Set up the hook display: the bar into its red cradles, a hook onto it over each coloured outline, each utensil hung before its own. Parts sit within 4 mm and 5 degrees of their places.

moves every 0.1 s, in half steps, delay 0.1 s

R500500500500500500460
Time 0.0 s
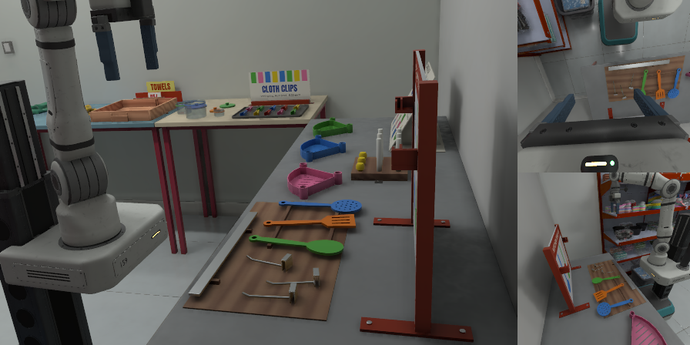C519 R446523457501600500532500595111e388490525

R503510506500504500460
R508526514500512500460
R512550527500524500500
R518570540500536500460
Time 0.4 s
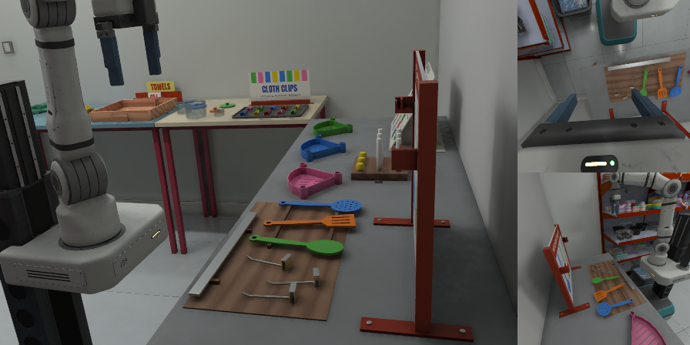C519 R447526459500600500537500593098e388489526

R522588550500542500460
R525596553500546500462
R526600555499548499500
R526600555500548497500
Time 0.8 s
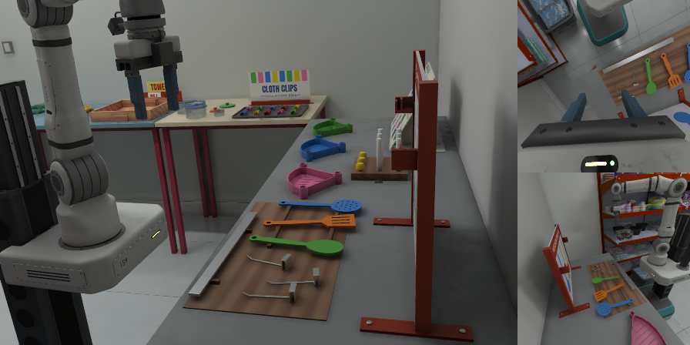C519 R451545469500600499563500577062e384489532

R526600555500548497500
R526602555501548499500
R526602555501548499500
R526600555500548497500
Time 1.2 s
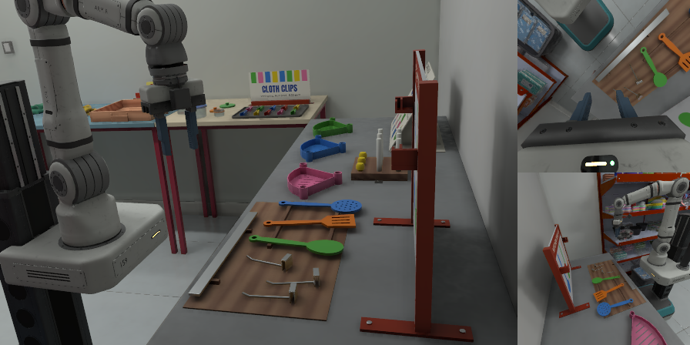C519 R457566480501600499586500551046e382489533

R526600555500548497500
R527600556501546499500
R527600556503546500500
R526600555501546501500
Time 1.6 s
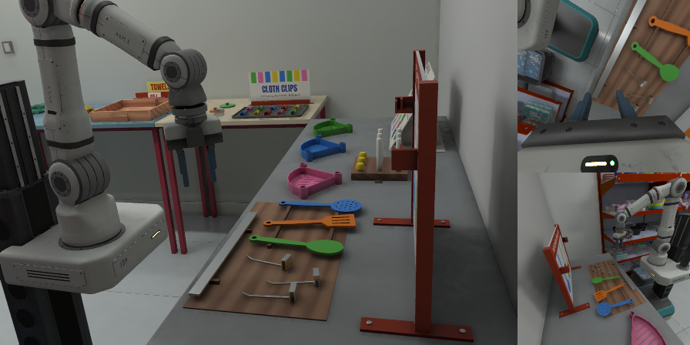C519 R463587492501600499598499520046e386489531

R523600555500546500500
R525600553500546500500
R523590549501542499500
R519574542501536499500
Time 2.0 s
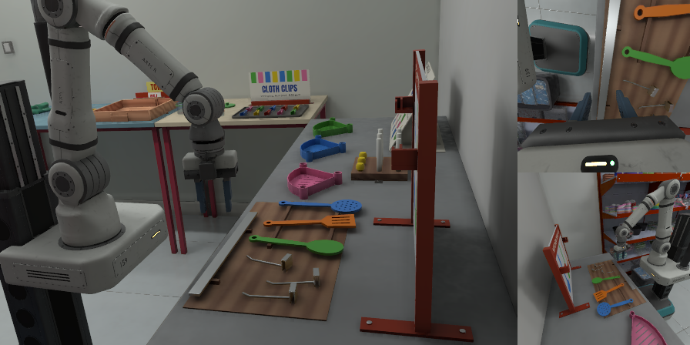C519 R468608503500600499599500487046e398490528

R513550529501524499500
R506528516500514500500
R503512506
R500504503500502500500
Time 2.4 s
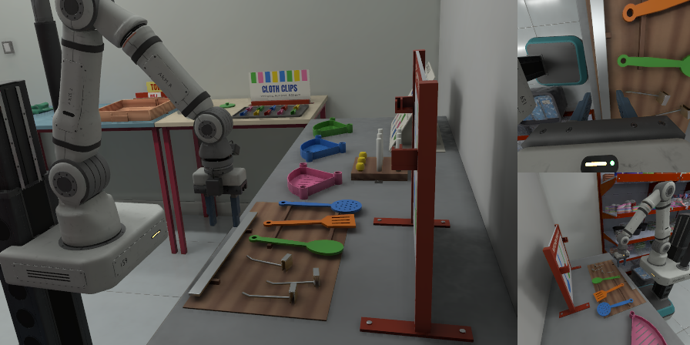C519 R470618508500600500596500472046e407493526

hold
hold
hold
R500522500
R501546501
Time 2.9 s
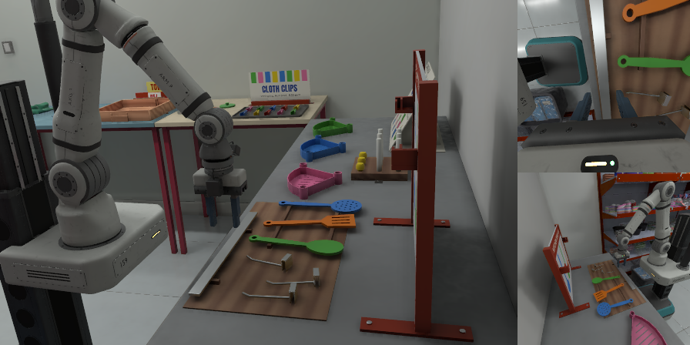C519 R470618509501600500596499472046e408493526

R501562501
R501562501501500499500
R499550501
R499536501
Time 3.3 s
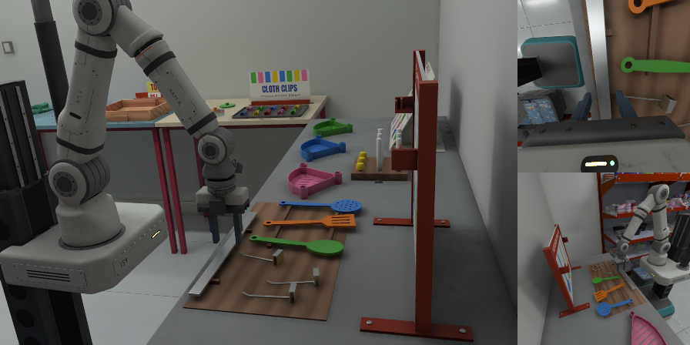C519 R470630509501600500596499472046e417496524

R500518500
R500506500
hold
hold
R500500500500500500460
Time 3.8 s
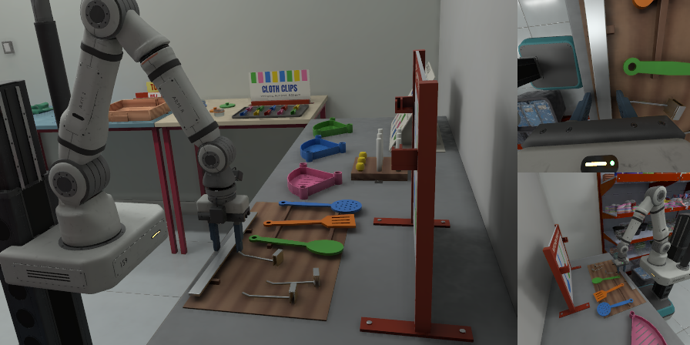C519 R470634509501600500596499472046e421498522

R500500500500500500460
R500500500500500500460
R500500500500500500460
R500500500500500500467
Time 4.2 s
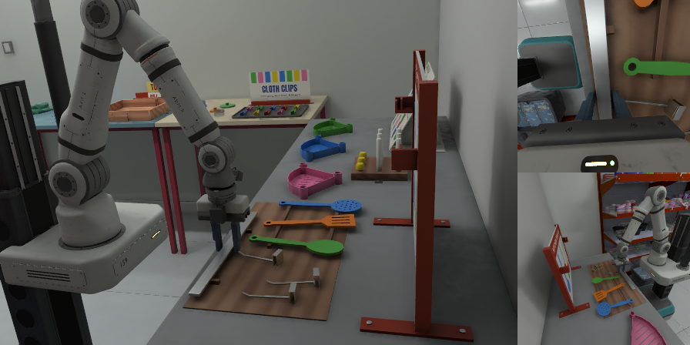C519 R470634509501600500596499472030e421498522

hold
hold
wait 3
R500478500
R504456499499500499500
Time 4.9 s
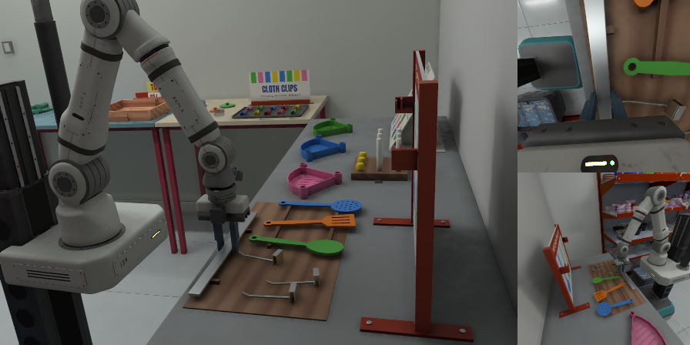C519 R470634509501600500596499472025e421498522

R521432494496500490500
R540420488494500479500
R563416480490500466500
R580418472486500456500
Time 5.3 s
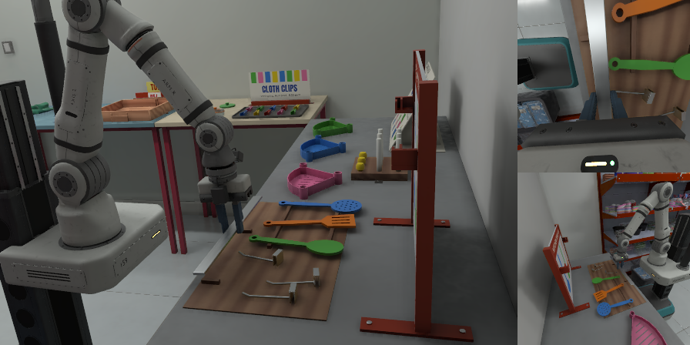C519 R476620507511599497595488472025e411494525

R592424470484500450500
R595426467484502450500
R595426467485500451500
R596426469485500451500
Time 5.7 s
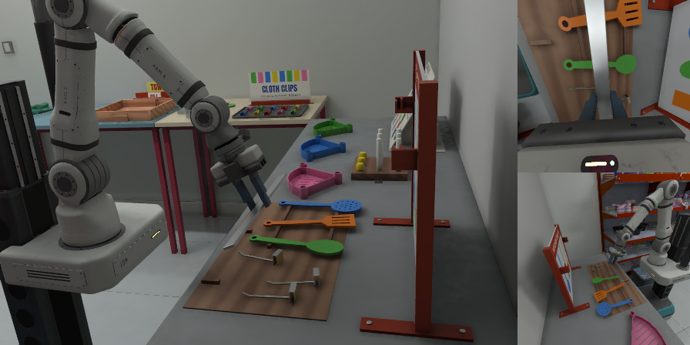C519 R495604501544589487585454474025e402491528

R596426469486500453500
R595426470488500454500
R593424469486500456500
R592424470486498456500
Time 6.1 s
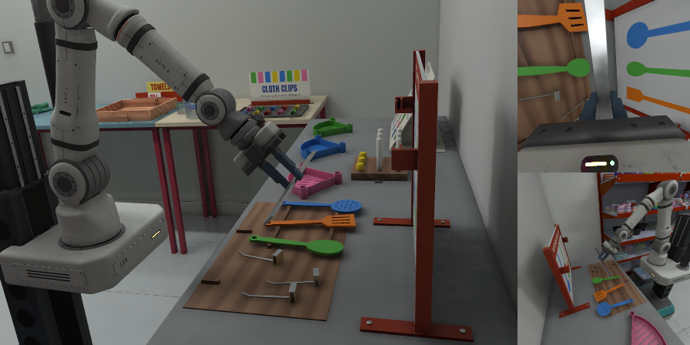C519 R514589495570569479566427480025e402491528

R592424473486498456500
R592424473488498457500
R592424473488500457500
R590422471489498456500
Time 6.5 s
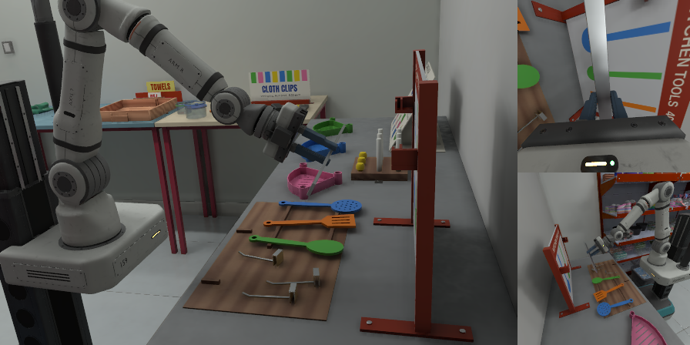C519 R533573489587542475541409488025e409493525

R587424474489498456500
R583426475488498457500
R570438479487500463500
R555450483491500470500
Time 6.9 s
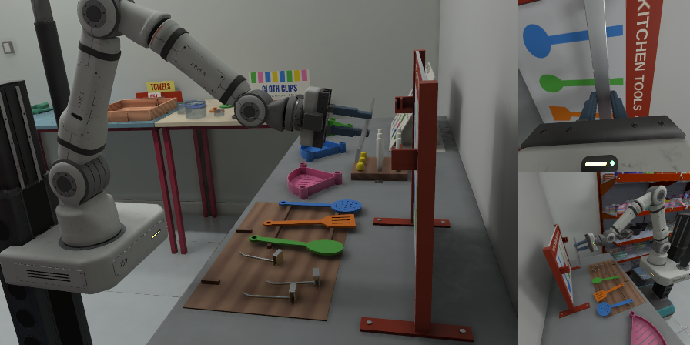C519 R551557484596512474512401496025e419497522

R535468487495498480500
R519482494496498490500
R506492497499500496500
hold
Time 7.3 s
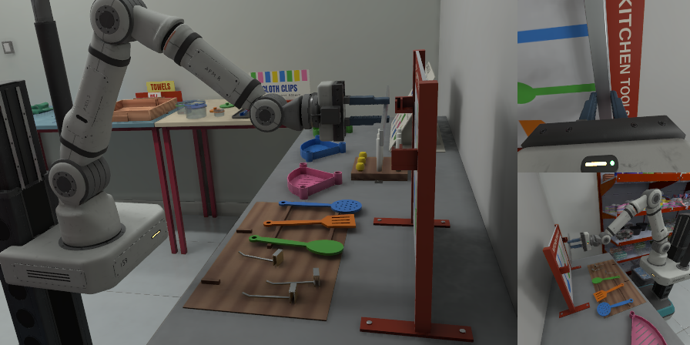C519 R557551481597500474500400500025e426501520

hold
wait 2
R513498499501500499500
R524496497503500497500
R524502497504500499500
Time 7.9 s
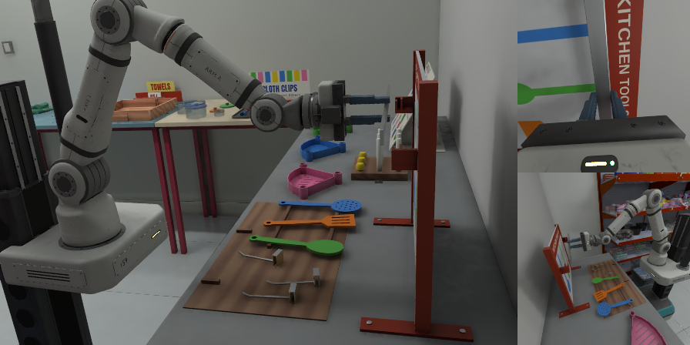C519 R558551481597499474499400499025e427501519

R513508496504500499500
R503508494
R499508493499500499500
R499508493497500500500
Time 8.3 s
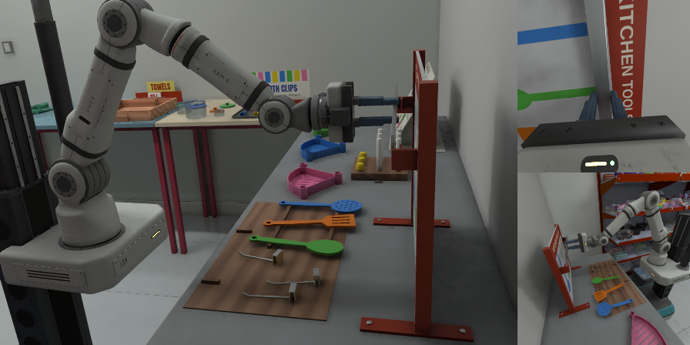C519 R561552481597499474498400497025e430503519

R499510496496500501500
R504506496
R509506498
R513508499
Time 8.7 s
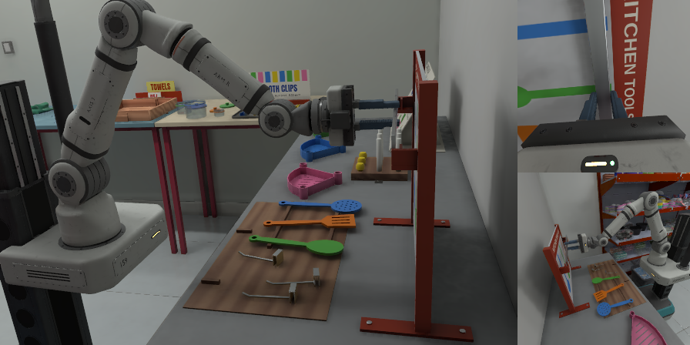C519 R561553480597498474498400500025e431504518

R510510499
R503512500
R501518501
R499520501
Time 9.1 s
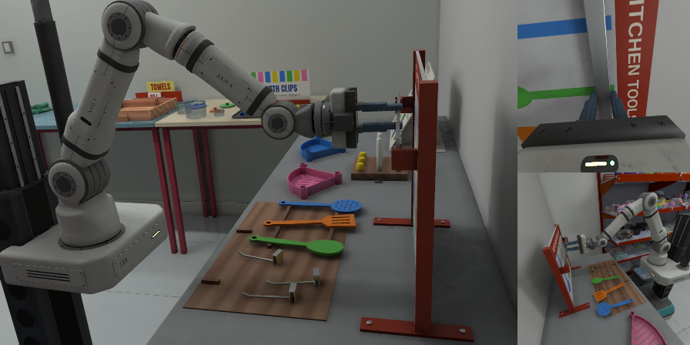C519 R563555480597499474499400500026e433505517

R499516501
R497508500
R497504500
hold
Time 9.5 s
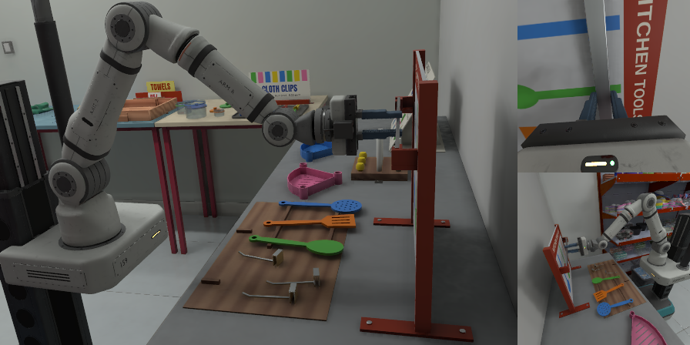C519 R563558480597498474498400500025e434505517

hold
R499504501500500503511
hold
hold
hold
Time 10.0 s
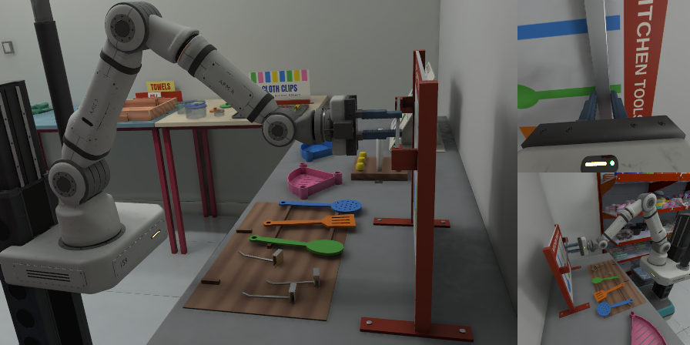C519 R563559480597499474499400500030e434505517

hold
hold
hold
hold
R480500505
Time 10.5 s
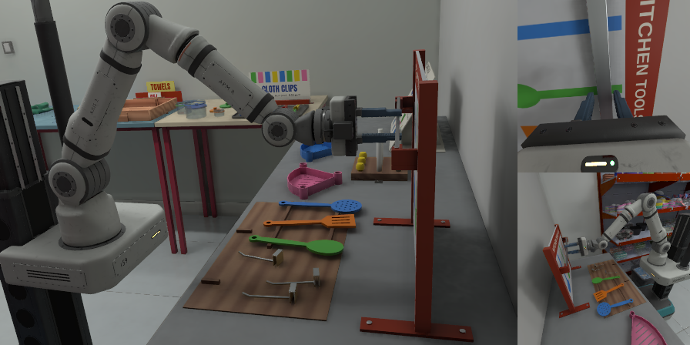C519 R563559480597499474499400500036e434505517

R458502511499500501500
R434514517494500511500
R423532517485498525500
R419560515474496543500
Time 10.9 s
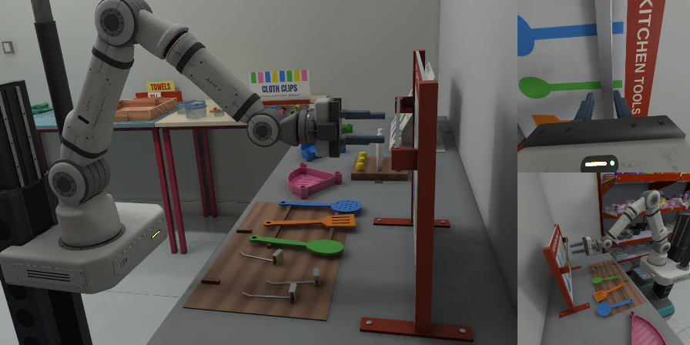C519 R553561482597503474504400503036e429502519

R419580515466494558500
R419590515463490564500
R417590513463486566500
R415590511465480565500
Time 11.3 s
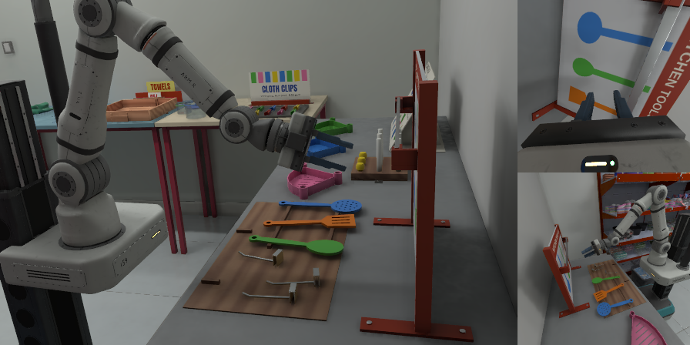C519 R536578485590535475541413528036e418497522

R415590513468476565500
R413590515470472565500
R413588515473468565500
R410588515479464566500
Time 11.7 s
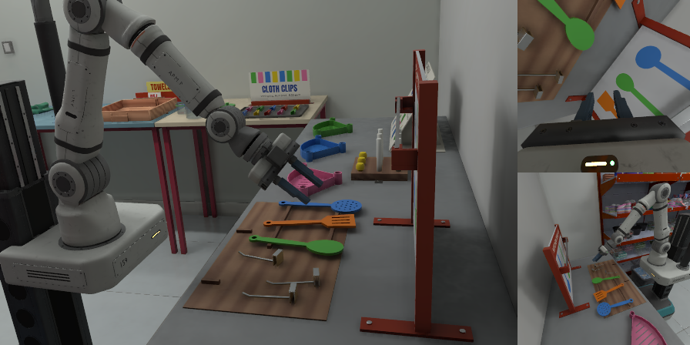C519 R518596488571567477566448555036e412494523

R412586513482460566500
R416582515489460562500
R423572514493462555500
R436558513498468545500
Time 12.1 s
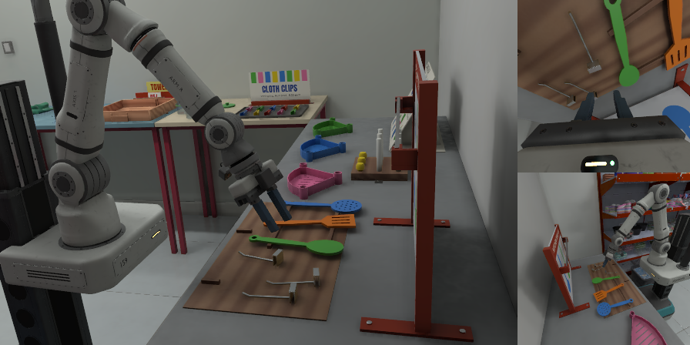C519 R500614491541590483562486577036e414495522

R450544511500474535500
R470526506499484523500
R486514502500492511500
R496504501501496504500
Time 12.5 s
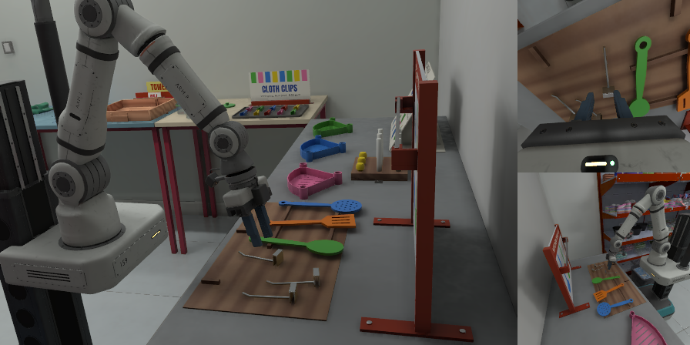C519 R492622492523597487550499586036e418497521

hold
hold
hold
hold
R488506514
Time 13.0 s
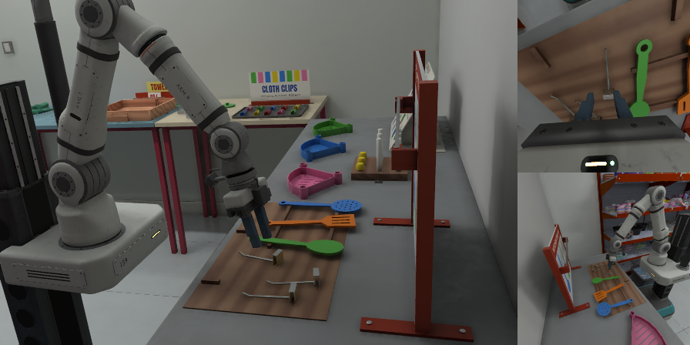C519 R491622492522597488549499587036e419497520

R480514526499498501500
R482526528
R491538519
R495540510
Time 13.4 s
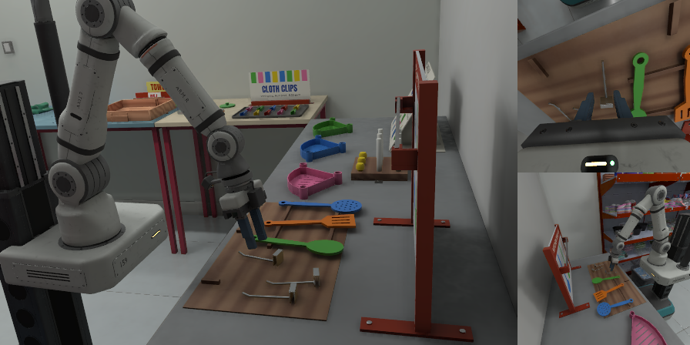C519 R488626497522597488549500587036e419497521

R500534503
R501528499
R501524499
R500514500
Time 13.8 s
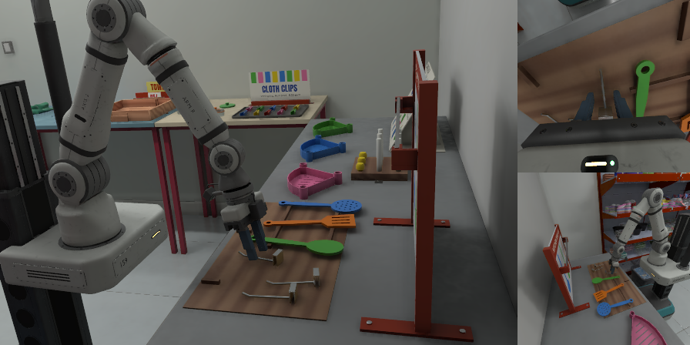C519 R488633497521597488549500587036e424500520

hold
hold
R500500500500500500464
hold
hold
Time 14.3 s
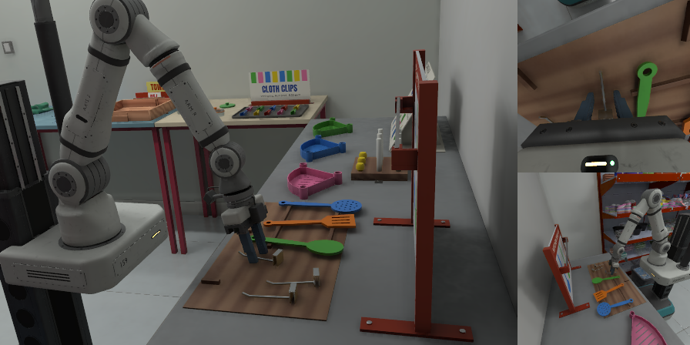C519 R488634497522597488549500587036e426501520

hold
hold
hold
hold
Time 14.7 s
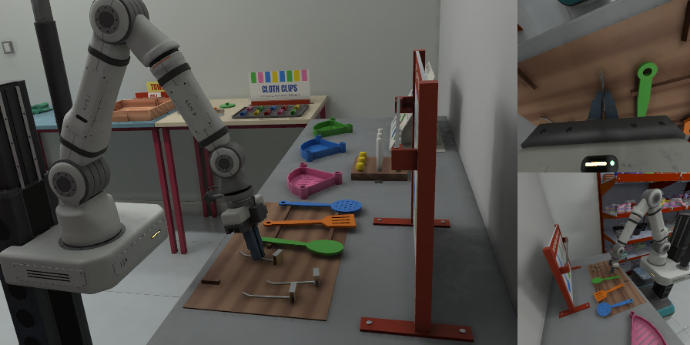C519 R488634497522597488549500587005e426501520

hold
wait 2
R500480500
R506456500499498499500
R525430501
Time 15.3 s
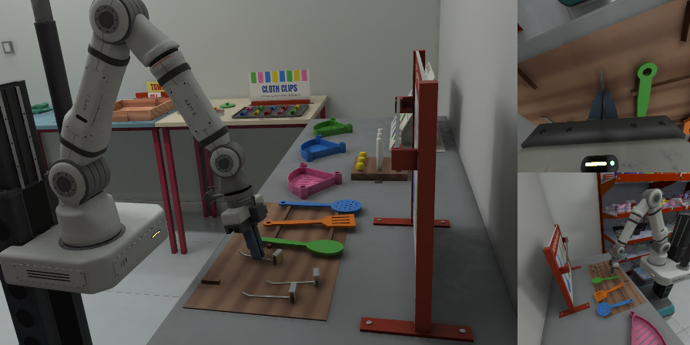C519 R488633497521597488549500587004e425500520

R547418503497496497500
R568416506497492497500
R577418510497490494500
R583420511497492494500
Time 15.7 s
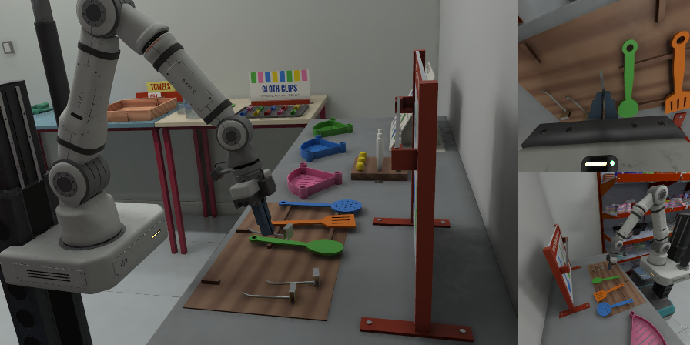C519 R497618498524596487546501589004e418497523

R583422513497492494500
R580422516497492494500
R579418517497492494500
R577416519497492494500
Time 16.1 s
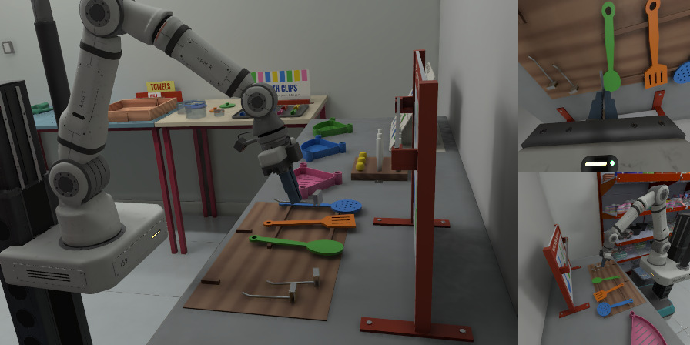C519 R514601501528595487540501592004e420497525

R576414520497492494500
R573414523497492494500
R568412524497492494500
R567410525497492494500
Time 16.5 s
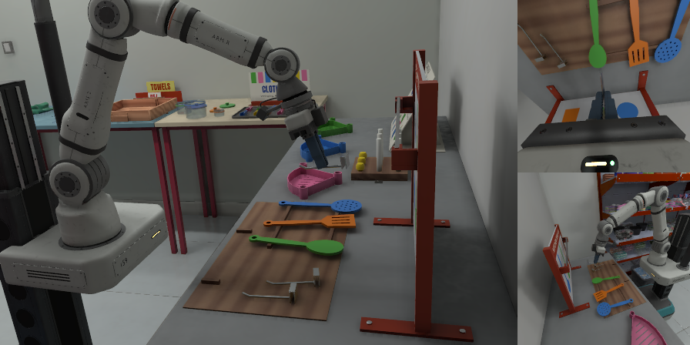C519 R529583505532594487535501594004e424499527

R565410527499492493500
R564410528499492493500
R561412528499492493500
R563432518
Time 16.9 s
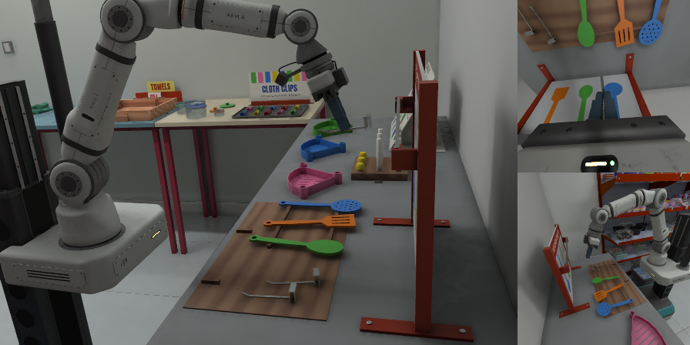C519 R542565511536592488530501596004e429501528

R562456505501496499500
R548482496
R527494494
R509498498
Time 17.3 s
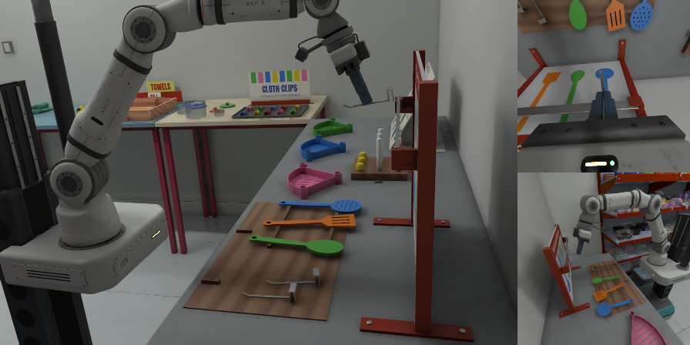C519 R554554513538592489526500596004e440508528

hold
hold
hold
hold
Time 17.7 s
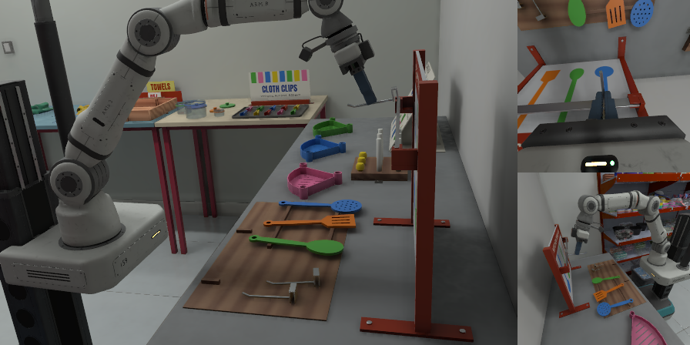C519 R556554513538592489527500596004e441509528

R501510499
R506520497
R507518496500500503500
R509506498501500504500
R504502499502500509500
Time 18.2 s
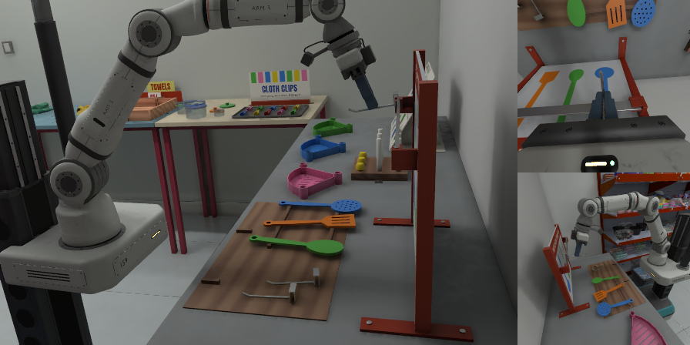C519 R557557513537592489527500596004e442510528

R500504500504500513500
R499512501504500513500
R500516500502500509500
R500518500
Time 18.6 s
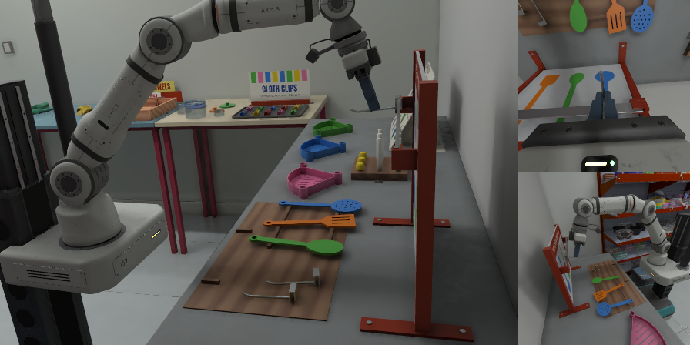C519 R557559512530595491527500596004e448514527

R500518500500500500500
R500512500500500497500
hold
hold
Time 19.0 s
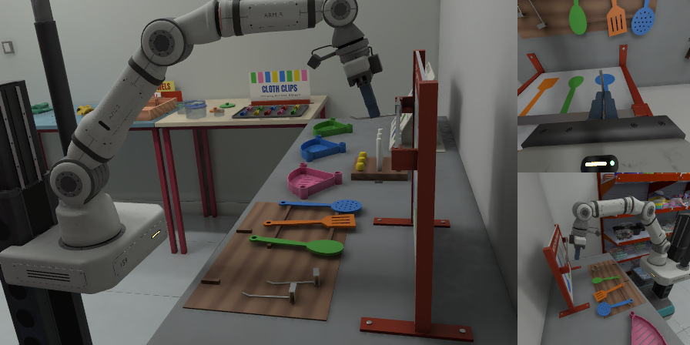C519 R557562512530595492527500596004e448514527

R500500500499500501511
hold
hold
hold
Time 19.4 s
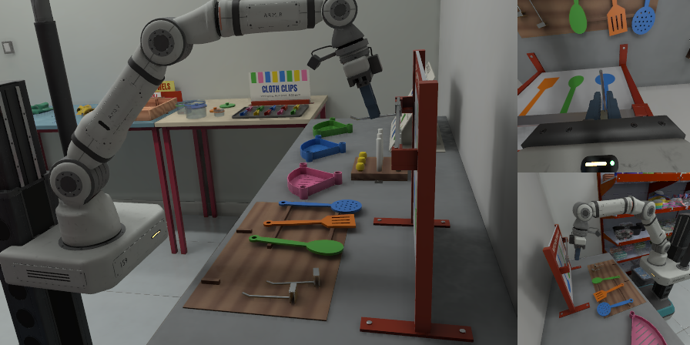C519 R557562512530595491527501596015e448515527

hold
hold
R479504506500500500520
R454510512
R423514519
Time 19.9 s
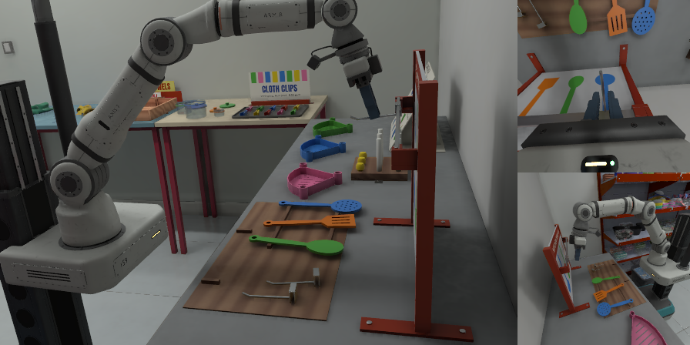C519 R556563513529595491527501596018e447513527

R409524519
R413548493503496503500
R428568463503490506500
R445582437503488506500
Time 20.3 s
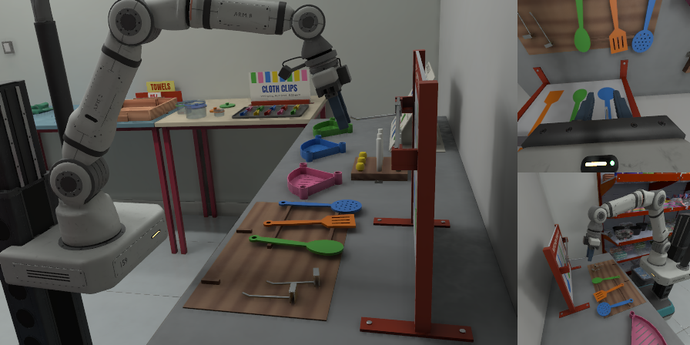C519 R539568515530595492525501597035e431502529

R455580430501488504500
R455580427501488504500
R455580427501488504500
R452580430503490503500
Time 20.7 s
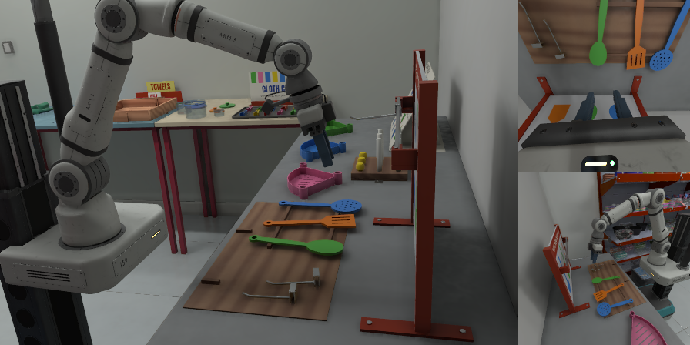C519 R529585501527596495517500599035e427501523

R451578431501492501500
R448578431500494503500
R445578431500494503500
R442576434499494501500
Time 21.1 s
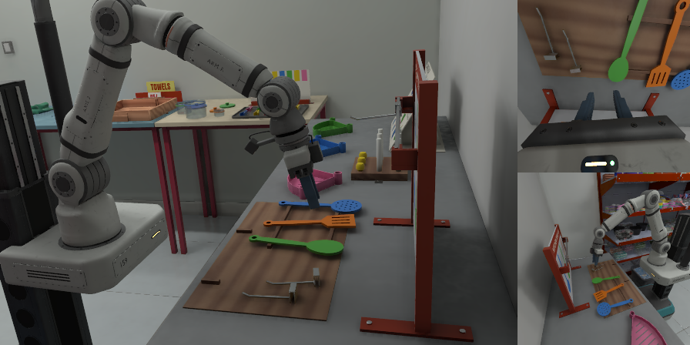C519 R519602487525597498511499599035e427502516

R439574437499494501500
R444564445499494501500
R454554453
R469536469
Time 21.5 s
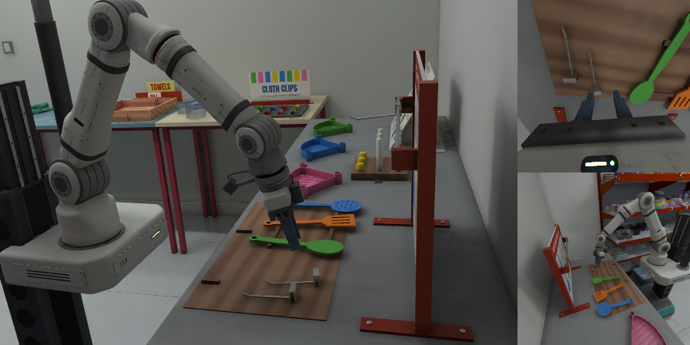C519 R508617473525597499506500600035e428504509

R484518485497498500500
R493506495
R499500499500500500500
hold
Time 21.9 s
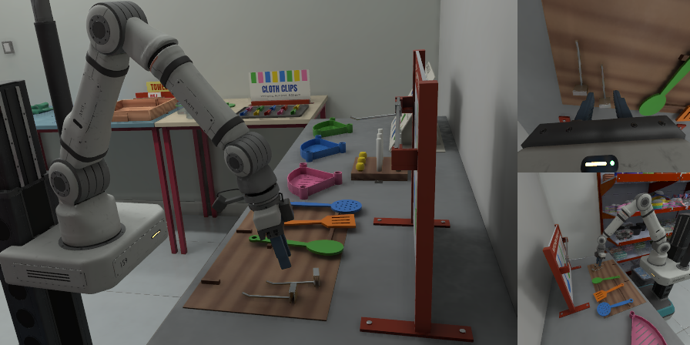C519 R503622469525597498505501600035e428505506

hold
hold
R504518502
R508536500
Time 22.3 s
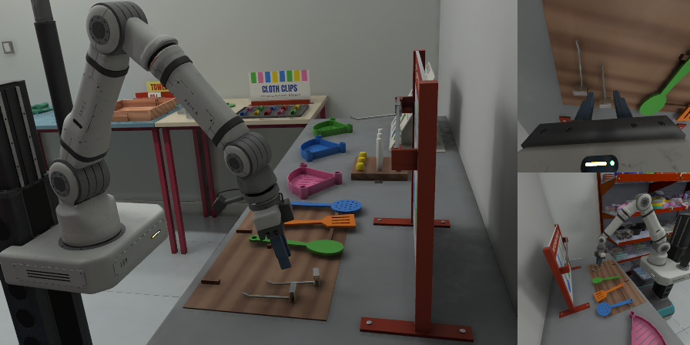C519 R503622469525597498505500600035e428505506

R511548500500502500500
R510544499
R506536500
R503528497
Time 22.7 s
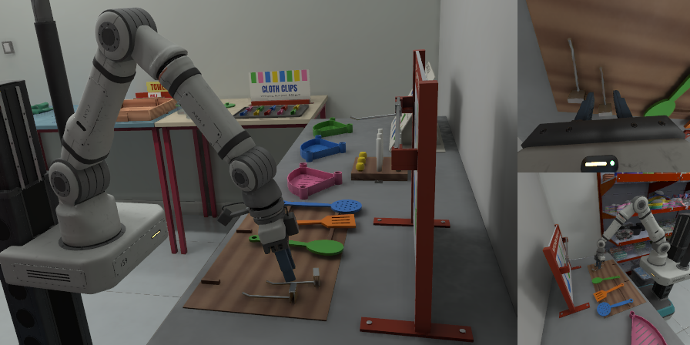C519 R505630469525597498506500600035e433509503

R501516499
hold
hold
hold
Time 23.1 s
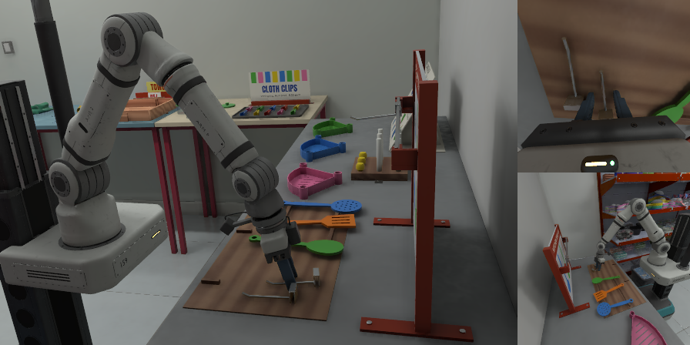C519 R506634469525597498506500600035e435511502

R499500501500500500465
hold
hold
hold
hold
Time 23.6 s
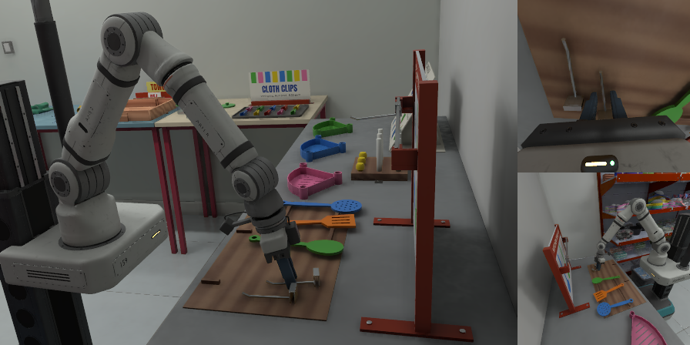C519 R506634469525597498506500600020e435511502

hold
hold
hold
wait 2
R501478499
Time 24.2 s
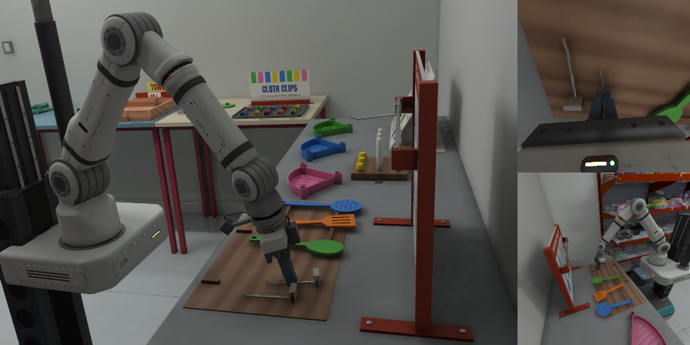C519 R506634469525597498506500600004e435511502

R504456499
R515428502500502497500
R529414508
R545404513499504496500
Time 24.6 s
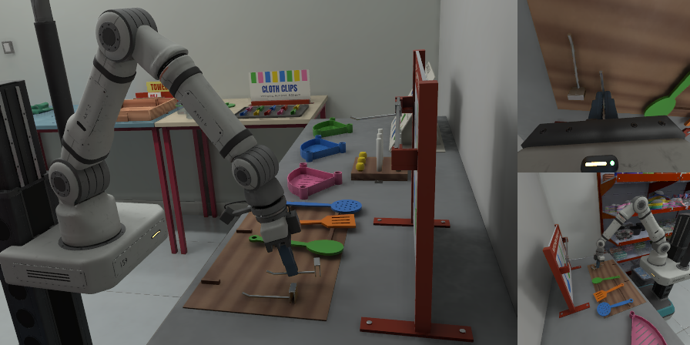C519 R507626469525597498507500600004e432508504

R553404516500506494500
R559406519500506494500
R557406521500506494500
R556404522499506493500
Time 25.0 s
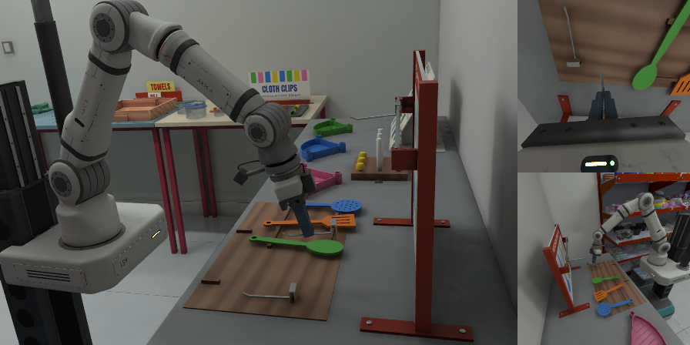C519 R517607472528596497510500599004e428504510

R553402522499508493500
R550402522497508494500
R549402523497508494500
R546402526498508491500
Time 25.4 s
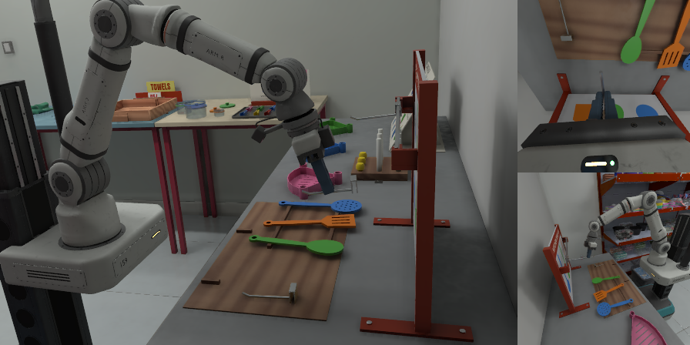C519 R528587477532595494515501599004e428503514

R544400527498510491500
R541400527499512493500
R543404526499510493500
R549426515500508494500
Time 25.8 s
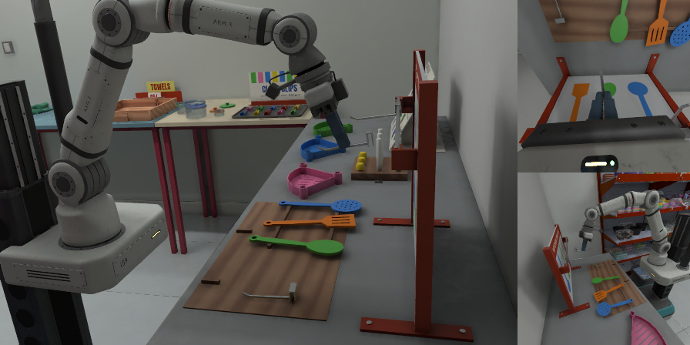C519 R537566483536593491522501597004e428502518

R552452504
R543480496500502500500
R526494495
hold
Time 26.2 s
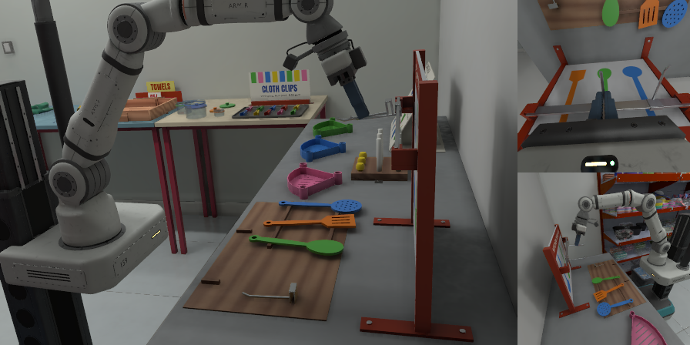C519 R547555484538592489526501597004e436507517

R501498499
hold
hold
hold
R503510500
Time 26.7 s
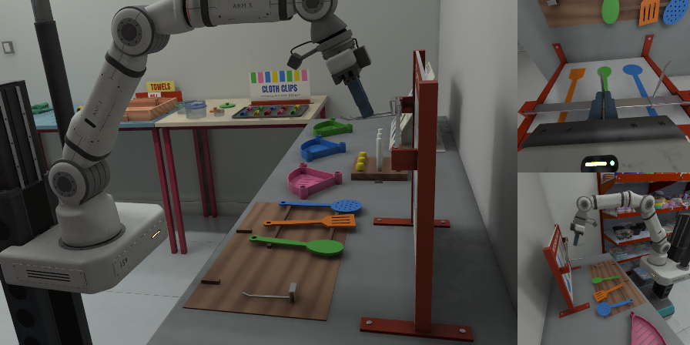C519 R548554484538592489526501596004e437507517

R506518497501500499500
R509516498
R507506496501502504500
R504500499502502509500
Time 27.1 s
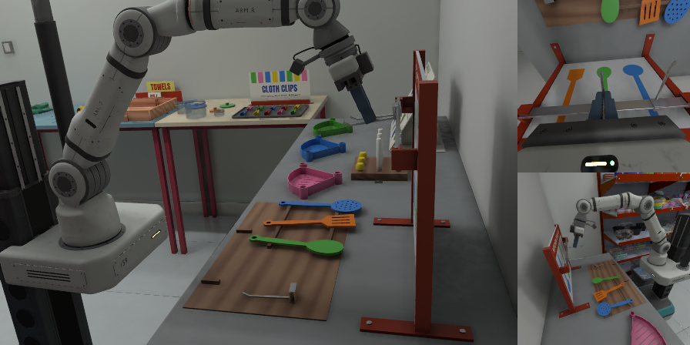C519 R549557484538592490526500596004e438508516

R500506500504500513500
R499512501502498511500
R500518500502500509500
R501518499
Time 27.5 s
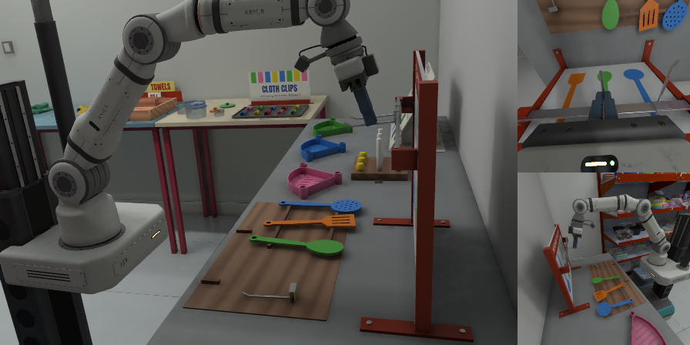C519 R549559483531595491526500596004e442512515

R500518500500500500500
R500512500
hold
hold
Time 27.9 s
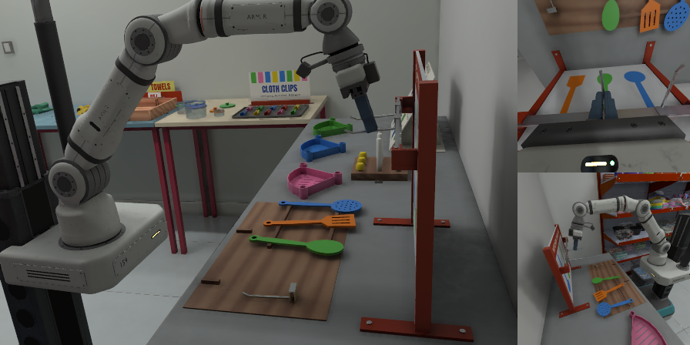C519 R549562483530595492527500596004e443513515

R500500500500500500511
hold
hold
hold
hold
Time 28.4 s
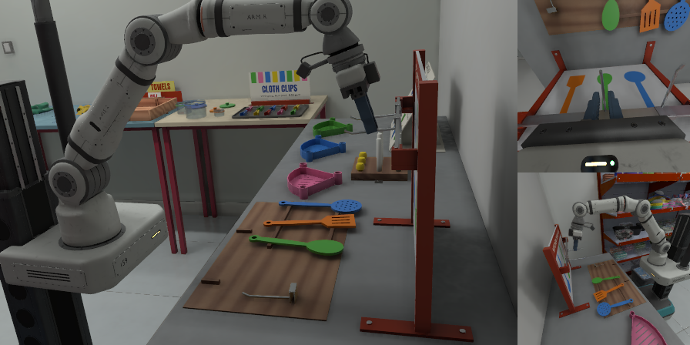C519 R550562483530595491527500596015e443513515

hold
R480504505500500500520
R458508511
R431512520
R416520520
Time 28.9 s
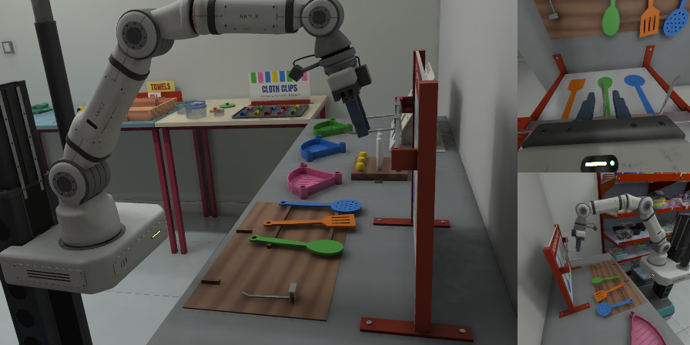C519 R544563485530595491527500596035e439509516

R413540506501498501500
R420560484501496501500
R435578465503496503500
R444582457501494504500
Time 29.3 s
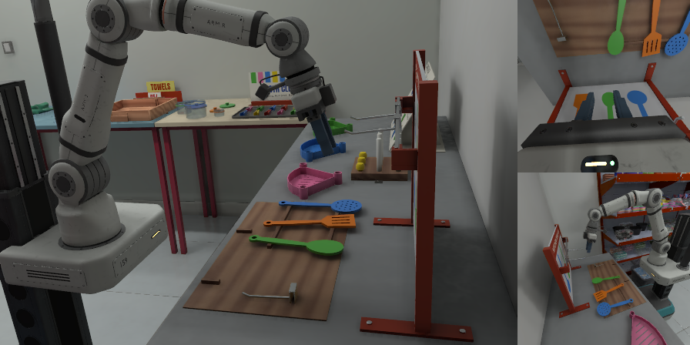C519 R527573484530595492525500597035e425500519

R448582453501494504500
R445584452501496504500
R444584454503498503500
R442582455501498501500
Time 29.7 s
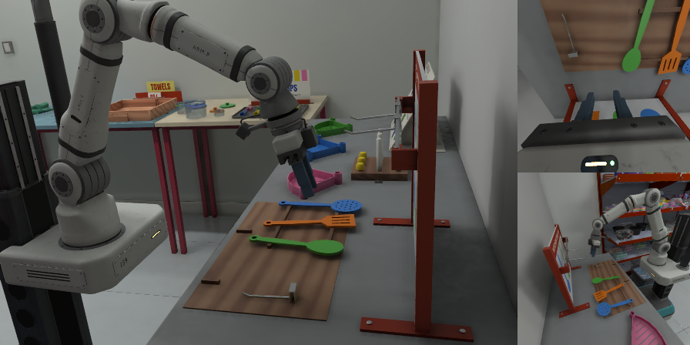C519 R516591475528596495522499598035e422500515

R441580456500498503500
R437578458500498503500
R435578459
R435576462500500503500
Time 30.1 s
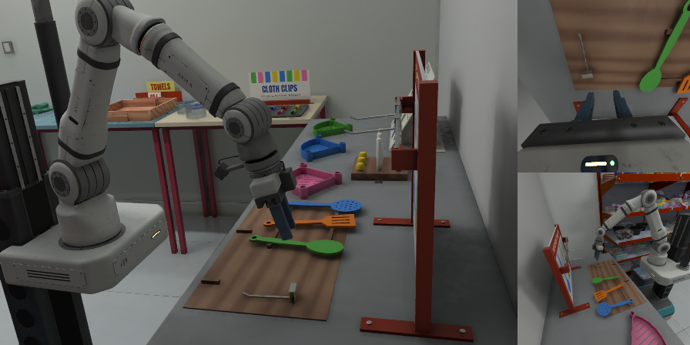C519 R504607465527596496520499598035e422501509

R442568466
R452554474498500504500
R465536483
R482518492
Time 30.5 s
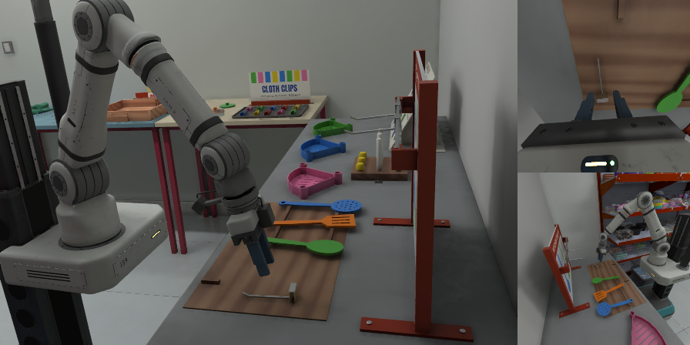C519 R493621459525597495520500598035e422503504

R493508498
R499502499
hold
hold
hold
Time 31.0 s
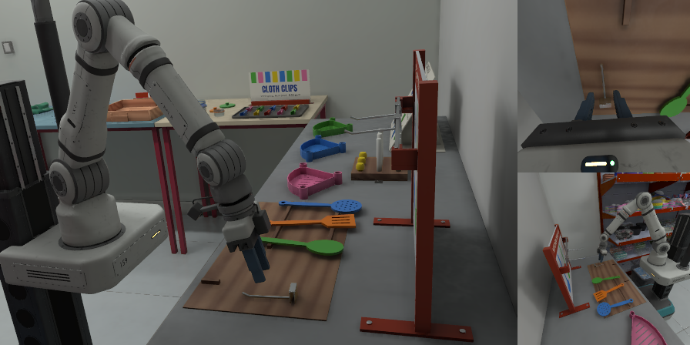C519 R491622458524597495520500598035e422503502

R504516499
R509536498
R510546499
R507544499
R504536499499500499500
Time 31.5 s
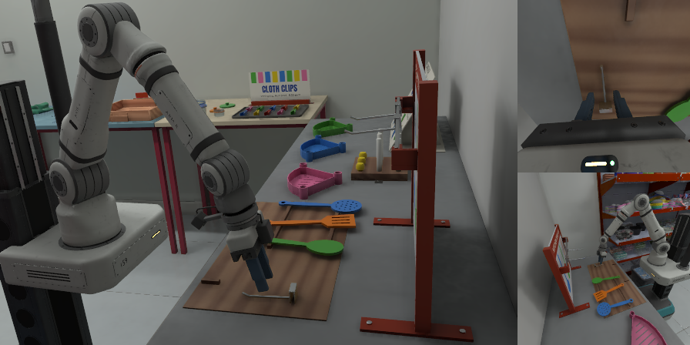C519 R493628458524597495520500598035e426506500

R504528499
R501516501
hold
hold
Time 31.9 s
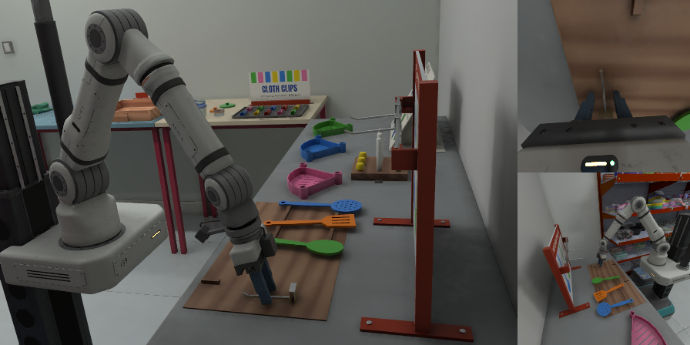C519 R494634458525597495520500598035e429509498

hold
R500500500500500500465
hold
hold
hold
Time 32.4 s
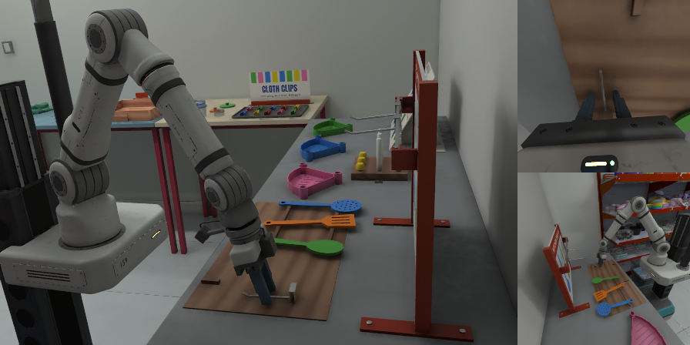C519 R493634458525597494520500598029e429509498

hold
hold
hold
hold
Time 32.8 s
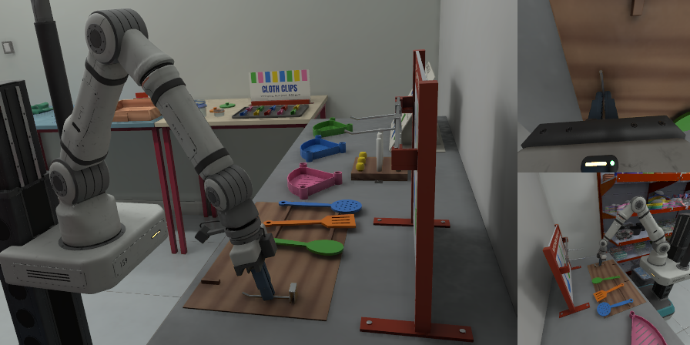C519 R493634458525597494520500598005e429509498

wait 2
R501478499
R504456499
R517428495500502497500
R533414494
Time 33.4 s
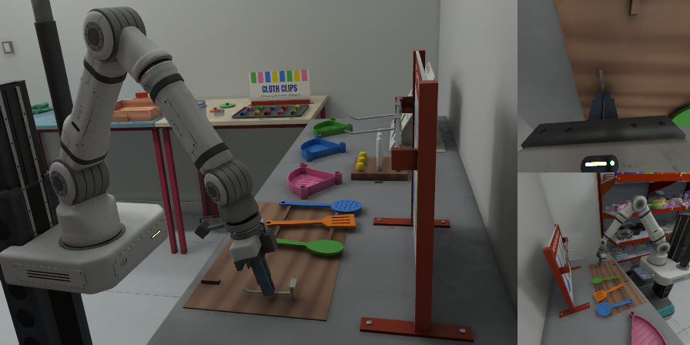C519 R494630458525597494520500598004e427507499

R550406492500500494500
R558406493499500493500
R563406491499502493500
R561404493499502493500
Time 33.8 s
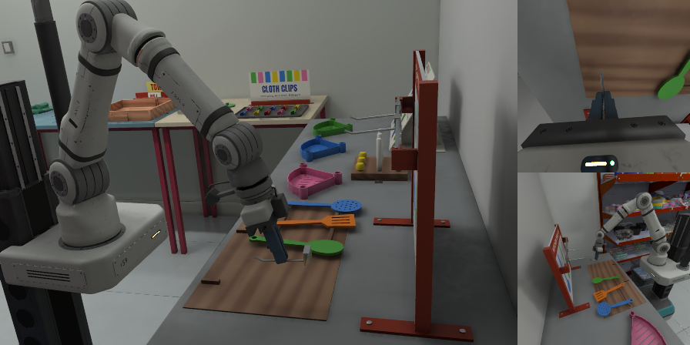C519 R503612456528596494521500598004e423503504

R561404496499502493500
R560402497499502493500
R557402497499502493500
R554402499498502491500
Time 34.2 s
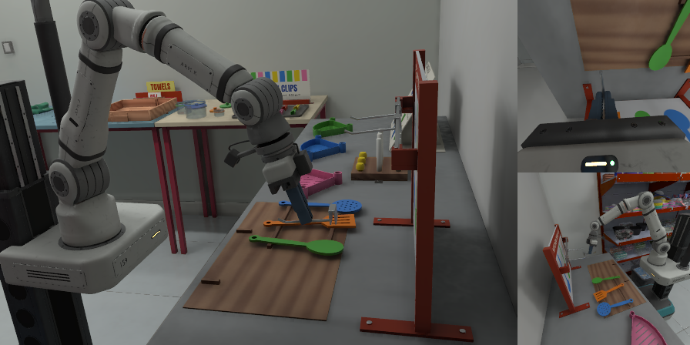C519 R515592455532594493523500597004e424503506

R551400502498504491500
R549398504496504493500
R548398502497504494500
R549402504499504493500
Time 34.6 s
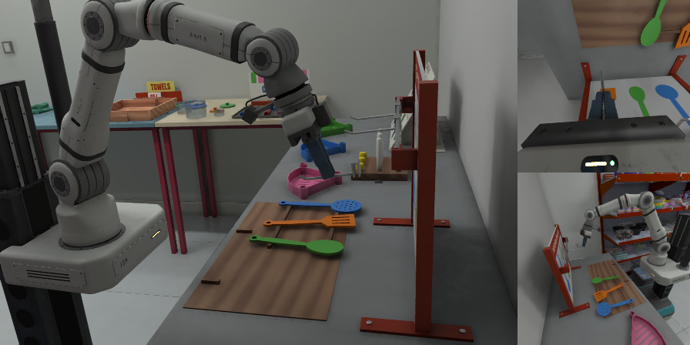C519 R526571456537593491525500597004e425503508

R552424498
R554452494
R544480492
R527494494
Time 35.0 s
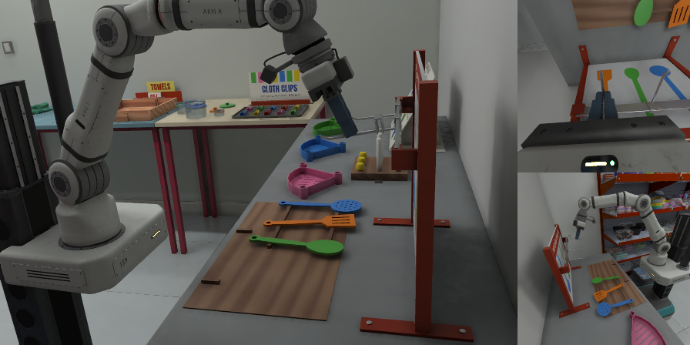C519 R537555456539591490526500596004e432507506

hold
R501498499
hold
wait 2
R503510500499500501500
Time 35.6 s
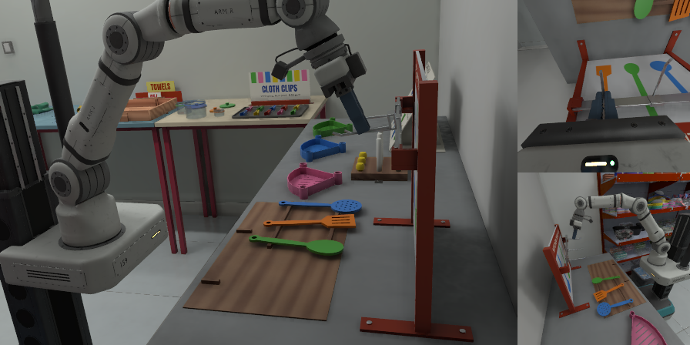C519 R540554455539591490526500596004e435510504

R507518499
R510516499500500503500
R507506499501500504500
R503502500502500509500
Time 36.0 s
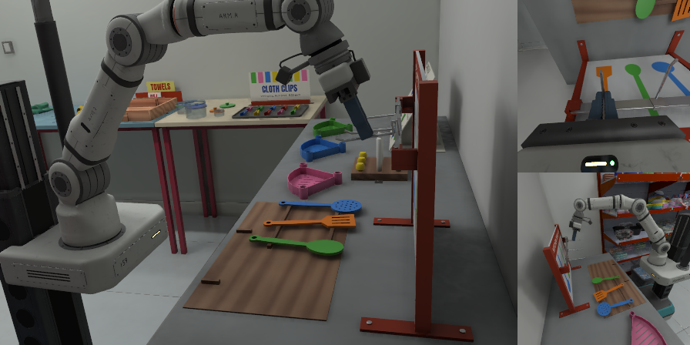C519 R541557455538592489526500596004e437511504

R500504500504500513500
R499512499504500513500
R500518500502500509500
R500520500
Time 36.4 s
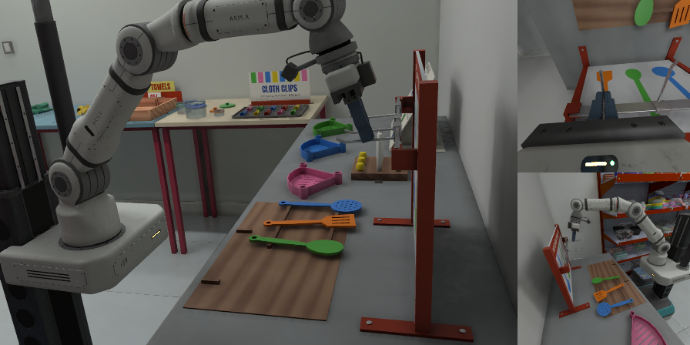C519 R542559454530595491526500596004e442516502

R500516500499500499500
R500510500
hold
hold
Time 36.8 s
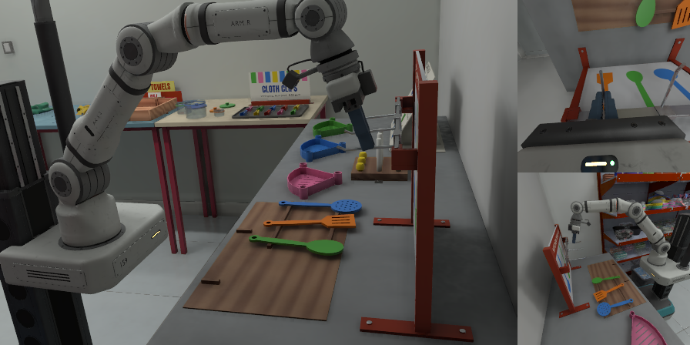C519 R542562454530595491526501596004e442516502

hold
R500500500500500500511
hold
hold
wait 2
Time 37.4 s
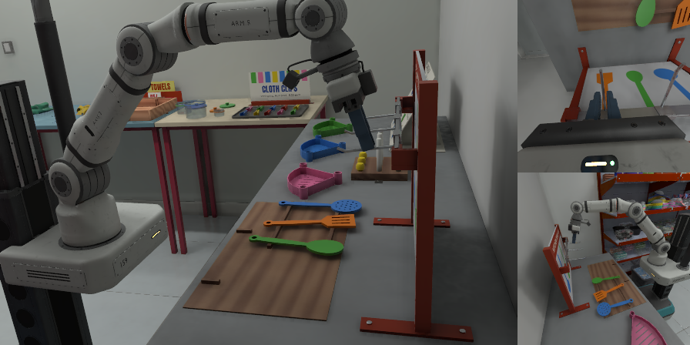C519 R542562454530595491526501596015e442516502

hold
R479502506500500500523
R456506514
R424508521
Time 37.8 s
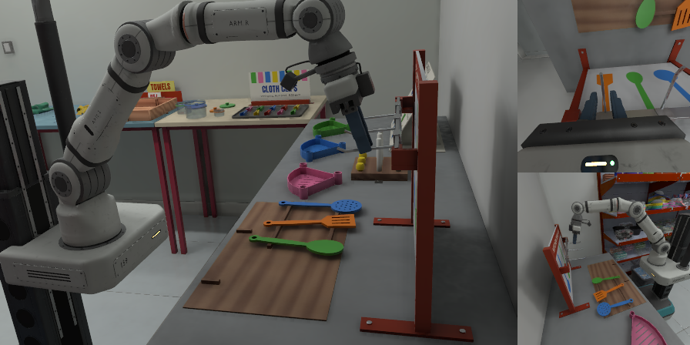C519 R539562455530595491526501596028e441515503

R407512526
R395516528
R395518534501498501500
R423530549496478504500
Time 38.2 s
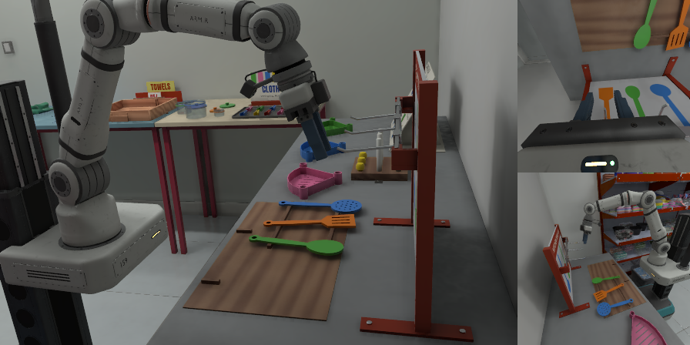C519 R520565460531595491526501596038e424502510

R459540568488456508500
R498550583482436513500
R522552589480424513500
R532552591481418512500
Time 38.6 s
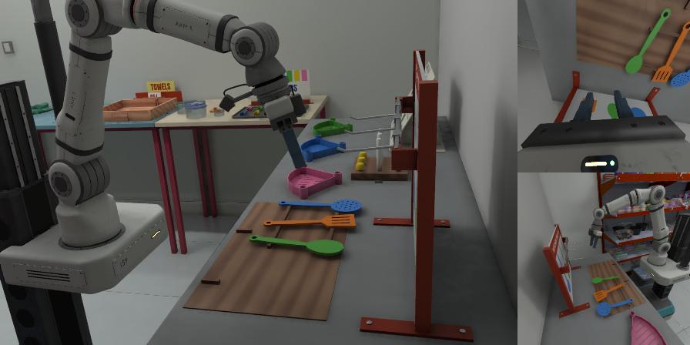C519 R514574475528596492492511599038e415496517

R532552591481418512500
R527552592481418512500
R527552592481418509500
R523550593481418509500
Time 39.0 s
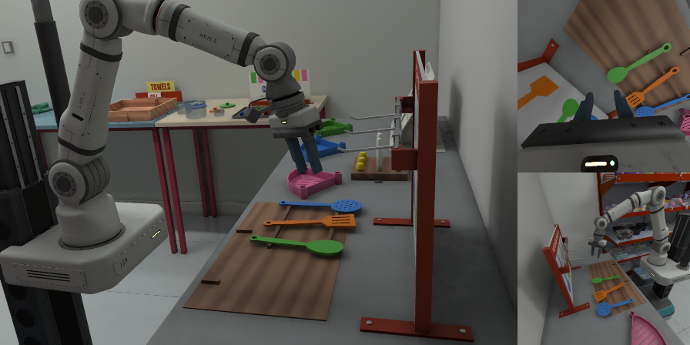C519 R520585494524597493438521575038e421498521

R521550594481418509500
R521550594483418508500
R519552594484418509500
R516550594483418508500
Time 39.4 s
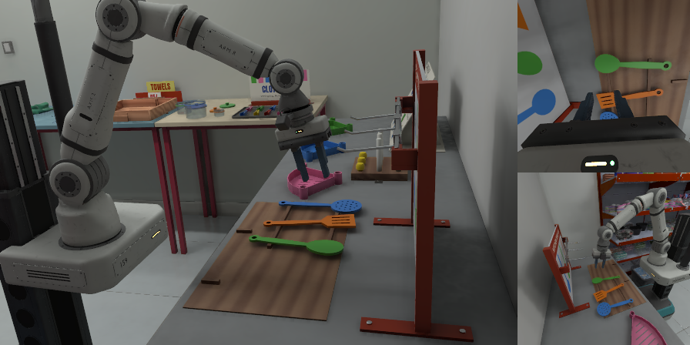C519 R524595513522597494406523525038e427500527

R514550595484418506500
R513548597484418506500
R512550595484418506500
R510548597484416506500
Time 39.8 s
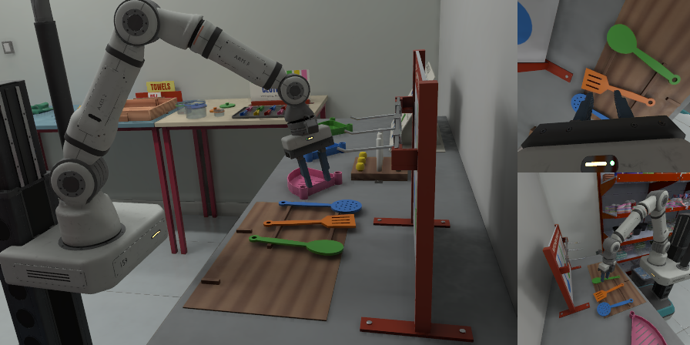C519 R527606533520598493408517465038e433503534

R506548595484418506500
R503546589486422505500
R502542582487428504500
R501534567489442502500
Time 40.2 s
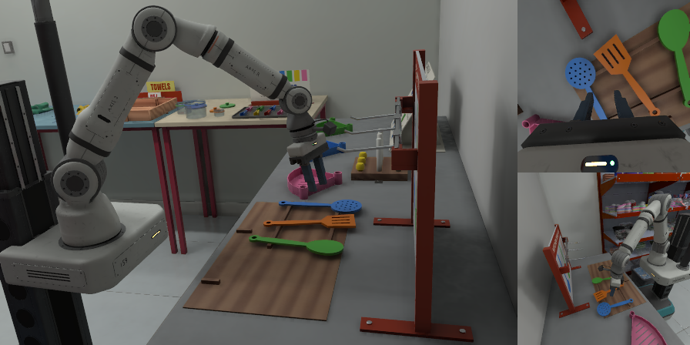C519 R528616552520598494442507419038e439508542

R501526551493456501500
R500516533496472501500
R499508517497486500500
hold
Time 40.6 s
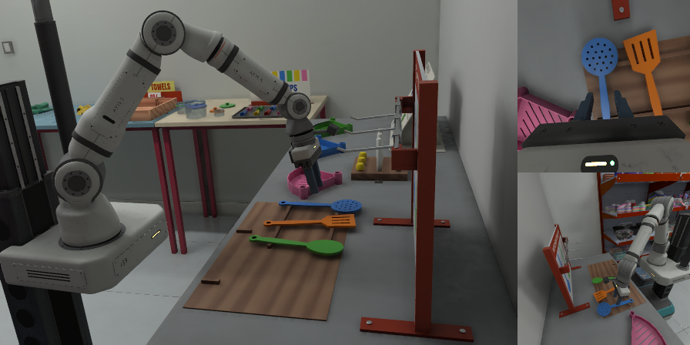C519 R528621562521598494467501406038e442511548

hold
hold
hold
hold
R500518500
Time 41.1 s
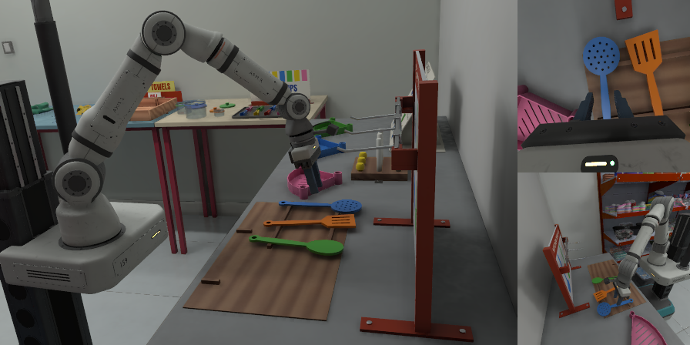C519 R528621562521598494467501406038e442511548

R500538500501498501500
R501550499
R501546499500500500500
R499538499
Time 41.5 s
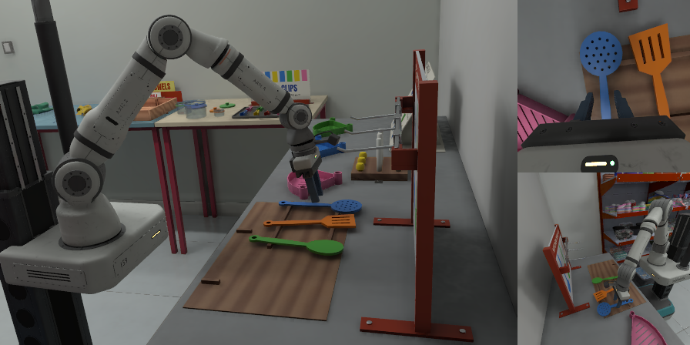C519 R529629562520598494468501405038e445513548

R500528500
R500516500
R500506500
hold
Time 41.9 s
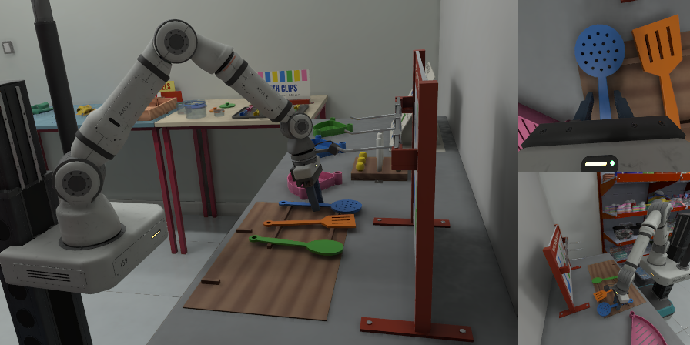C519 R529634562520598494468501405038e448516549

hold
R500500500500500500462
hold
hold
R500498500
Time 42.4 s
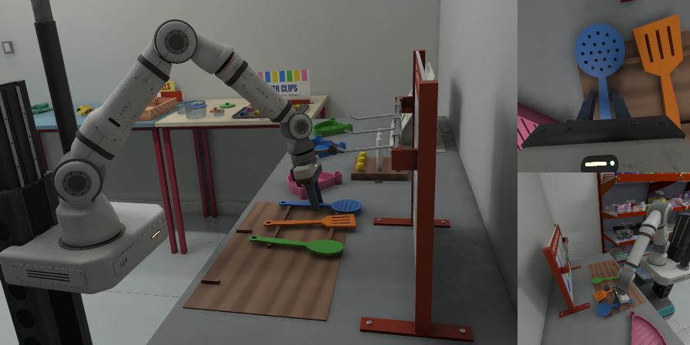C519 R529634562520598494468501405027e448516549

hold
hold
hold
hold
R500478500
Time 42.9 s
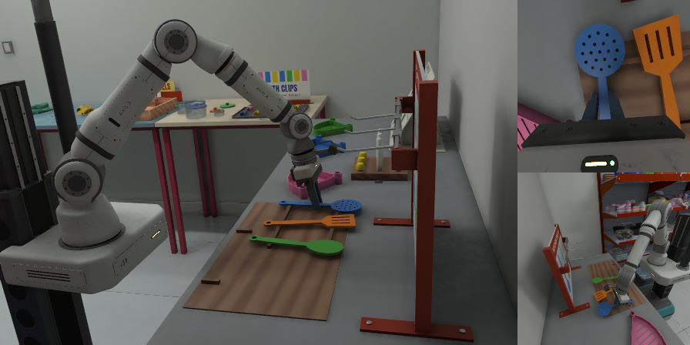C519 R529634562520598494468501405019e448516549

R500454497501504499500
R503434492509518492500
R506430483519536485500
R508440473528554477500
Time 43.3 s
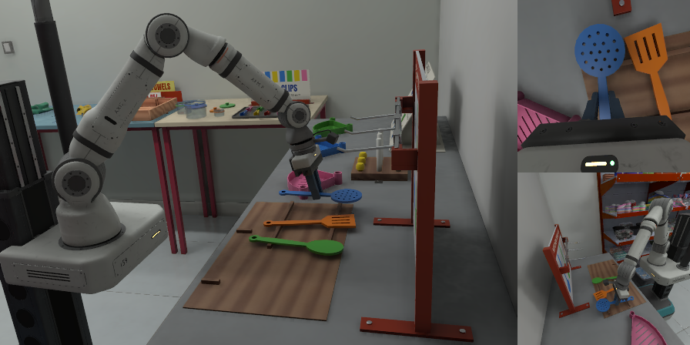C519 R529624561524597496460506409019e444512548

R508454468535566473500
R510466464538572470500
R512470462539572472500
R512470462539570472500
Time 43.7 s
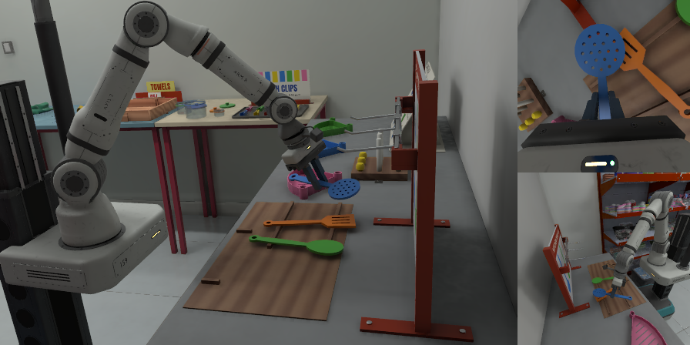C519 R531615554542591505428537442019e435505542

R512468459541570471500
R510468458544570471500
R510468458545568472500
R510466458548564472500
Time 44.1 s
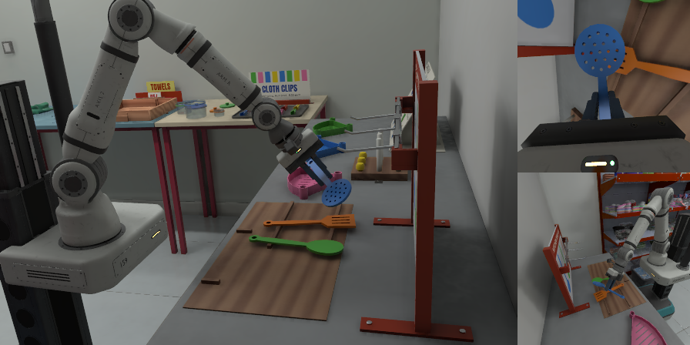C519 R534608546562578505422562497019e429501538

R510466458551562470500
R509466456555558468500
R509466456557556467500
R509466456558556466500
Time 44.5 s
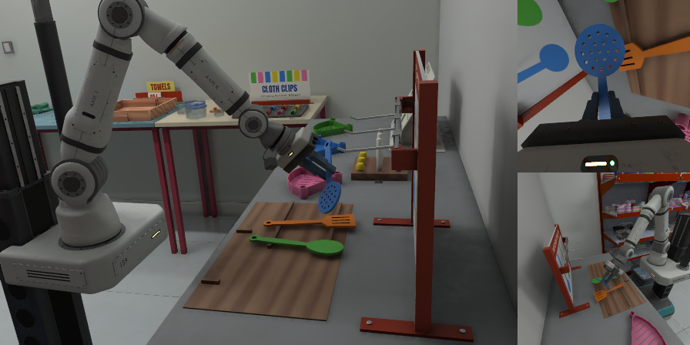C519 R536601537579562501447567551019e425499535

R509464456558554466500
R509464454558552463500
R508462452558550460500
R508462452558548457500
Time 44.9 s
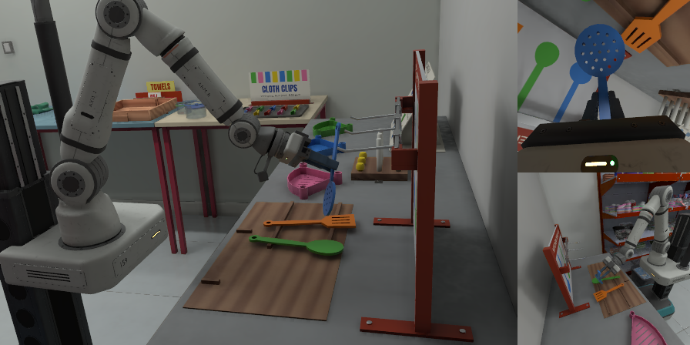C519 R538594528591541491489545589019e424499533

R508464452556542457500
R510470458547534462500
R513476467535526470500
R515484478521514481500
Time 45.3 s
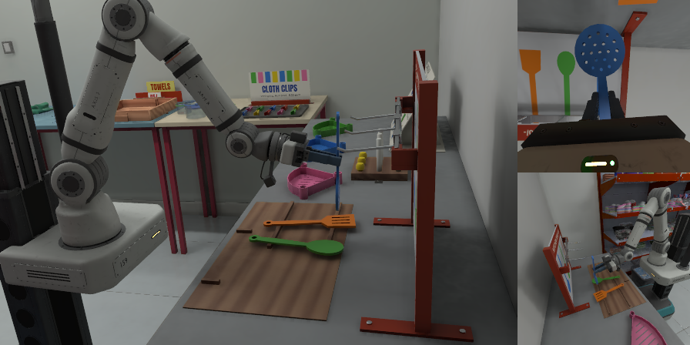C519 R539587519595521477522507597019e427500533

R515494489509506492500
hold
hold
hold
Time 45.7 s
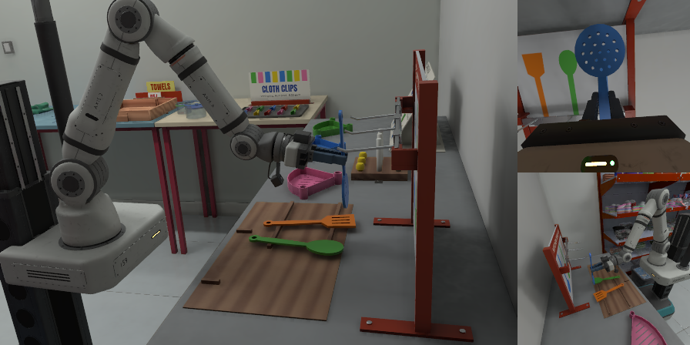C519 R542586516595517473527499596019e430502533

hold
hold
R514500495
R527502491
R534506490
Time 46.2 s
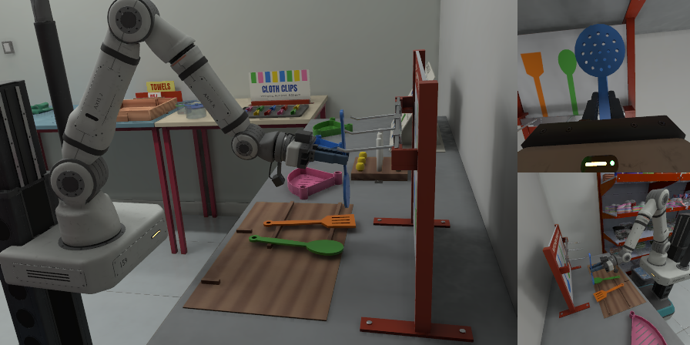C519 R543586516595517474527500596019e431502533

R533508491
R534506490
R539504489
R543498488
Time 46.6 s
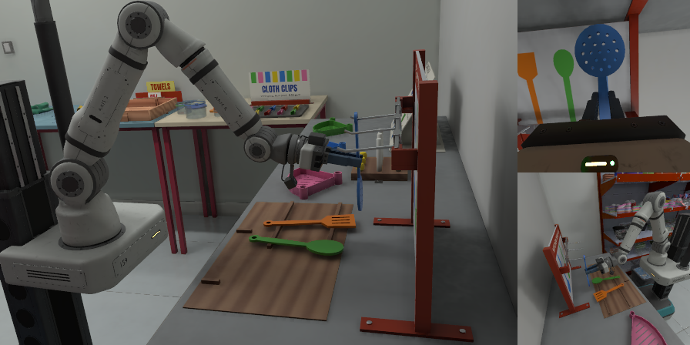C519 R551587514595517474527500596019e436505532

R543498488
R534500490
R523506492
R511502498
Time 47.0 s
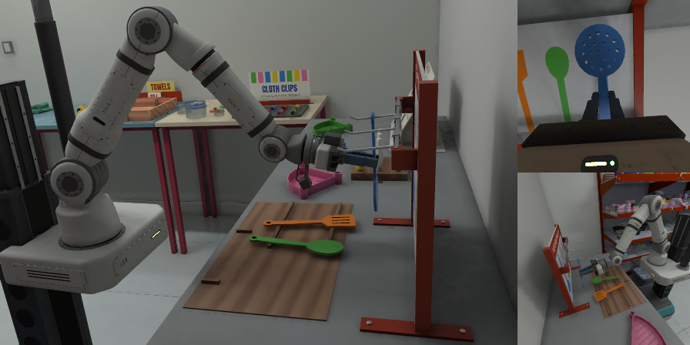C519 R559587512595518474527500596019e440508530

R504500499
hold
hold
R500500500500500500511
hold
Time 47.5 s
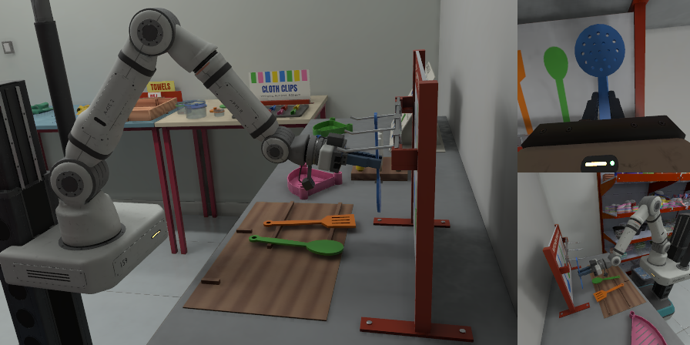C519 R560588511595517474527500596019e442509530

hold
hold
hold
hold
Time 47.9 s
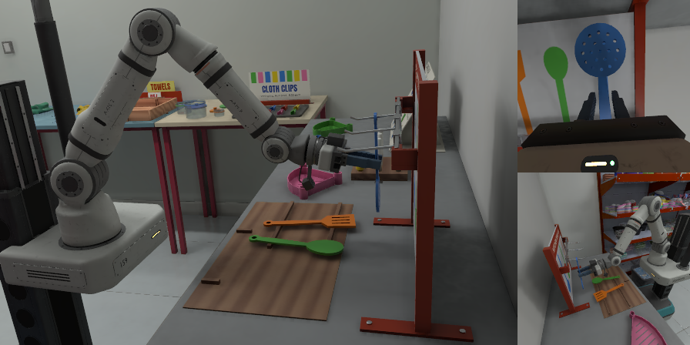C519 R560588511595517474527500596030e442509530

hold
R479498506500500500509
R456500511497498503500
R439506513484492512500
R436516510468486524500
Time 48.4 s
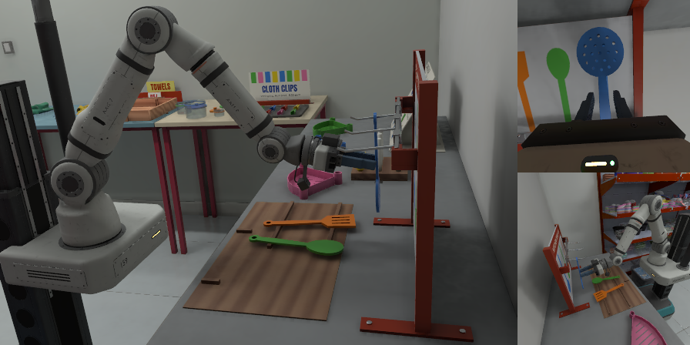C519 R556588512595518474526501596039e439507531

R446526503453478538500
R456530500443470544500
R462534497439466546500
R463534496437462544500
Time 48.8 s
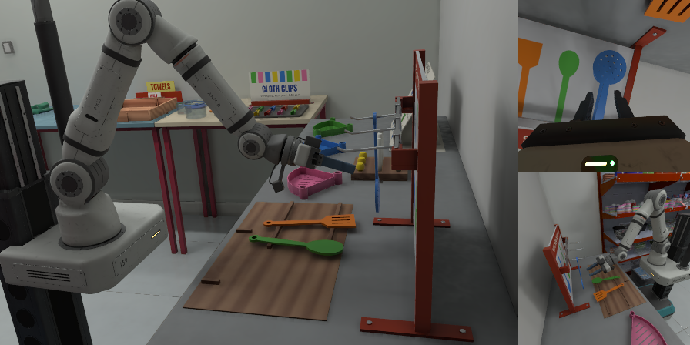C519 R544592514592533480508535594039e431502530

R462534494439460546500
R461532493440458544500
R461532493442454543500
R461532493443450541500
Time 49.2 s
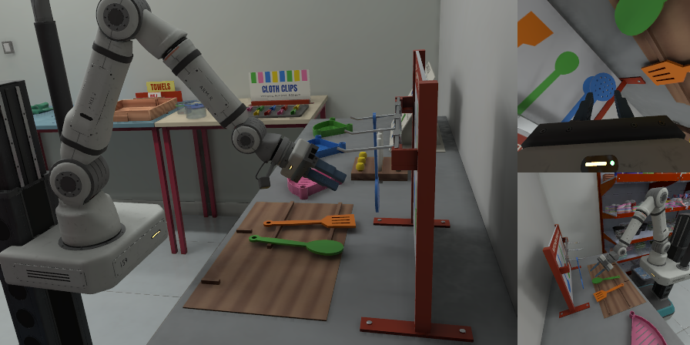C519 R537600512584553486468568566039e426500528

R461532493445448540500
R462532494447448540500
R461530495450444540500
R461528495454442539500
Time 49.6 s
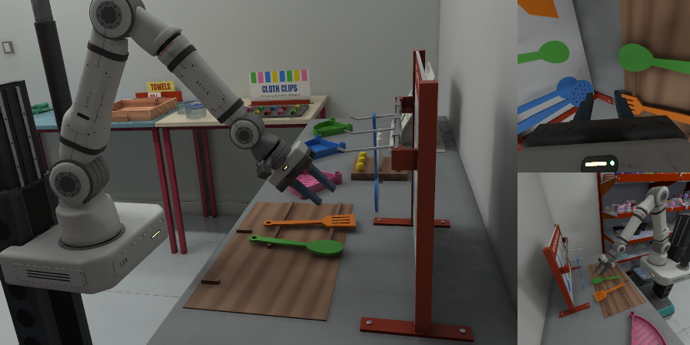C519 R529606511570570489432571519039e424499527

R465524494462446535500
R471522495470452530500
R472522496475452529500
R466524496472444531500
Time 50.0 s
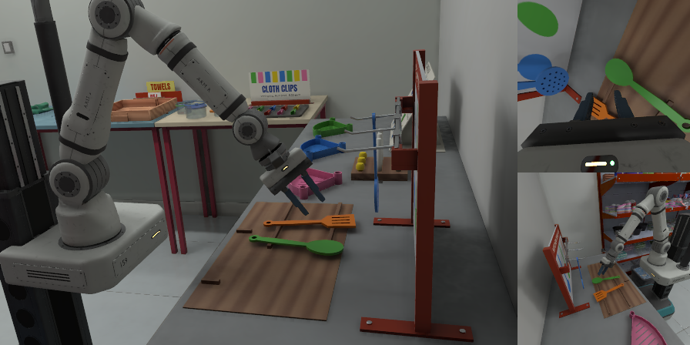C519 R521612510554583491418550472039e423499526

R462526494470434536500
R459528494471430540500
R462526494476432539500
R468522497480442532500
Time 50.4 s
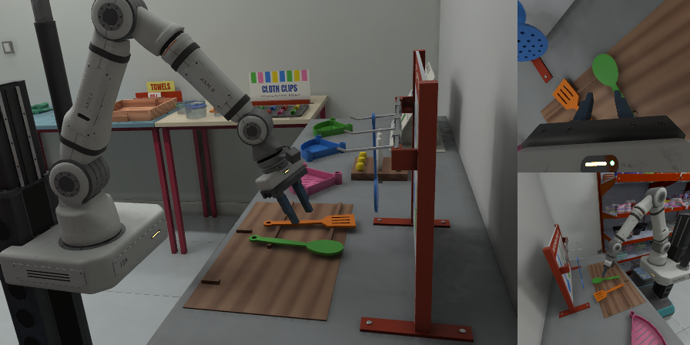C519 R514617509536593493432521430039e426500525

R475516496486454523500
R483510496492472515500
R492506497495486510500
hold
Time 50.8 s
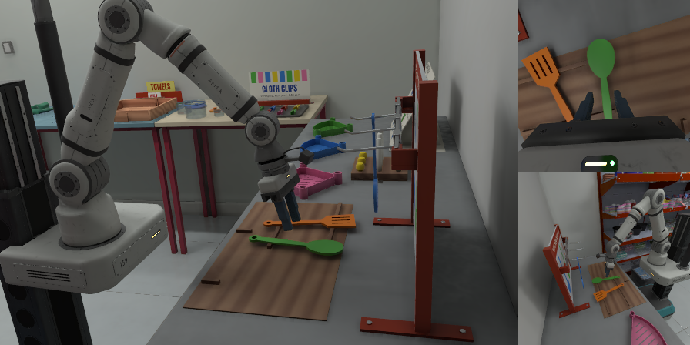C519 R509621508521597492457502410039e428501525

hold
hold
hold
hold
R499518501
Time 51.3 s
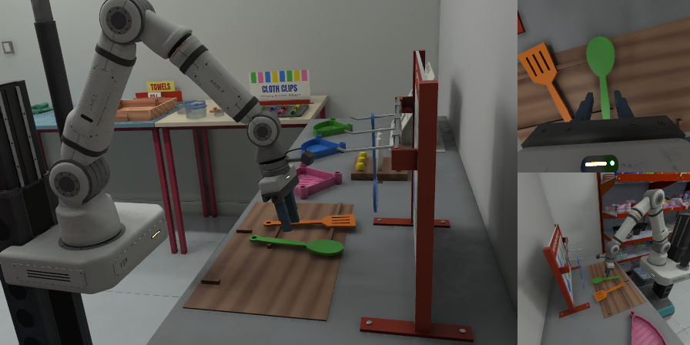C519 R508621508520598491459500409039e429501525

R499536501500498500500
R500546500
R500544500
R500538500
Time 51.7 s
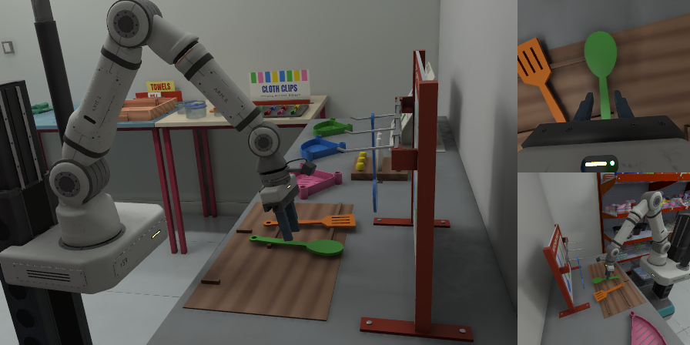C519 R508628508520598491460500408039e433504524

R500530500
R500516500
hold
hold
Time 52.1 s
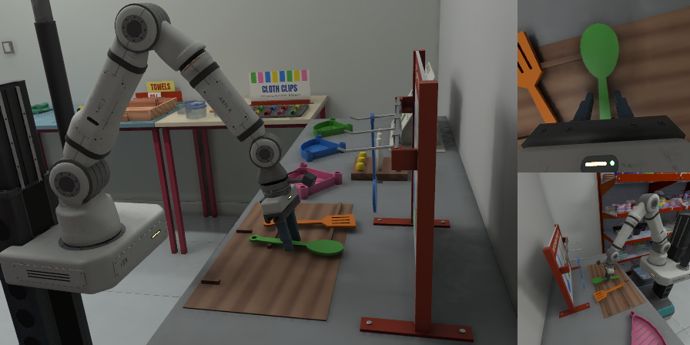C519 R508634508520598491460500408039e437506524

hold
hold
R500498500501500499462
hold
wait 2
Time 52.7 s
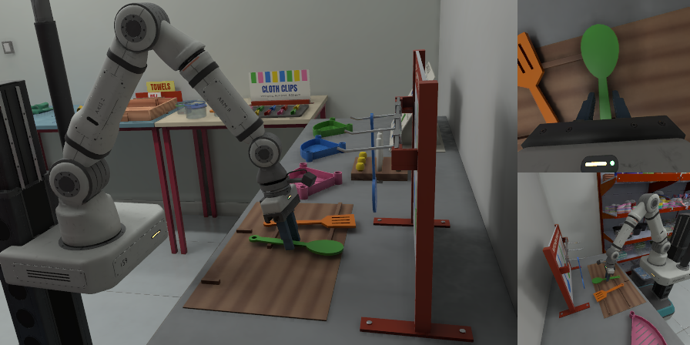C519 R508633508520598492460501409027e436506523

hold
hold
hold
hold
R500478500
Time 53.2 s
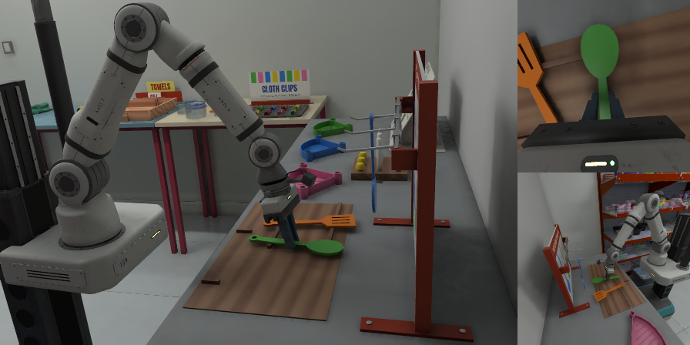C519 R508633508520598492460501409019e436506523

R501454499500504497500
R506434495503522489500
R513430491508540479500
R519440485513558469500
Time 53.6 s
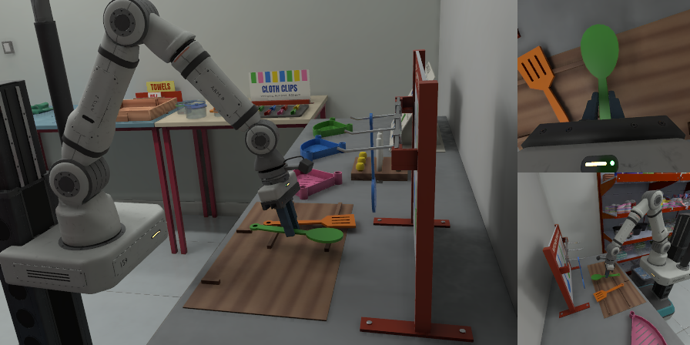C519 R509624507524597491451505413019e431503524

R522454483519568464500
R521464481523572460500
R522468480527572459500
R521470481530568459500
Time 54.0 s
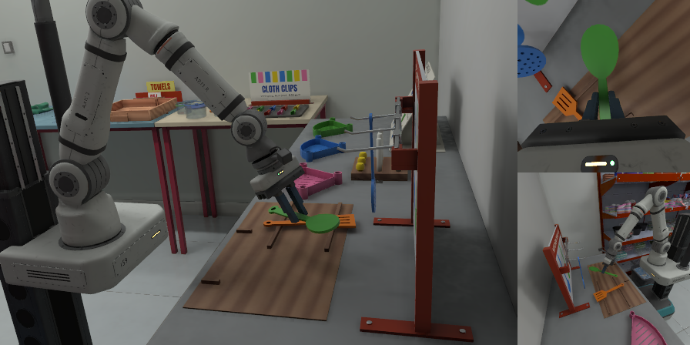C519 R514614504544589488421532447019e423498525

R522472483531562460500
R522470483536560459500
R521468481540562458500
R521466481544560457500
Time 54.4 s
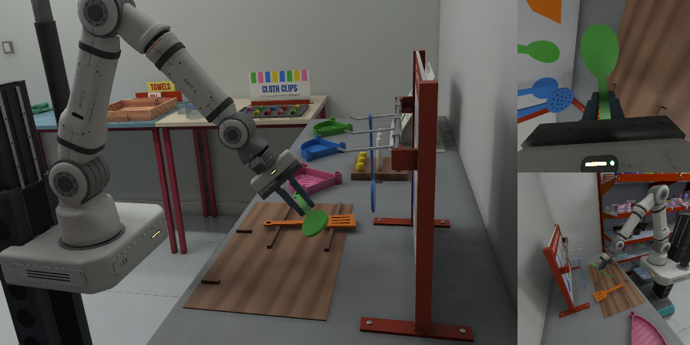C519 R518608500562577485422563496019e419497524

R521466481549558455500
R522466483551554455500
R522466483554550456500
R522466483557548453500
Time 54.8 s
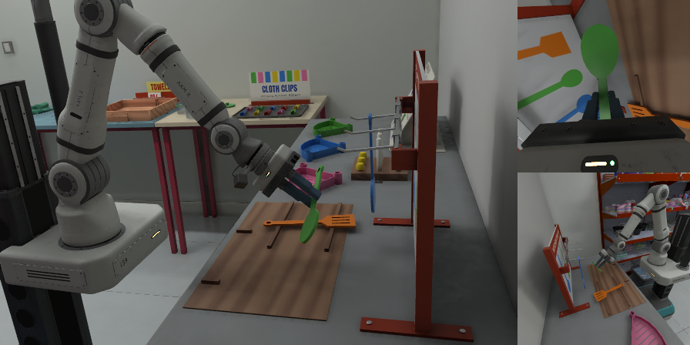C519 R523601496577561481453575548019e417496524

R519466482560544453500
R519466482560540453500
R521464481562538452500
R519464480564534452500
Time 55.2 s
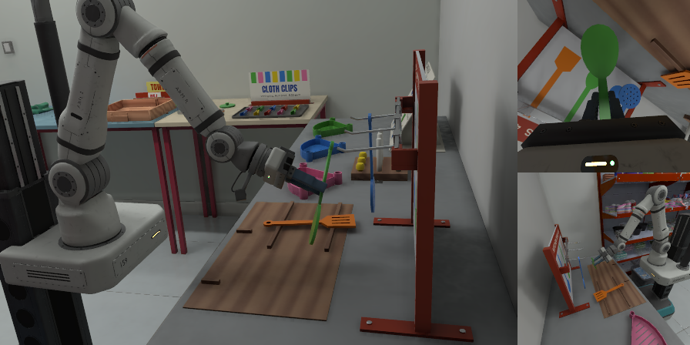C519 R527594493588542478496554584019e419497522

R518464481564528452500
R519470482556522457500
R522476485545516464500
R520484490528510477500
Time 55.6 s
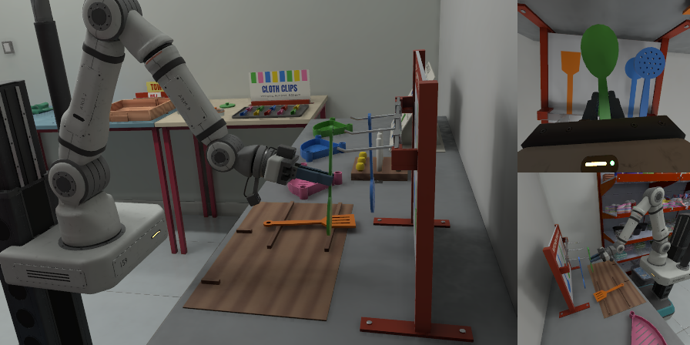C519 R531587489594523474524511597019e422499521

R516492491513504491500
R510498496
hold
hold
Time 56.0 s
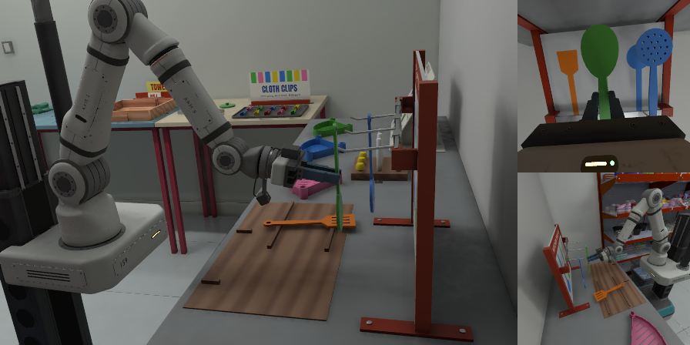C519 R534586487595519474527500596019e425500519

hold
hold
R513498496
R529500493499500499500
R536504492
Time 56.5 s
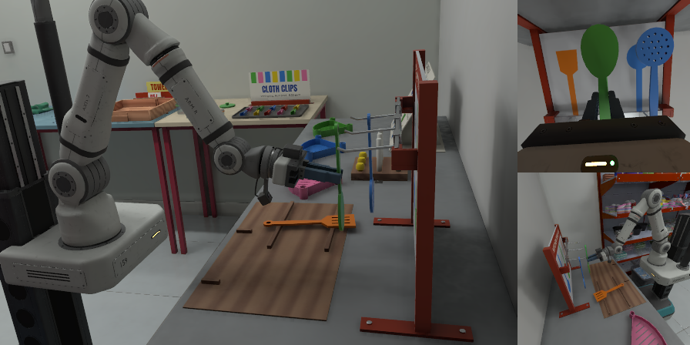C519 R535585487595518474527500596019e426501519

R534508490
R534506490
R540502488
R544500489
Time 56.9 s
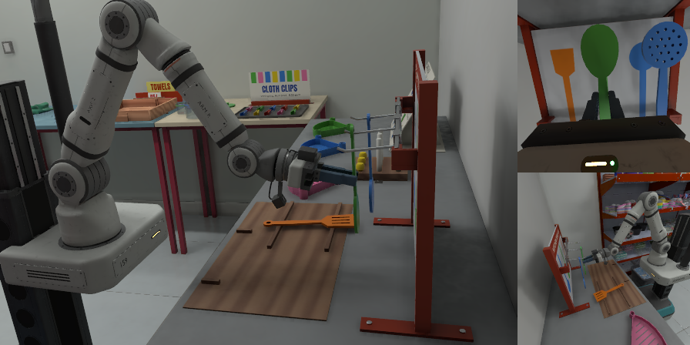C519 R543587485595518474527500596019e431504518

R544496489
R534500490
R523504492
R510506496
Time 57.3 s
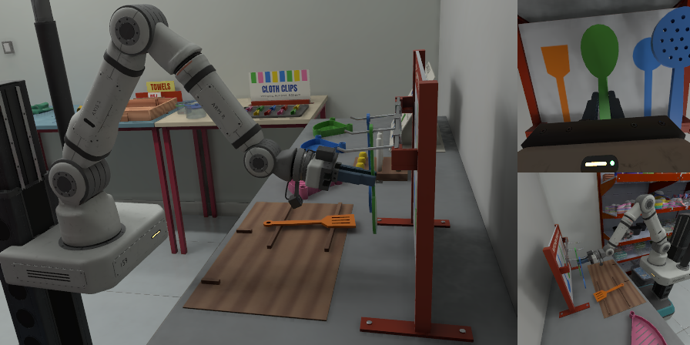C519 R551587483595518474527500596019e436507517

R504502499
hold
hold
R500500500500500500511
hold
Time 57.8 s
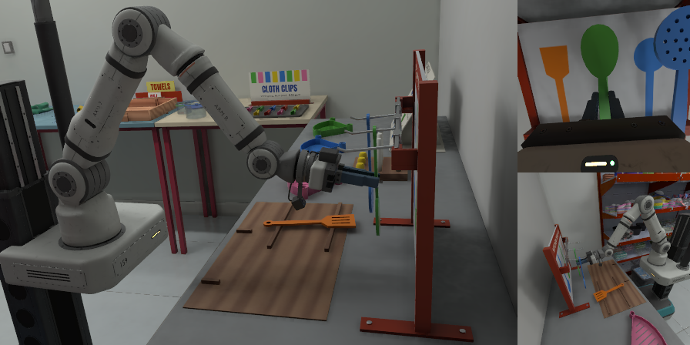C519 R552587483595518474527500596019e437508516

hold
hold
hold
hold
R479498506500500500509
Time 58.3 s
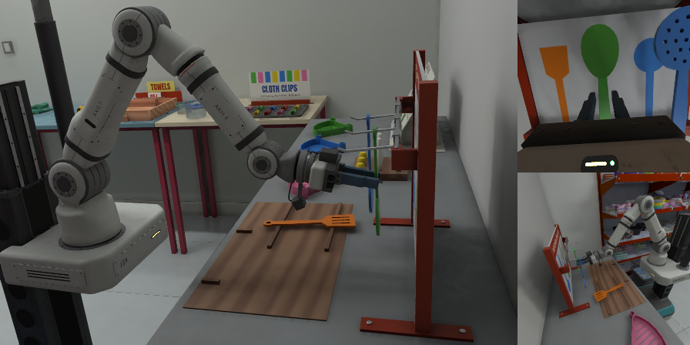C519 R552588482595518474527500596030e437508516

R458500514497500503500
R444504525484494512500
R448514535469488523500
R460524542453480532500
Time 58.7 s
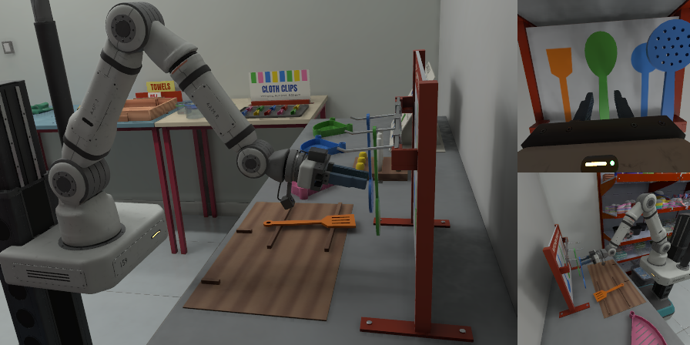C519 R545588485594520474525505597039e433505518

R473528544442474540500
R481530544437468544500
R481530544437464544500
R480530546437460541500
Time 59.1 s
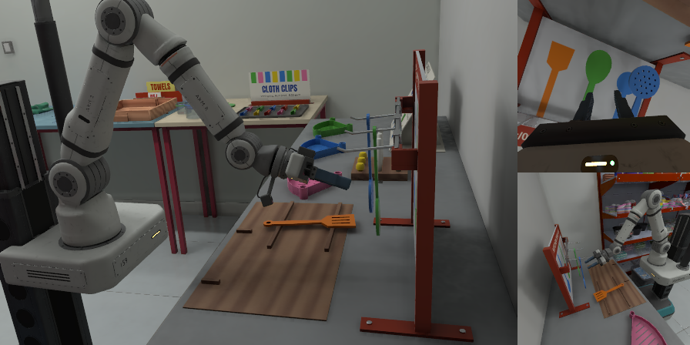C519 R539593494591536479502546589039e428501521

R480530546439458540500
R481530544440456539500
R483528543442452537500
R481528542443450536500
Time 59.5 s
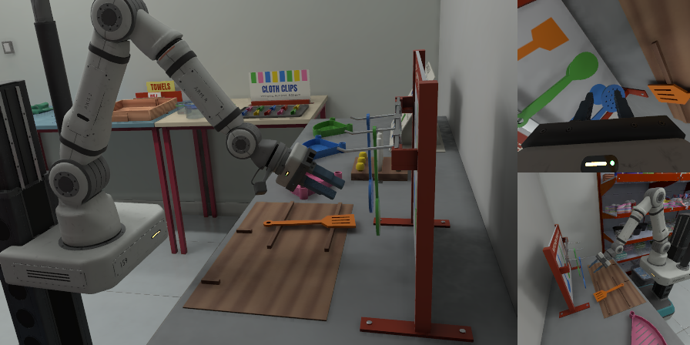C519 R535600503584553485463574556039e425499524

R480528543445448534500
R480530543448444535500
R480528543449442533500
R480528540451440532500
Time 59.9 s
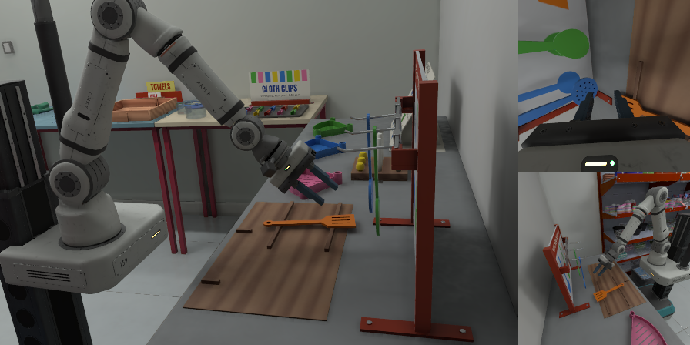C519 R530606512573568490432574506039e424499527

R480526543453438532500
R480528543456436532500
R480528543458434531500
R478526544462432530500
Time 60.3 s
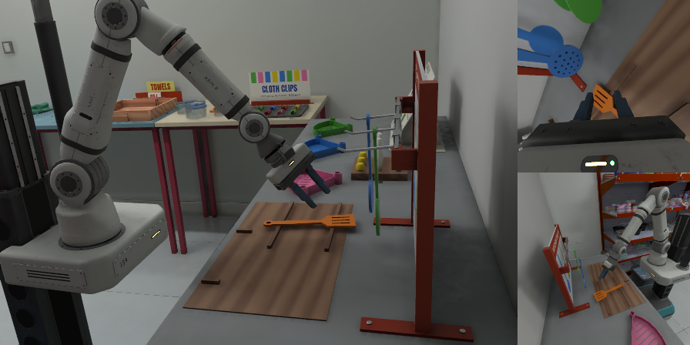C519 R526612520559580494428550452039e426499530

R477526543465430530500
R478524542469430528500
R481524539471432527500
R483520535475440523500
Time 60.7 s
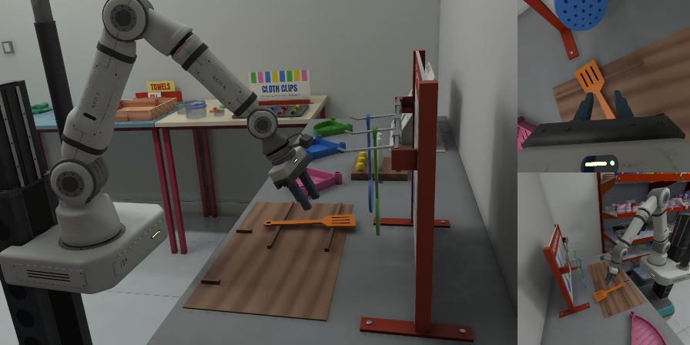C519 R522617529544590497455519413039e429501532

R486516526482452519500
R491510517490470512500
R495506507495484507500
hold
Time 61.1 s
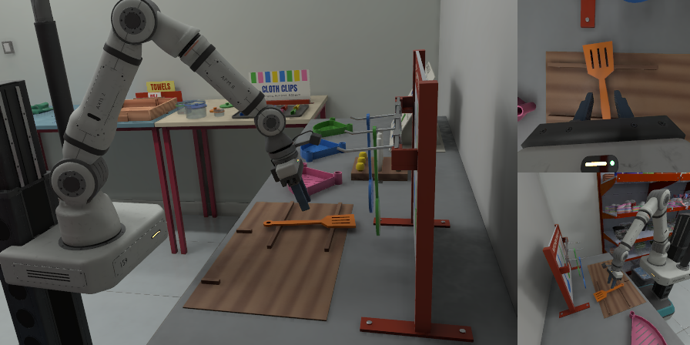C519 R519621535532595497486501401039e432502535

hold
R500498500
hold
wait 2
R500520500
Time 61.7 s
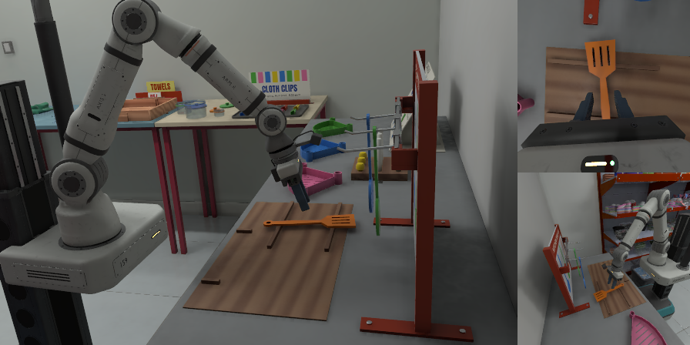C519 R519621535531595497489500401039e432503535

R499538501
R500548500
R501546501
R501538501
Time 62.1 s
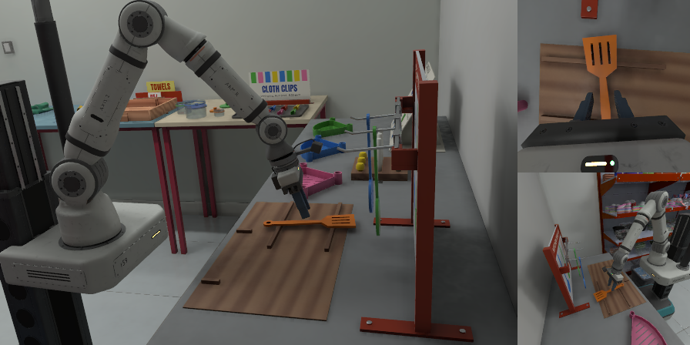C519 R519627535531595497489501401039e436505535

R501530501
R500514500500500497500
hold
hold
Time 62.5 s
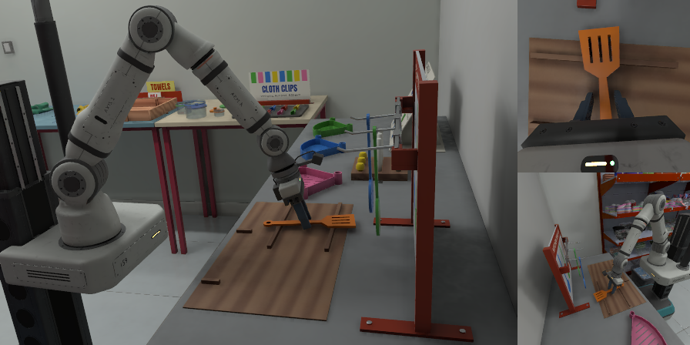C519 R519633535531595497489501401039e440508535

R500500500
R500500500500500500462
R500500500
hold
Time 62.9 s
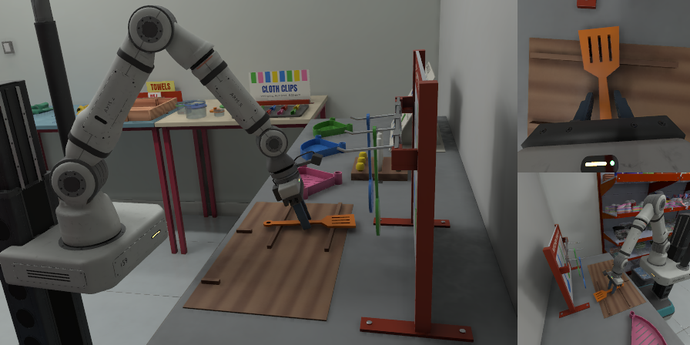C519 R519633535532595497489501401034e440508535

hold
hold
hold
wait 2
R501478499
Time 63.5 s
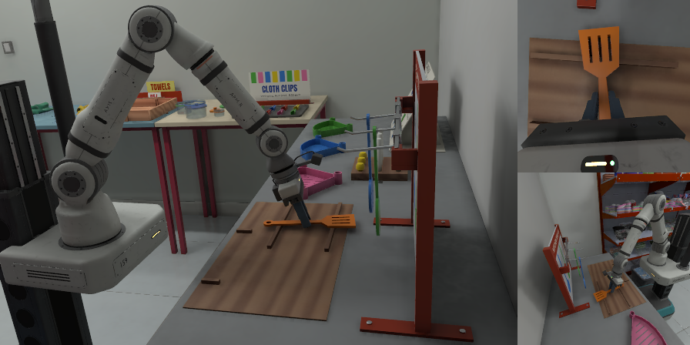C519 R519633535532595497489501401019e440508535

R502456496500504500500
R501434483505518493500
R503428468510538488500
R504440451518556481500
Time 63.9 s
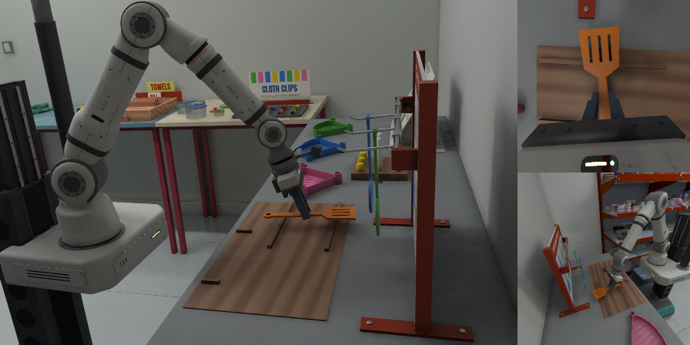C519 R519626534533594496484502401019e435504535

R504456442522570474500
R504468436528574471500
R504468436532574470500
R504470434535572470500
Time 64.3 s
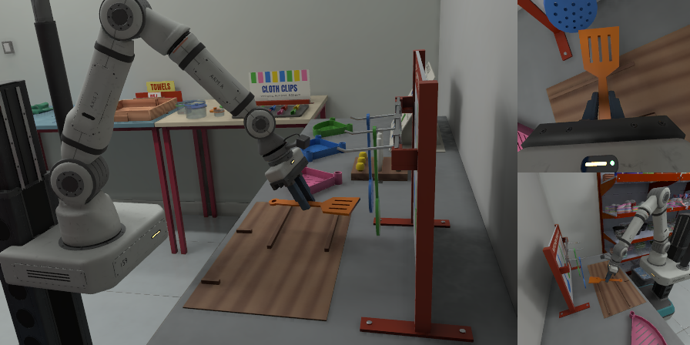C519 R520616523546588493444523420019e426500531

R503472435537570469500
R504472436538566470500
R504472439537560472500
R504472439538558470500
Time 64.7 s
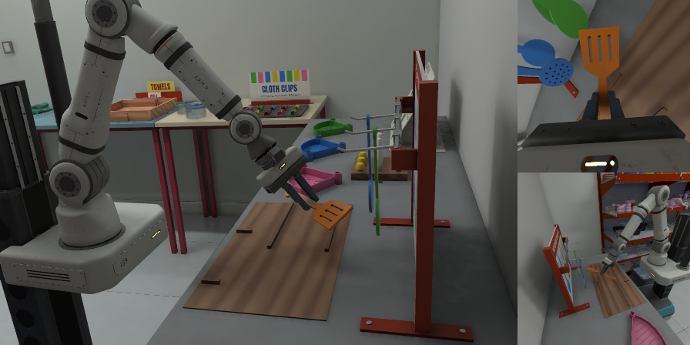C519 R521610510560579489423553465019e421497527

R503470438540558469500
R501470436542558466500
R503470435547558465500
R503470432550556462500
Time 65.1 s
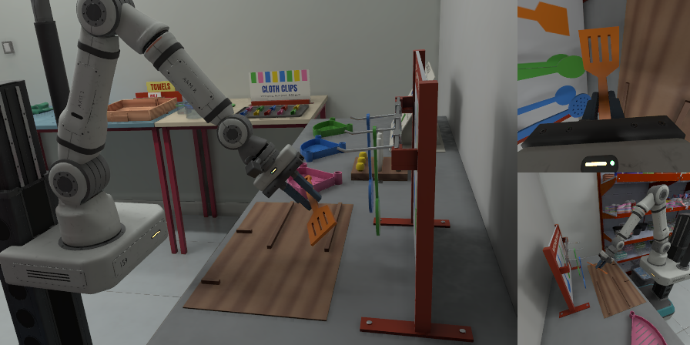C519 R522604497571569484433572514019e418496524

R503468432554554461500
R501468434557552461500
R503468435558548460500
R501468434560544459500
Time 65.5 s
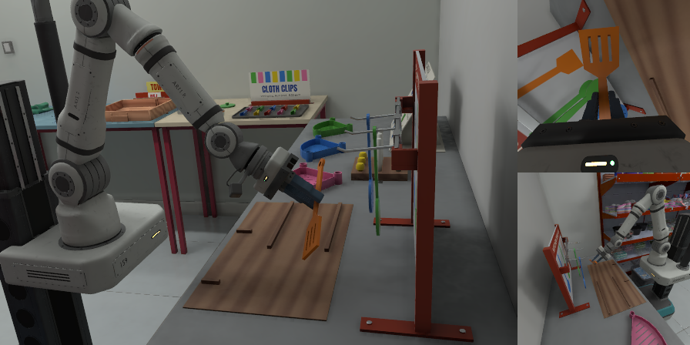C519 R522597483580556478468571563019e417496519

R501468434563540456500
R501468434564538457500
R503468435564534457500
R504472442557526461500
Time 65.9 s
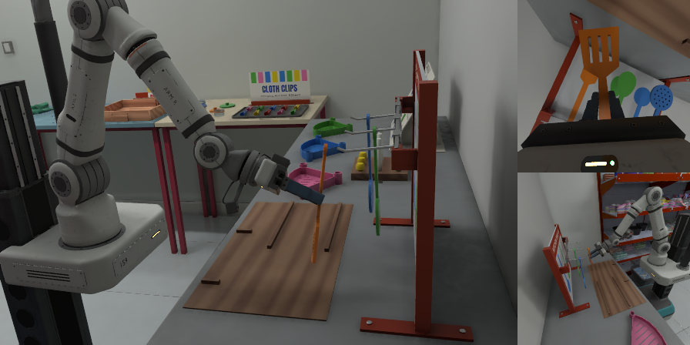C519 R523591470588541476508539592019e417498514

R508476452547518468500
R513484467531512480500
R515492481516506491500
R512498492
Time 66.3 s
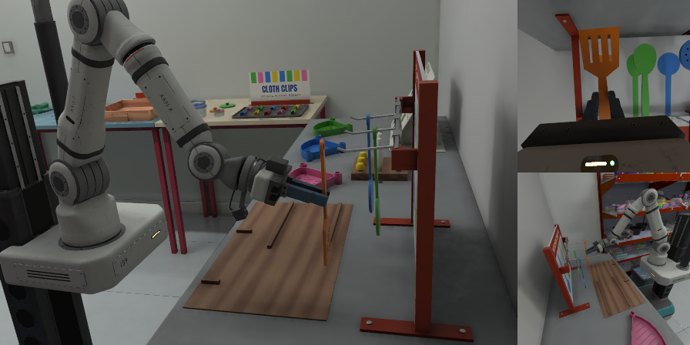C519 R524586460592529475526502597019e419500509

hold
hold
hold
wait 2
R514498495
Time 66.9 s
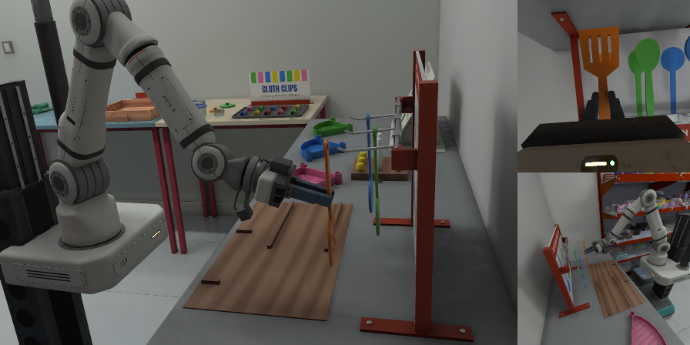C519 R526586459592529475527500596019e420500508

R527500491
R534506490
R533508491
R534504490
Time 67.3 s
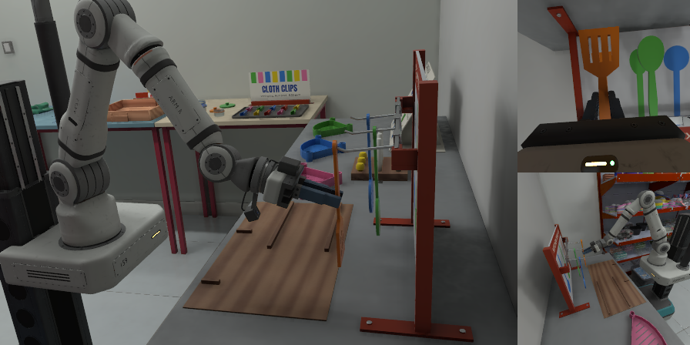C519 R531586457592529475526500596019e422502507

R542502489
R546498488
R544498489
R534500490
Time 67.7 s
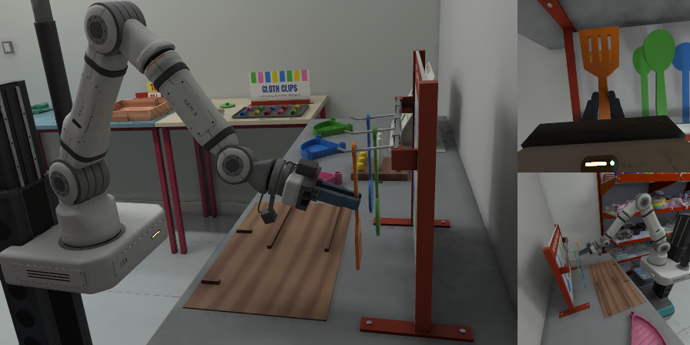C519 R539587455592529475526500596019e428505505

R523504492
R513504496
hold
hold
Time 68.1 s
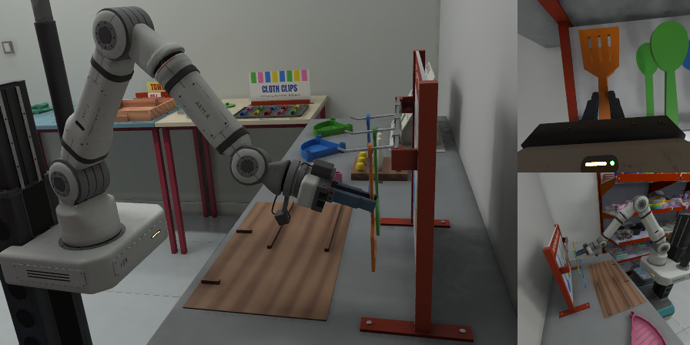C519 R545587453592529475526500596019e431508503

hold
hold
R499500501500500500511
hold
R500498500
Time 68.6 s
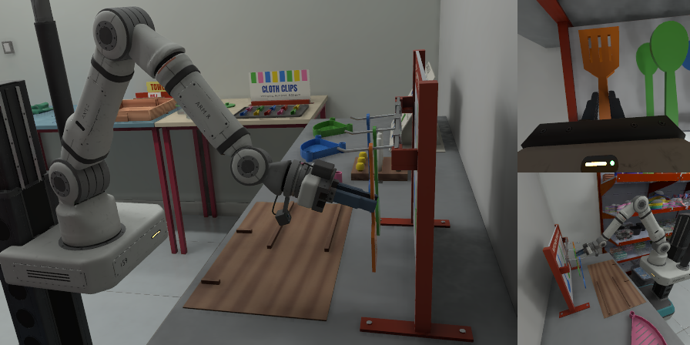C519 R544587454592529475527500596024e431508503

hold
hold
hold
R479500506500500500509
R460500518
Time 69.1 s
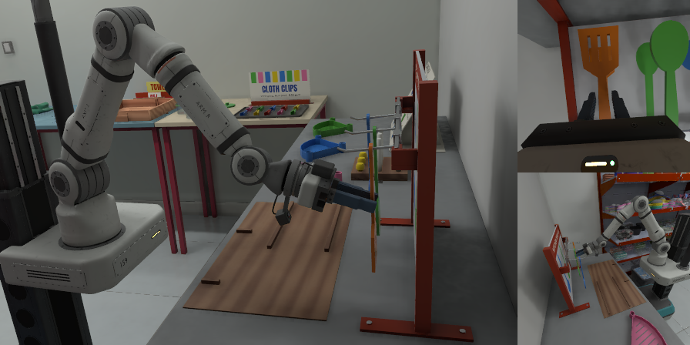C519 R545587454592529475527500596030e431508503

R463496548499498496500
R485494579500498492500
R513498602500496489500
R529496612500496489500
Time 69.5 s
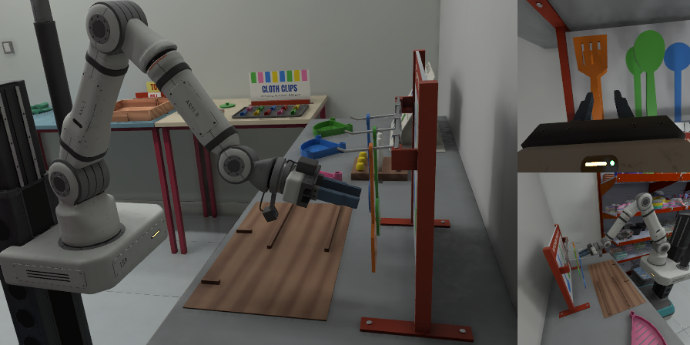C519 R538587463593526475526499597039e428504508

R535498615500496489500
R530498616499498490500
R519502615498500491500
R511502618498502491500
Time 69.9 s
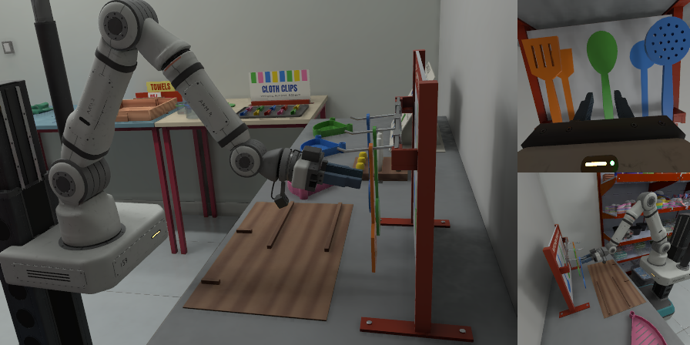C519 R544586486596519477524497597039e432504517

R502506618496502493500
R502508609496504496500
R525506569497504497500
R551504526
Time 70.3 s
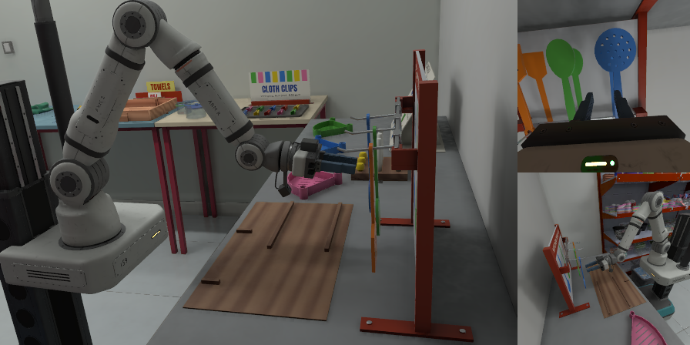C519 R546588510596514475526498597039e435505529

R557502497
R541500492
R520498495
hold
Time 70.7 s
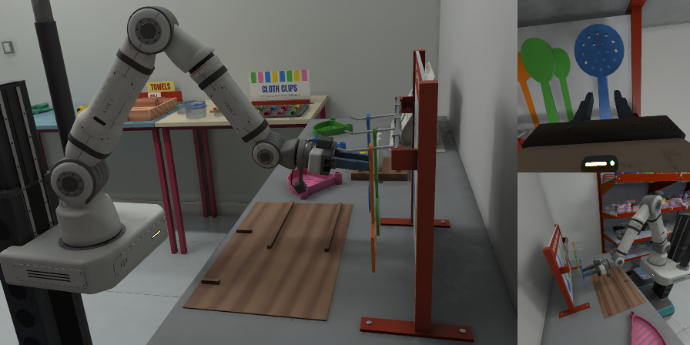C519 R555588513596513474527499596039e441508531

hold
R497498500497500500500
hold
R500500500500500500500
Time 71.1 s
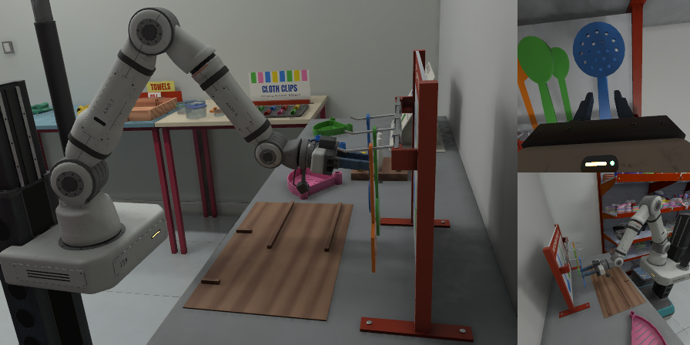C519 R556588513596513474526499596039e441509530

hold
hold
R500500500500500500462
hold
hold
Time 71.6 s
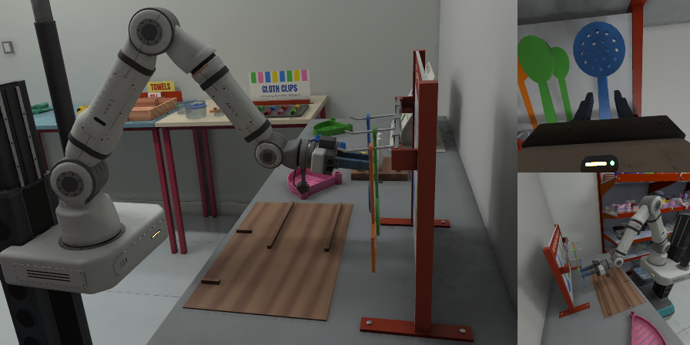C519 R556588513596513474526499596038e441509530

hold
hold
hold
hold
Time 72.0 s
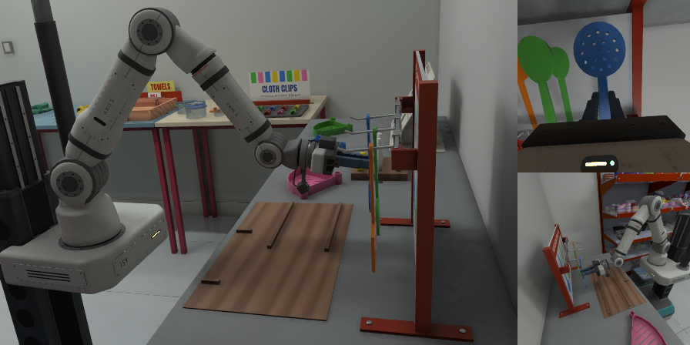C519 R556588513596513474526499596019e441509530

hold
R509494498
R519492494
R523496492
R519502494
R511502498
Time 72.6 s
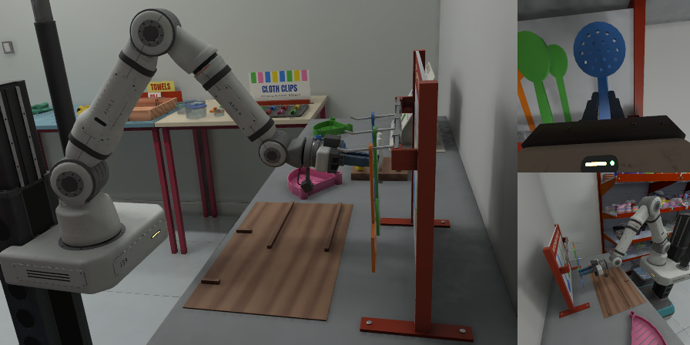C519 R559587512596513474527499596019e442510530

R503500500
hold
hold
R500500500500500500511
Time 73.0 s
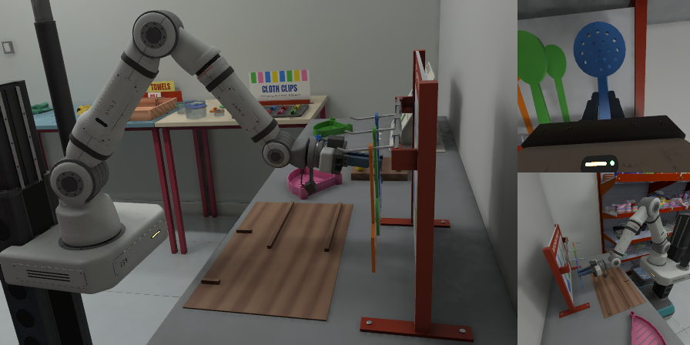C519 R560588511596513474526499596019e443510530

hold
hold
hold
hold
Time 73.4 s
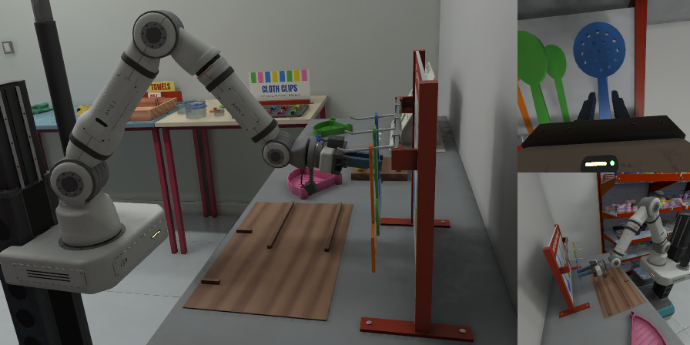C519 R561588511596513474526499596030e443510530

hold
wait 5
R500500500500500500471
hold
hold
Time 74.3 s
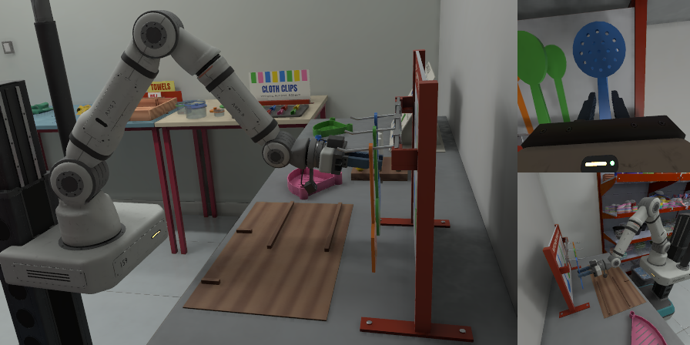C519 R561588511596513474526499596025e443510530

hold
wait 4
R501498499
R504498499
hold
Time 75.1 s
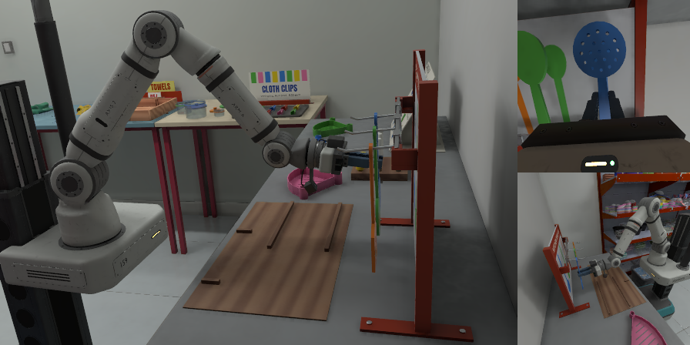C519 R561588511596513474526499596019e443511530

hold
hold
R500500500500500500511
hold
hold
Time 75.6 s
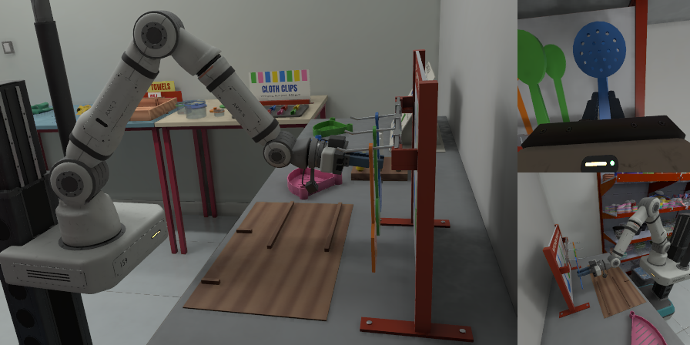C519 R561588511596513474526499596019e444511530

hold
hold
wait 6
R483500505500500500540
R466498510500500500540
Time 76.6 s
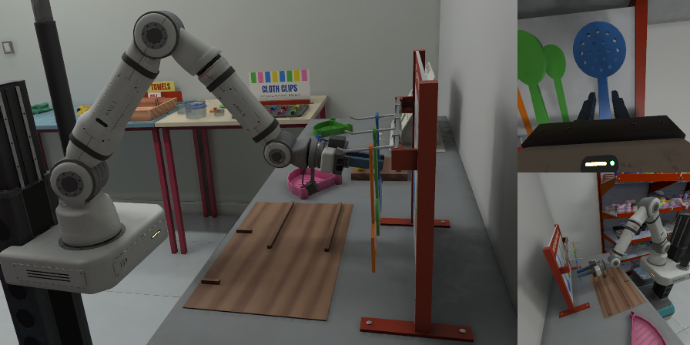C519 R561588511596513474526499596030e444511530

R444494516500500500540
R428490520500500500540
R415486523500500500533
R411482525
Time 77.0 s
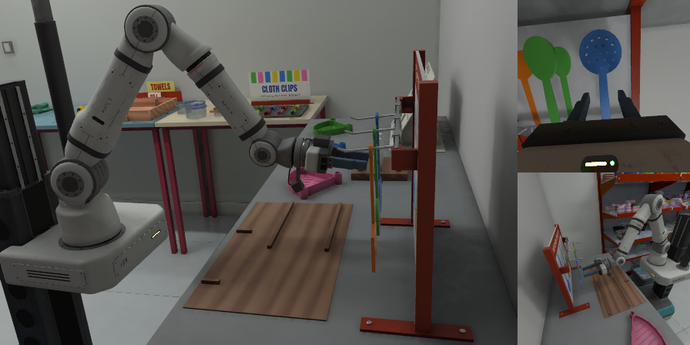C519 R551587514596513474526499596057e438506531

R414482525
R418480523
R431482520
R446486515
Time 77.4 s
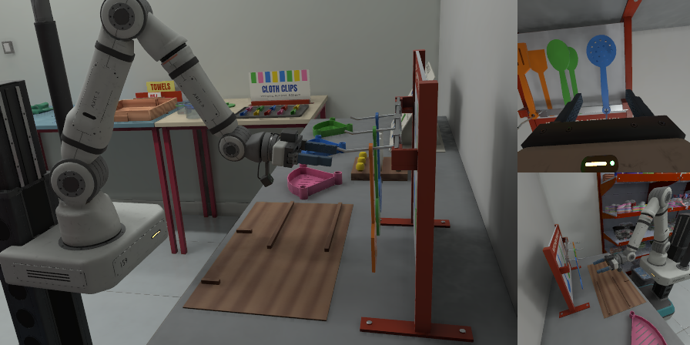C519 R533583519596513474526499596081e425499534

R469494507
R486496505
hold
R499500501
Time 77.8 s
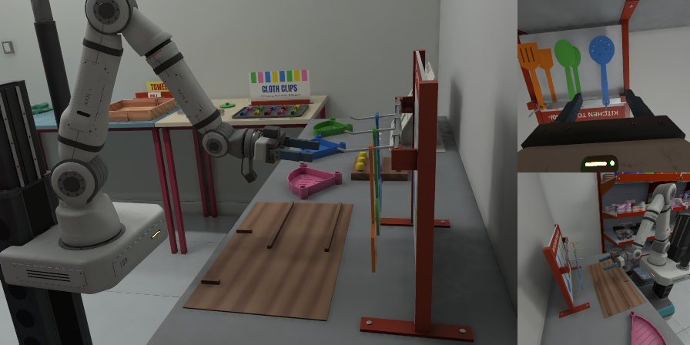C519 R525581521596513474526499596081e418496535

hold
hold
hold
hold
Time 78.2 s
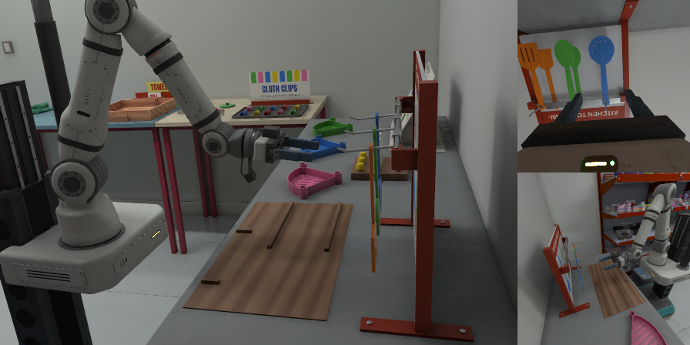C519 R525581521596513474526499596081e418496535

hold
hold
hold
hold
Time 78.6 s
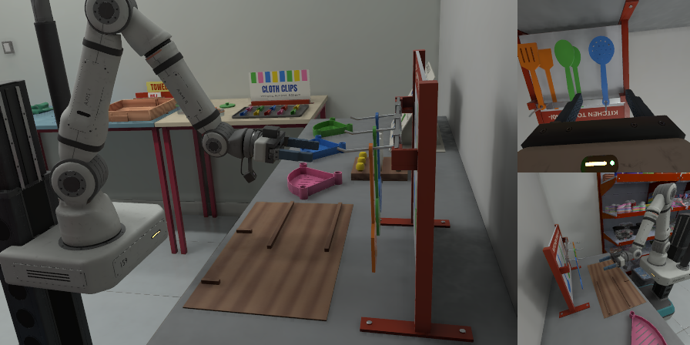C519 R525581521596513474526499596081e418496535

done
